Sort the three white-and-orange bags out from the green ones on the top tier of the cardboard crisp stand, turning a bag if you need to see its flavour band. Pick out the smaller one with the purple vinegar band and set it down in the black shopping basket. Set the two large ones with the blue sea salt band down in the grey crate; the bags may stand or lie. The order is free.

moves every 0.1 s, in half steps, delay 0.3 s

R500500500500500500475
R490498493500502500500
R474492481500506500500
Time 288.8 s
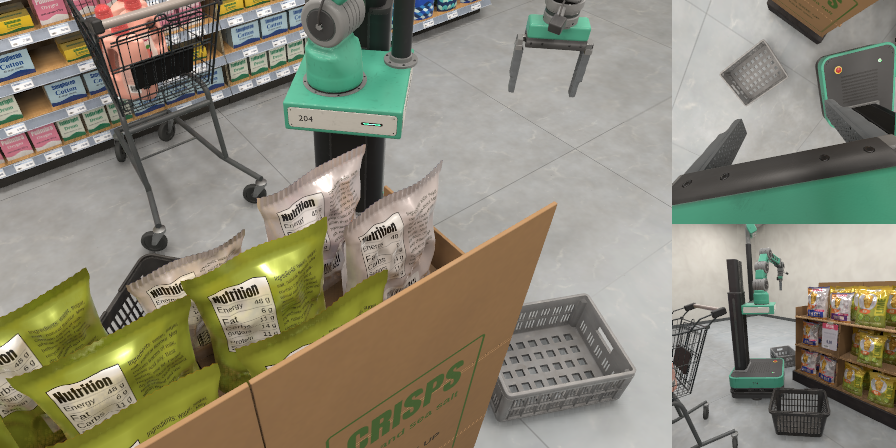C545 R604669514500600500402500517110e524584559

R450486466500512500500
R431480454500516500500
R420478446500520500500
R415476442500522500500
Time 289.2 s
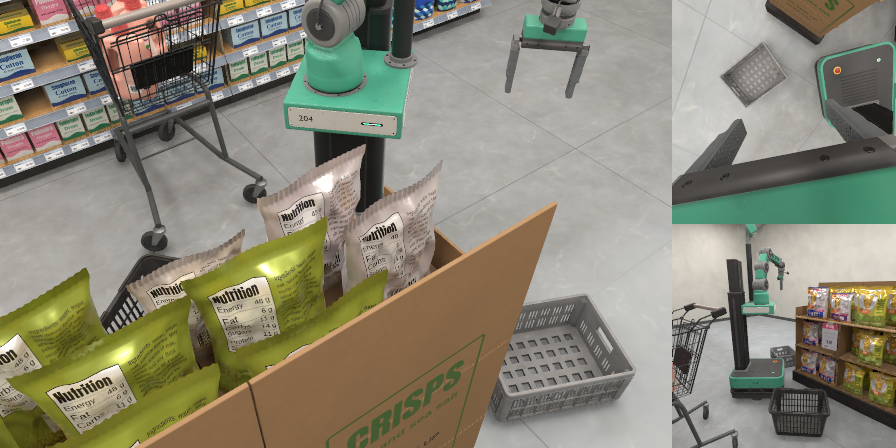C545 R599668511500600500402500522103e521582559

R409474439499522501500
R409474439499522501500
R409474436499522501500
R409476436499522501500
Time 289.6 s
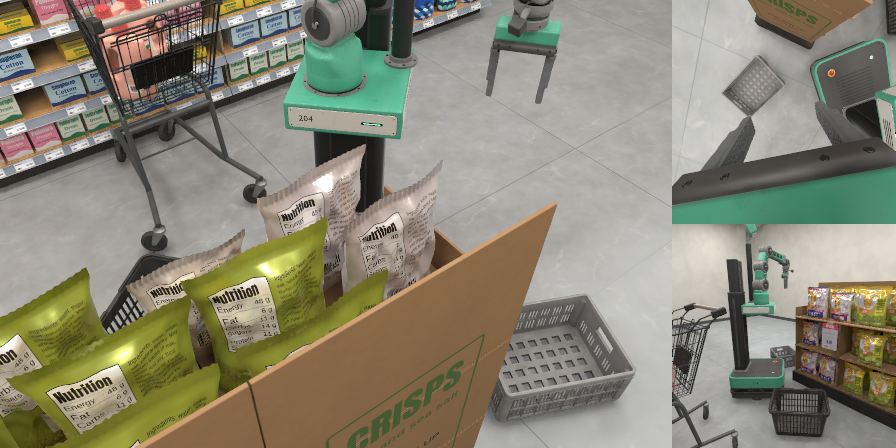C545 R582663499501600500407501536085e512580560

R409474436497522500500
R411474438496520499500
R412474436496520499500
R410476435496520499500
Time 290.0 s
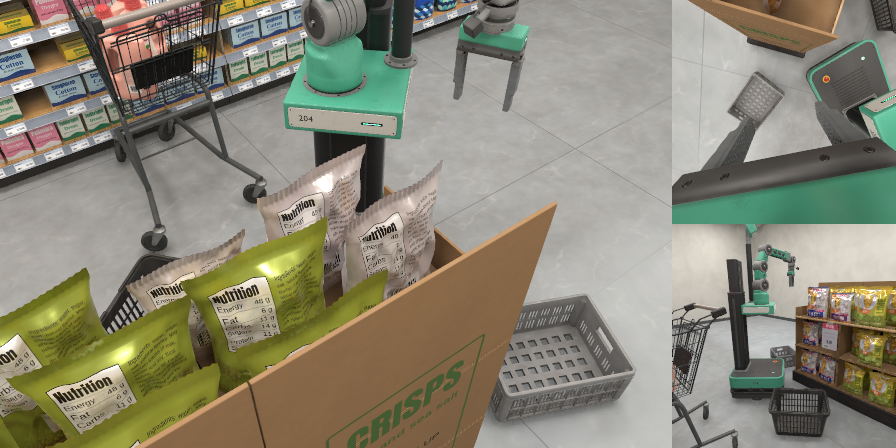C545 R563658487501600499413502550085e506578561

R410476435494520500500
R410476435493520499500
R412476433493520499500
R410476432492520500500
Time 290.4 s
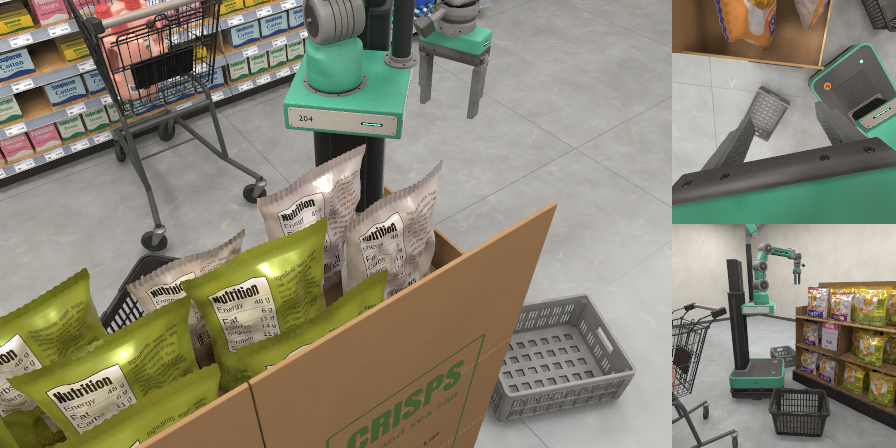C545 R544653474503600496421505561085e502578561

R412476433492520500500
R412476433489518501500
R412478431487518499500
R412480428486518501500
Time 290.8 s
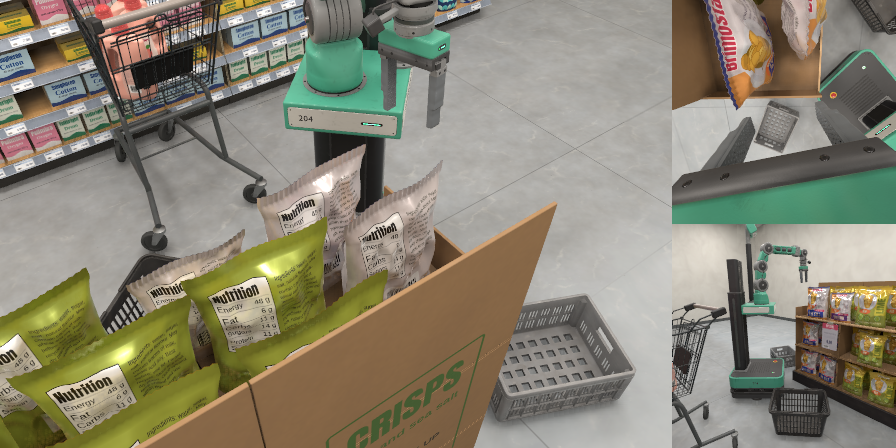C545 R526648461503600491431509572085e500578557

R416486426483516501500
R426490427479514500500
R442496436479512500500
R458498451482508499500
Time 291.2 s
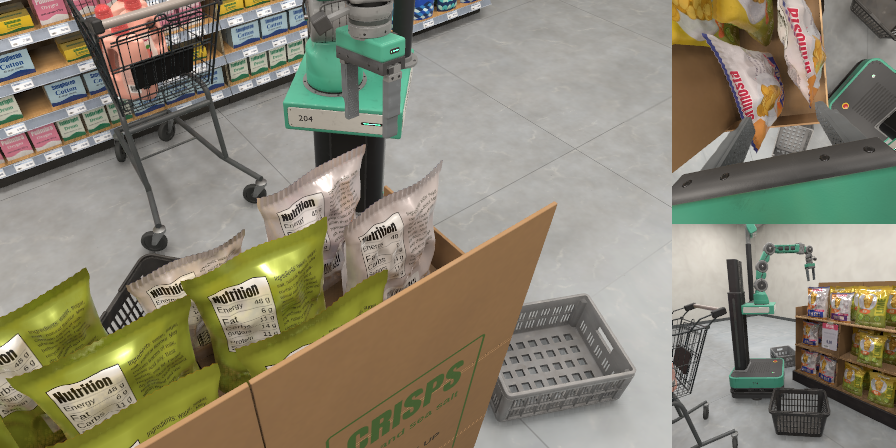C545 R508644447502598482440516578085e498579552

R477500469487504502500
R491500486493502502500
hold
hold
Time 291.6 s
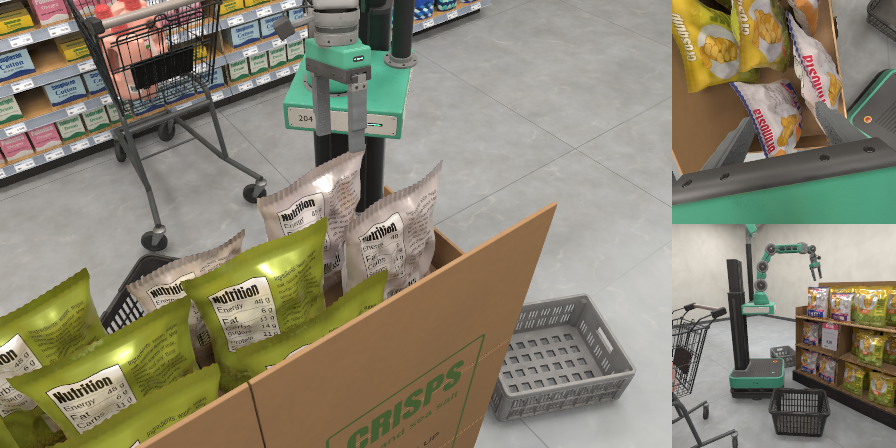C545 R498643437501595470445525579085e496580550

hold
R489512512499496501500
R476524524500492503500
R463540534500490506500
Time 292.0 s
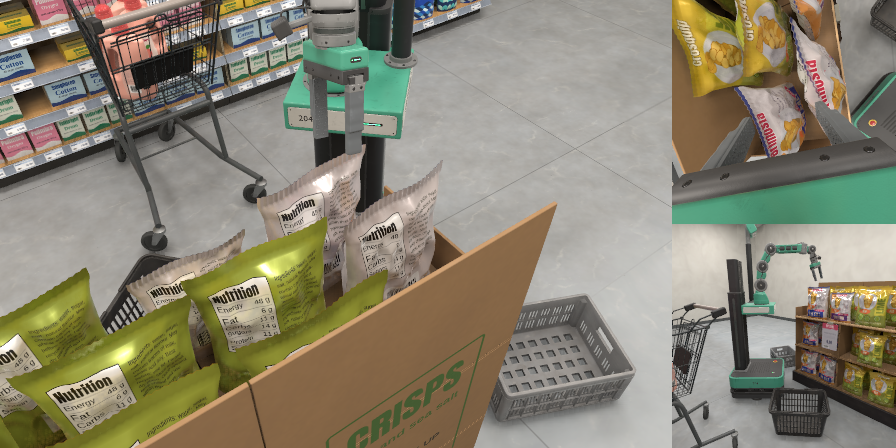C545 R498643437501595469445526579085e496580551

R461554534500490506500
R467572524500492506500
R476582508
R486582498
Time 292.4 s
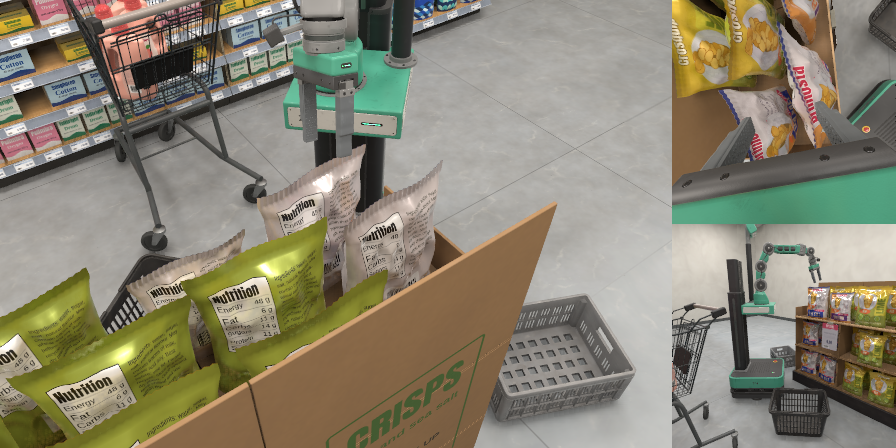C545 R492651443500595469439524576085e495579556

R490574493500500503460
R491564495499500501460
R494554495500500500460
R496544496500500500500
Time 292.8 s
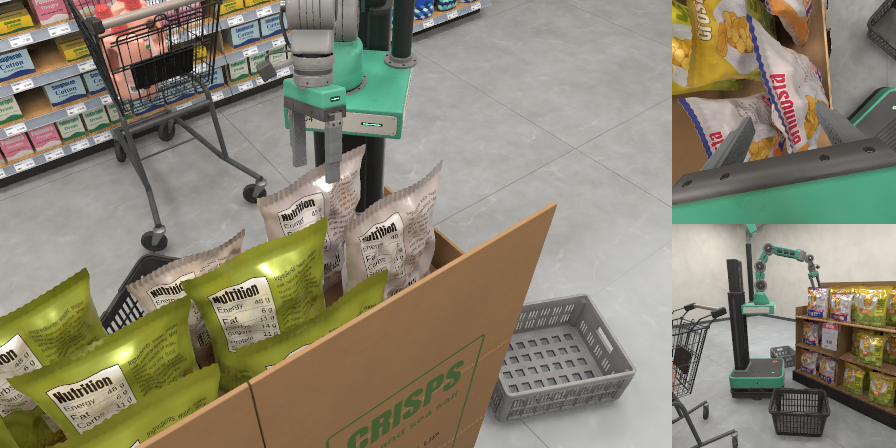C545 R488667443498595469437523574085e494580554

R496534496
R497520497500500500460
R499506499500500500460
R500500500499500501490
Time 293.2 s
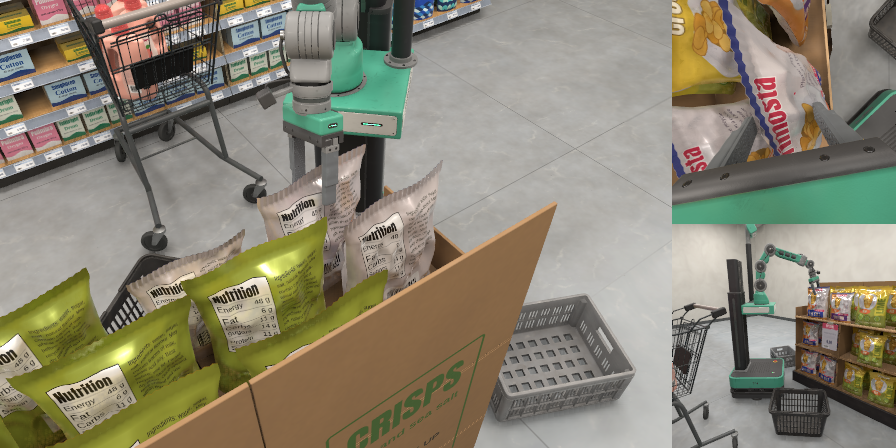C545 R487677442498595469437523574070e494581551

R500498500499500501490
R500500500500500500490
R500500500500500500490
R500500500500500500490
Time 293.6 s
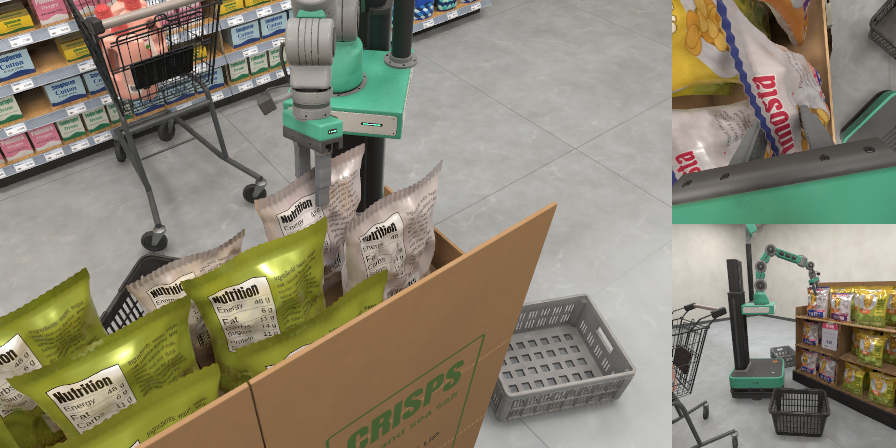C545 R487678442498595469437523574036e494581551

R500498500500500500490
R500500500500500500490
R500500500500500500490
R500500500500500500490
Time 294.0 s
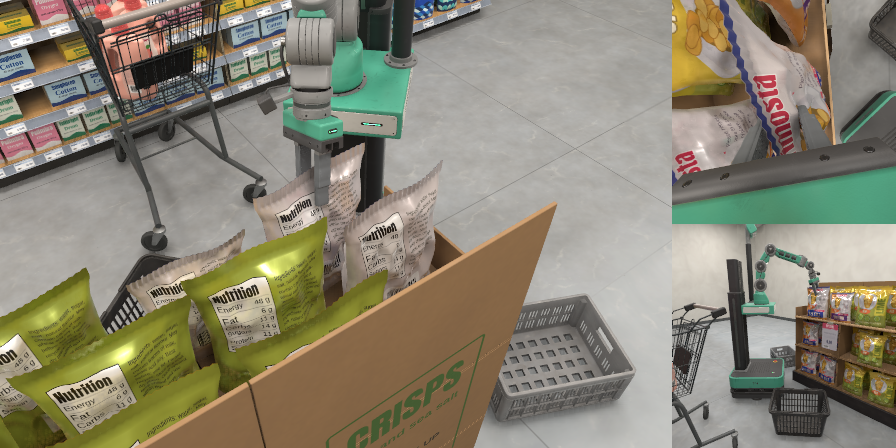C545 R487678442498595469437523574035e494581551

R500500500500500500490
R500500500500500500490
R500500500500500500490
R500500500500500500490
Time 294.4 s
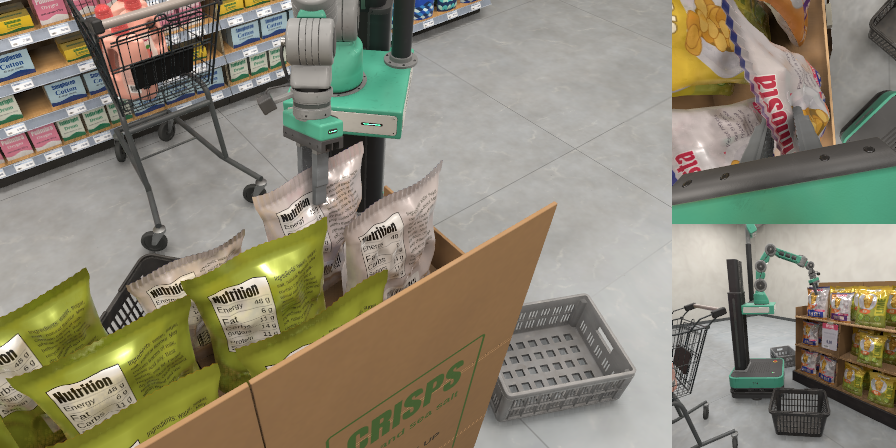C545 R487678442498595469437523574026e494582551

R500500500500500500490
R500498500500500500491
R500498500500500500491
R500500500499500499490
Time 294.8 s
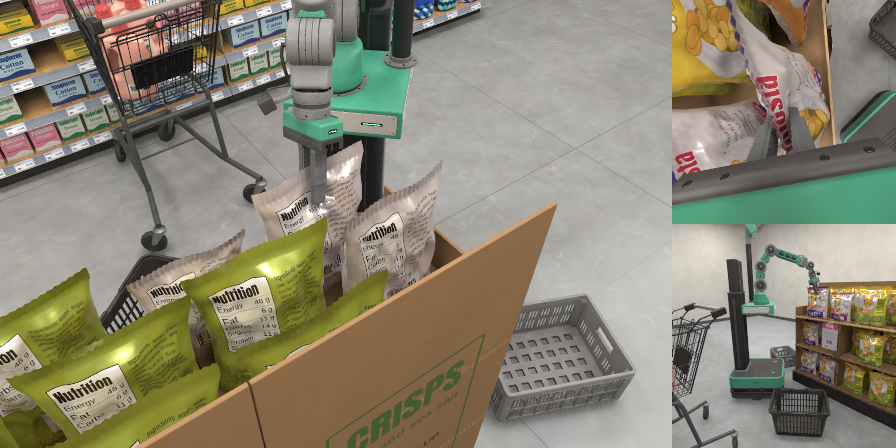C545 R487678442498595469437523574017e494582551

R500500500499500499490
R499500501500500500492
R500500500500500500495
R500500500500500500494
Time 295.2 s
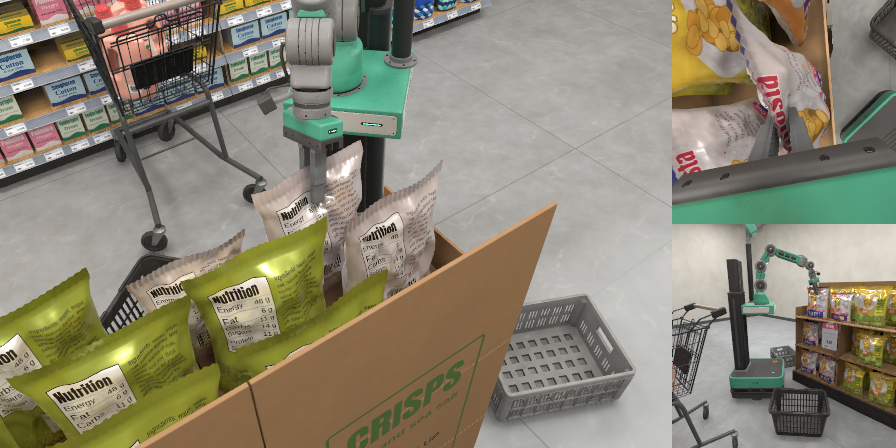C545 R487678442498595469437523574010e494581551

R500500500500500500494
hold
hold
hold
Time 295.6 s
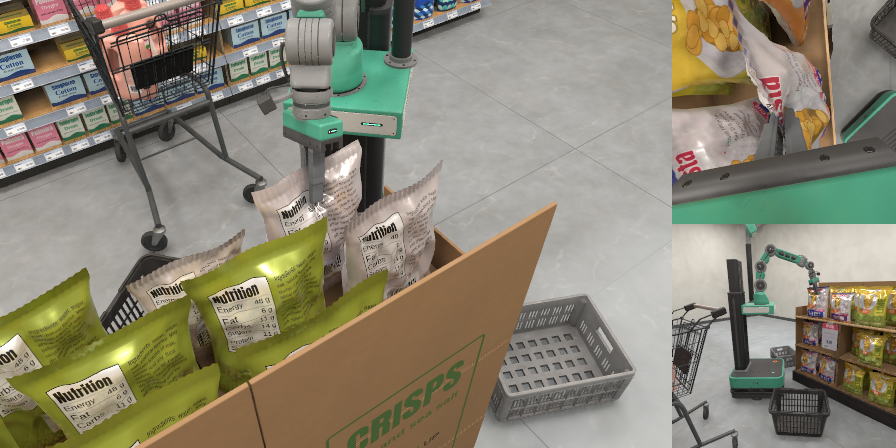C545 R487678442498595469437523574006e494581551

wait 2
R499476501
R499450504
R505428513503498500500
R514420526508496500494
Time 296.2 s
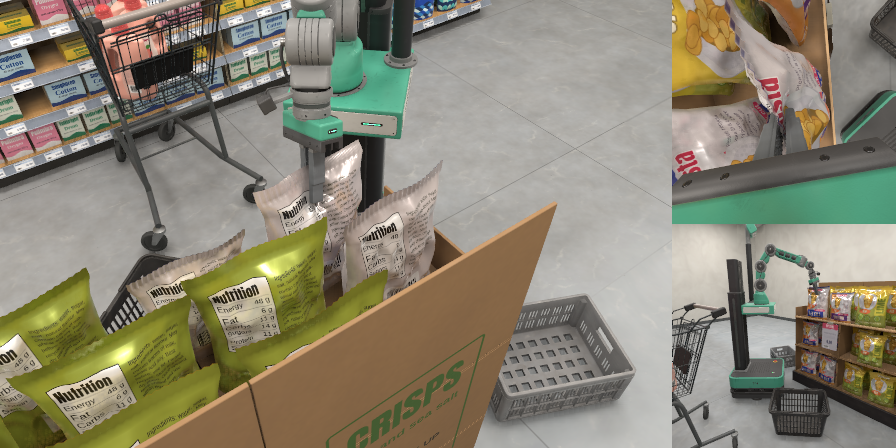C545 R487678442498595469437523574007e494581551

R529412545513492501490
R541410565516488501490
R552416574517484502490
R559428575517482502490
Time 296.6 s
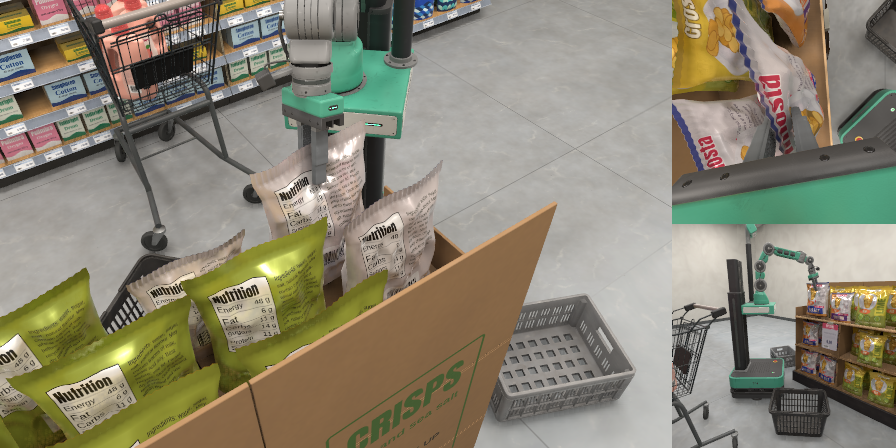C545 R489663446499596472436521574025e495579557

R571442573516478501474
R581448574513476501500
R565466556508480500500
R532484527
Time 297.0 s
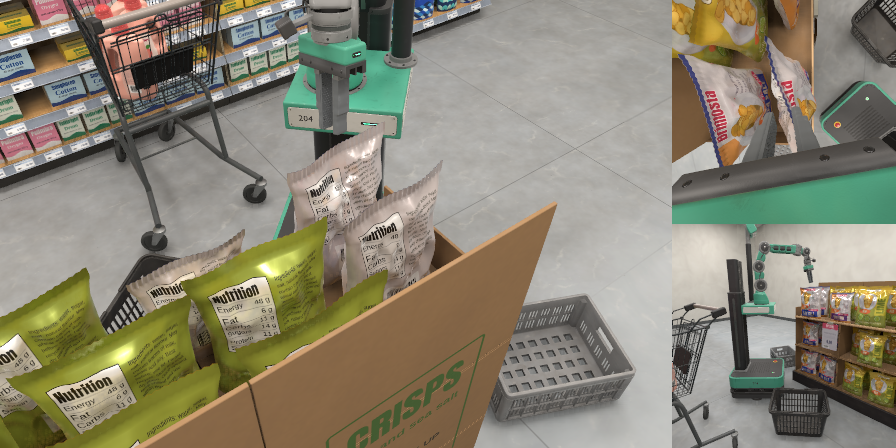C545 R500647460500598481428513568016e496577567

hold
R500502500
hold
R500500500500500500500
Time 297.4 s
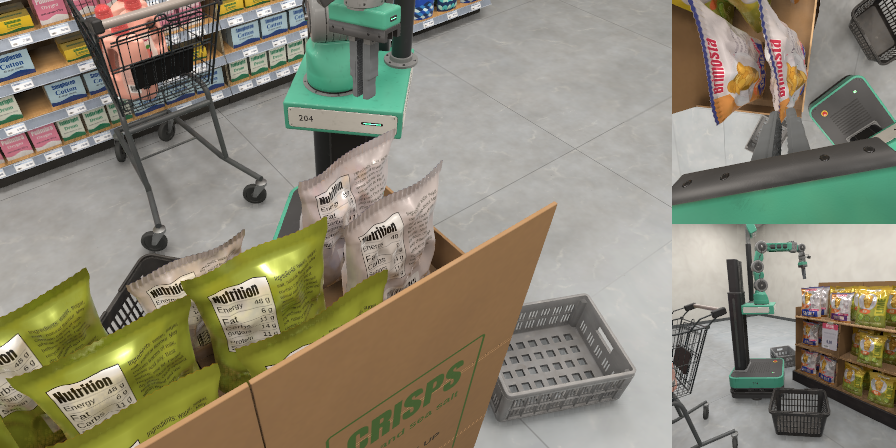C545 R510641469502599485421510560001e496576571

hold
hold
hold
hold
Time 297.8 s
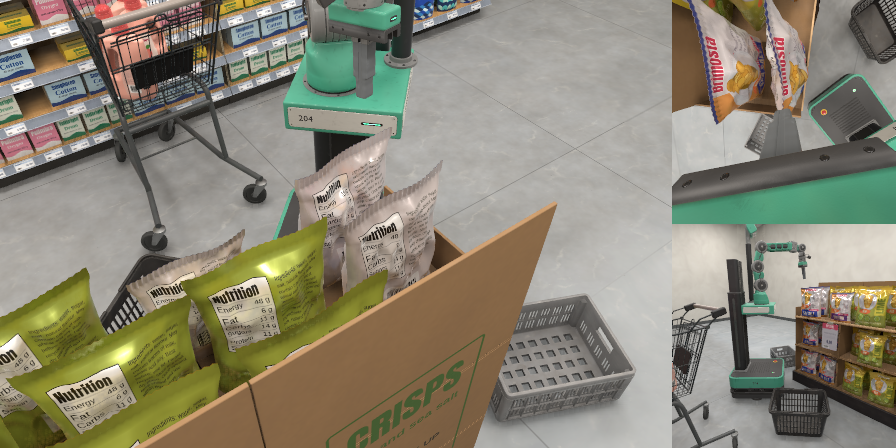C545 R510641469502599486421510560000e496576571

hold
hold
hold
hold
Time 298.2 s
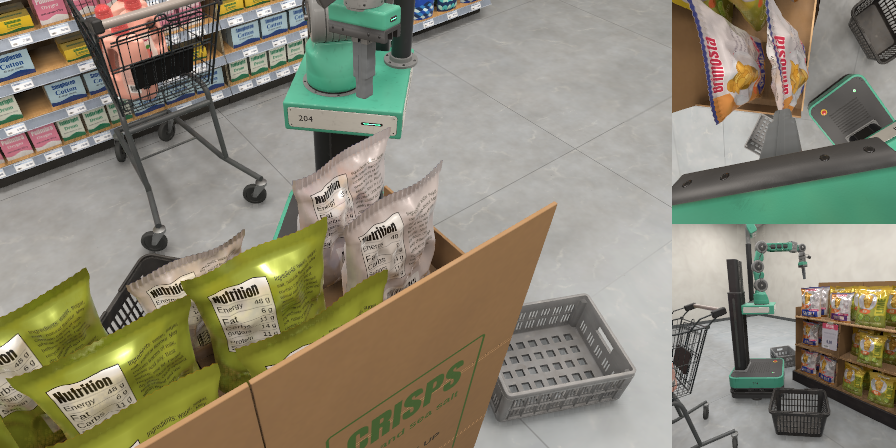C545 R510641469502599486421510560000e496576571

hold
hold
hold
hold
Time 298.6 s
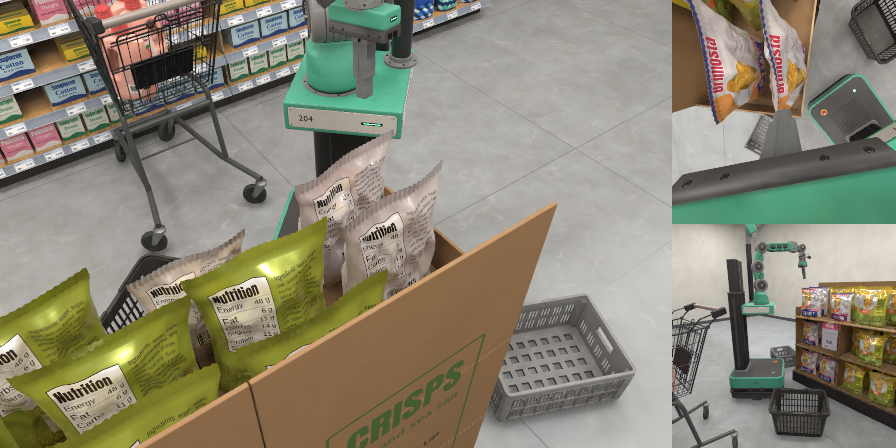C545 R510641469502599486421510560000e496576571

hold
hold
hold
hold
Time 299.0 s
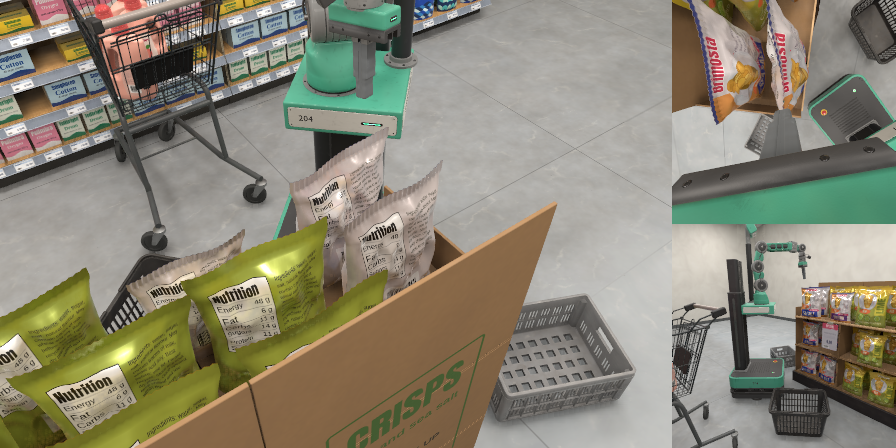C545 R510641469502599486421510560000e496576571

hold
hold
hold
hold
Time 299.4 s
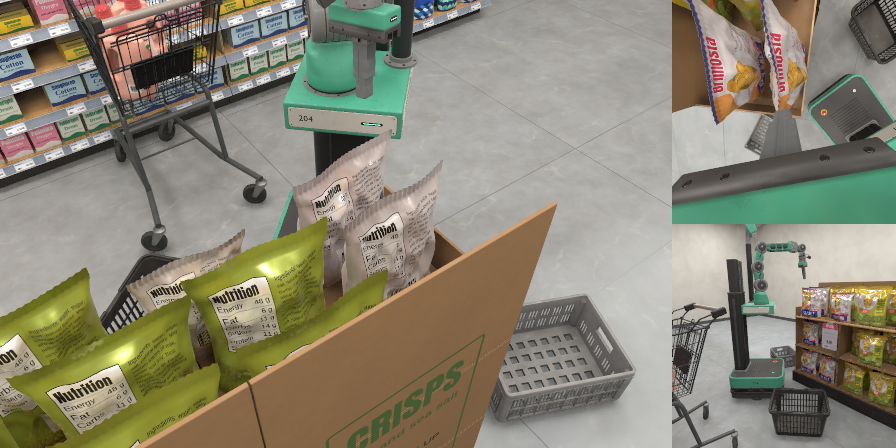C545 R510641469502599486421510560000e496576571

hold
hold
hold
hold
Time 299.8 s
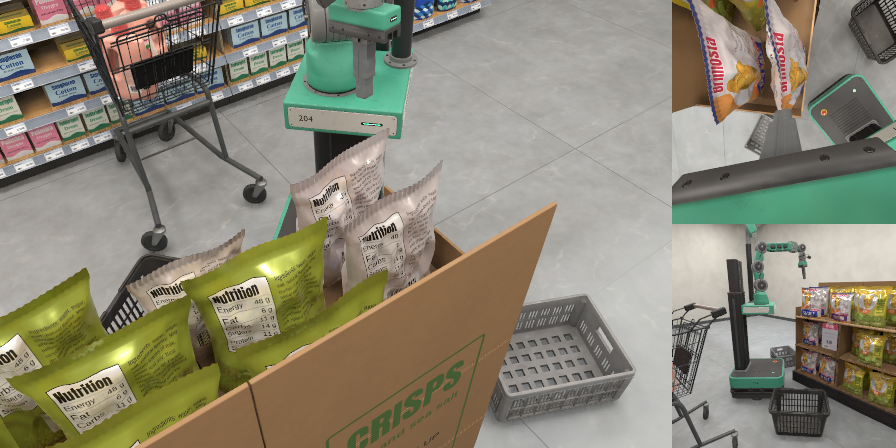C545 R510641469502599486421510560000e496576571

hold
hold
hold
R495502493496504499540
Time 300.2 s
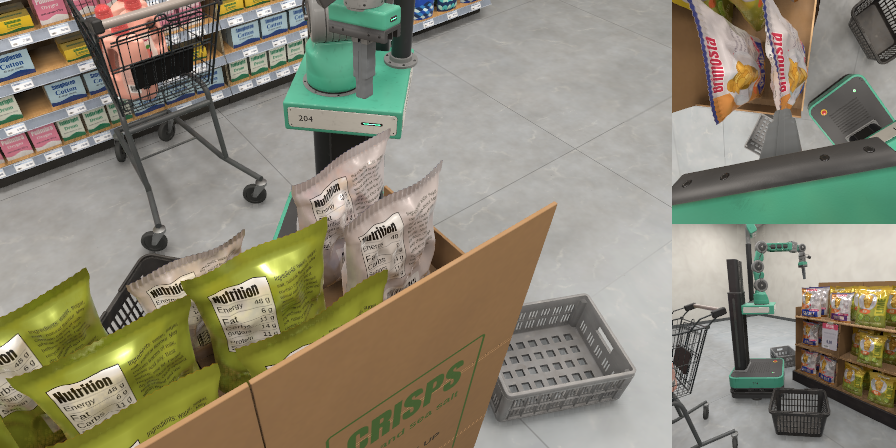C545 R510641469502599486421510560000e496576571

R489506485494510497540
R488508481493512496540
R488510478493512496540
R488508481491512498540
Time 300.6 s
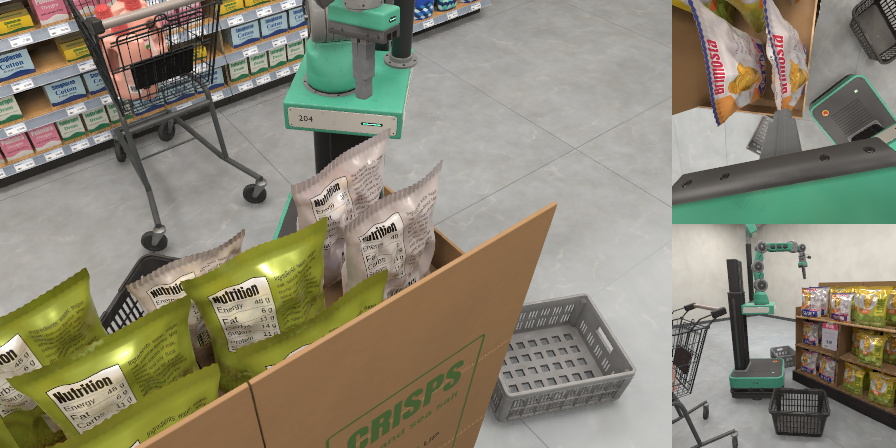C545 R509642468502599484423512562000e496576571

R488508481491512498540
R488508481491512498540
R486508479491512498540
R486508479491512498540
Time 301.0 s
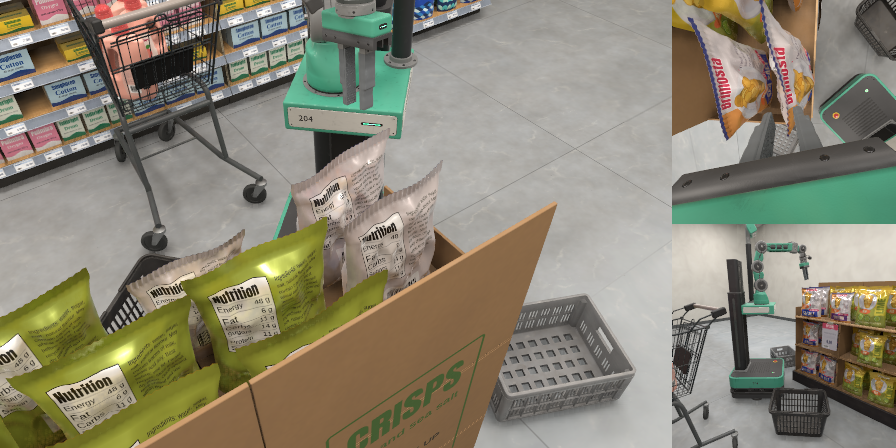C545 R507643463503598478429517568036e496576571

R486508479491512498500
R488508481493512496500
R488512481493512496500
R489536485
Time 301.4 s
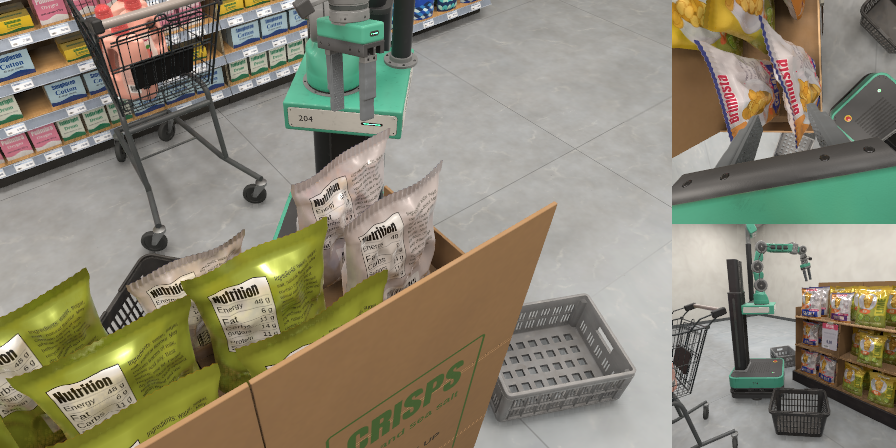C545 R504645459502596472435522573072e496576571

R490562491
R491576495499500501500
R493574493
R494568495
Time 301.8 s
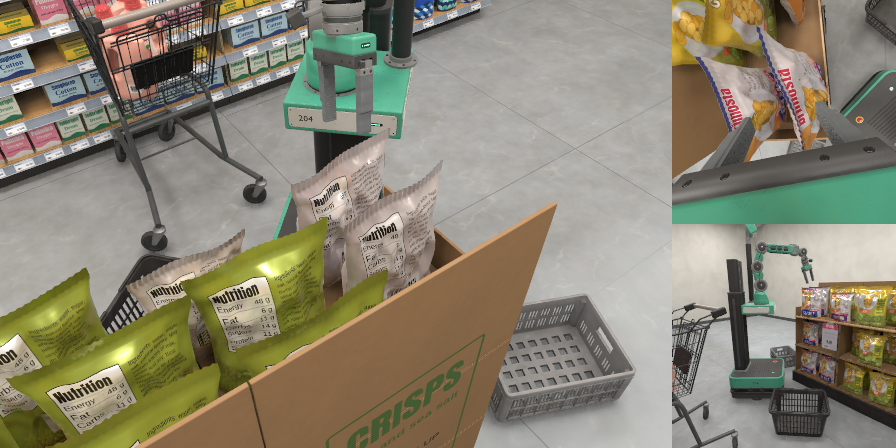C545 R502652456502595470439525575085e496577569

R493564493
R493558496
R494550497500500500460
R494540497500500500460
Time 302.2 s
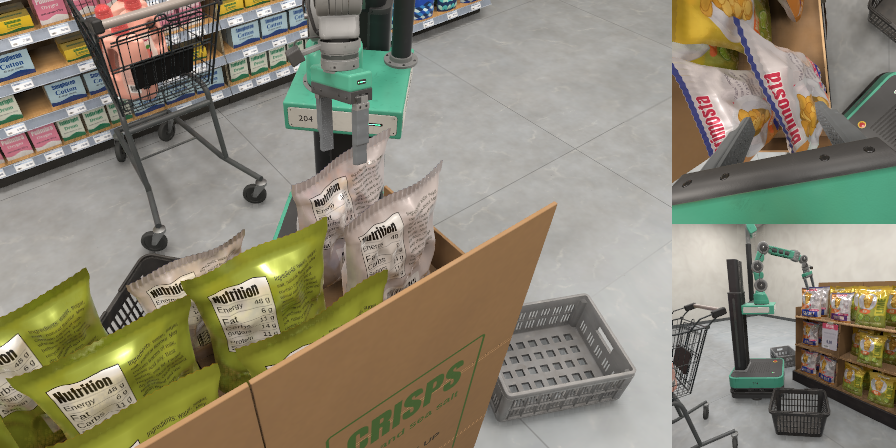C545 R500667455502595469439525575085e496578566

R497532497499500501460
R497522497
R499514499500500500460
R499506499500500500460
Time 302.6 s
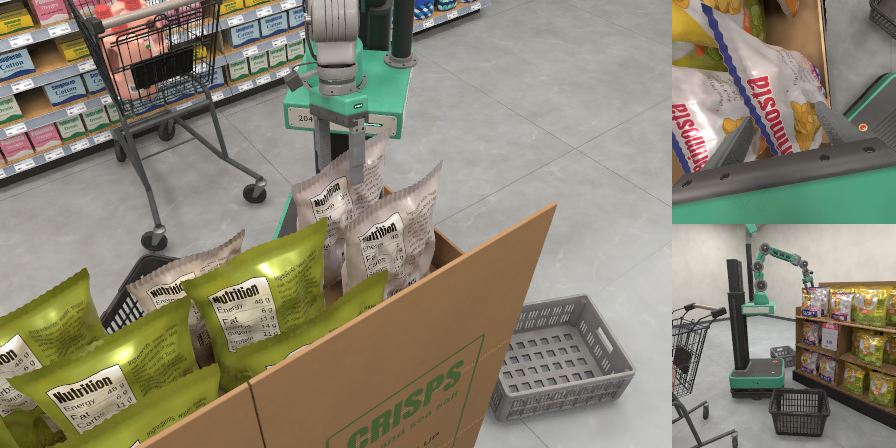C545 R499676454502595469439525575080e496579563

R500502500500500500460
R500500500500500500460
R500500500500500500490
R500500500500500500490
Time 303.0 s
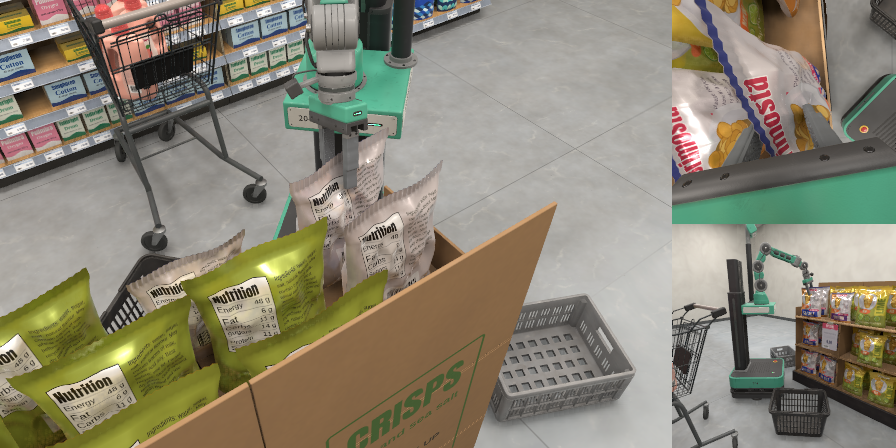C545 R499678454501595469439525575044e496579562

R500498500500500500490
R500498500500500500491
R500500500500500500490
R500500500500500500490
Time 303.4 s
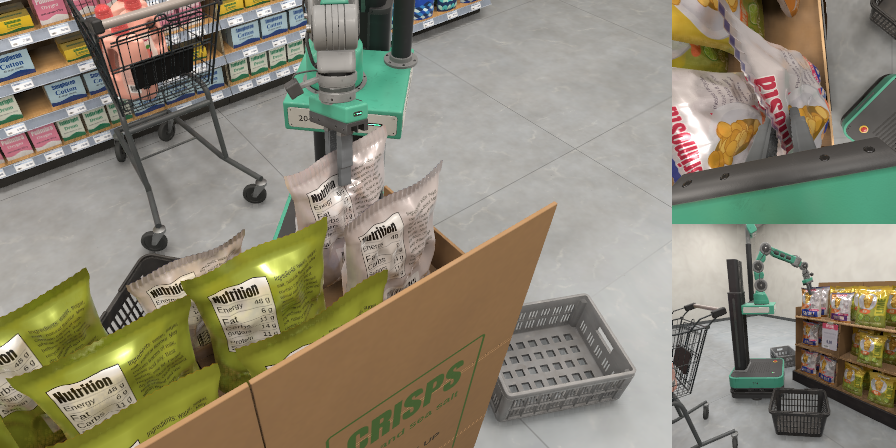C545 R499678454501595469439525575027e496579562

R500500500500500500490
R500500500500500500490
R500500500500500500494
R500500500500500500490
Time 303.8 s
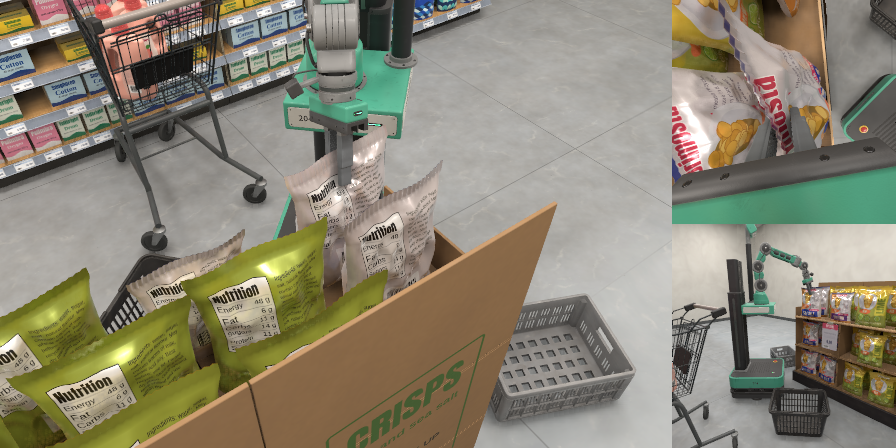C545 R499678454501595469439525575011e496579562

R500500500500500500490
R500500500500500500493
hold
hold
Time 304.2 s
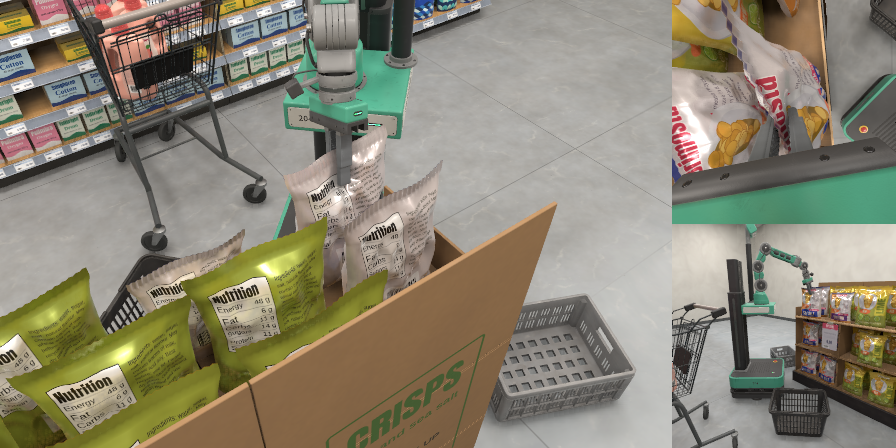C545 R499678454501595469439525575007e496579562

R500498500500500500493
R500498500500500500493
hold
hold
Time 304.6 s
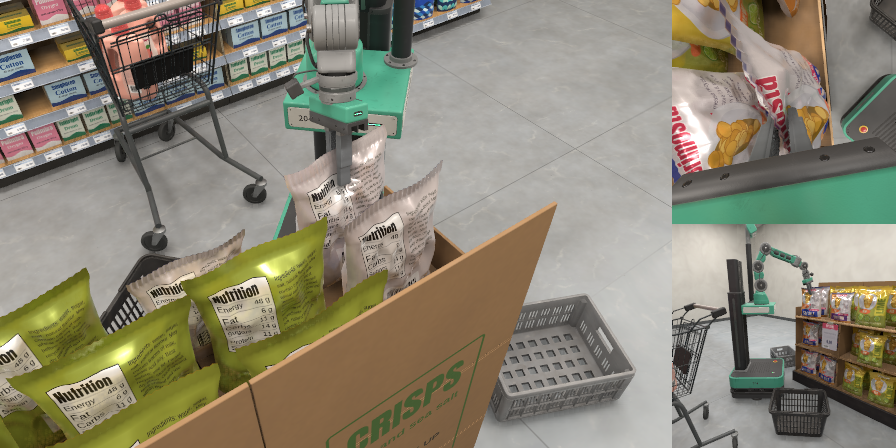C545 R499678454501595469439525575007e496579562

R497478500
R499452501
R496428507501500501500
R495416517506496503500
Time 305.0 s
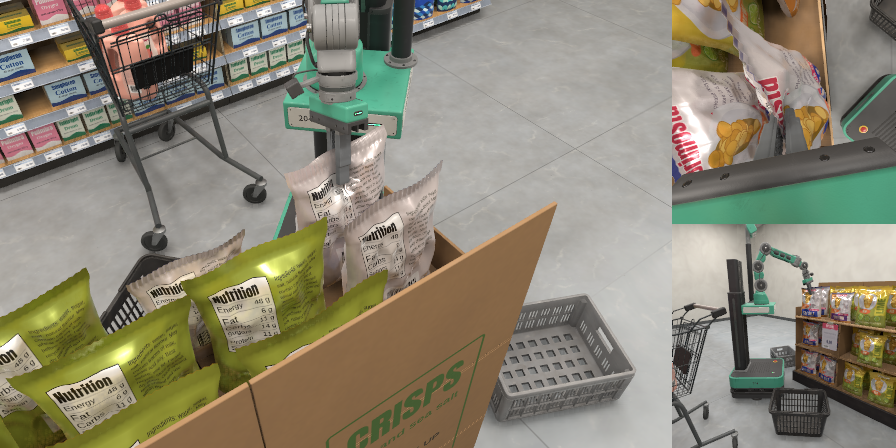C545 R499676454501595469439525575007e496579562

R493406529513492504500
R496404540520486505500
R512414549522480506500
R534426555519476503500
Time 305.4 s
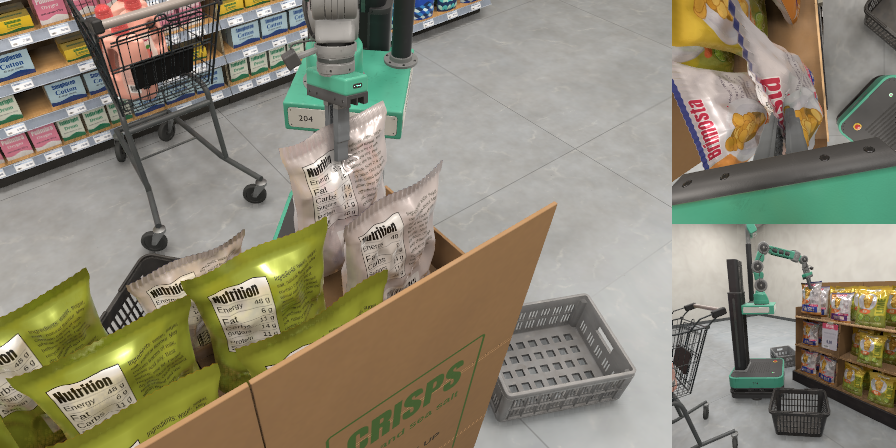C545 R498660457501596473436521574007e496577567

R561438561514472502500
R582452564511468502500
R595464562509466502500
R599474560504466501500
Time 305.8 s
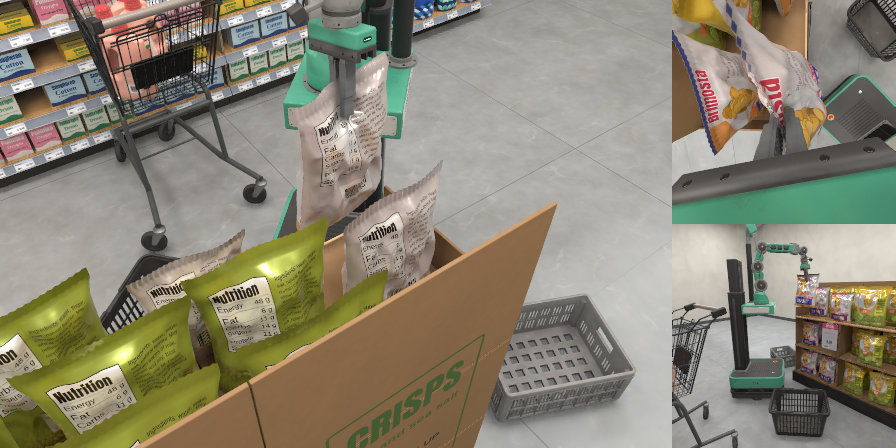C545 R504645468501599485425511565007e496576571

R603480559503466500500
R608484557503464500500
R609492553501464499500
R609502550501462499500
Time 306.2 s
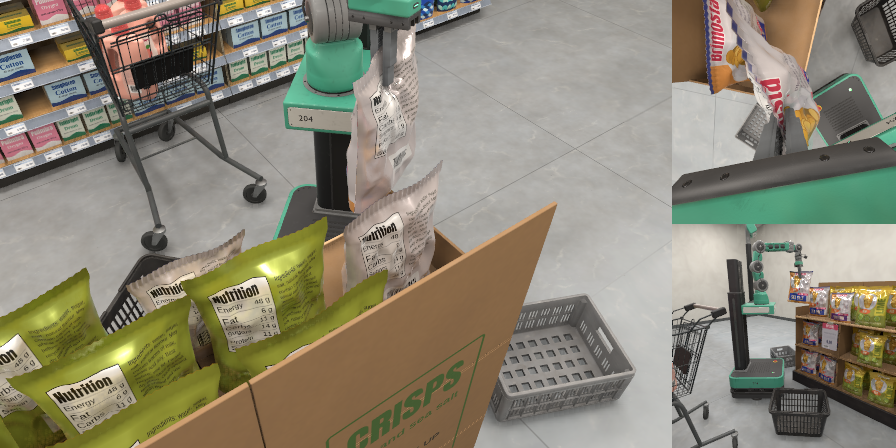C545 R524639480503599488412508546007e495576577

R607514546500462497500
R608528541500460497500
R602540536499460499500
R596552531497460497500
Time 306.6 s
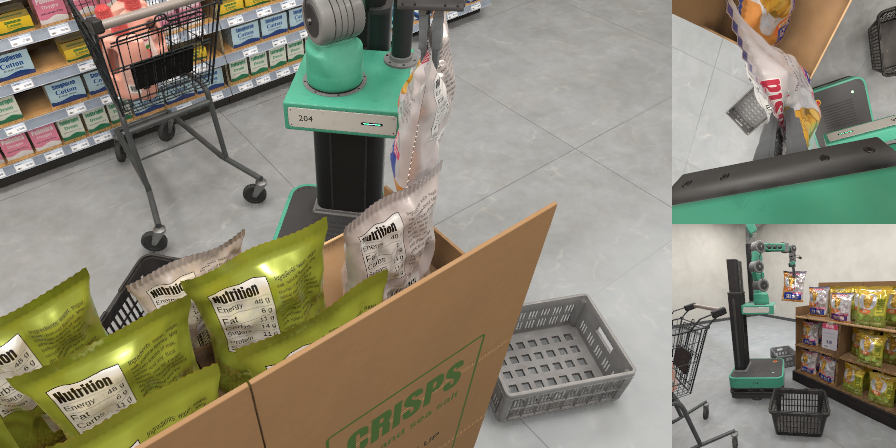C545 R546639489505599489403508522007e495576577

R592566524497460497500
R586574519497460497500
R580584513496460496500
R574590508493462496500
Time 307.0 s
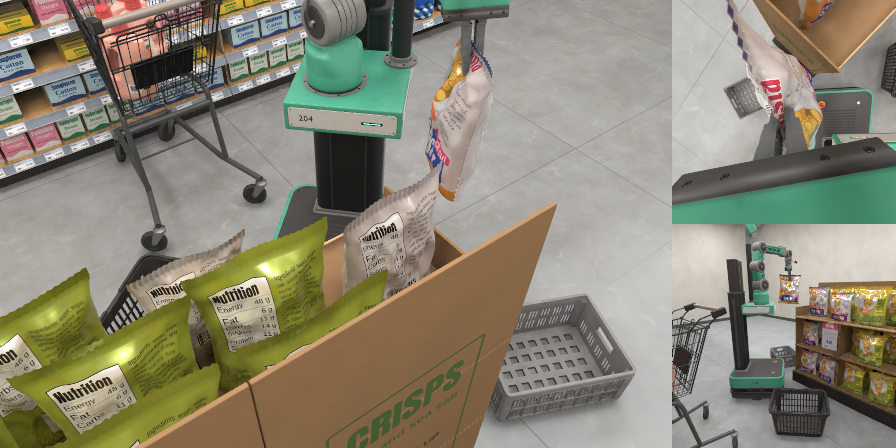C545 R565649495508599489400508494007e498577572

R568598505494462497500
R565600503494464497500
R565600500493464496500
R562600500491464498500
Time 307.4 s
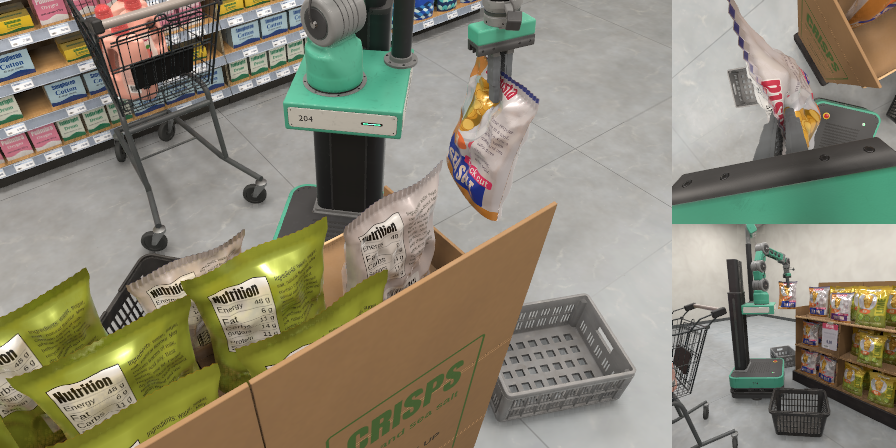C545 R581667497512599488406508468007e506578566

R564600501491464498500
R564600501491464498500
R564600501491464498500
R564600501491464498500
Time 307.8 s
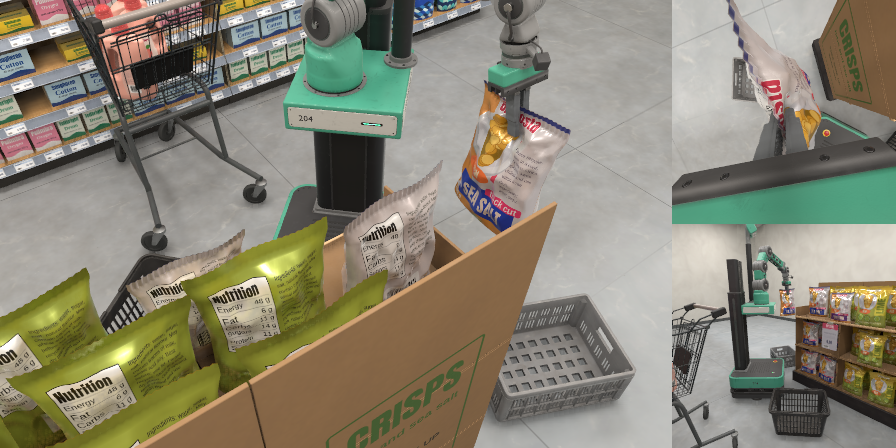C545 R594688497515598487417506445007e517583558

R562600500491464498500
R562600500490462496500
R564600501490462496500
R564600501489464498500
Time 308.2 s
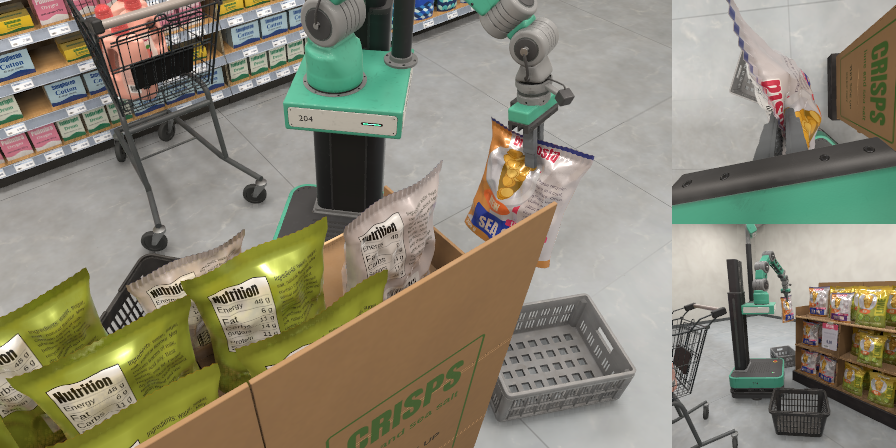C545 R606708496519597486433503426007e530592551

R564600501489464498500
R564602501489462498500
R562600500489462498500
R564600501489464498500
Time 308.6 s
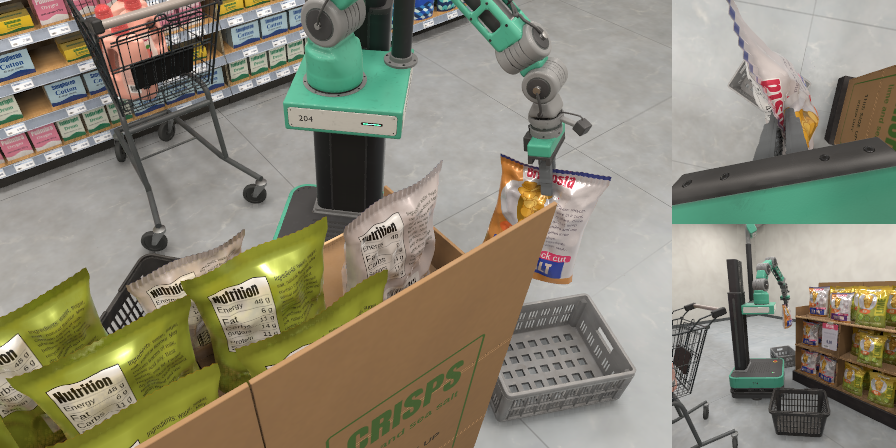C545 R619728496523596485454497411007e542604545

R564600501489464498500
R562600500487464499500
R561600501486464498500
R561598501487464496500
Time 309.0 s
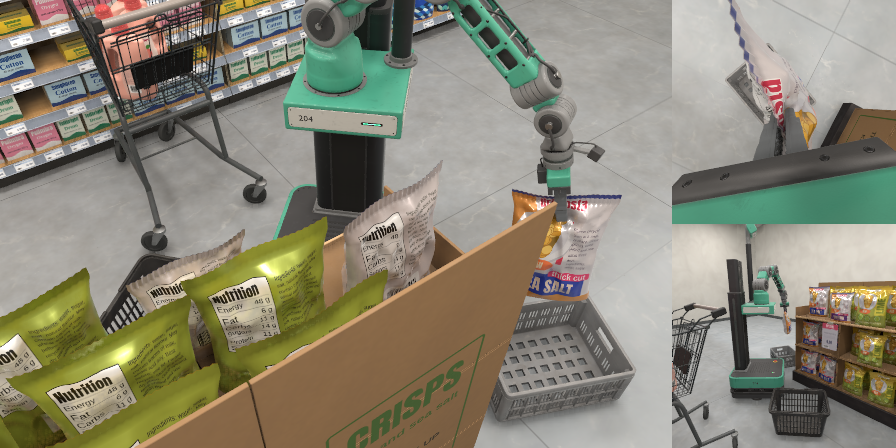C545 R632749496526595485478491403007e554622541

R558602501489466498500
R554604500489470498500
R536604503491478498500
R520598502494486497500
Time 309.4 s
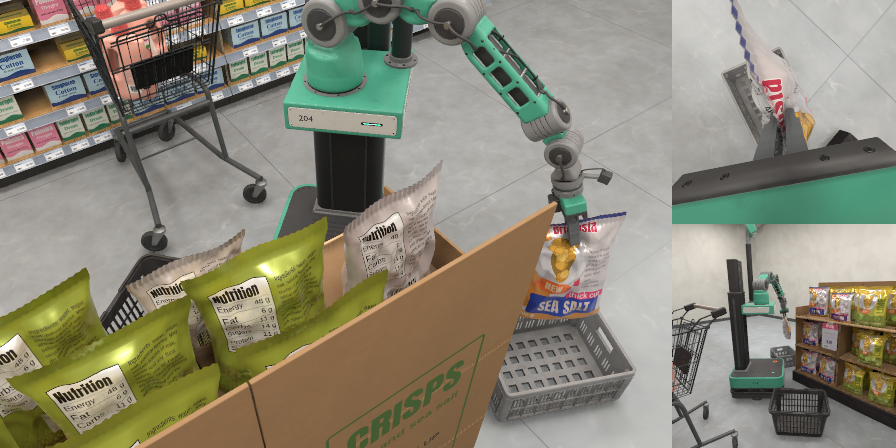C545 R645769496530594485503483401007e562645540

R510576501
R504554501
R501528499
hold
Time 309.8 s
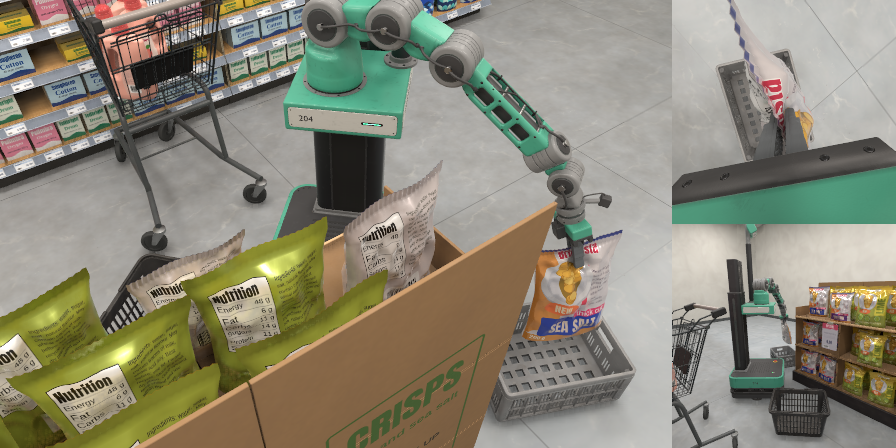C545 R650788496531594485514480403007e563668540

hold
R500500500499500499500
hold
hold
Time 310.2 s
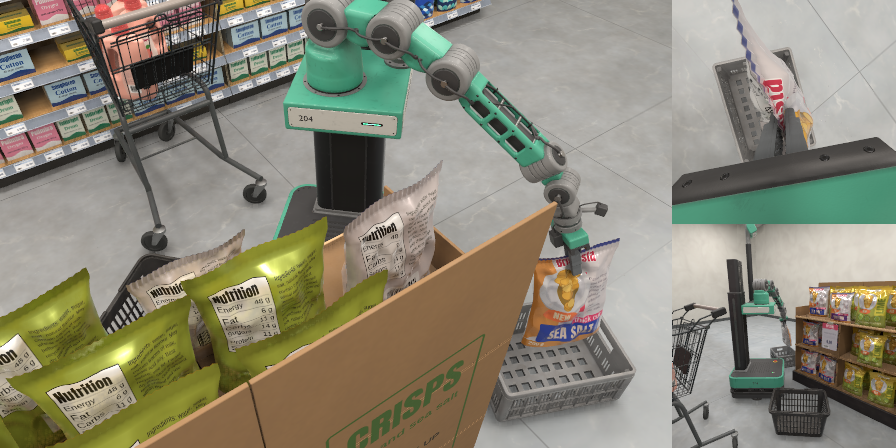C545 R650792496532593484514479403007e562672541

hold
hold
hold
hold
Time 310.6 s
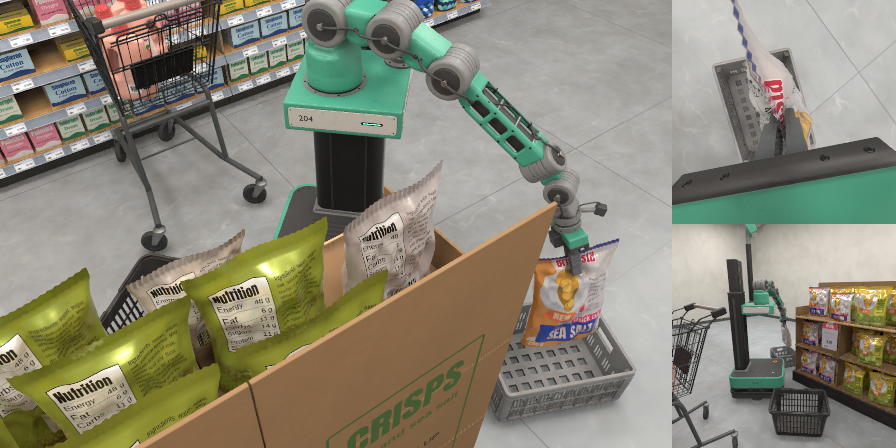C545 R650792496532593484513479403007e562672541

hold
hold
hold
hold
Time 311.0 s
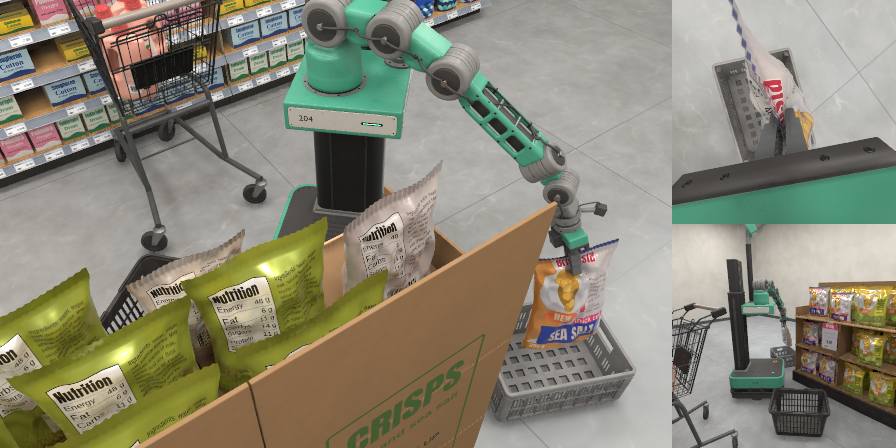C545 R650792496532593484513479403007e562672541

hold
hold
hold
hold
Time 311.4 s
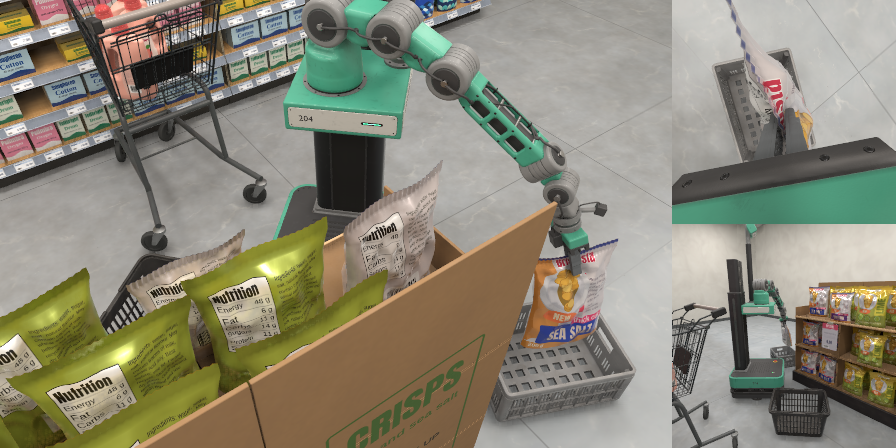C545 R650792496532593484513479403007e562672541

hold
hold
hold
hold
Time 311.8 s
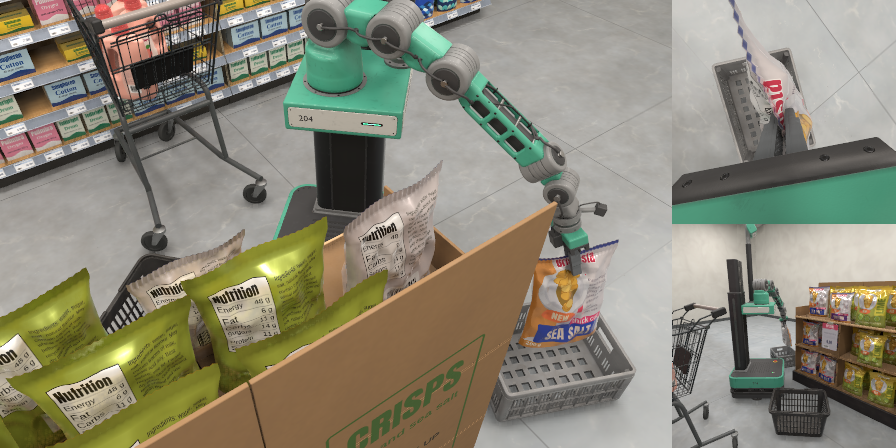C545 R650792496532593484513479403007e562672541

hold
hold
hold
hold
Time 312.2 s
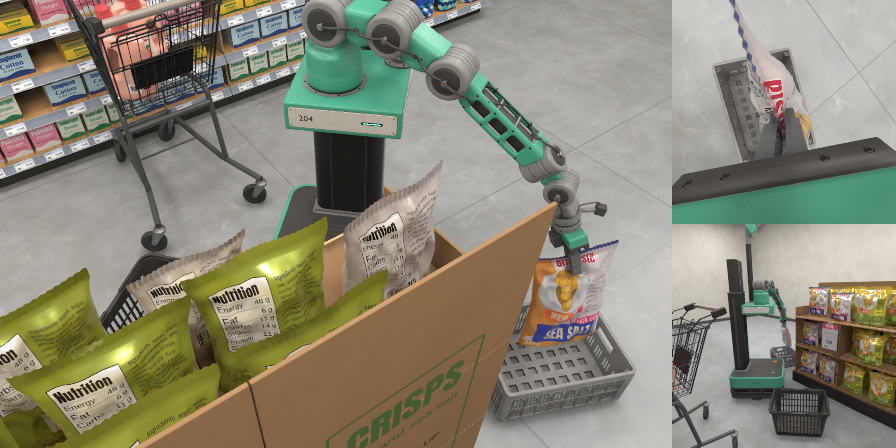C545 R650792496532593484513479403007e562672541

hold
hold
hold
hold
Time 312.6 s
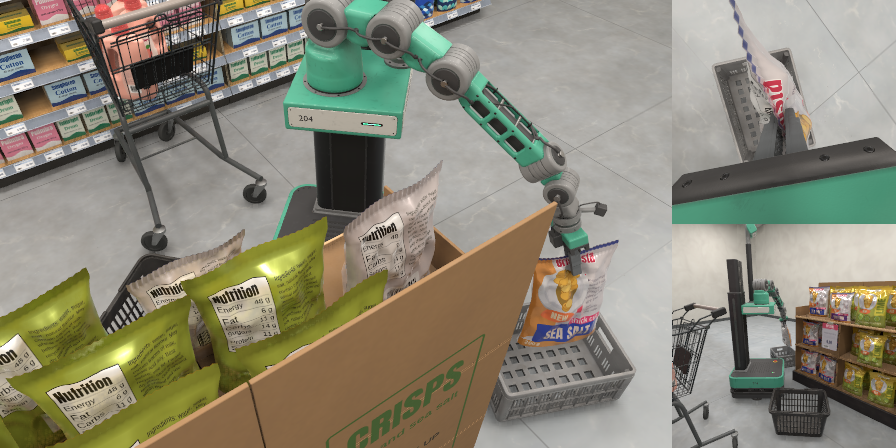C545 R650792496532593484513479403007e562672541

hold
hold
hold
hold
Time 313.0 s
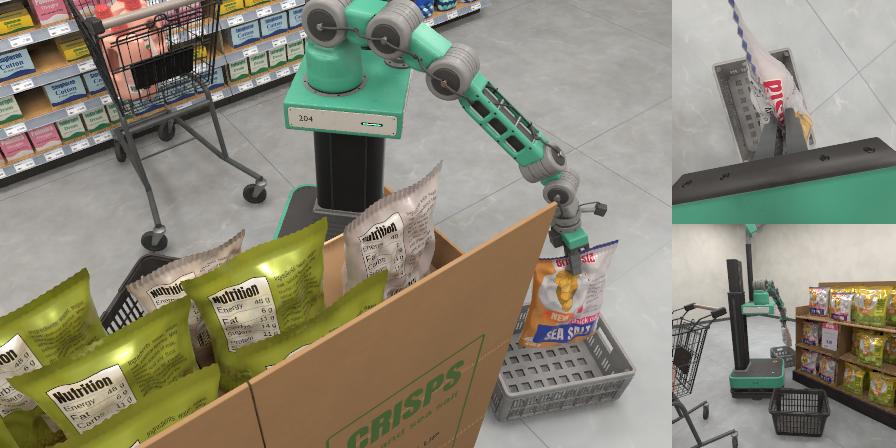C545 R650792496532593484513479403007e562672541

hold
hold
hold
R500502500
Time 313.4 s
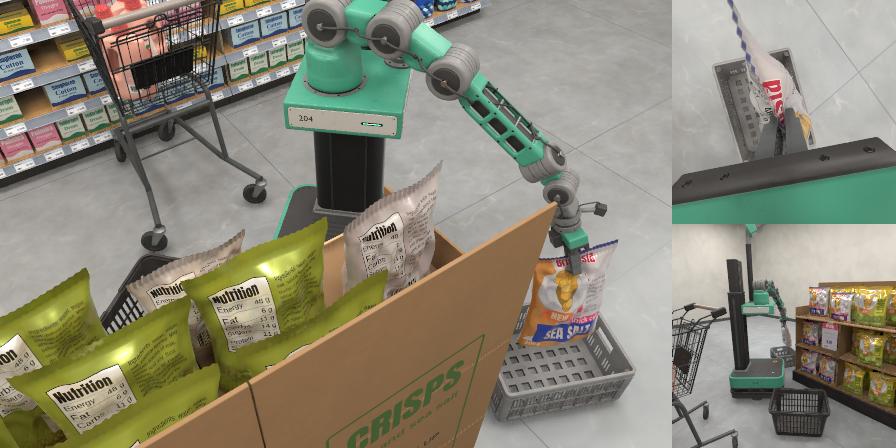C545 R650792496532593484513479403007e562672541

R500510500e503506500
R499520501e503516500
R499530501e503528500
R500538500e500538500
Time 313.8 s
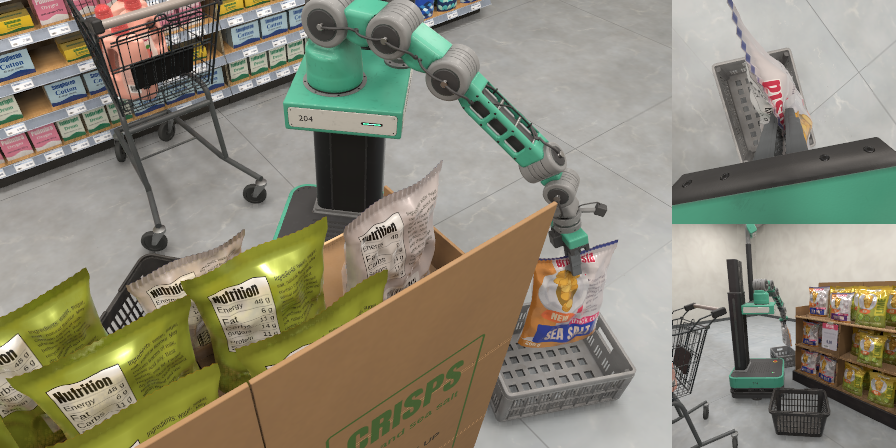C545 R650793496533593484513479403007e562673541

R500548500e500548500
R500554500e499556501
R500554500e499556501
R500550500e500552500
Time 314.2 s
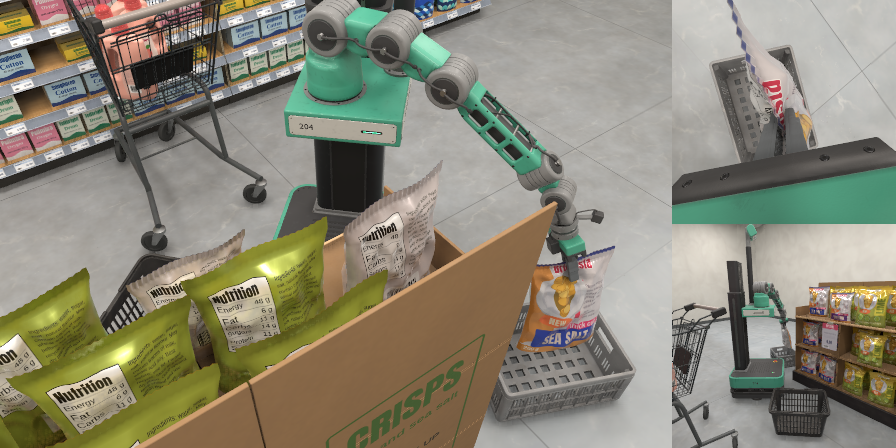C545 R650801496532593484513479403007e562681541

R501544499e500546500
R501542499e500544500
R500544500e500544500
R500546500e500546500
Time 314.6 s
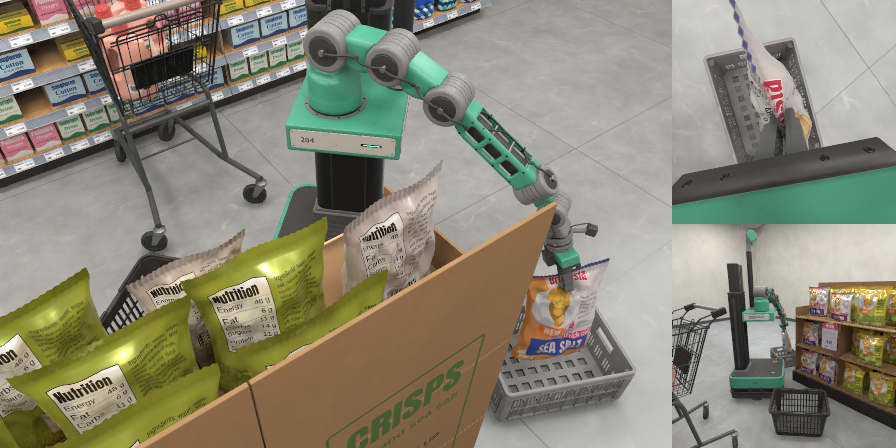C545 R650812496532593484513479403007e562692541

R500546500e500546500
R500546500e500546500
R500542500e503542500
R500542500e500542500
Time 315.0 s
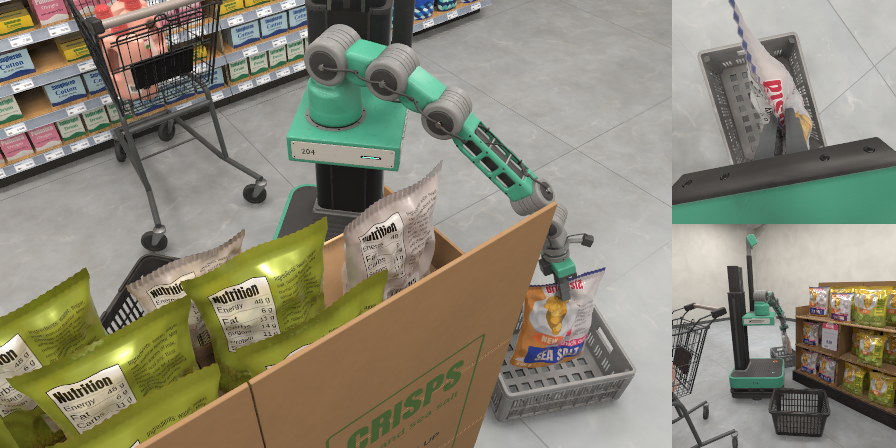C545 R650822496532593484513479403007e562702541

R500542500e500542500
R500540500e500540500
R500536500e501536499
R500536500e501536499
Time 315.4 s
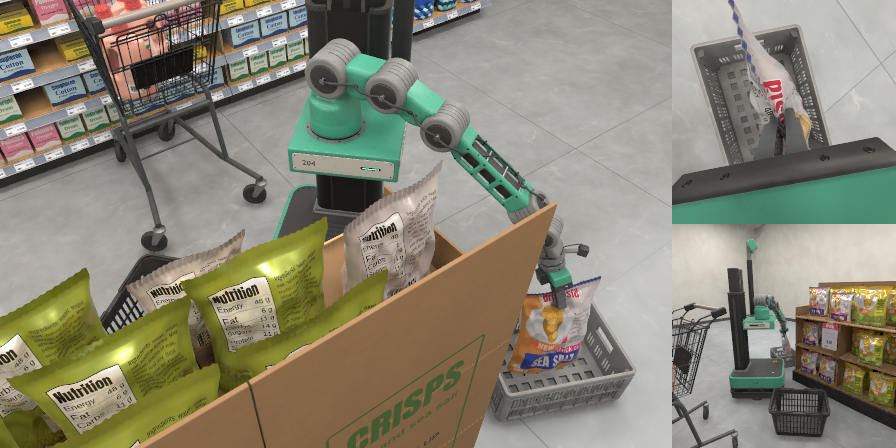C545 R650831496532593484513479403007e562711541

R500540500e500540500
R500542500e500542500
R500540500e500540500
R500536500e500538500
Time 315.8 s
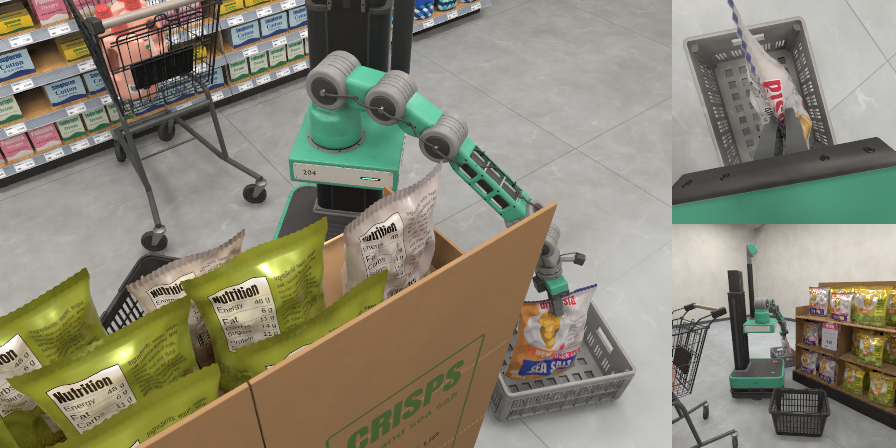C545 R650839496532593484513479403007e562719541

R500532500e500534500
R500532500e500532500
R500534500e501532499
R500538500e501536499
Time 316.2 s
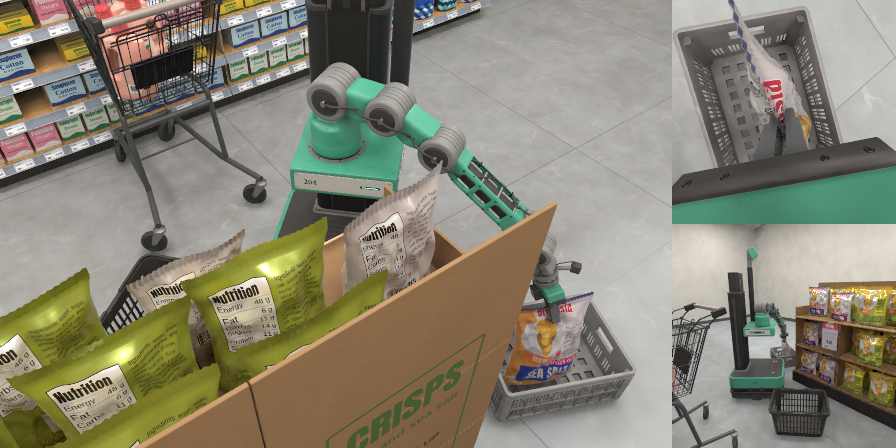C545 R650847496532593484513479403007e562727541

R501536499e501536499
R500530500e504528498
R500524500e504520498
R500514500e503512500
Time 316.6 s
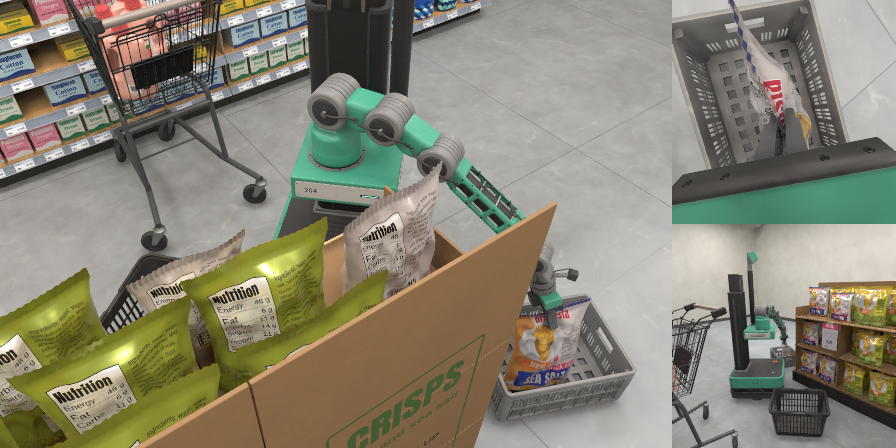C545 R650855496532593484513479403007e562734541

hold
hold
hold
hold
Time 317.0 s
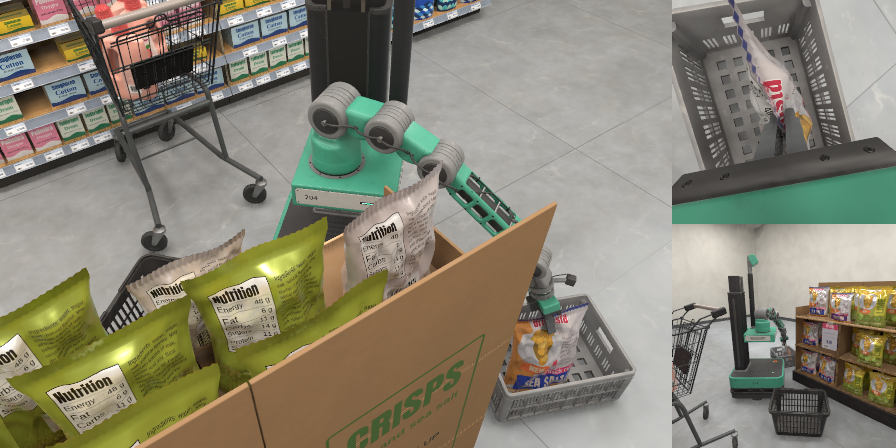C545 R650858496533593484513478403007e563737541

hold
R500500500500500500540
R500502500500500500540
R500504500500500500540
R500504500500500500540
R500502500500500500540
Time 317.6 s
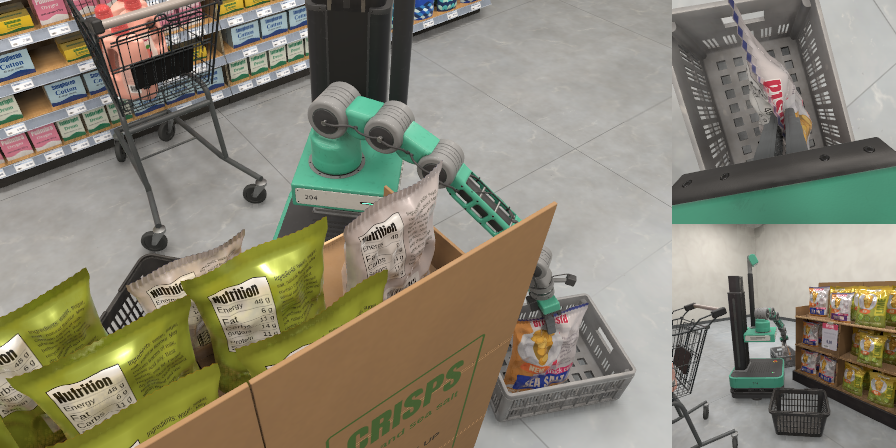C545 R650858496532593484513479403007e562738541

R499500499500500500540
R499500499500500500540
R499500501500500500533
hold
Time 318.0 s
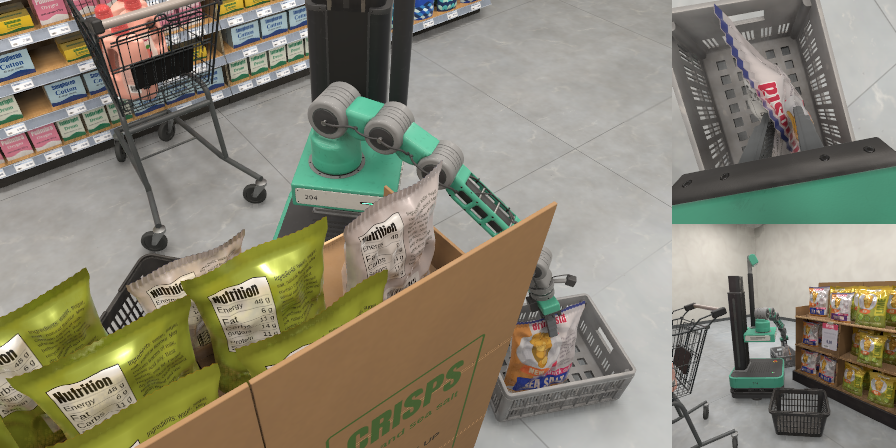C545 R650859496532593484513479403037e562738541

R500500500
hold
hold
hold
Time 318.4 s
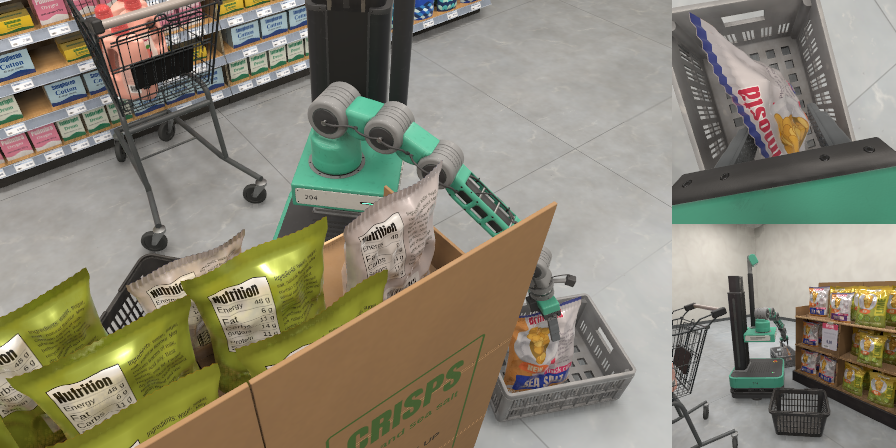C545 R650859496533593484513479403073e562738541

Re501500501
R500494500
R500482500e501482501
R500466500e499470501
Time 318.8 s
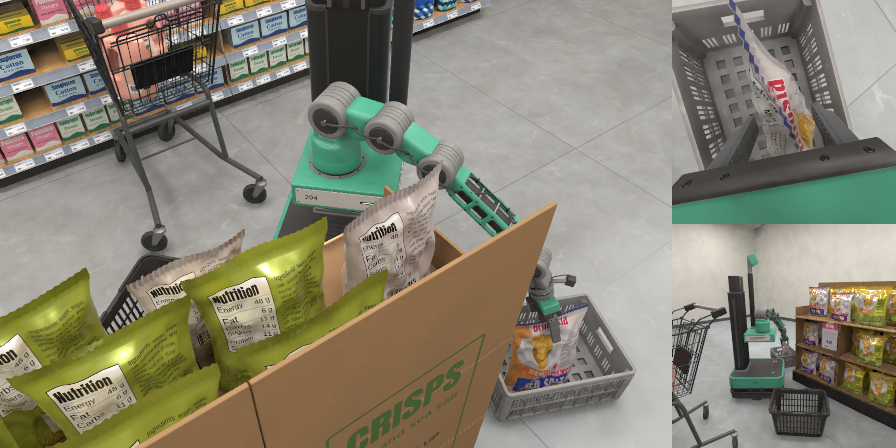C545 R650859496532593484513479403075e562738541

R500454500e499458501
R500446500e500446500
R500438500e503436500
R500440500e503438500
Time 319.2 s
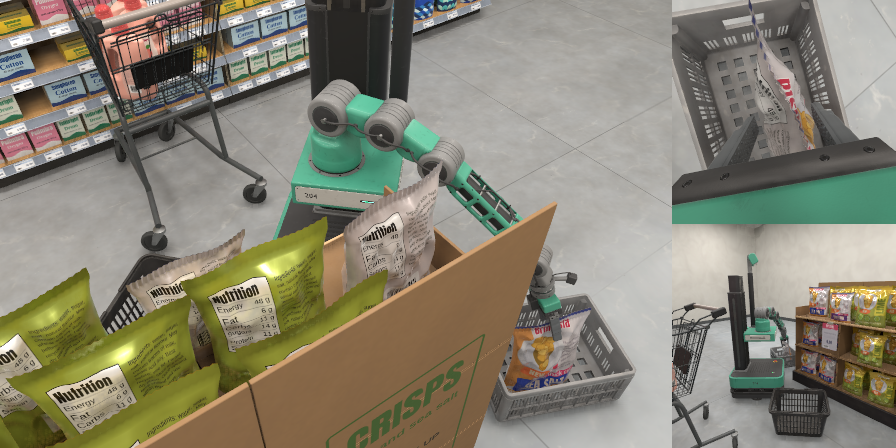C545 R650854496532593484513479403075e562732541

R499450501e501450501
R499454501e500454500
R500454500e500456500
R500456500e500458500
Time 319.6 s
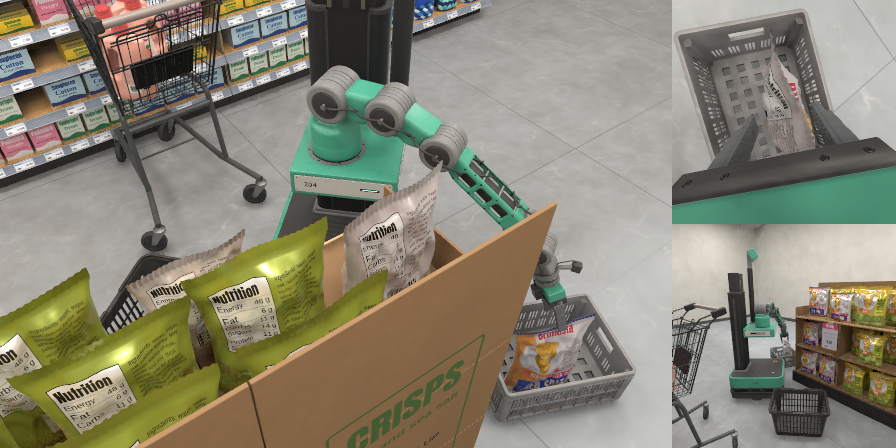C545 R650842496533593484513479403075e563720540

R497458500e500458500
R500456500e500456500
R500458500e500458500
R500460500e500460500
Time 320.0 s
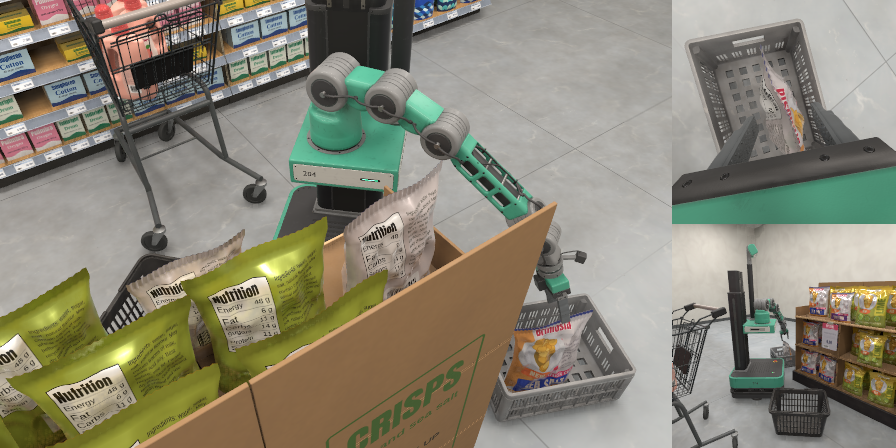C545 R650833496532593484513479403075e563711541

R500466500e499468501
R500476500e496482502
Re499494501
Re499498501
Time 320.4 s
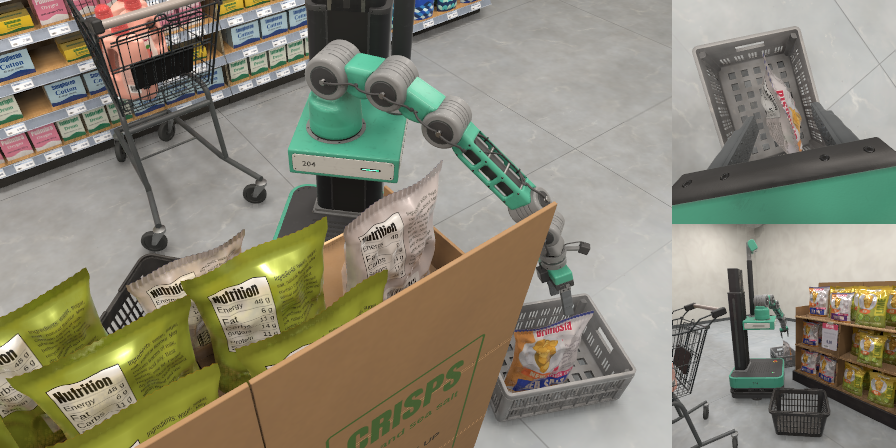C545 R650824496533593484513479403075e563703541

hold
hold
hold
hold
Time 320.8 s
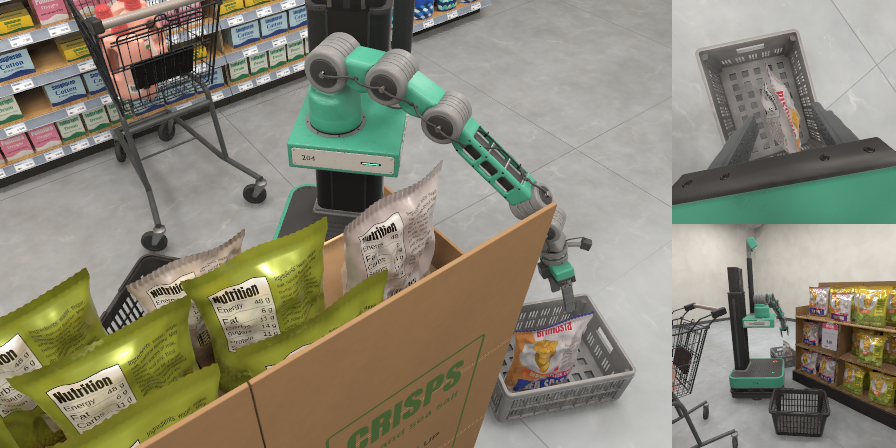C545 R650823496532593484513479403075e562702541

R493488496500504500510
R484476494501508499500
R474456490504516498500
R463440488507522498500
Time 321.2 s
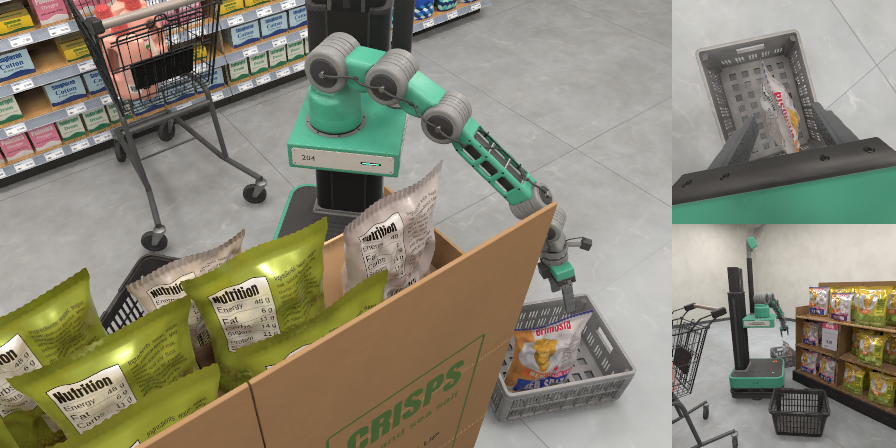C545 R650822496532593484513479403075e562701541

R454420482508528497500
R444410481508532497500
R442404480508534497500
R441402479508536497500
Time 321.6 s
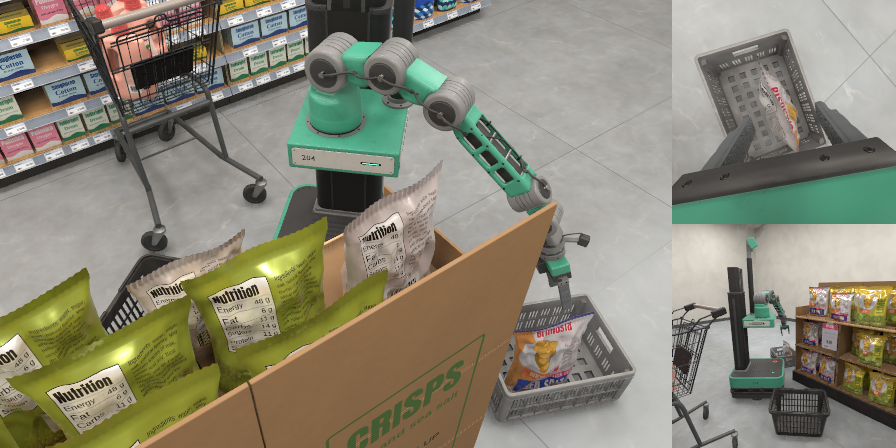C545 R644812494532593483501481402085e561683538

R439402477510536495500
R439404477510536495500
R441402479511536497500
R441402479511536497500
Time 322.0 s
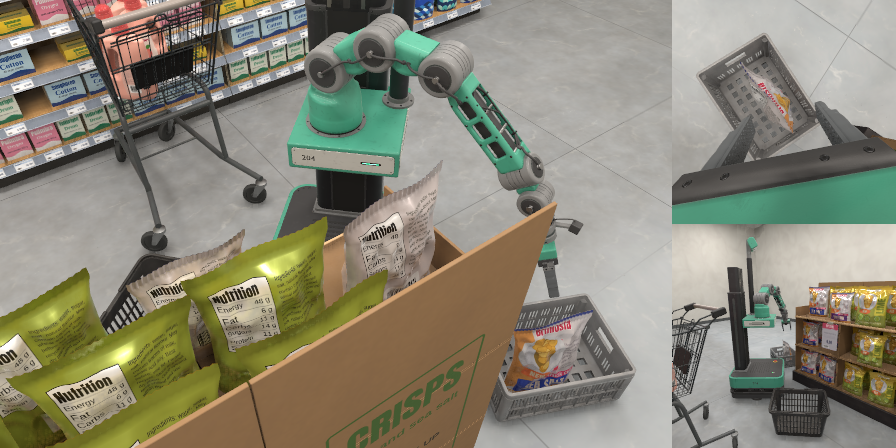C545 R632793490532593480476487404085e554661538

R441402479510536495500
R439402477510536495500
R442402477508536497500
R442402477508536497500
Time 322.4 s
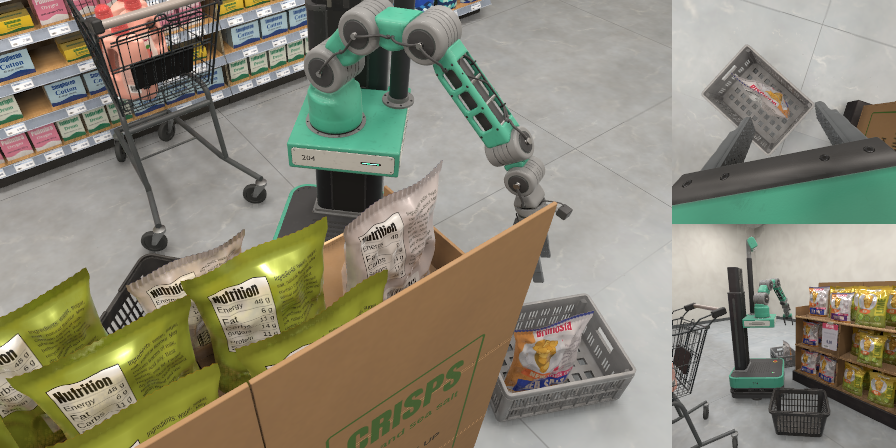C545 R620773485531593478453495412085e544643540

R441402479508536494500
R439402477508536494500
R439402477510536495500
R442402477510536495500
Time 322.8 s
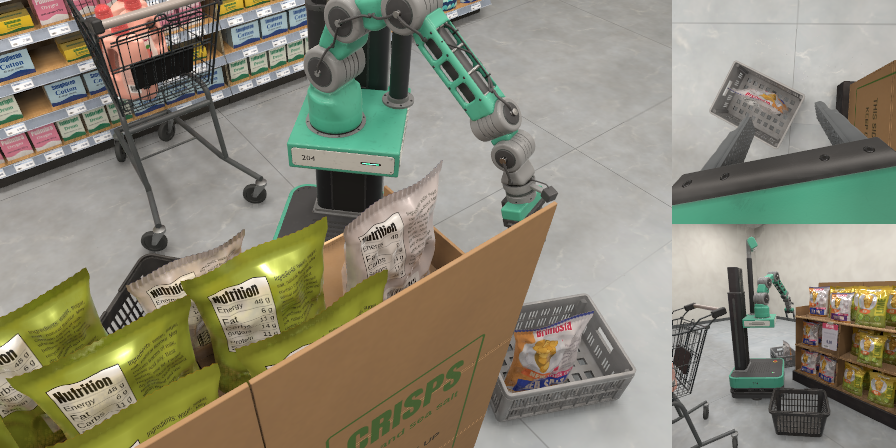C545 R608753481529593476432502427085e532629544

R441402479508536494500
R439402477507536495500e451454531
R441400476507536495500e453458531
R442402477507536495500
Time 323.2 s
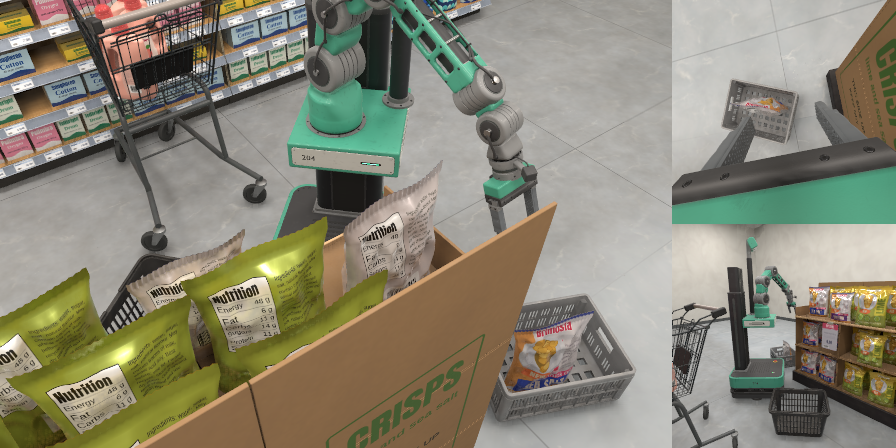C545 R596733477527593474416510446085e520619551

R439404477508536494500
R441402479507536493500
R441402476505536494500
R441400476505536494500
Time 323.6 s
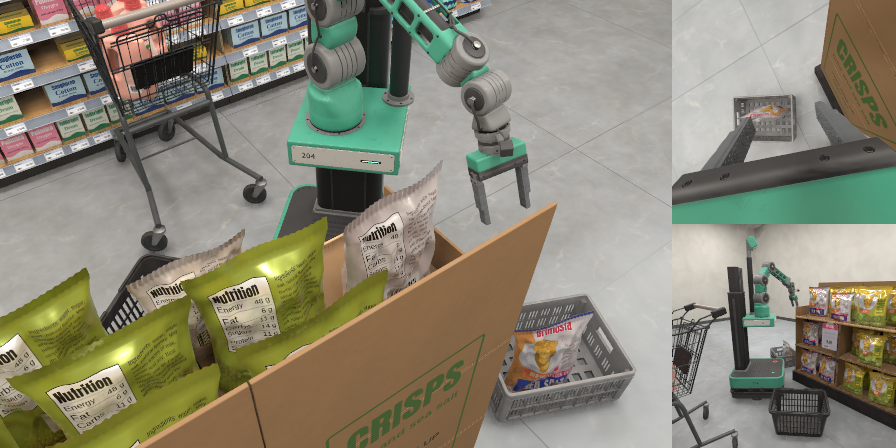C545 R584714473525593471406516469085e510612558

R441402476507534495500
R439402477505534494500
R439402475505534494500
R439402475505534494500
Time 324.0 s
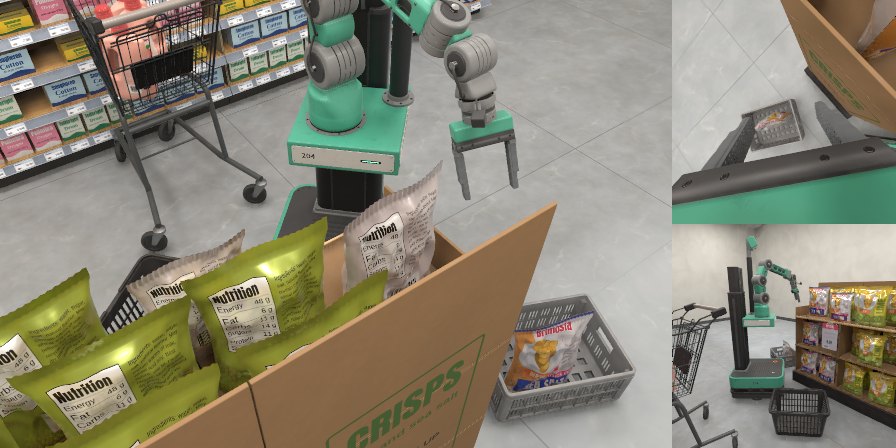C545 R572694468523592469403522494085e503608564

R439406472504534496500
R438406470504534496500
R436408469503534494500
R433410464503534494500
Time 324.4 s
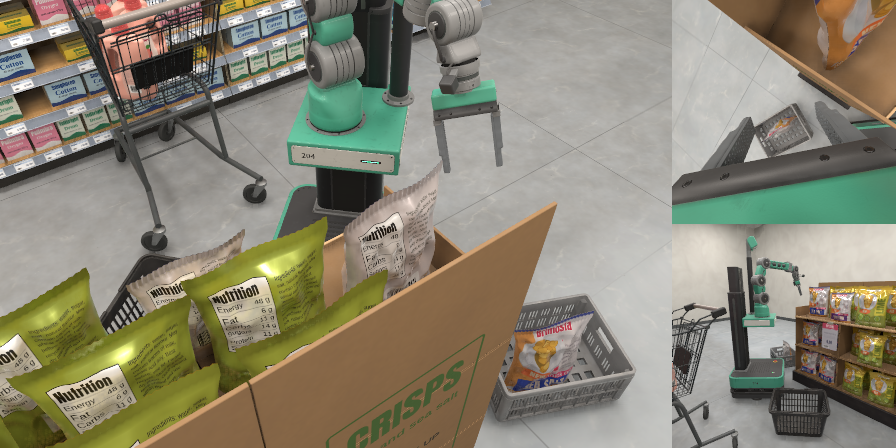C545 R559674464520592467405526518085e500607567

R431414457503534494500
R431426445503534494500
R433446428503534494500
R435466417501534496500
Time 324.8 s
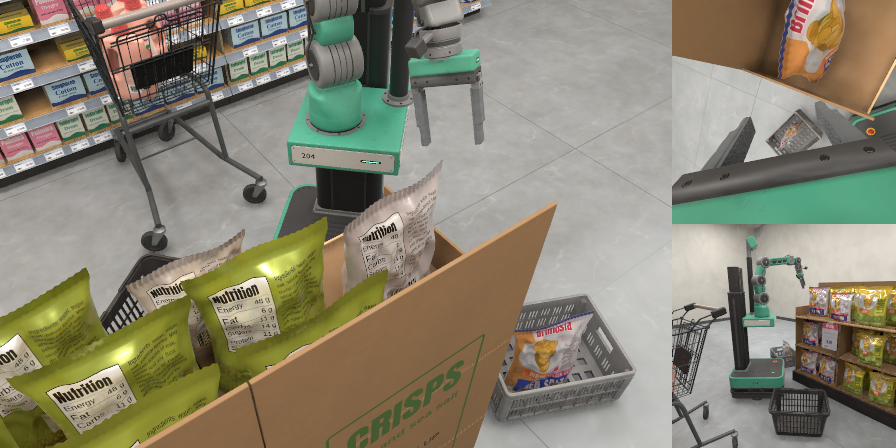C545 R546656457516592465414530540085e499606565

R442486409501532496500
R452500416501526496500
R464504432498520496500
R476506452497514497500
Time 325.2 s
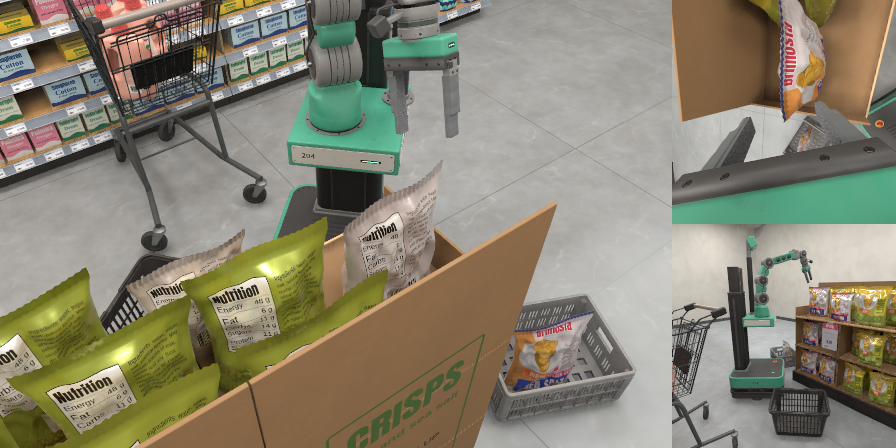C545 R532645443511592463427532560085e501609552

R489500476
R497500492
hold
R500500500500500500500
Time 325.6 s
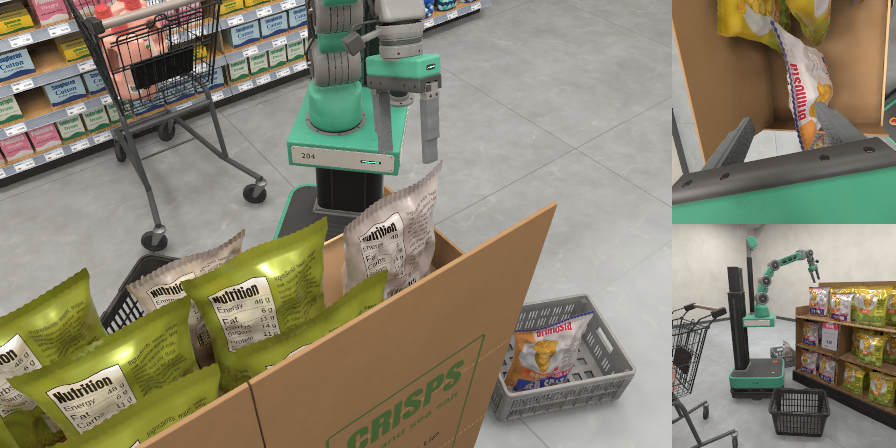C545 R526646431508592462436534569085e502612543

hold
hold
hold
R497518497
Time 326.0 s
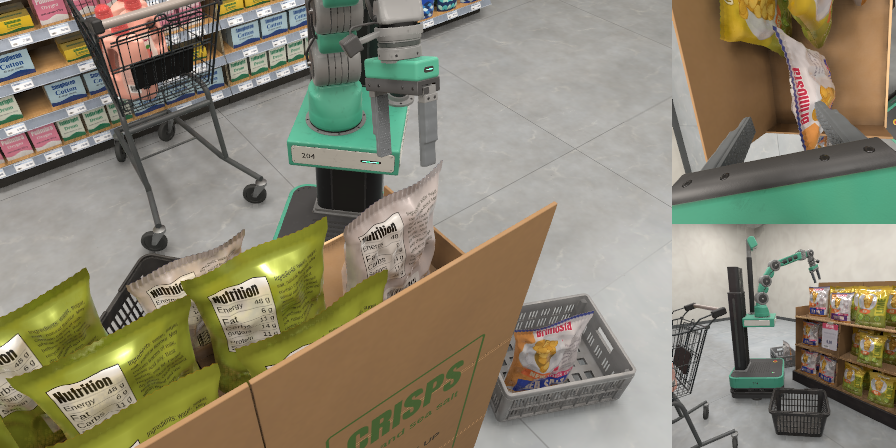C545 R525646430508592462437534569085e502612543

R496540496
R493568493
R490582491499500501500
R490584491
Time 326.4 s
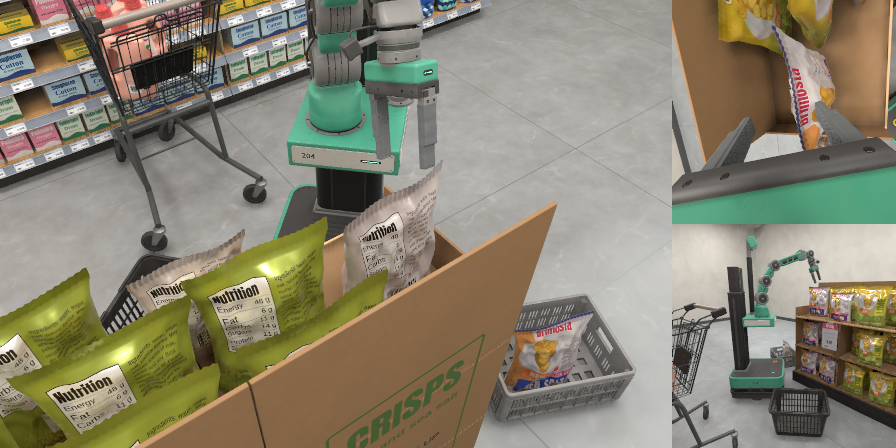C545 R525650430508592462437534569085e502612544

R490578493499500501460
R490568493499500501460
R493558493499500501460
R494546495
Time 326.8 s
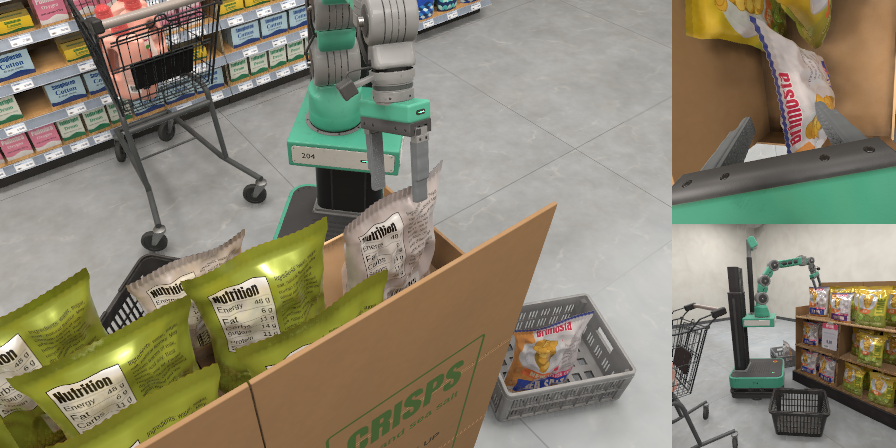C545 R523666428507592462436534569085e501612545

R496538496501500501460
R497518497500500500460
R500508500500500500490
R500502500500500500490
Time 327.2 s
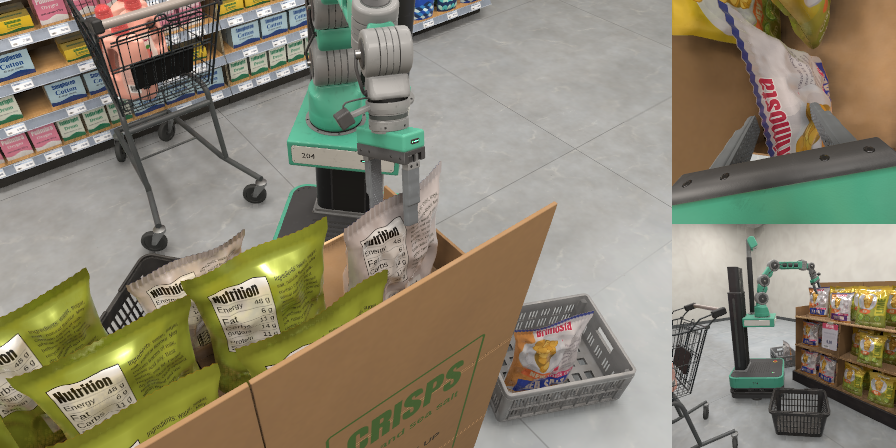C545 R522676427507592461436534569062e501612545

R500500500500500500490
R500500500500500500490
R500500500500500500490
R500502500500500500490
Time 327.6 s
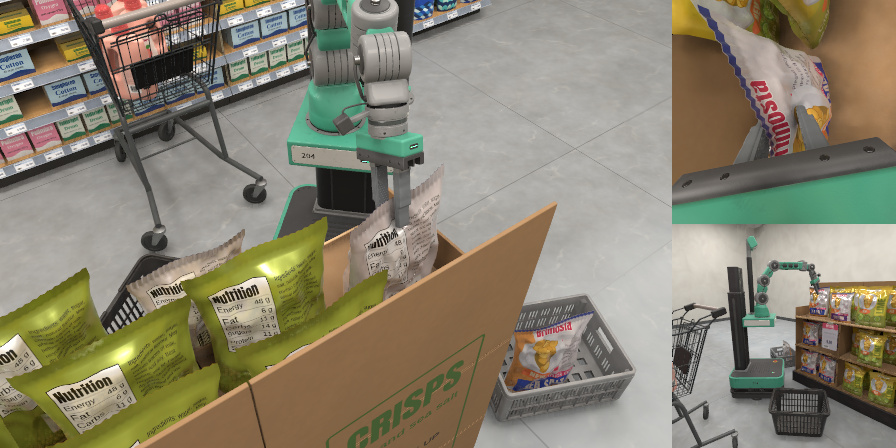C545 R522677427507592461436534569034e501612545

R500502500500500500490
R500500500500500500490
R499500499500500500490
R499500499500500500490
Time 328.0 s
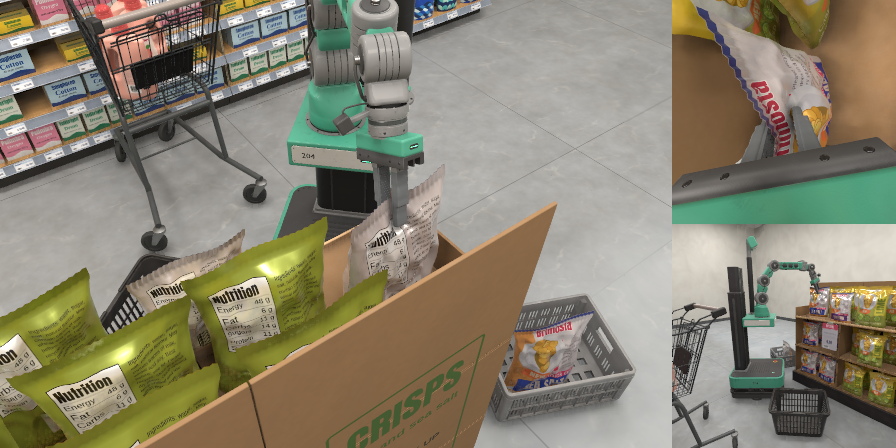C545 R522677427507592461436534569025e501612545

R500500500500500500490
R500500500500500500490
hold
R500502500500500500490
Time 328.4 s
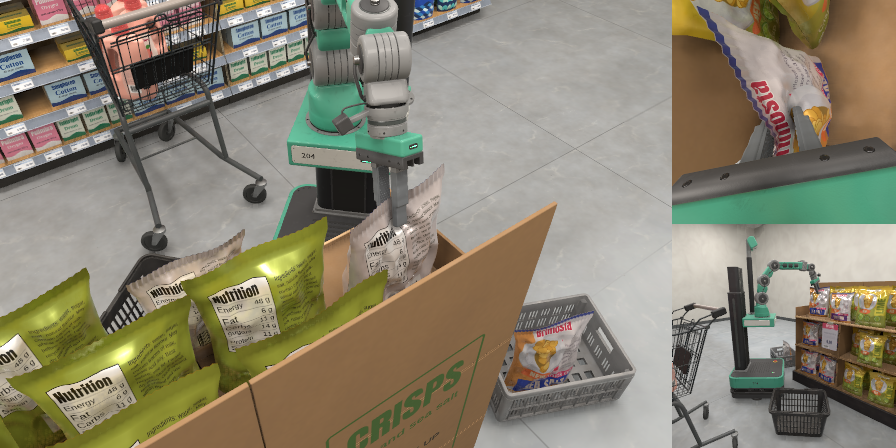C545 R522677427507592461436534569027e501612545

R500502500500500500491
R500502500500500500494
R500500500500500500495
hold
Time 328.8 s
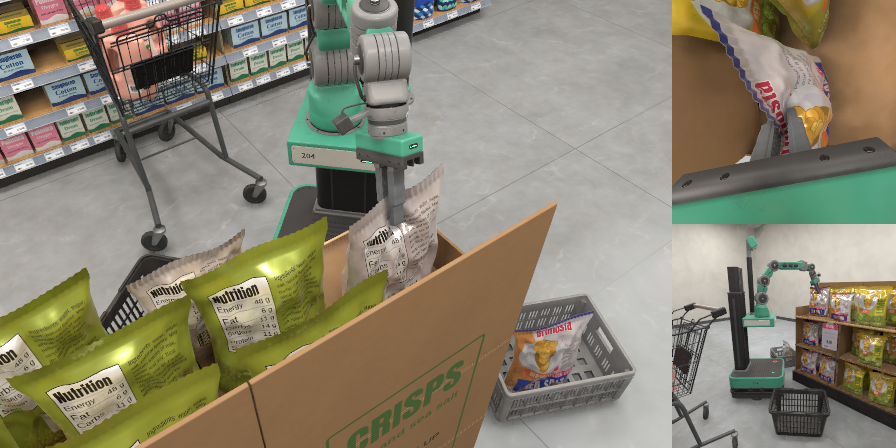C545 R522677427507592461436534569010e501612545

hold
R500478500
R500452500
R499426501500496503490
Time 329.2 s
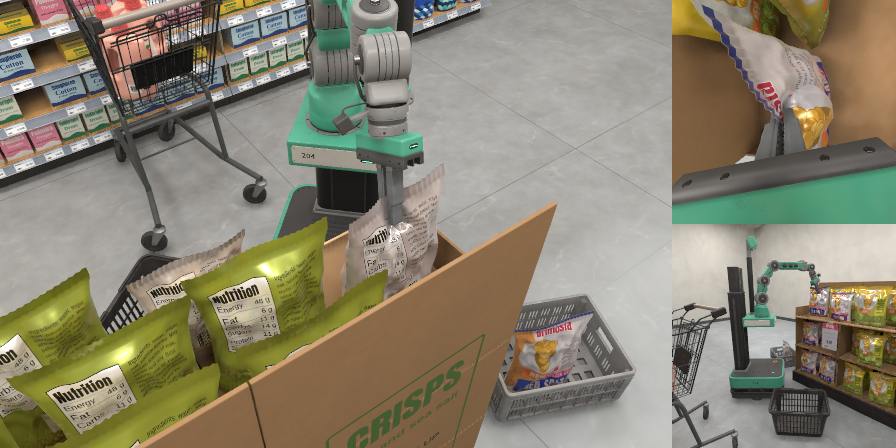C545 R522677427507592461436534569005e501612545

R500410503500494503500
R503392506499492504500
R508386510499488504500
R519392520499484504500
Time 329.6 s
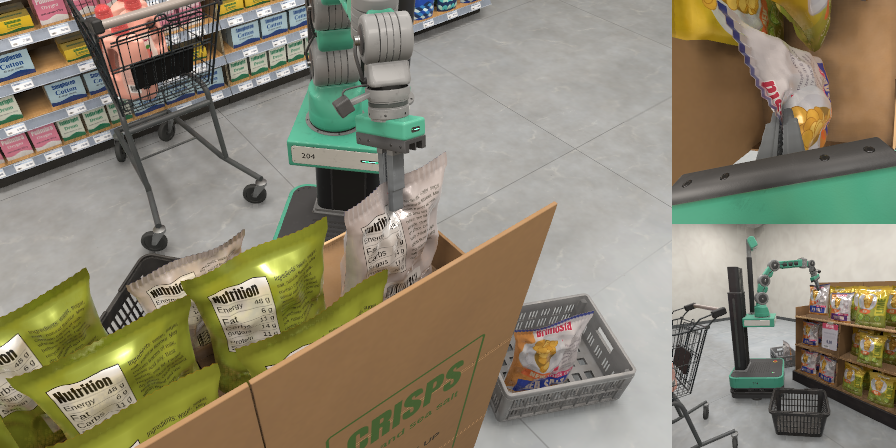C545 R522664427507592462434533568003e501612544

R533408532499480504500
R556432551500474506500
R575452566500468506500
R589470578500466506500
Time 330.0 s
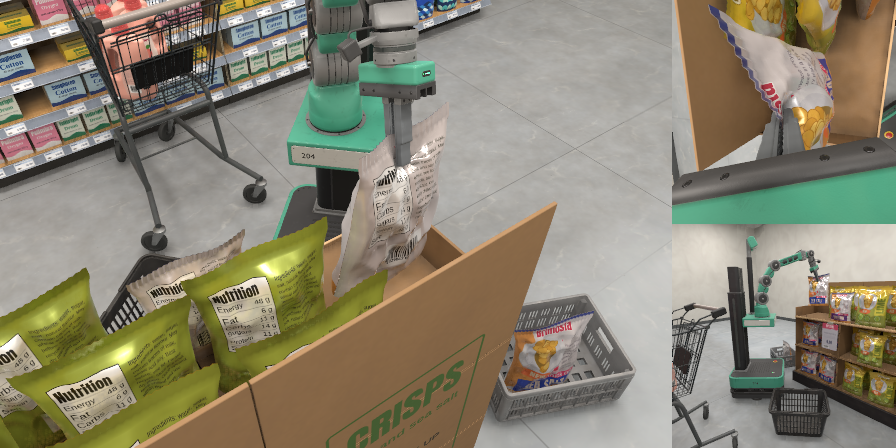C545 R525643431508592461426531560003e502612543

R594484580500466506500
R599498582500466506500
R599506582499466504500
R596514582499464504500
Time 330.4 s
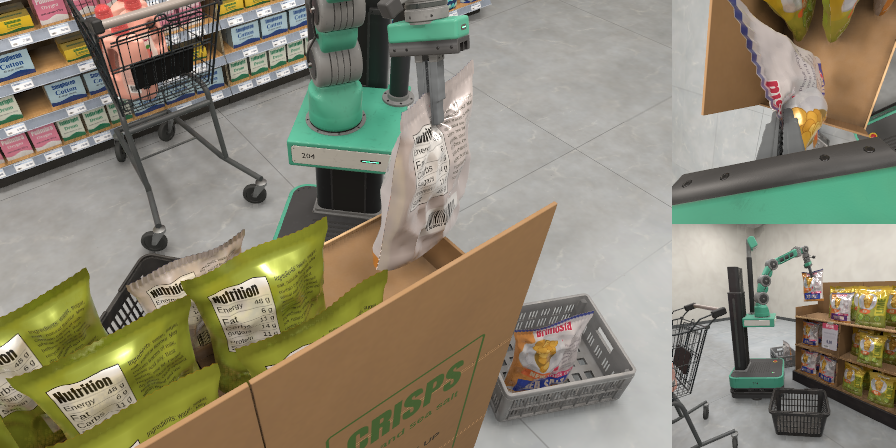C545 R542636445513592463413528541003e504609551

R593524579500464503500
R590538576500464503500
R589548575499462504500
R584560571497460506500
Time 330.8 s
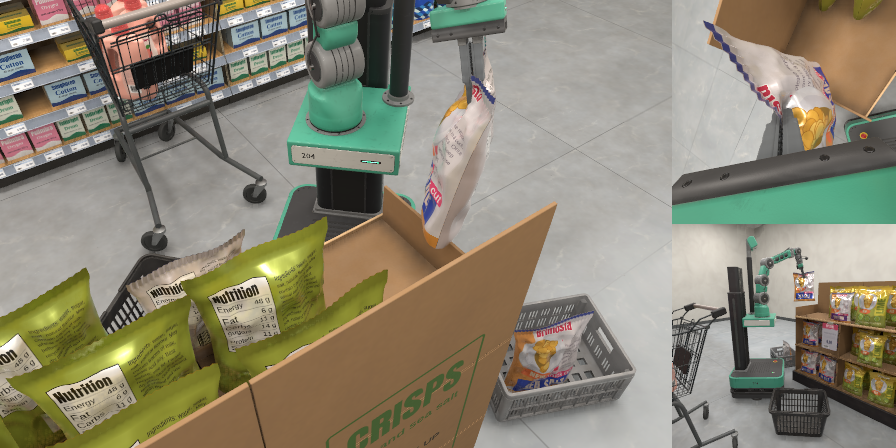C545 R561639461518592466405526518002e505607560

R578570563497462506500
R569580555497462506500
R565586551496462504500
R557594544496462504500
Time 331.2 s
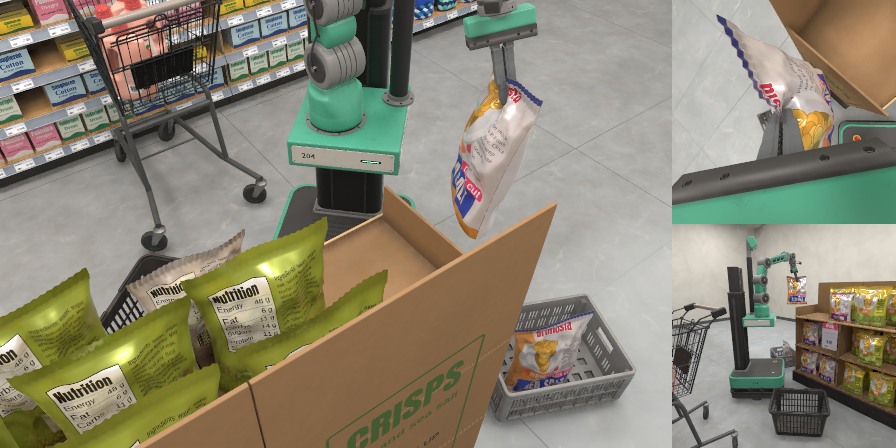C545 R578651475523593470403521492002e504606565

R552600541496464504500
R547604537495464506500
R547604535495466506500
R547606535495466506500
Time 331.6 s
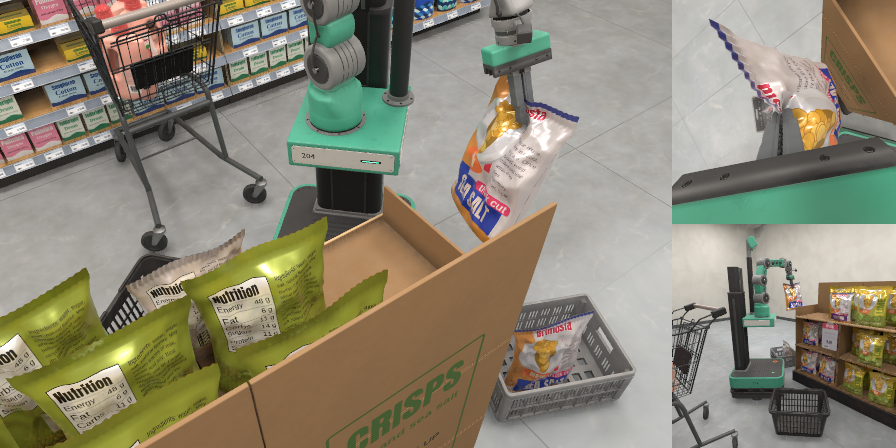C545 R590670484526593474407517466002e505607566

R545606533493466505500
R544606535493464505500
R545606533493464505500
R545608533493464505500
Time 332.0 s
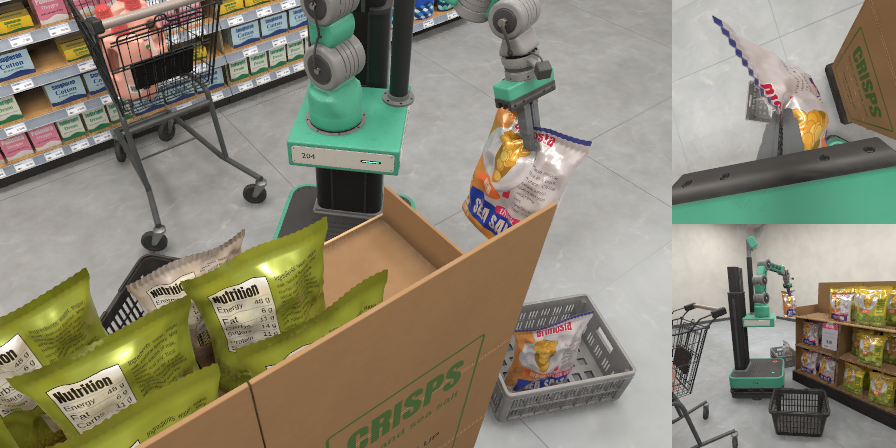C545 R600692491527593477418510444002e510609564

R545606533493466505500
R545604533492466503500
R545606533492464503500
R545604533492464503500
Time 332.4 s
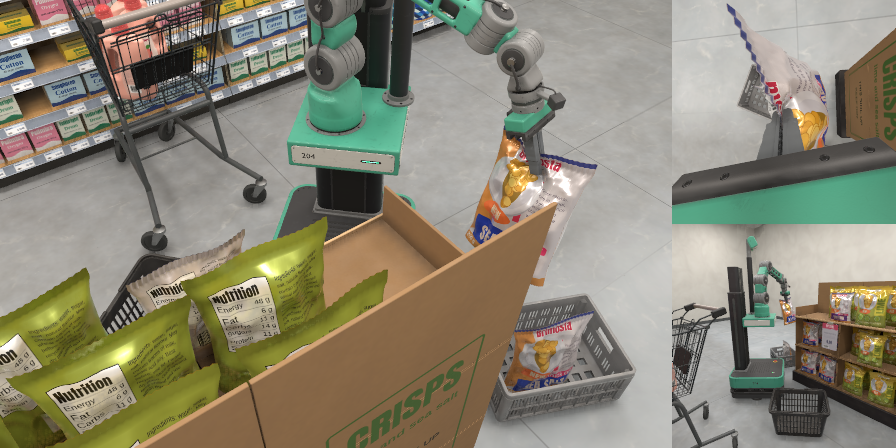C545 R609713498529594480434504425002e519613560

R547604535492464503500
R545604533492466503500
R545604533493466502500
R545606533493464502500
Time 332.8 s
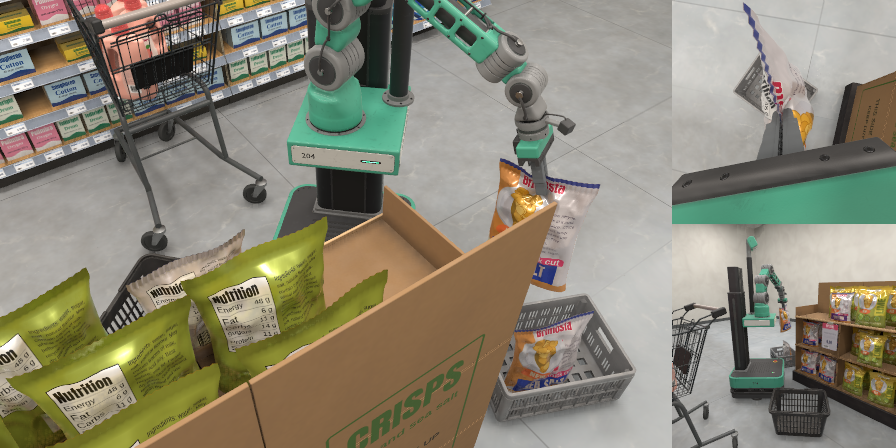C545 R619735505530594482454498411002e530621556

R547606532492464503500
R545606533492464503500
R545604533492466503500
R545604533492466500500
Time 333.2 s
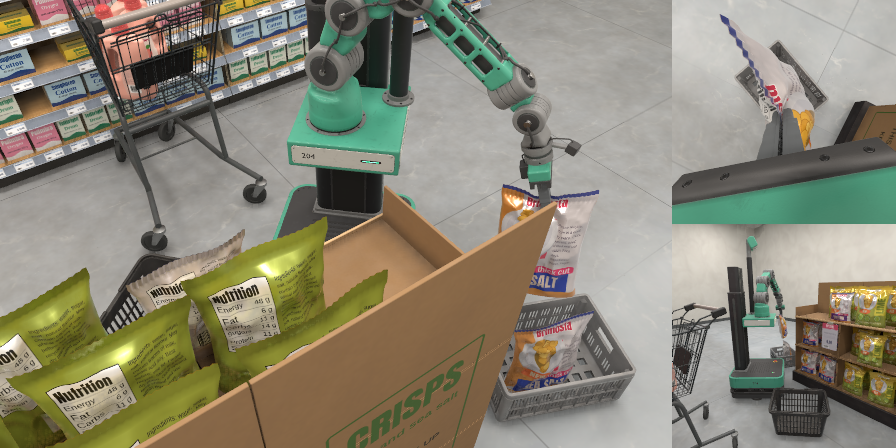C545 R628757512531594485478492403002e543632553

R547606532492466500500
R543608531492468500500
R537606525493472502500
R526606519494480500500
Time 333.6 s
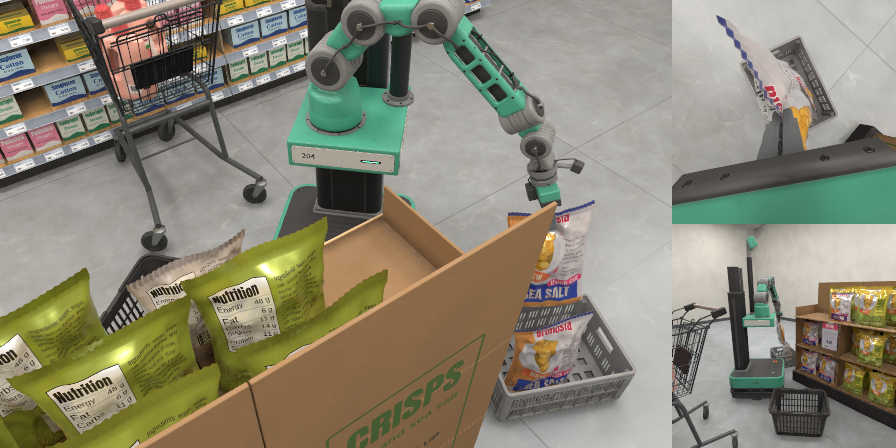C545 R638778519531594488502486401002e555648552

R516600509496488499500
R507580504
R504554498
R500526497
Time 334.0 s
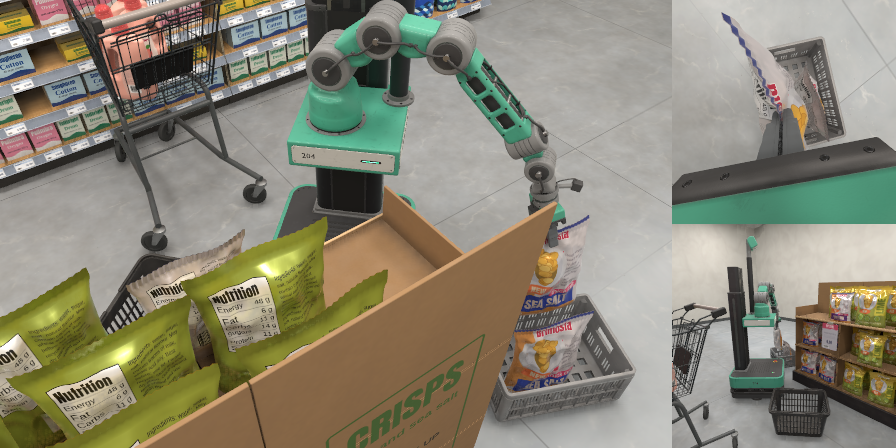C545 R643800523531594489518483403002e563667551

hold
R499500499
hold
hold
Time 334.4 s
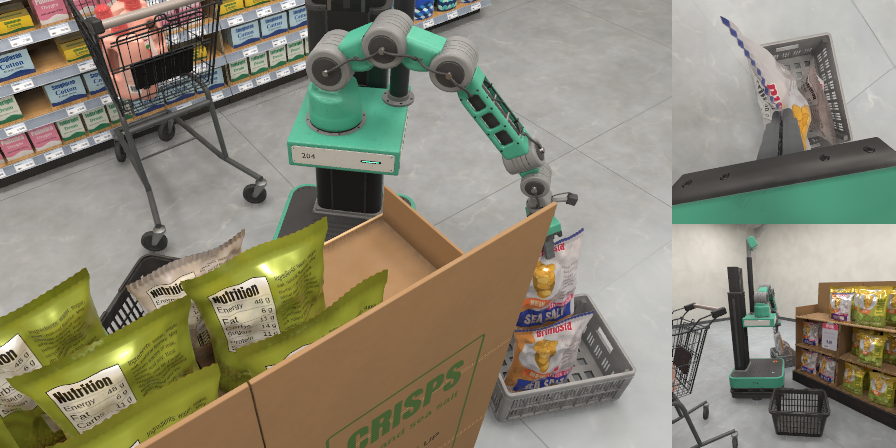C545 R644807523532594489518482403002e564673551

hold
R500498500
hold
hold
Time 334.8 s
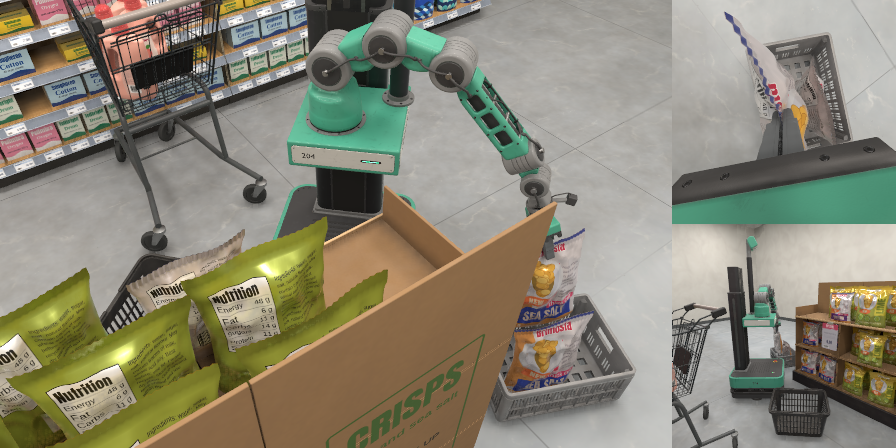C545 R644807523532594489518482403002e564673551

hold
hold
hold
hold
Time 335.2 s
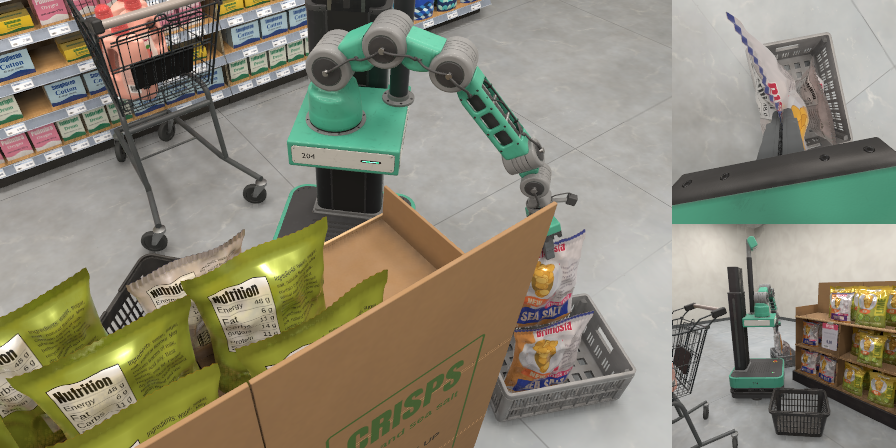C545 R644807523532594489518482403002e564673551

hold
hold
hold
hold
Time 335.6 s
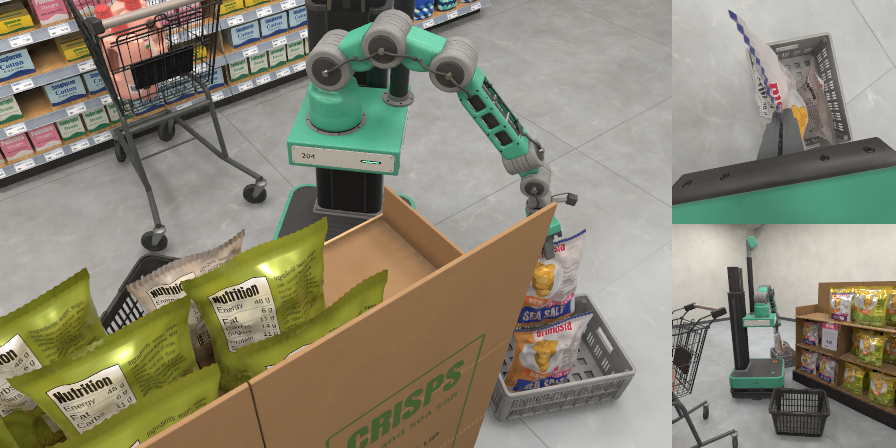C545 R644807523532594489518482403002e564673551

hold
hold
hold
hold
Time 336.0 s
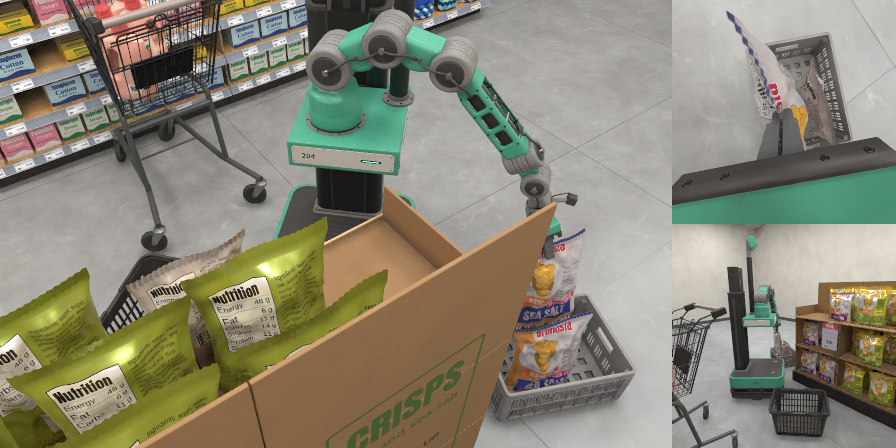C545 R644807523532594489518482403002e564673551

hold
hold
hold
hold
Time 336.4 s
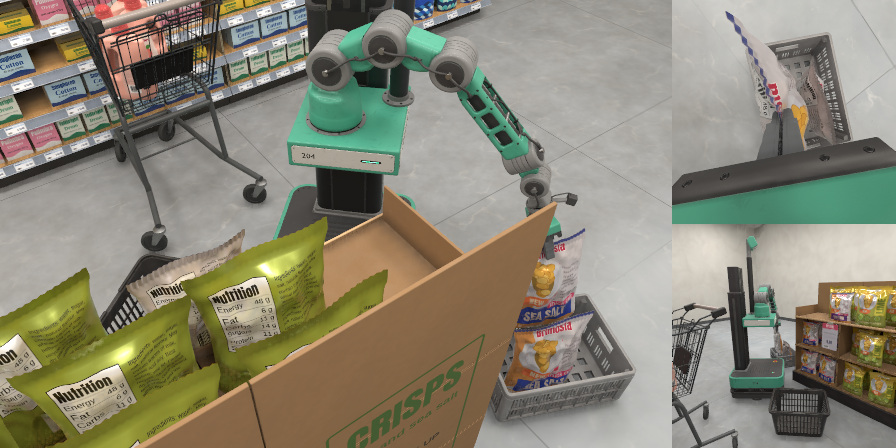C545 R644807523532594489518482403002e564673551

hold
hold
hold
hold
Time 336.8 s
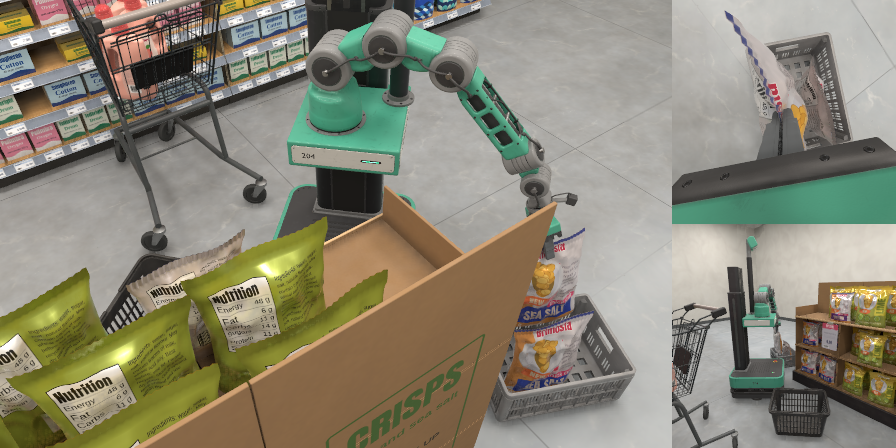C545 R644807523532594489518482403002e564673551

hold
hold
hold
hold
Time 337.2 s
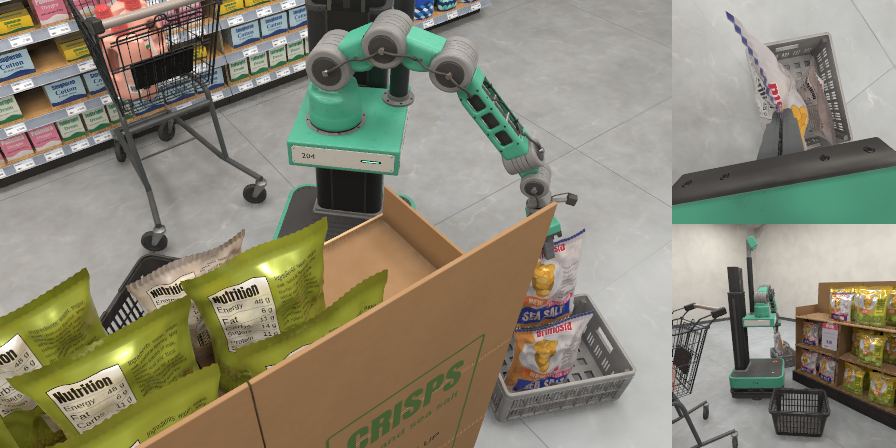C545 R644807523532594489518482403002e564673551

hold
hold
hold
R500500500
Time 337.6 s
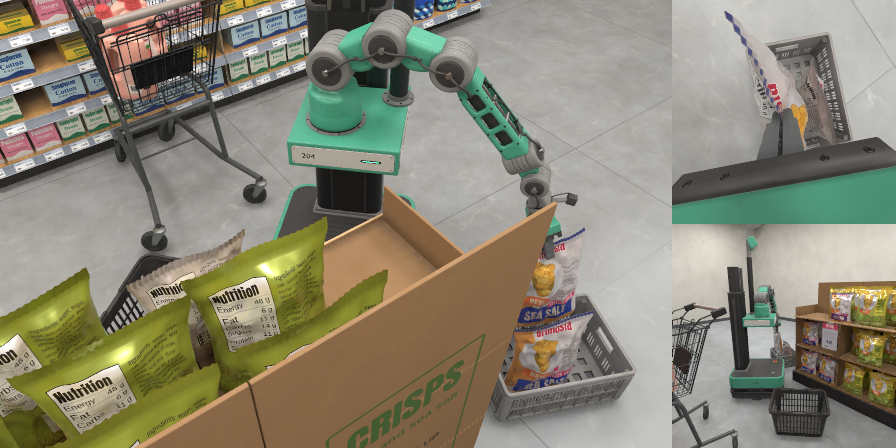C545 R644807523532594489518482403002e564673551

R500512500
R500520500
hold
R500502500
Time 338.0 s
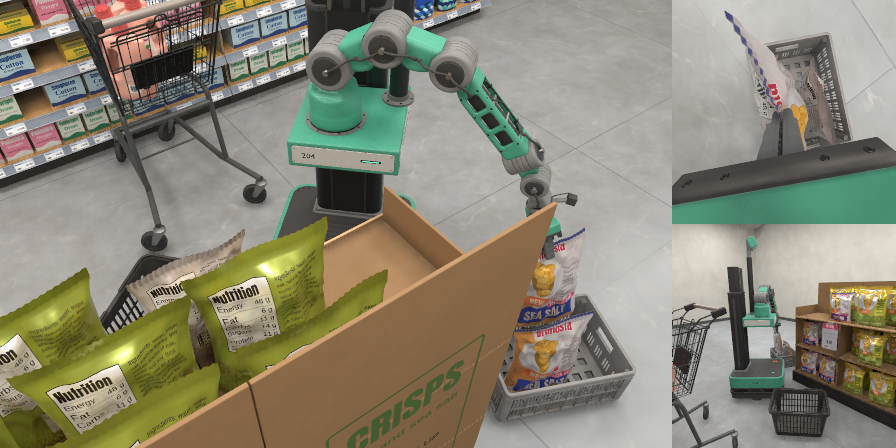C545 R644808523532594489518482403002e564674551

hold
hold
hold
hold
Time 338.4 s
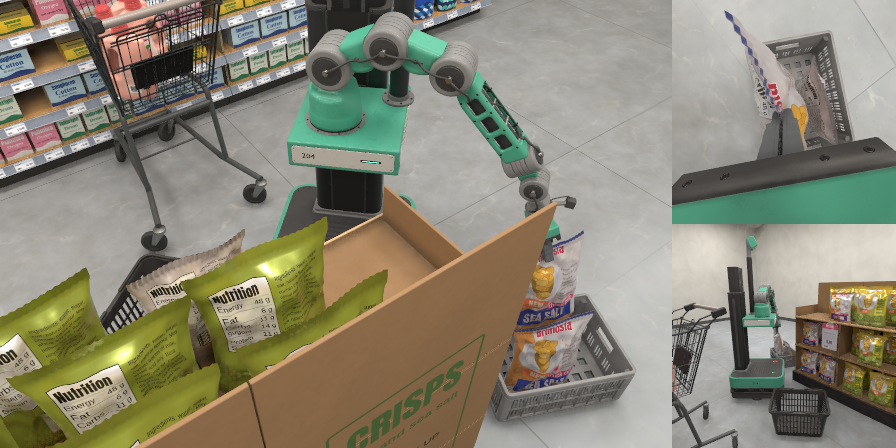C545 R644810523532594489518482403002e565676551

hold
hold
hold
hold
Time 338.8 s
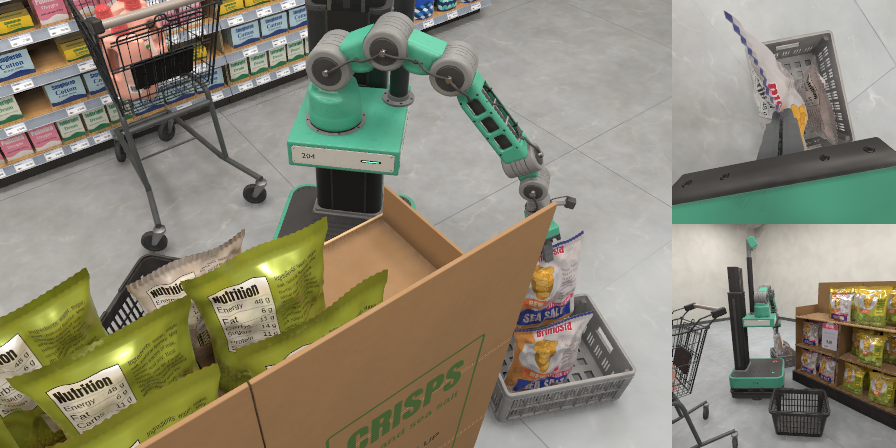C545 R644810523532594489518482403002e565676551

hold
hold
hold
hold
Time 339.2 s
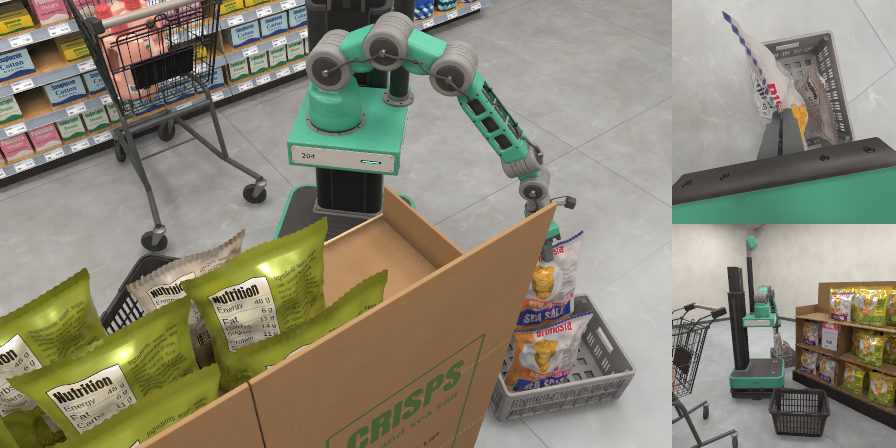C545 R644810523532594489518482403002e565676551

R500506500e500506500
R500520500e500520500
R500536500e500536500
R500544500e500544500
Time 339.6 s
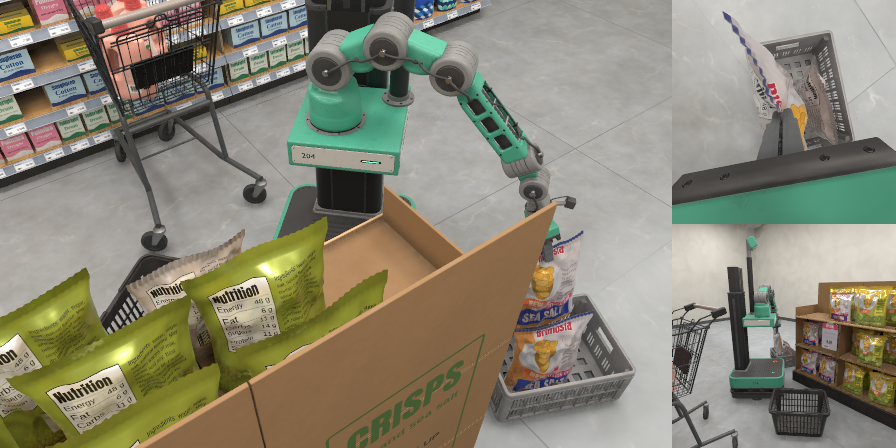C545 R644811523532594489518482403002e565676551

R500544500e500544500
R500532500e499534501
R500514500
hold
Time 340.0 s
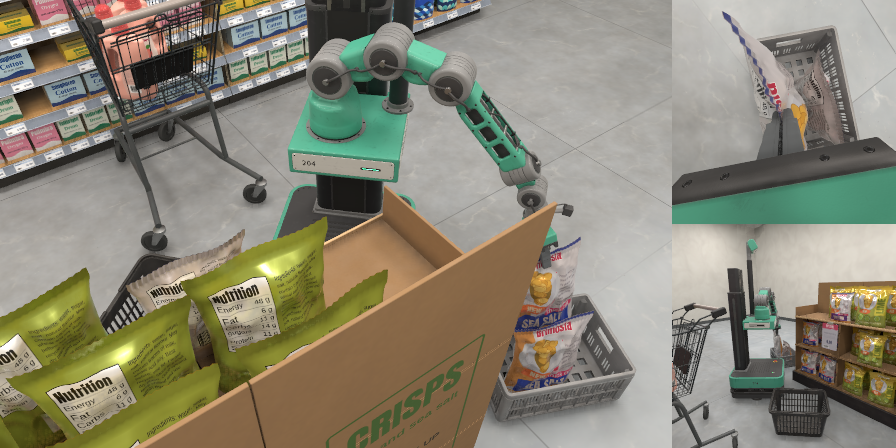C545 R644820523532594489518482403002e565685551

hold
hold
hold
hold
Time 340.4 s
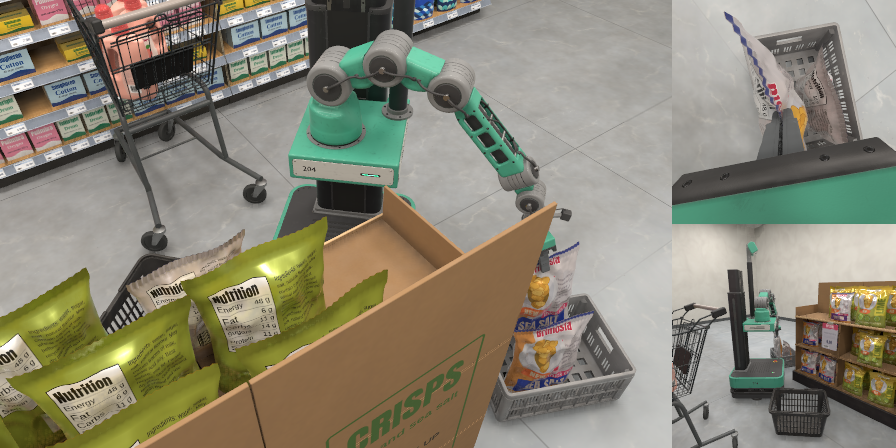C545 R644821523532594489518482403002e565687551

R500520497
R498546496
R500574494
R501586493
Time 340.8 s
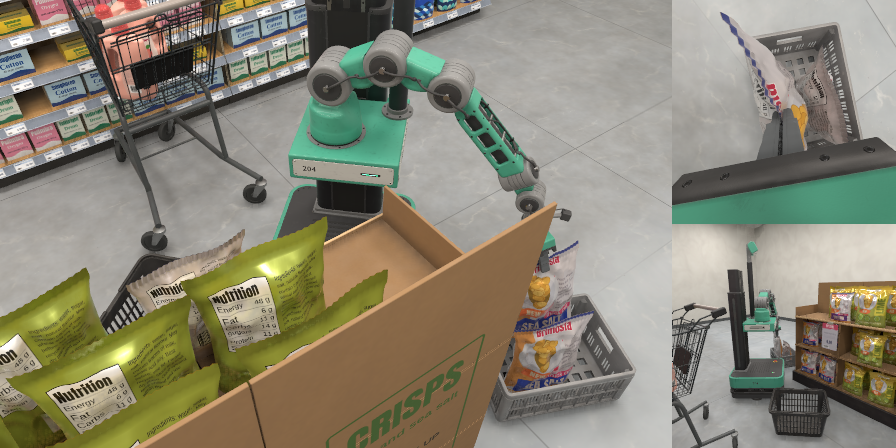C545 R644823523532594489518482403002e565688551

R501582493
R500572494
R501562493
R501558493
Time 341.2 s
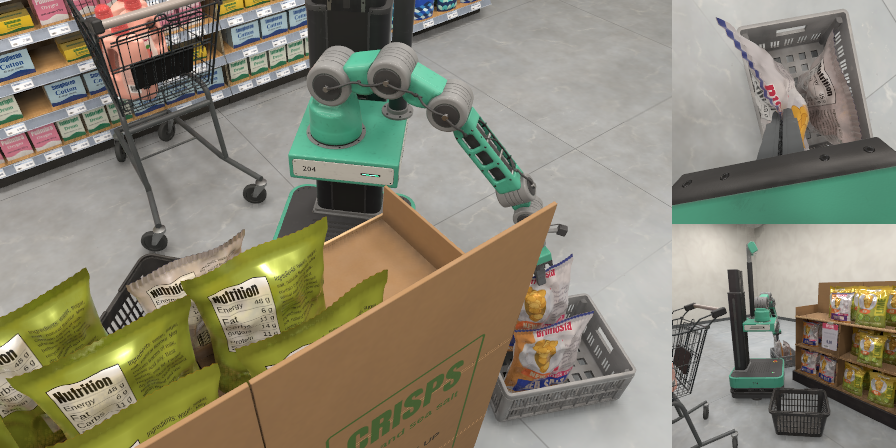C545 R644839522531594489518483403002e565704550

R501544496
R500528497499500499540
R501514499499500499540
R500508500499500499540
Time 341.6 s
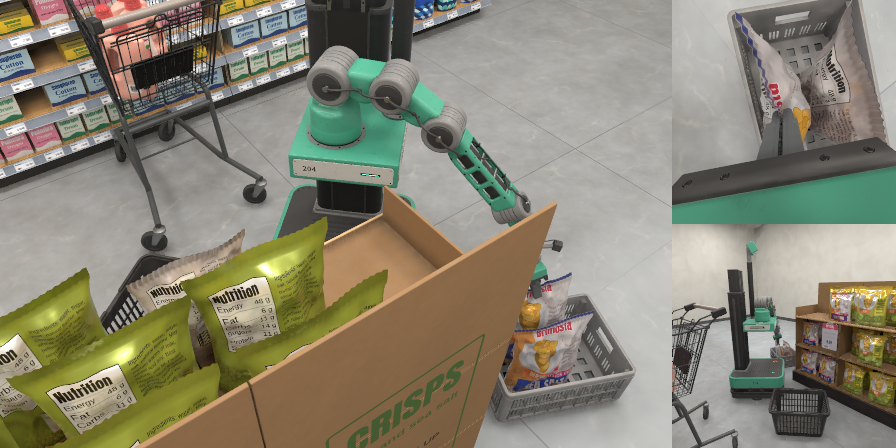C545 R644851521531594489518483403002e563719550

R500502500499500499540
R500500500500500500540
R500500500500502500540
R501498499500502500540
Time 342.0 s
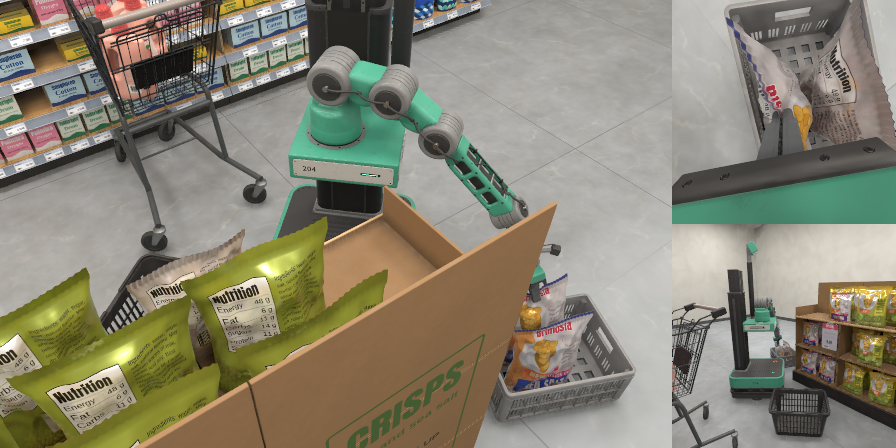C545 R644853521532594488518482403002e562721551

R500500500500500500540
R499500499500500500540
R499500499500500500540
R500500500500500500540
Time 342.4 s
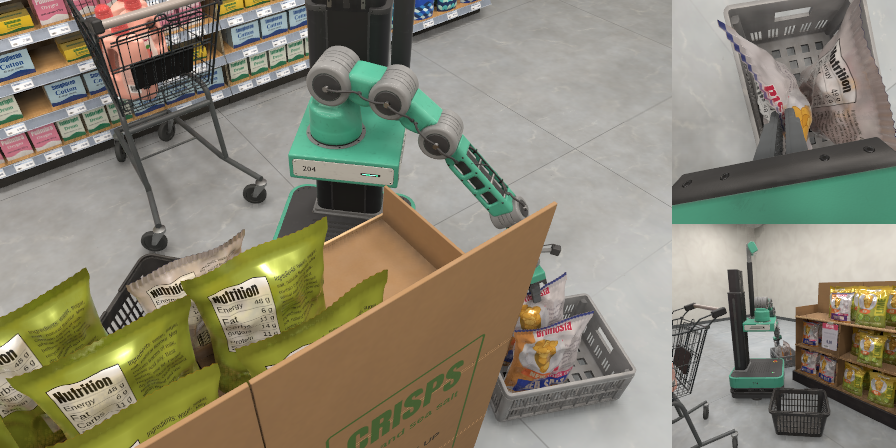C545 R644853520532594488518482403017e562722551

R500500500500500500540
hold
hold
hold
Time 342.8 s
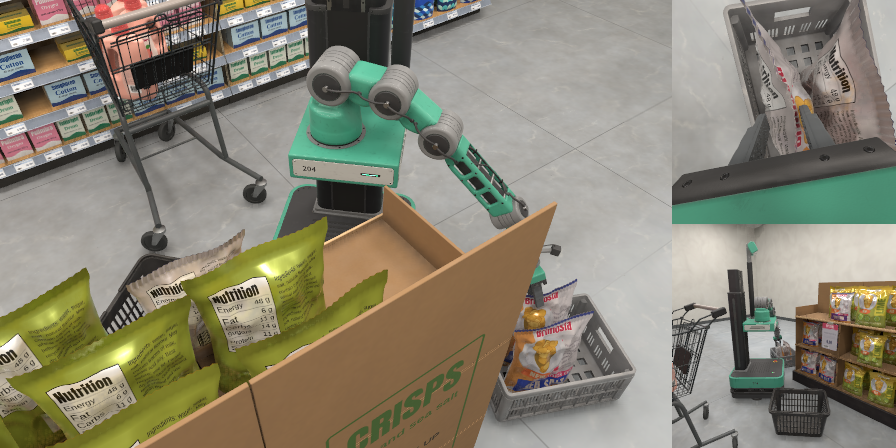C545 R644853520532594488518482403053e562722551

hold
R496478502
R490452505
R486422506
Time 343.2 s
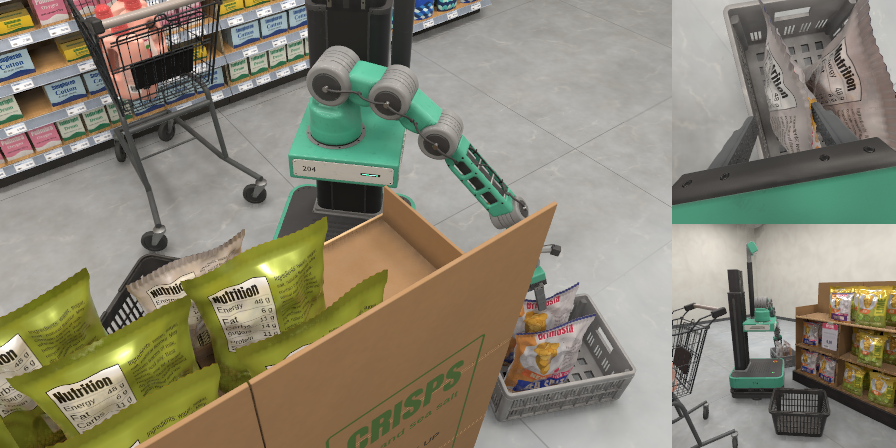C545 R644853520532594488518482403075e562722551

R478406507
R475392504500504500500
R469390499501508501500
R458392489504518501500
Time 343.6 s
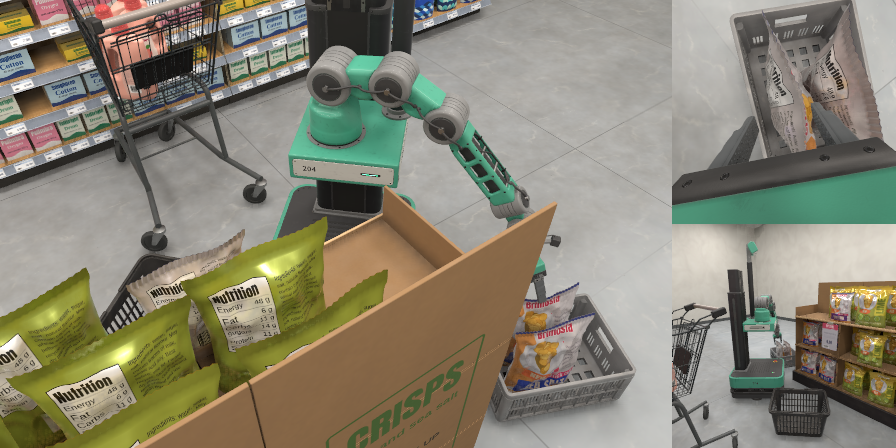C545 R641839521533594488517482403075e564703550

R452396478508526500500
R446402473510532498500
R442402469510536498500
R440402467510538498500
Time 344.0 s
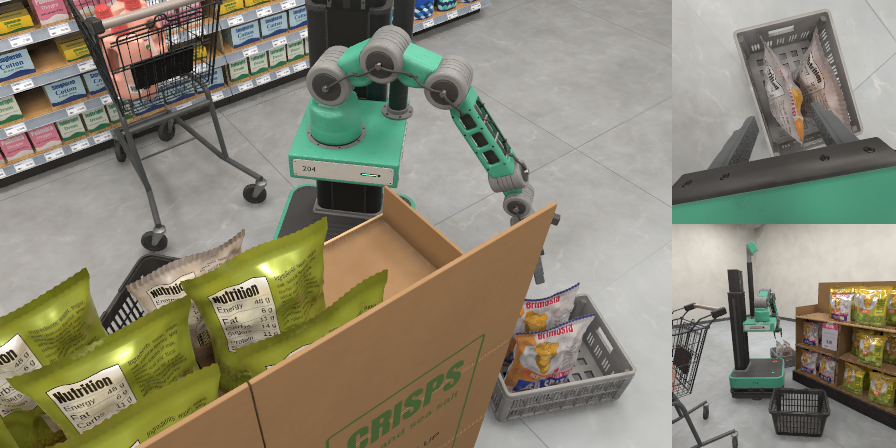C545 R634817520532594487506484402075e561678549

R442402466510540498500
R442406466510538498500
R442402466510538498500
R440402467510538498500
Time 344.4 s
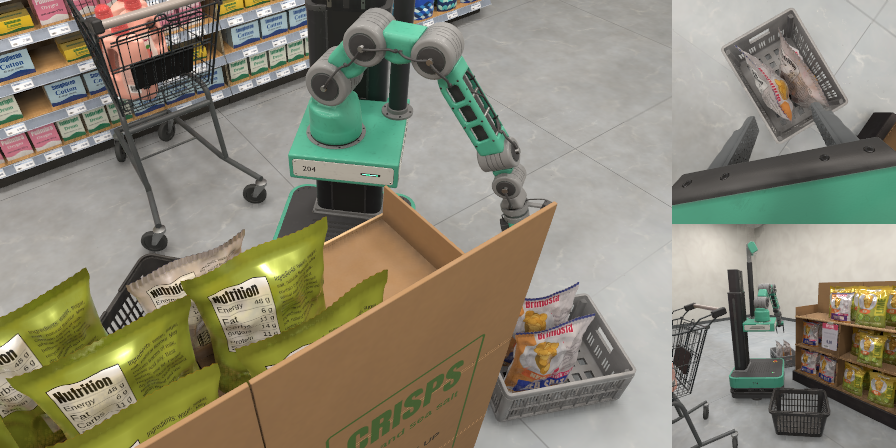C545 R622798513531594485480491402075e551659548

R442402466508538497500
R442404466508538497500
R443404467508538497500
R442402466508540497500
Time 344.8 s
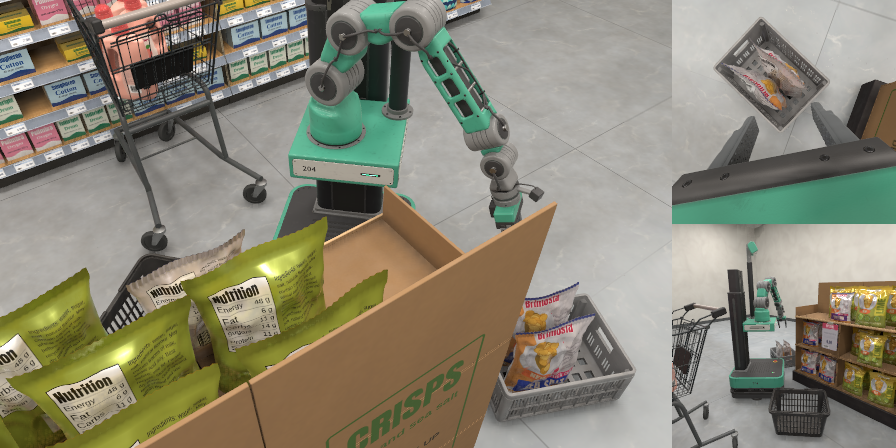C545 R610778507530594482455497411075e538643550

R442402466508540497500
R442404466508538497500
R440404467508538497500
R440402467508538497500
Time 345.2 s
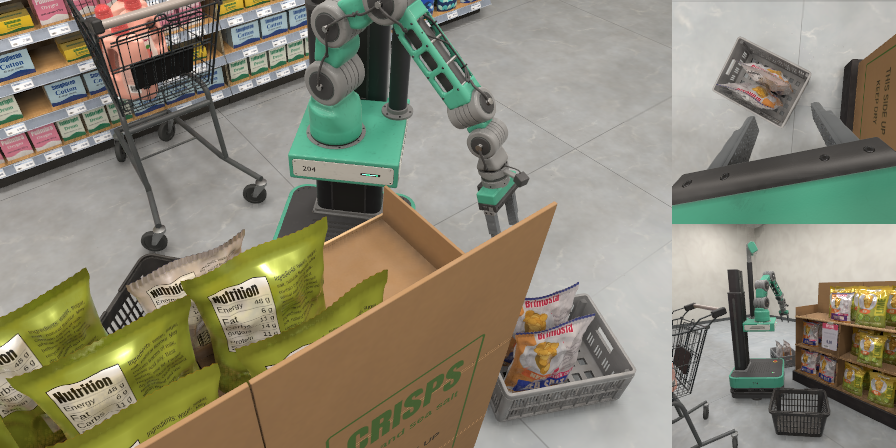C545 R598758500528594479433504426075e524631555

R442402466507538495500
R442402466507538495500
R442402466506538497500
R439402466506538497500
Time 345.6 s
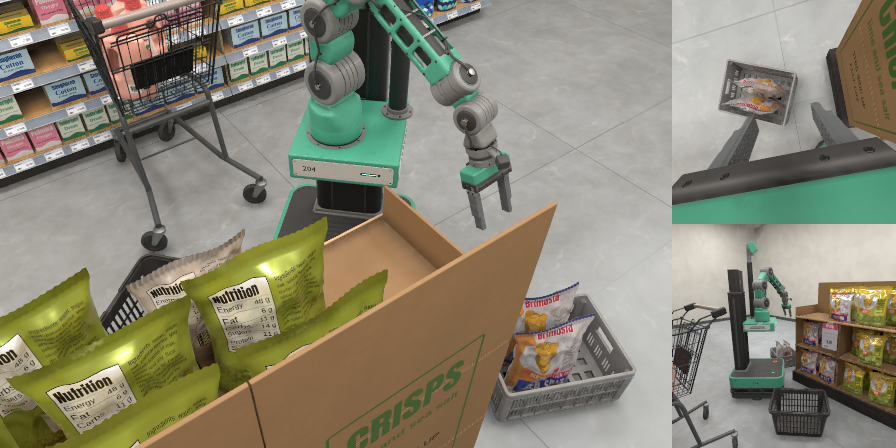C545 R586738494526594477416510446075e510623562

R437404465507538495500
R436408461506538497500
R433410458506536497500
R429414457503534497500
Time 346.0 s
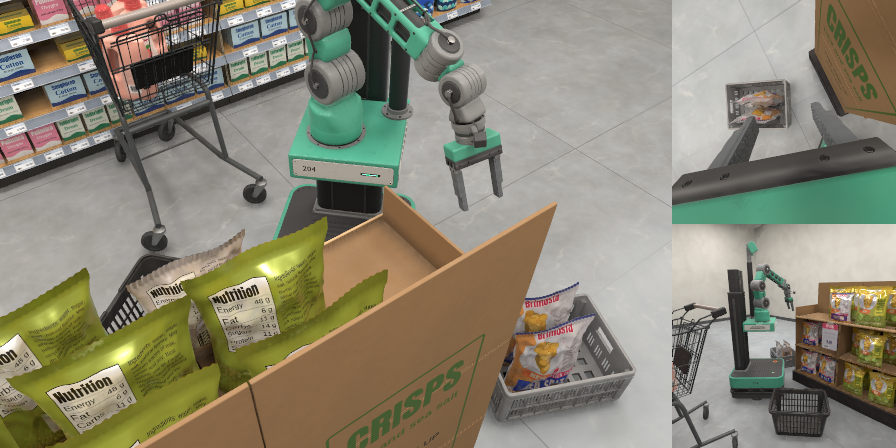C545 R574719487524594474406516470075e501620569

R424418456503534497500
R421424453501532499500
R417428449501532499500
R415434447500530500500
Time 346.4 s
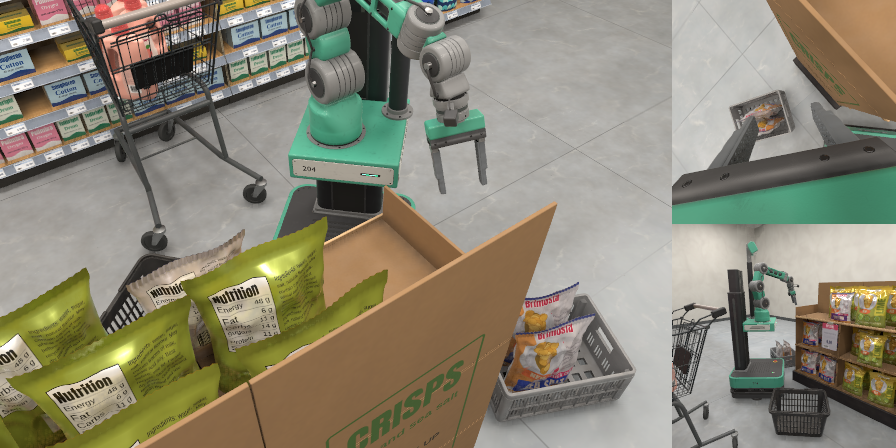C545 R560701479520594471402519494075e496618575

R411440446500528500500
R408446444499526501500
R407448442499524501500
R407454442497522503500
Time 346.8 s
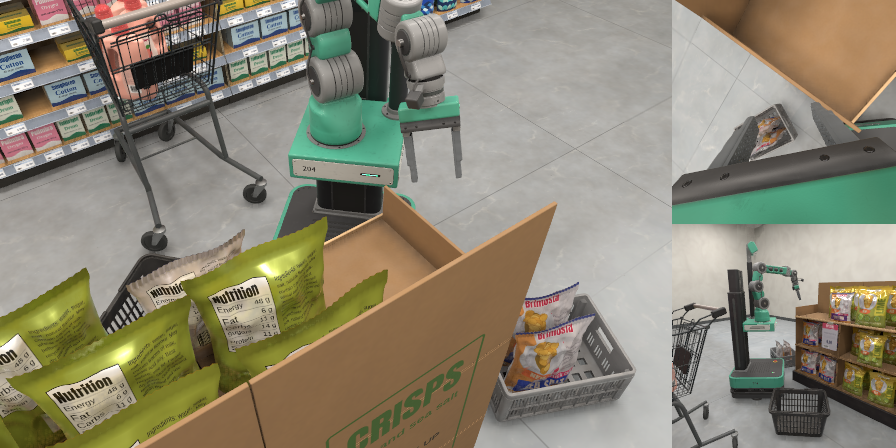C545 R543688469515593468403521515075e495617576

R404458440497522503500
R404460440497522503500
R404458440497522503500
R404458440496522502500
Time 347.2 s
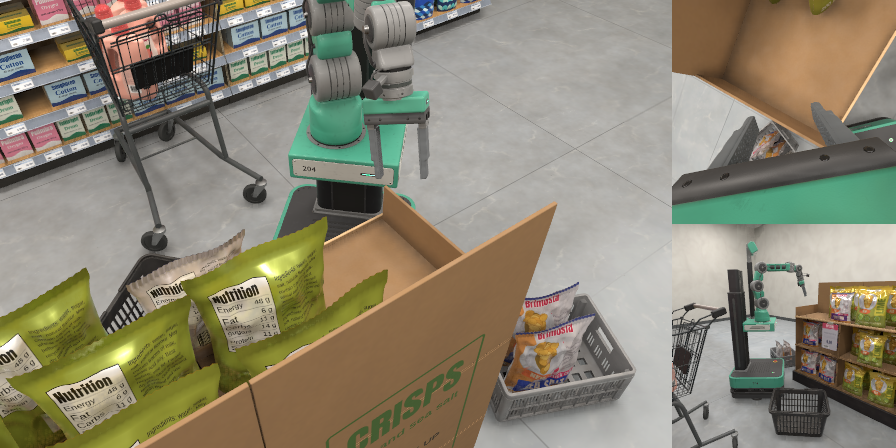C545 R523678457509593465407520530075e496617572

R404460440496522502500
R404460440496522502500
R404462440494524500500
R404462442493524499500
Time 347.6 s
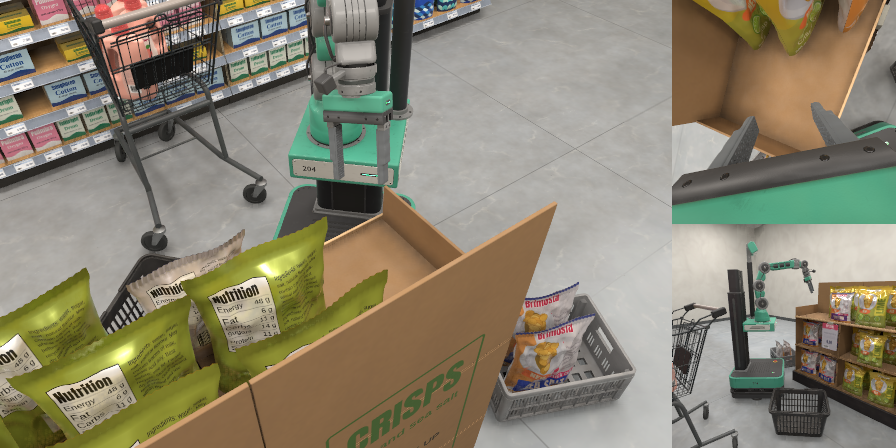C545 R504670445503593462412520543075e496617563

R402460441492524500500
R404462440490524499500
R404464440489526498500
R401462440486526498500
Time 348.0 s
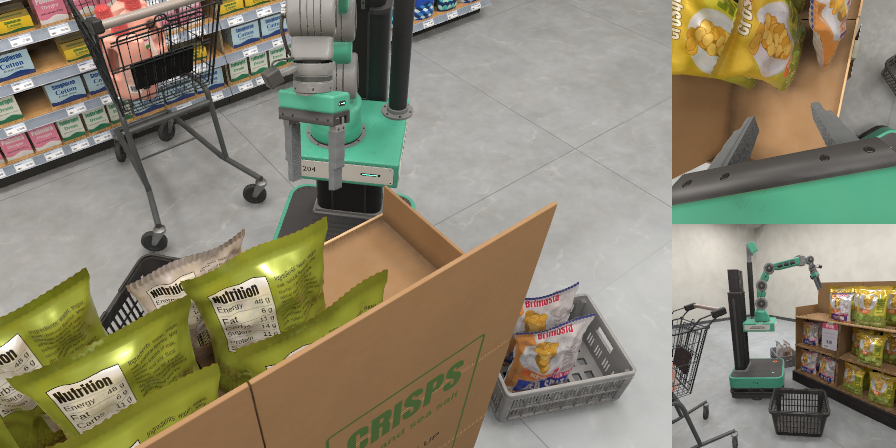C545 R484662434497591459420522556075e493619552

R404464440486526498500
R409464442486526498500
R420472449486522498500
R439478463487518499500
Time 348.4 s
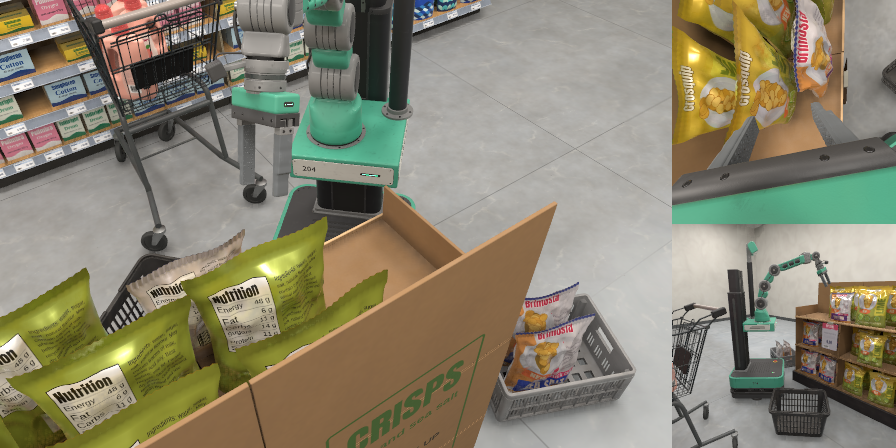C545 R464654422491588453432529567075e488624540

R458484475492512500500
R481490485
R493496493497502500500
hold
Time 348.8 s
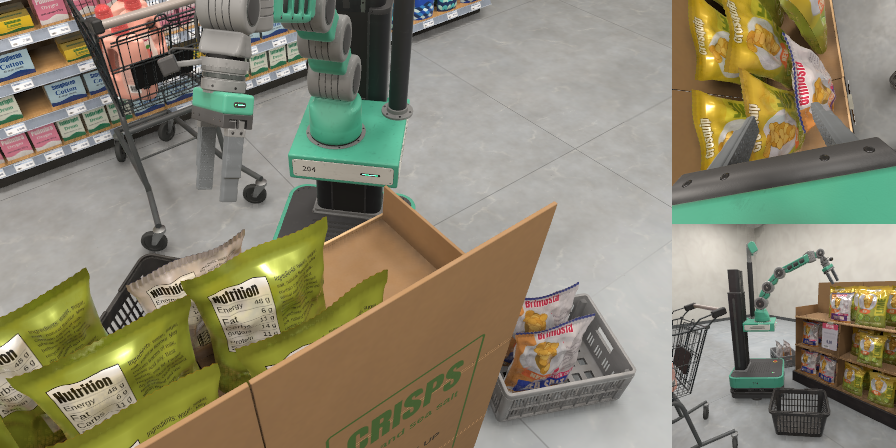C545 R451649414486585449441535573075e483630531

hold
hold
R496518496
R490536491
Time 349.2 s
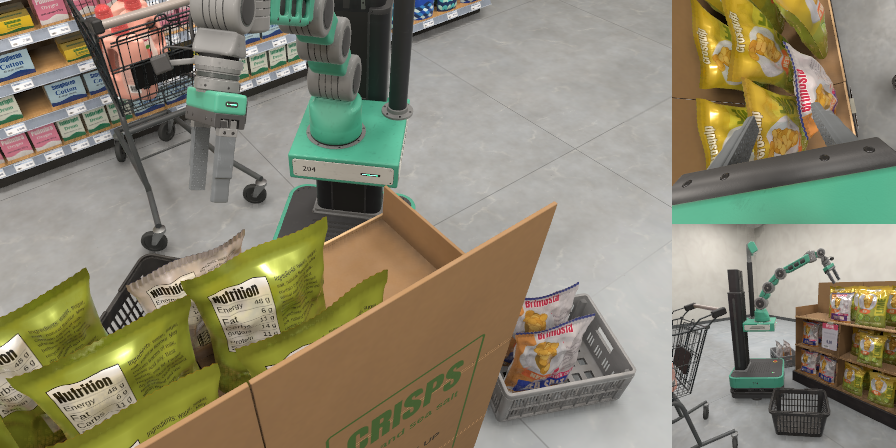C545 R450649414485584448442536573075e483630531

R482562484501500501500
R476578481
R473592479500500503500
R471594479
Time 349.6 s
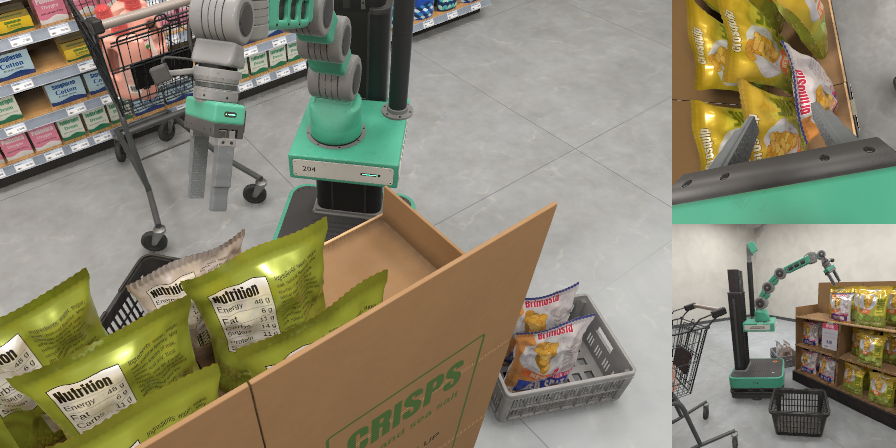C545 R448656412485584448442535573075e482630531

R475586480
R479574481499502501460
R482562484500500503460
R485554487500500503460
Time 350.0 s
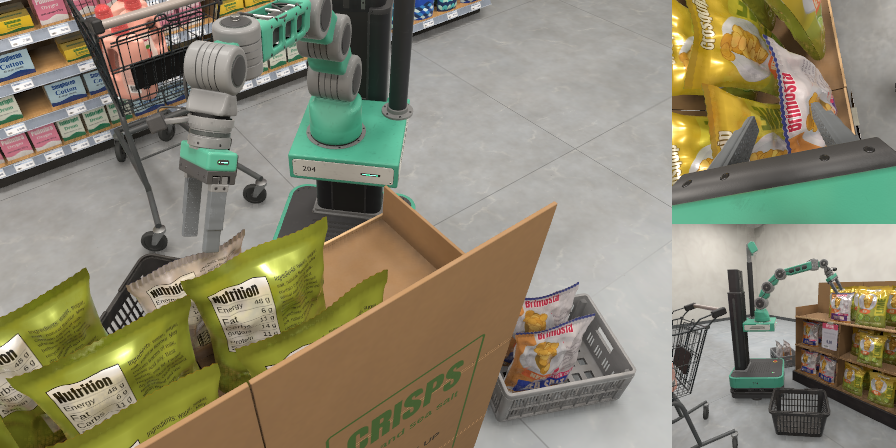C545 R442674407484584448442534574075e481632530

R487542491
R491528495500500500460
R494514497500500500460
R497506497500500500490
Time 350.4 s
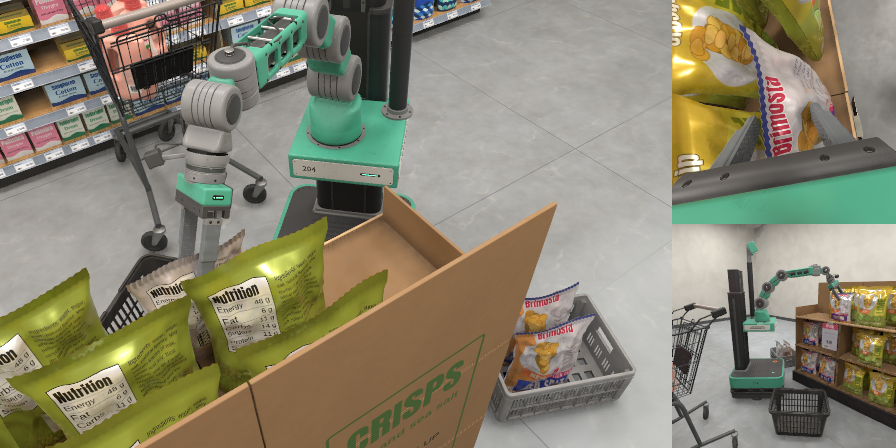C545 R439686405483584448441533574062e480634528

R500502500500500500490
R500502500500500500490
R500502500500500500490
R500500500500500500490
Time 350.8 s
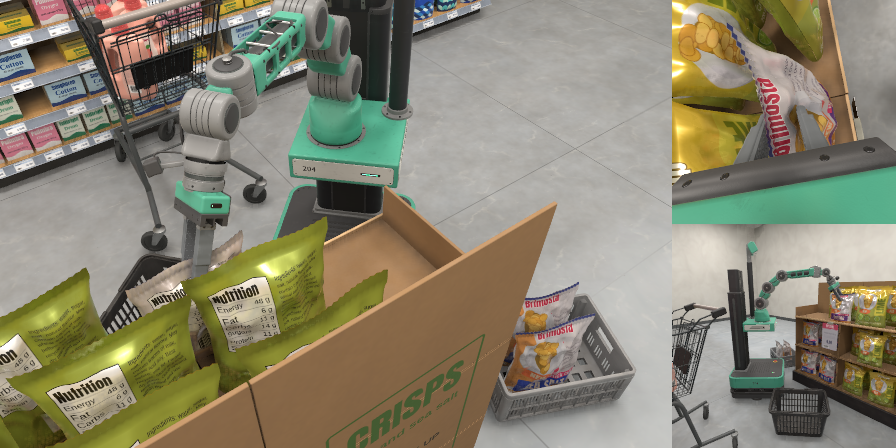C545 R438687404483584449441533574037e479635528

R500500500500500500490
R499500499500500500490
R499502499500500500490
R500502500500500500490
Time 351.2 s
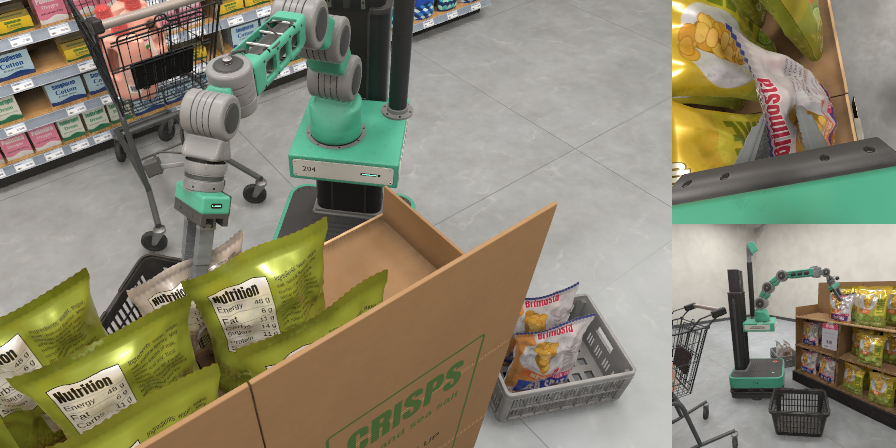C545 R438687404483584448441533574034e479635528

R500502500500500500490
R500500500500500500490
R499500499500500500490
R500500500500500500491
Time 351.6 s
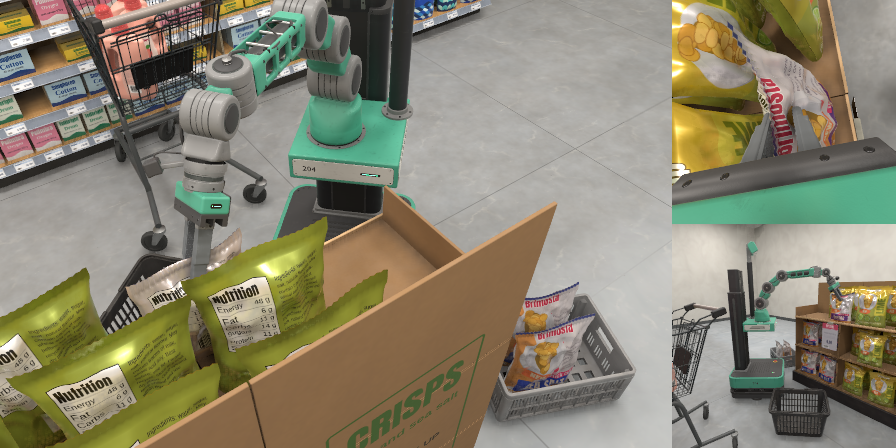C545 R438687404483584448441533574025e479635528

R500502500500500500492
R501502499500500500495
R500500500500500500495
hold
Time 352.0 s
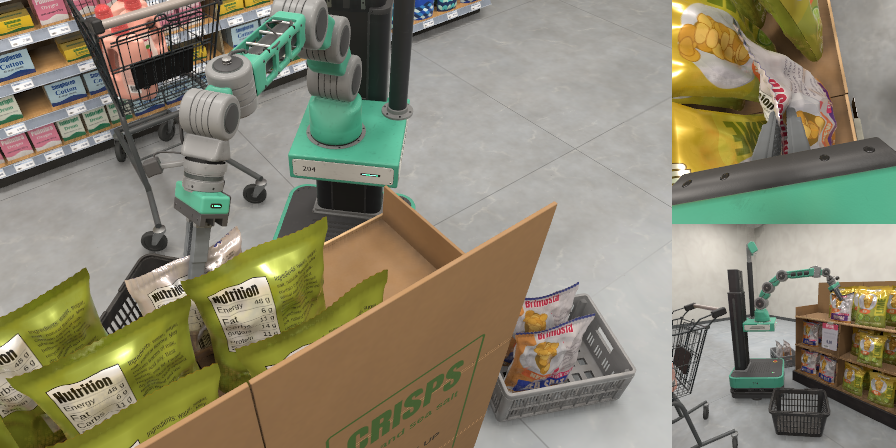C545 R438688404483584449441533574010e479635528

hold
R496478502499500501500
R493454507499500501490
R485434522500500503500
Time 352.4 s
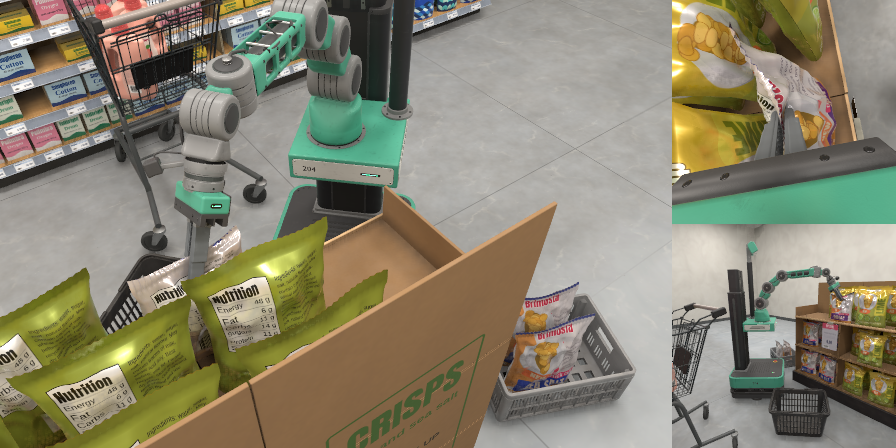C545 R438688405483584449441533574006e479635528

R476430538503500503500
R463434561507500504500
R452448583512498505500
R444472598513498506500
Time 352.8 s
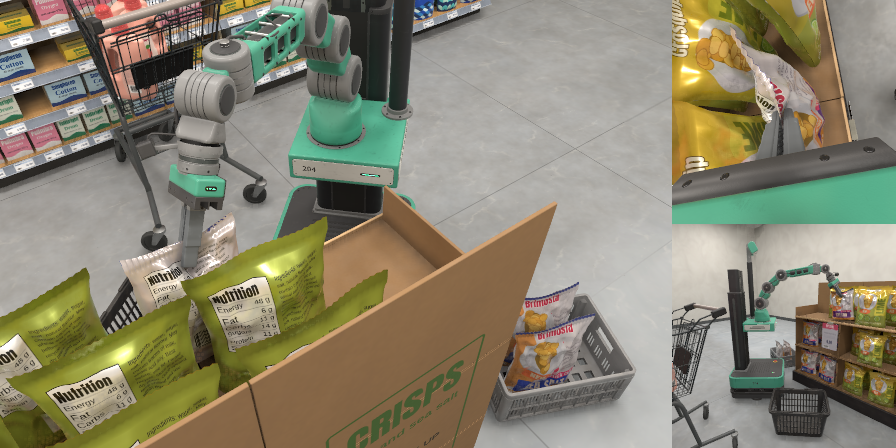C545 R435677408482584449441532574003e479633530

R440494602515496508500
R440512602515496508500
R441526601513496506500
R442536599513496506500
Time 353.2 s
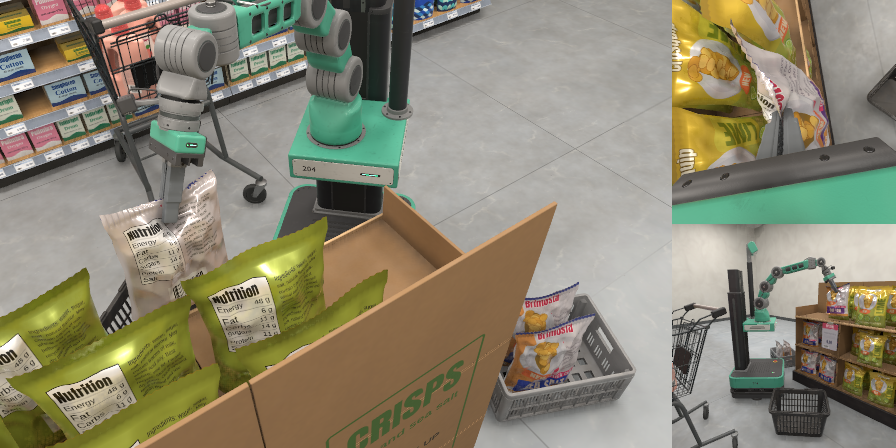C545 R425670427479587455438524575003e479626541

R442546596512496508500
R443556589512498508500
R446564586510498507500
R447570579509498505500
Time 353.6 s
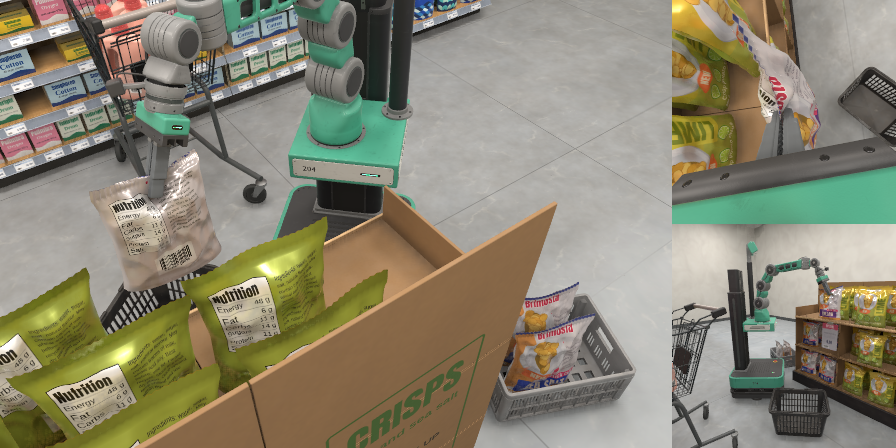C545 R413677447476589461435515574003e480622552

R450574573507498507500
R451582569507500507500
R452586567507500507500
R455588562506500505500
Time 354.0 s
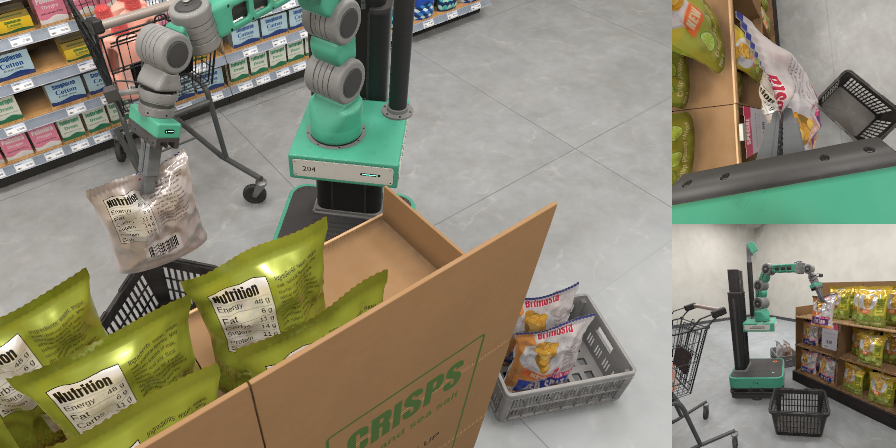C545 R403691463473590466433508574003e480621558

R456588560506500505500
R457590556506500505500
R457592556506500505500
R457594556506500505500
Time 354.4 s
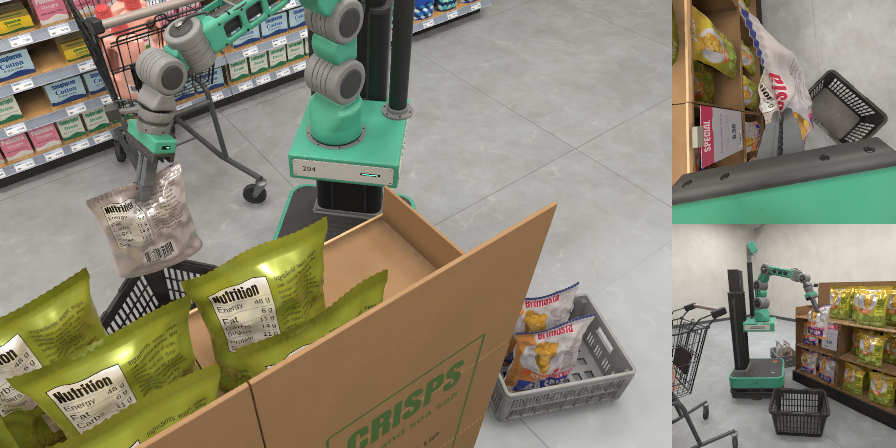C545 R393709477470591470432502574003e478622559

R457592556506498505500
R457592556506498505500
R457592556506500505500
R457592556505500507500
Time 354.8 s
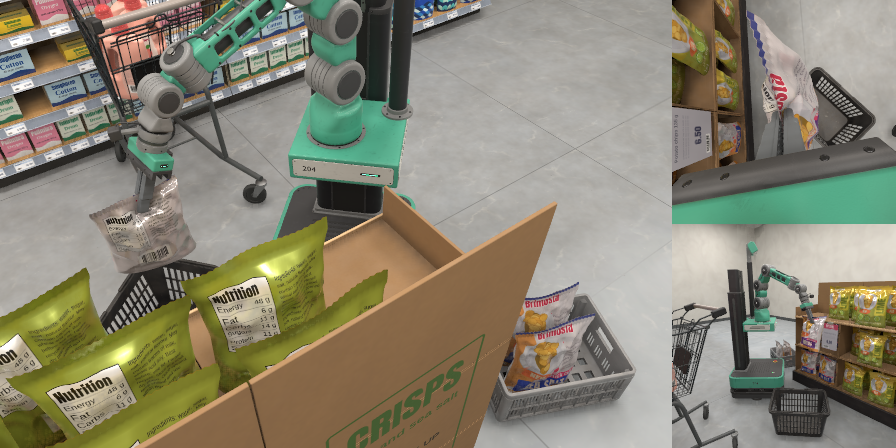C545 R385728488468591474432497573004e473625558

R456592555505500507500
R456594557506500505500
R457594556507500504500
R457592556506500505500
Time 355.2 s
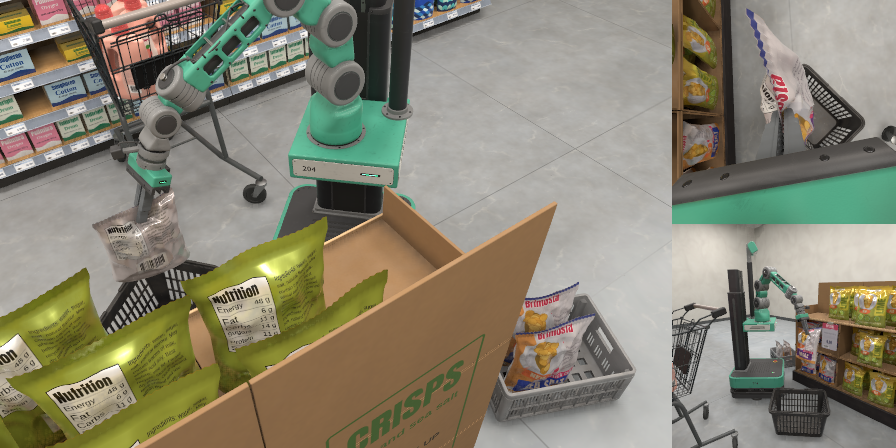C545 R376747500465591477432492572004e464631556

R456592555506500505500
R457592556504500504500
R459592554506500503500
R461594551506500503500
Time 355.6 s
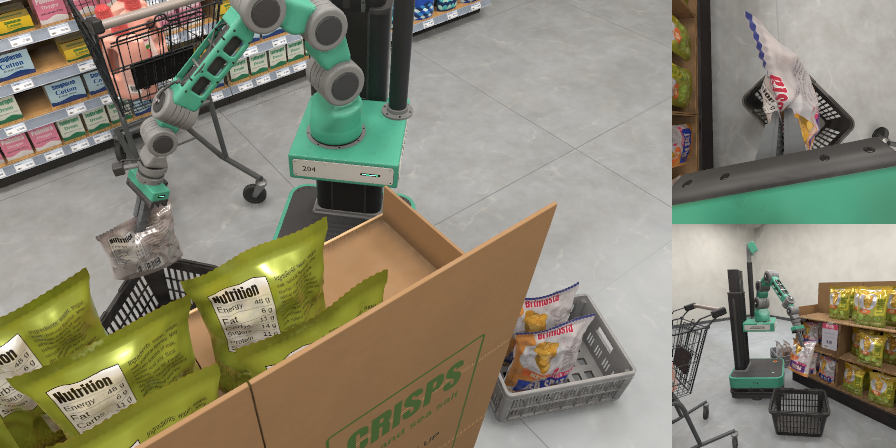C545 R367767511463591481431487572004e452640554

R462598544506500505500
R473600532
R485594519
R493574507
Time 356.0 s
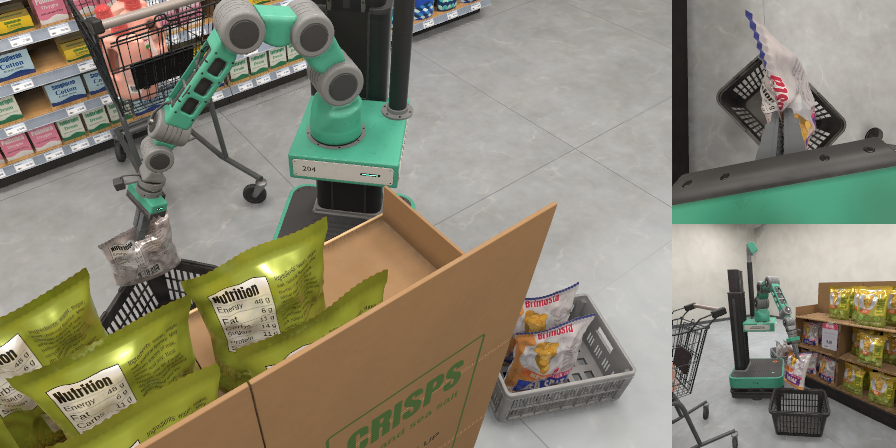C545 R359786522462591484431484571004e441653554

R497552500
R500524497
R501508499
hold
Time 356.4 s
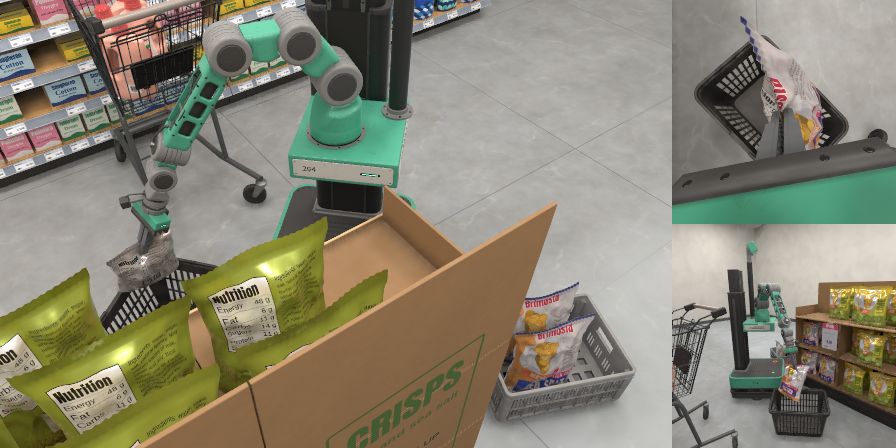C545 R357803525461591485432483571004e434665553

hold
hold
hold
hold
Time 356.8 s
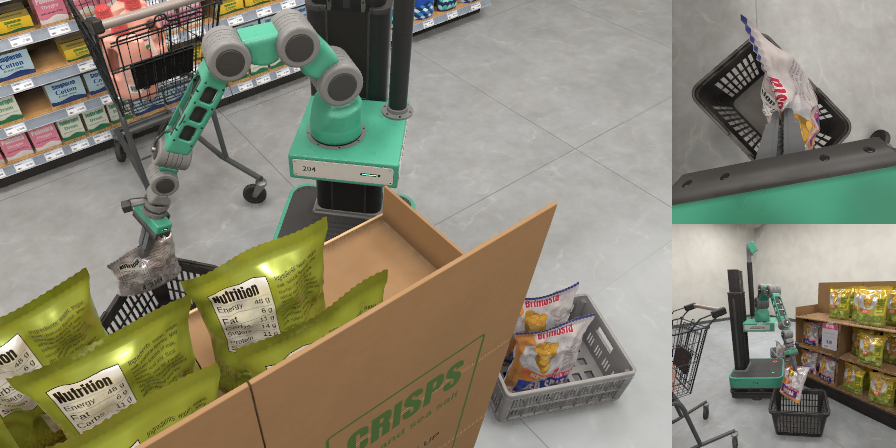C545 R358804524461591485432483571004e434665553

hold
hold
hold
hold
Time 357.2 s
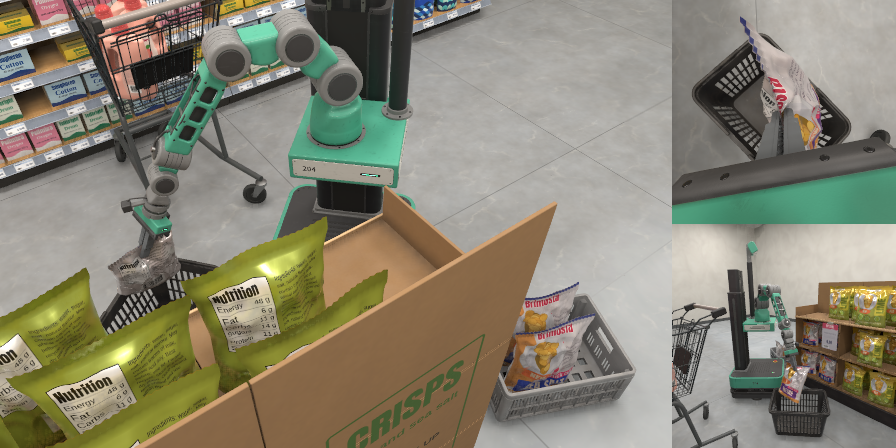C545 R358804524461591485432483571004e434665553

hold
hold
hold
hold
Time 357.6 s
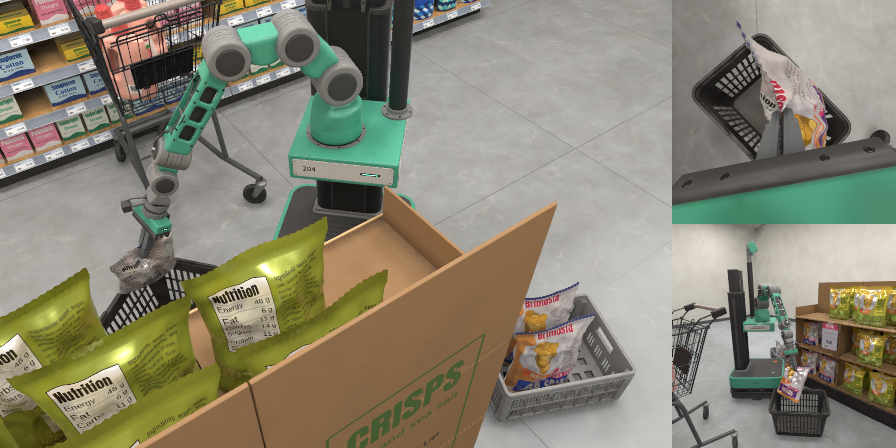C545 R357804524461591485432483571003e434665553

hold
hold
hold
hold
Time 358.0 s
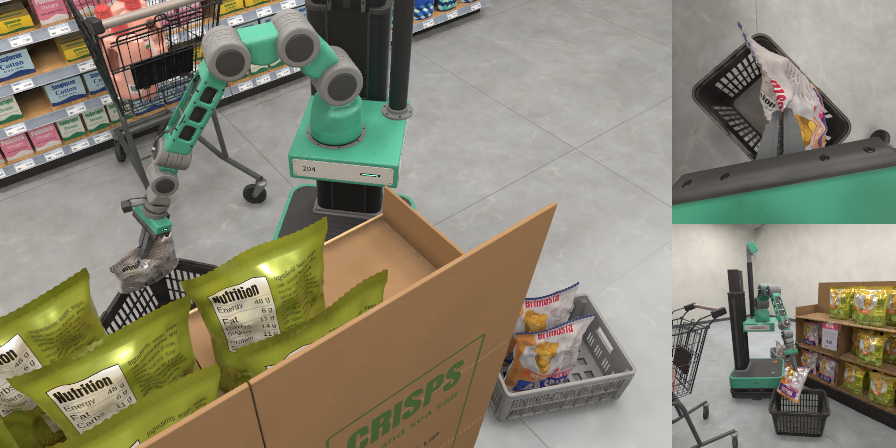C545 R358804524461591485432483571003e434665553

hold
hold
hold
hold
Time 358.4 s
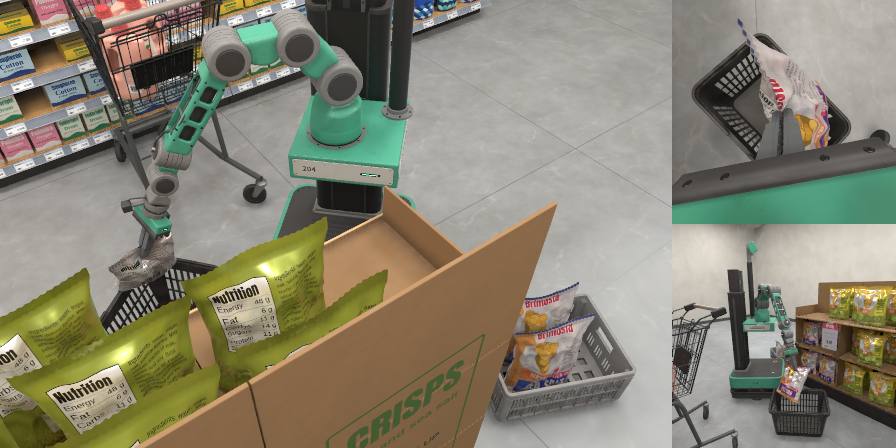C545 R357804524461591485432482571003e434665553

hold
hold
hold
hold
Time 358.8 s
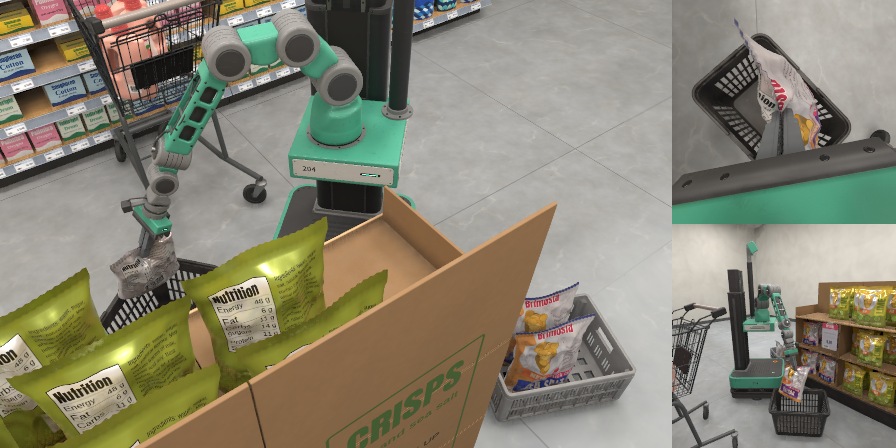C545 R358804524461591485432483571003e434665553

hold
hold
hold
hold
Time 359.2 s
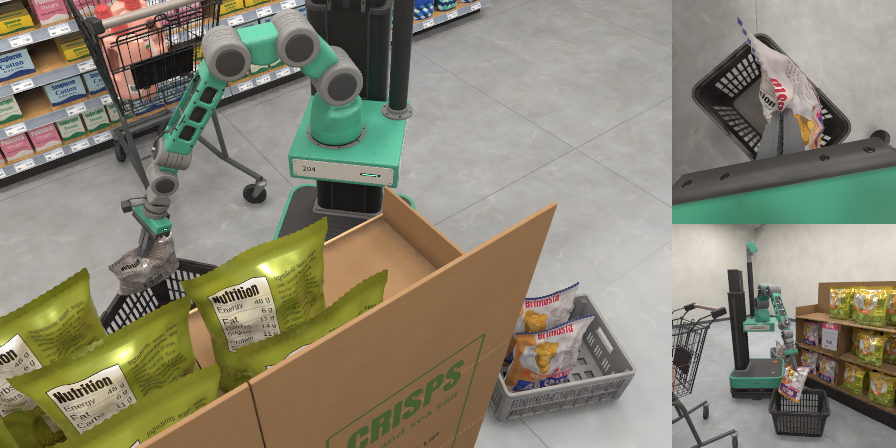C545 R357804524461591485432482571003e434665553

hold
hold
hold
hold
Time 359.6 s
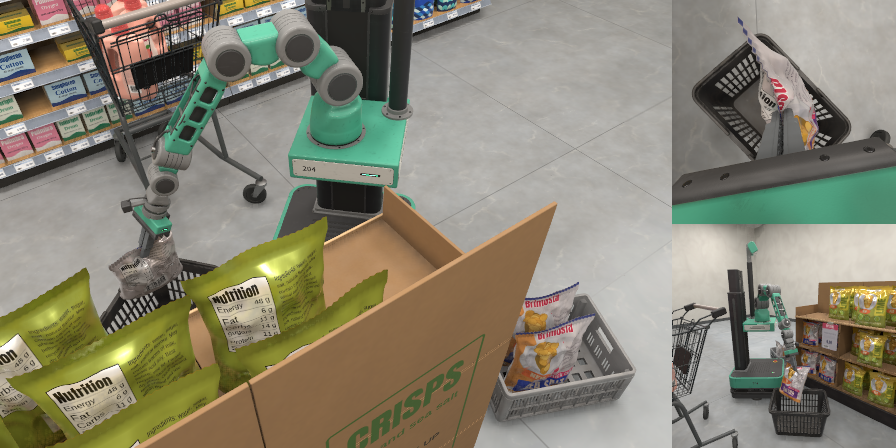C545 R357804524461591485432483571003e434665553

hold
hold
hold
hold
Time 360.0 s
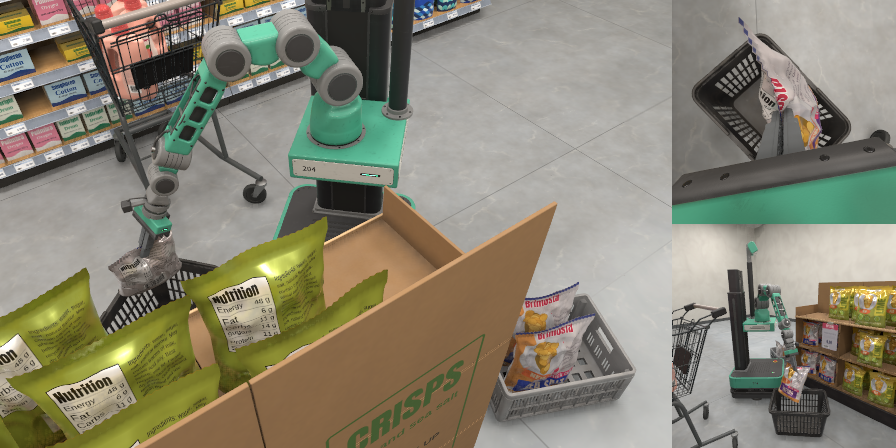C545 R357804524461591485432483571003e434665553

hold
hold
hold
hold
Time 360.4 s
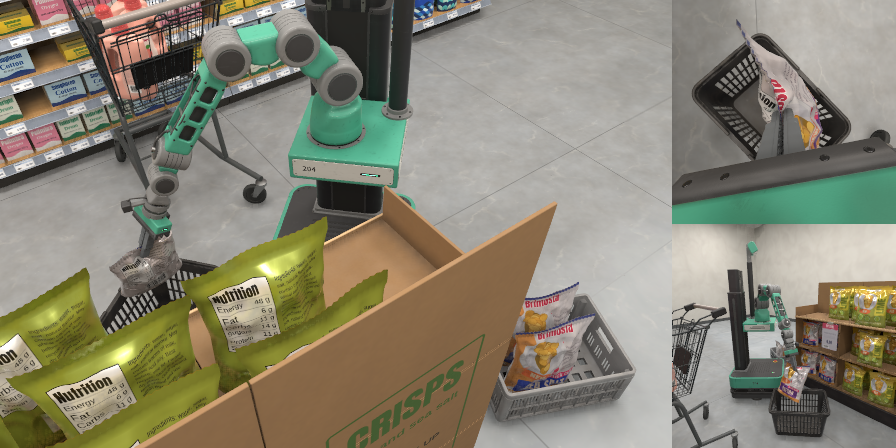C545 R358804524461591485432483571003e434665553

hold
hold
hold
hold
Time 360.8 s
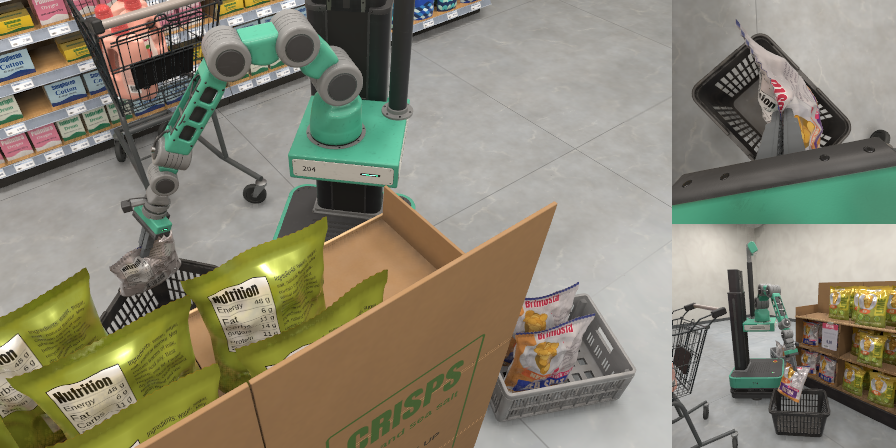C545 R358804524461591485432483571003e434665553

hold
hold
hold
hold
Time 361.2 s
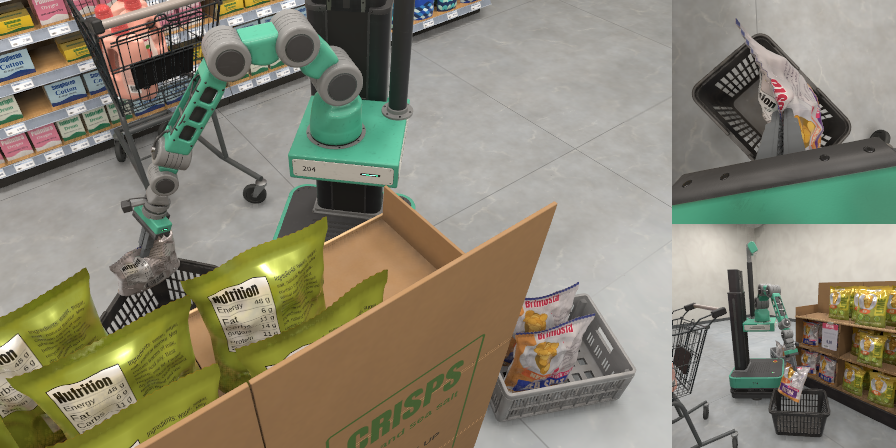C545 R358804524461591485432483571003e434665553

hold
hold
hold
hold
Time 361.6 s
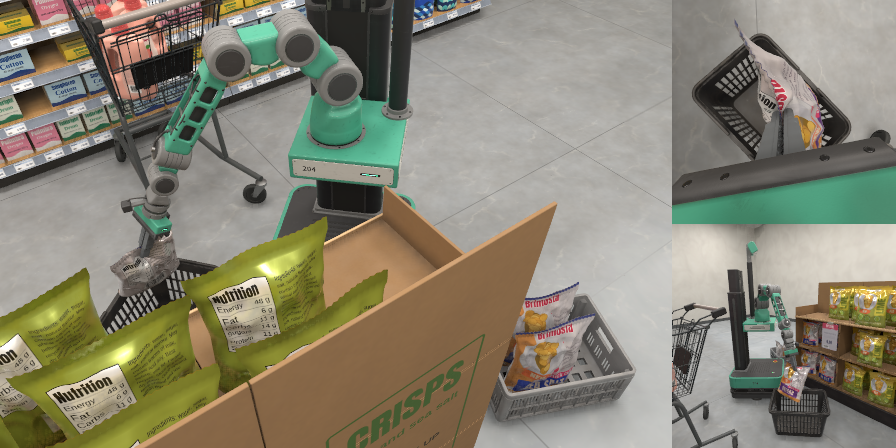C545 R358804524461591485432483571004e434665553

hold
hold
hold
hold
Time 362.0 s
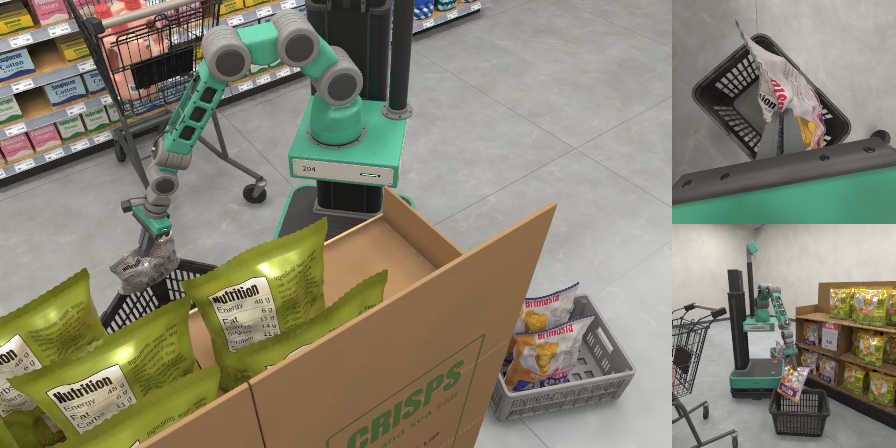C545 R357804524461591485432483571004e434665553

hold
hold
hold
hold
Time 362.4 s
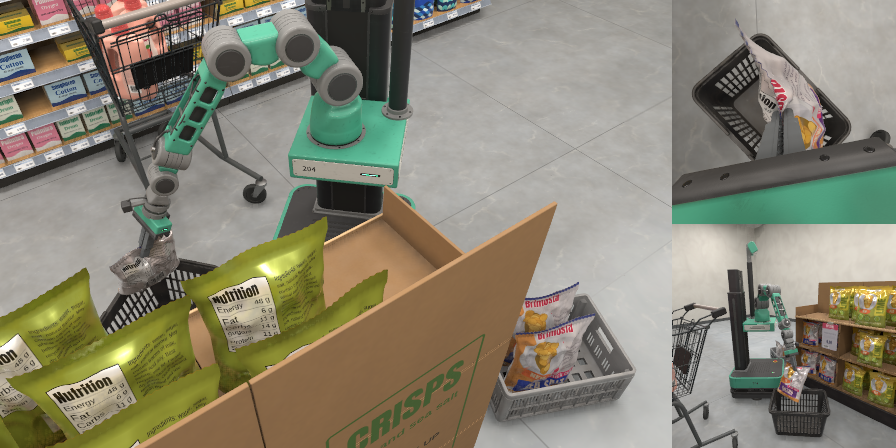C545 R358804524461591485432483571004e434665553

hold
hold
hold
hold
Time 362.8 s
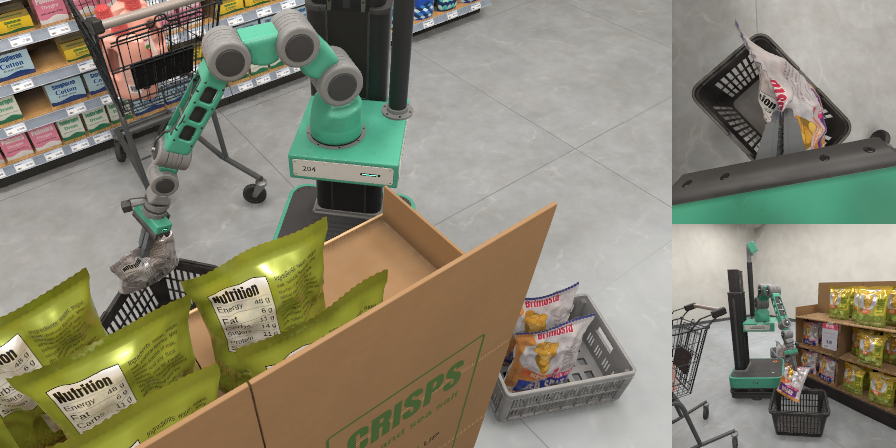C545 R358804524461591485432483571003e434665553

hold
hold
hold
hold
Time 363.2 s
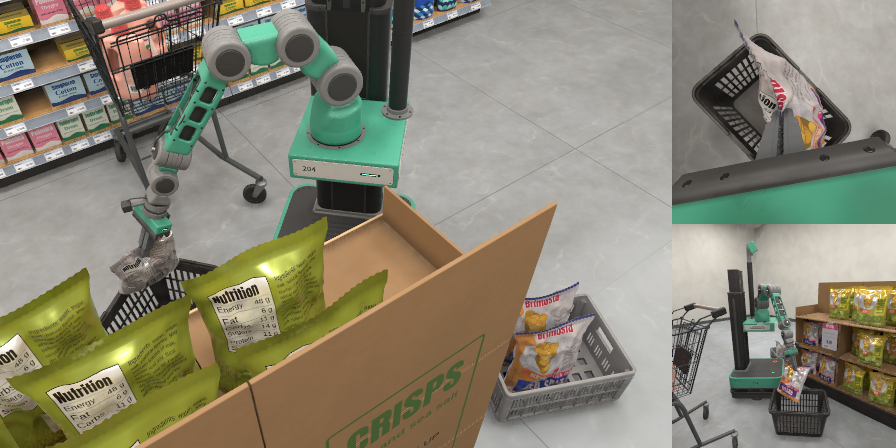C545 R358804524461591485432483571003e434665553

hold
R501516499
R503536497
R504562496
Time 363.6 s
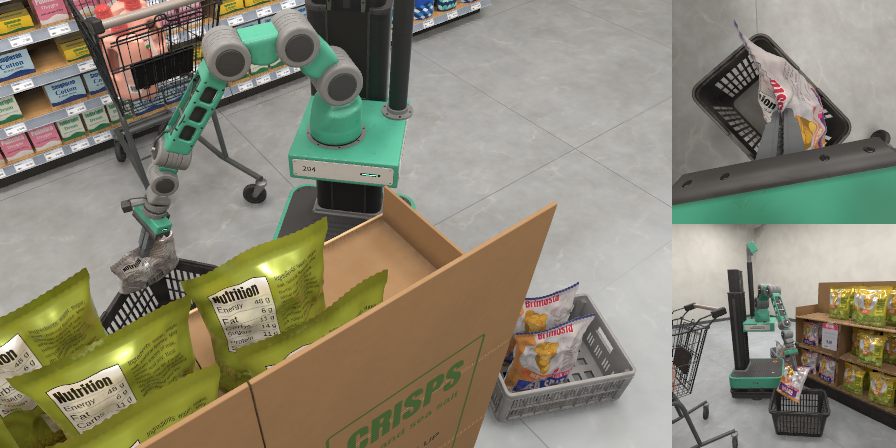C545 R357804524461591485432483571003e434665553

R505580494501500501500
R507596493
R507602493
R505606494
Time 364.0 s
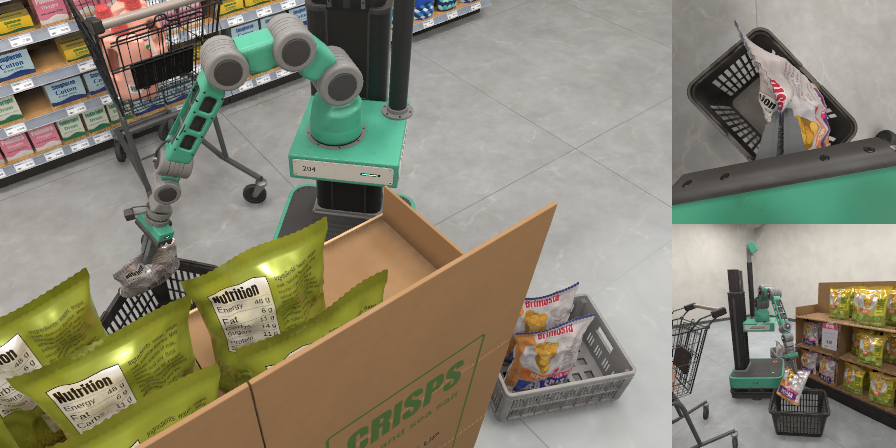C545 R358815524461591485432483571003e431675551

R505608494
R508608494500500500500
R508604494
R508590494
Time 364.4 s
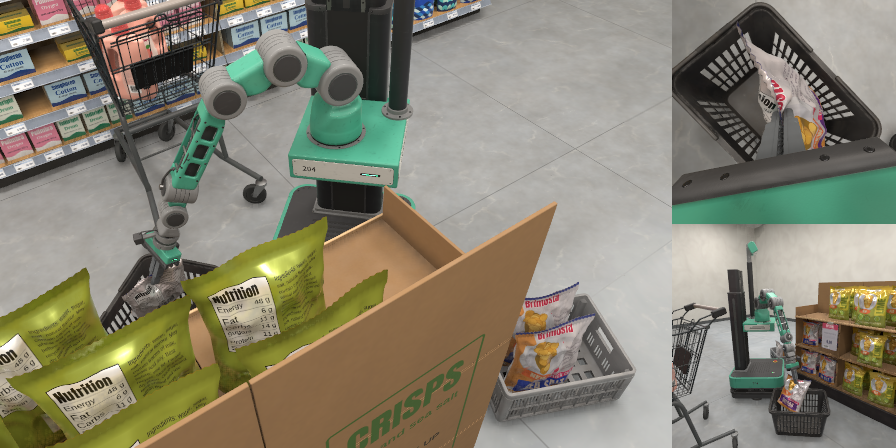C545 R359837522461591485432482571003e429694549

R505576494
R503564494
R504558496499500501500
R503546497
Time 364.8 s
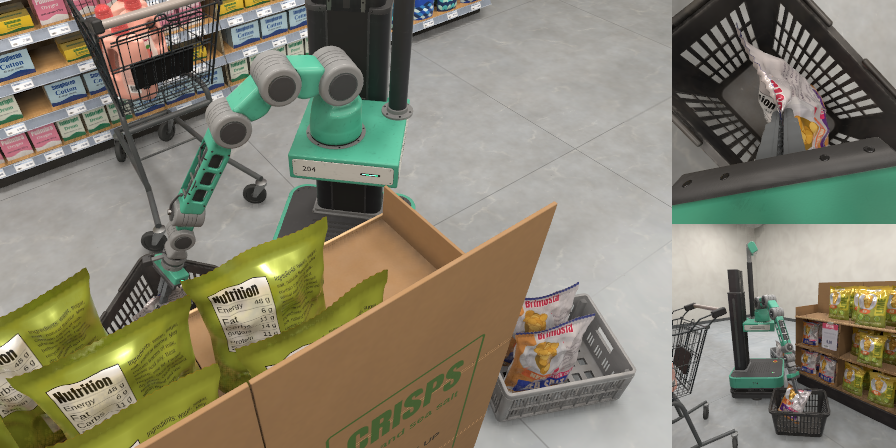C545 R360856521462591485431483571003e430713548

R501534499
R501522499
R501514499500500500540
R500508500500500500540
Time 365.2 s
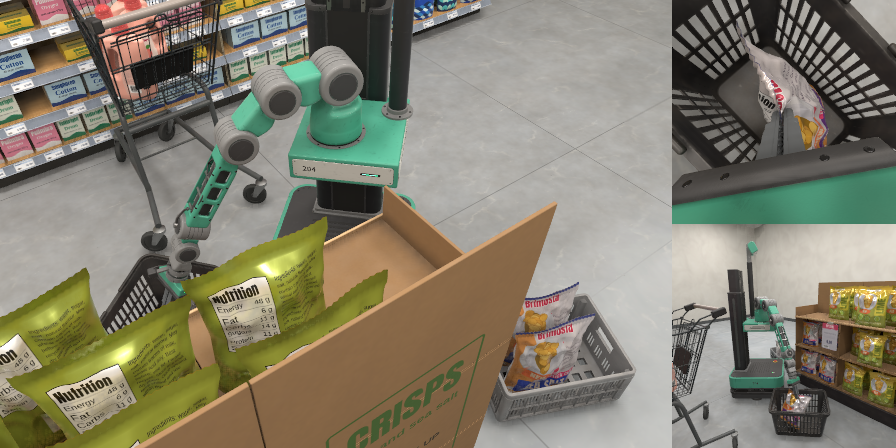C545 R361866520462591485431483571003e433725549

R500506500500500500540
R500502500500500500540
R500500500500500500540
R500498500500500500540
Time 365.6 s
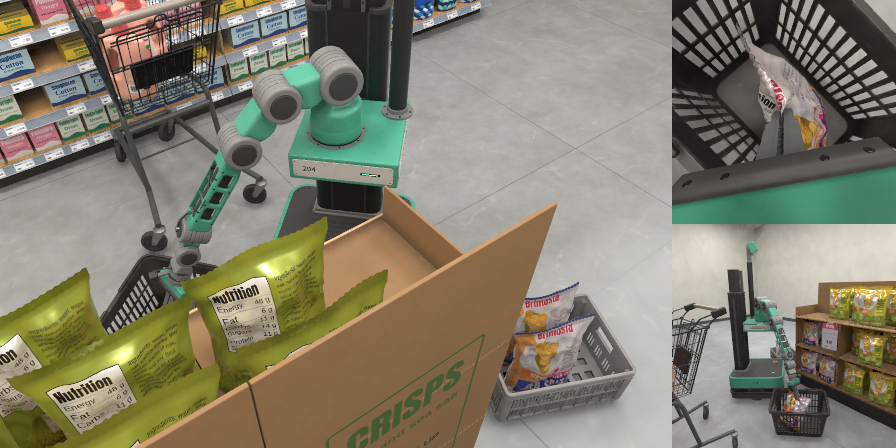C545 R361868520462591485431483571003e434728550

R501500501500500500540
R501502501500500500537
hold
R500500500
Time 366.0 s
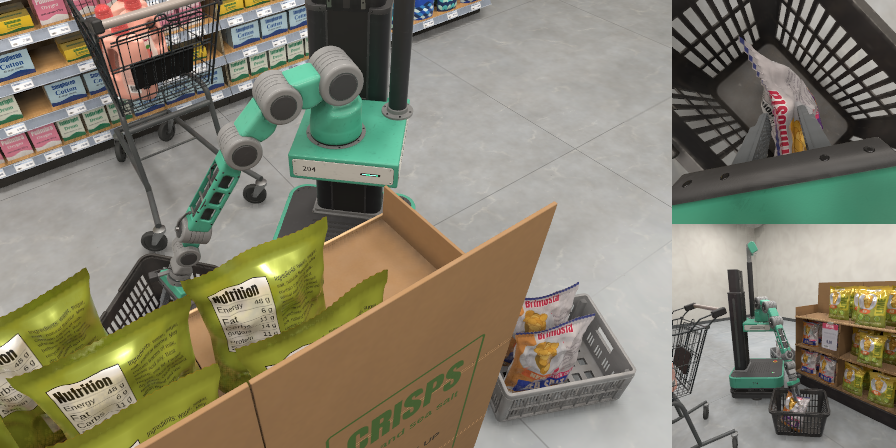C545 R361868520462591484431483571043e434728550

hold
hold
hold
hold
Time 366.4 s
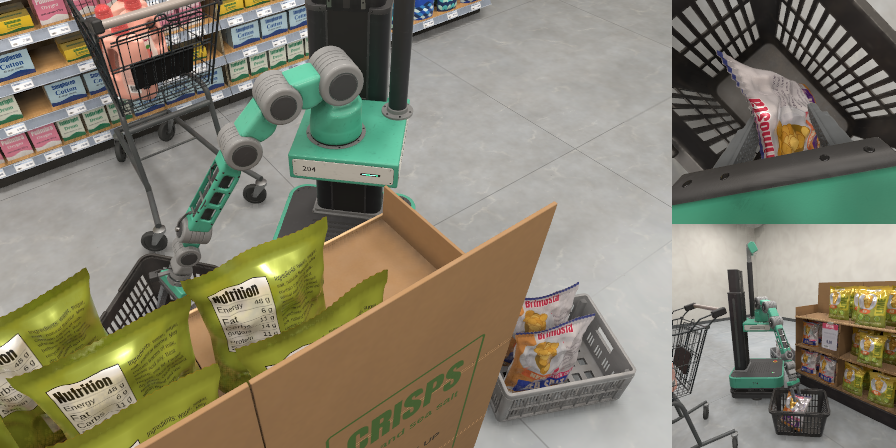C545 R361868520462591484431483571075e434728550

R504480501500500500535
R510458504
R513432506
R520418510
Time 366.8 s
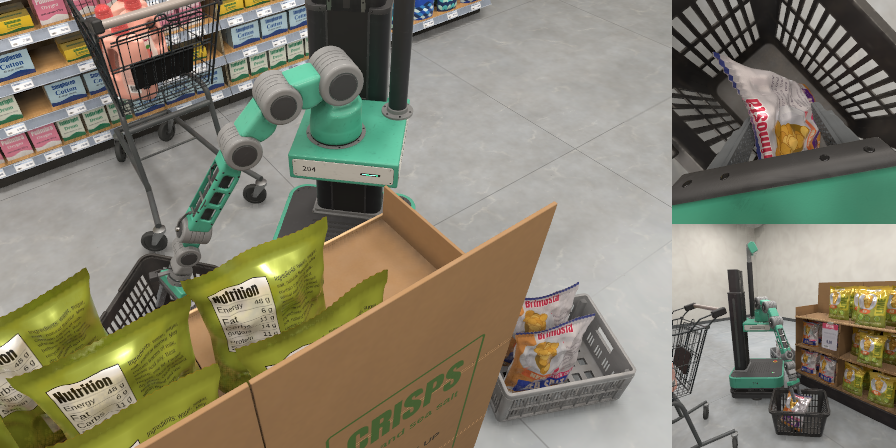C545 R362867520462591485431484571075e433726549

R523404510
R526400510
R526396510
R525398512
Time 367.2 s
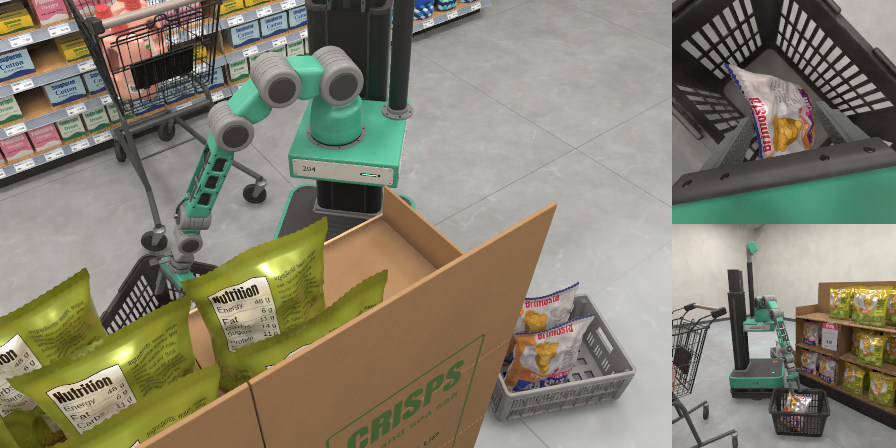C545 R365851521462591484431483571097e430706548

R523398510
R523398510
R522406509
R519420509
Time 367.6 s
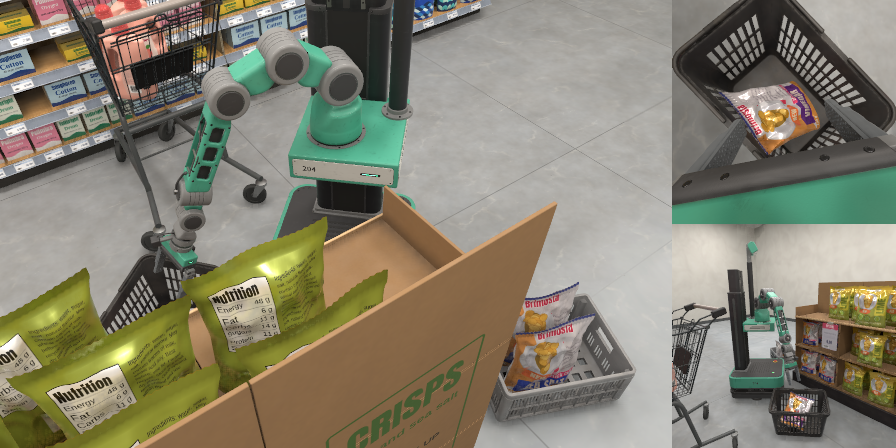C545 R370830524461591484431483571110e432683549

R513440506
R510458504
R504480501
R500492500
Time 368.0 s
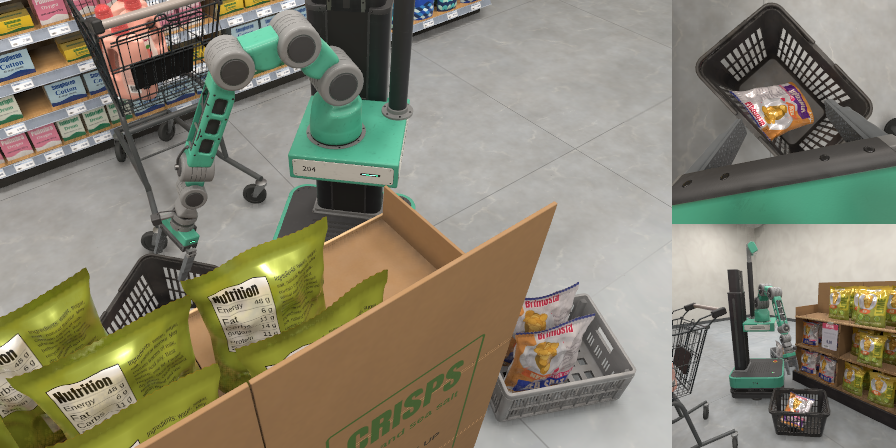C545 R374814525462591484431483571110e437667551

hold
hold
hold
hold
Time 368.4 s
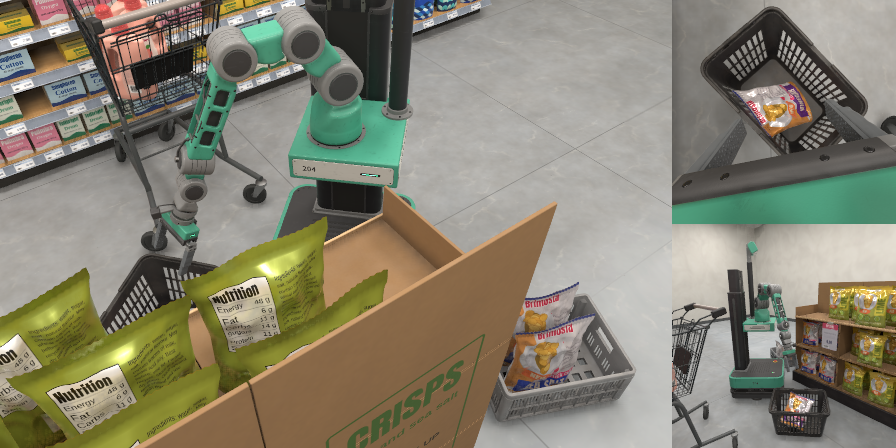C545 R375811525462591484431483571110e438665551

hold
hold
hold
hold
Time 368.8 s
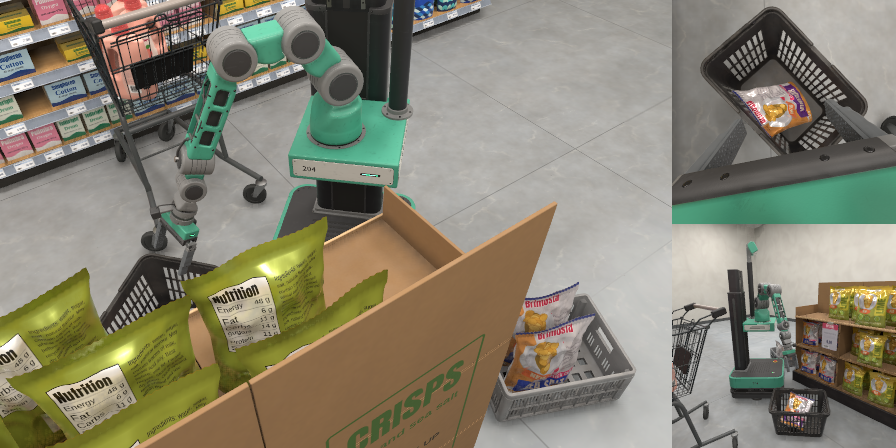C545 R375811525462591484431483571110e438665551

hold
hold
hold
hold
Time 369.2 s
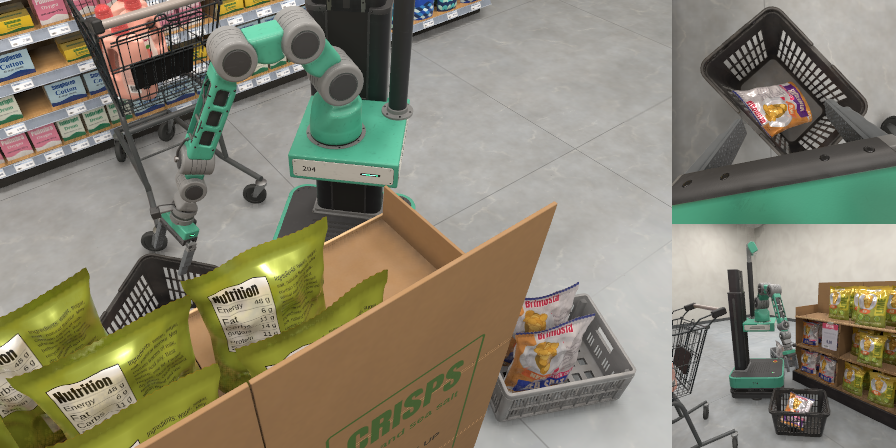C545 R375811525462591484431484571110e438665551

done
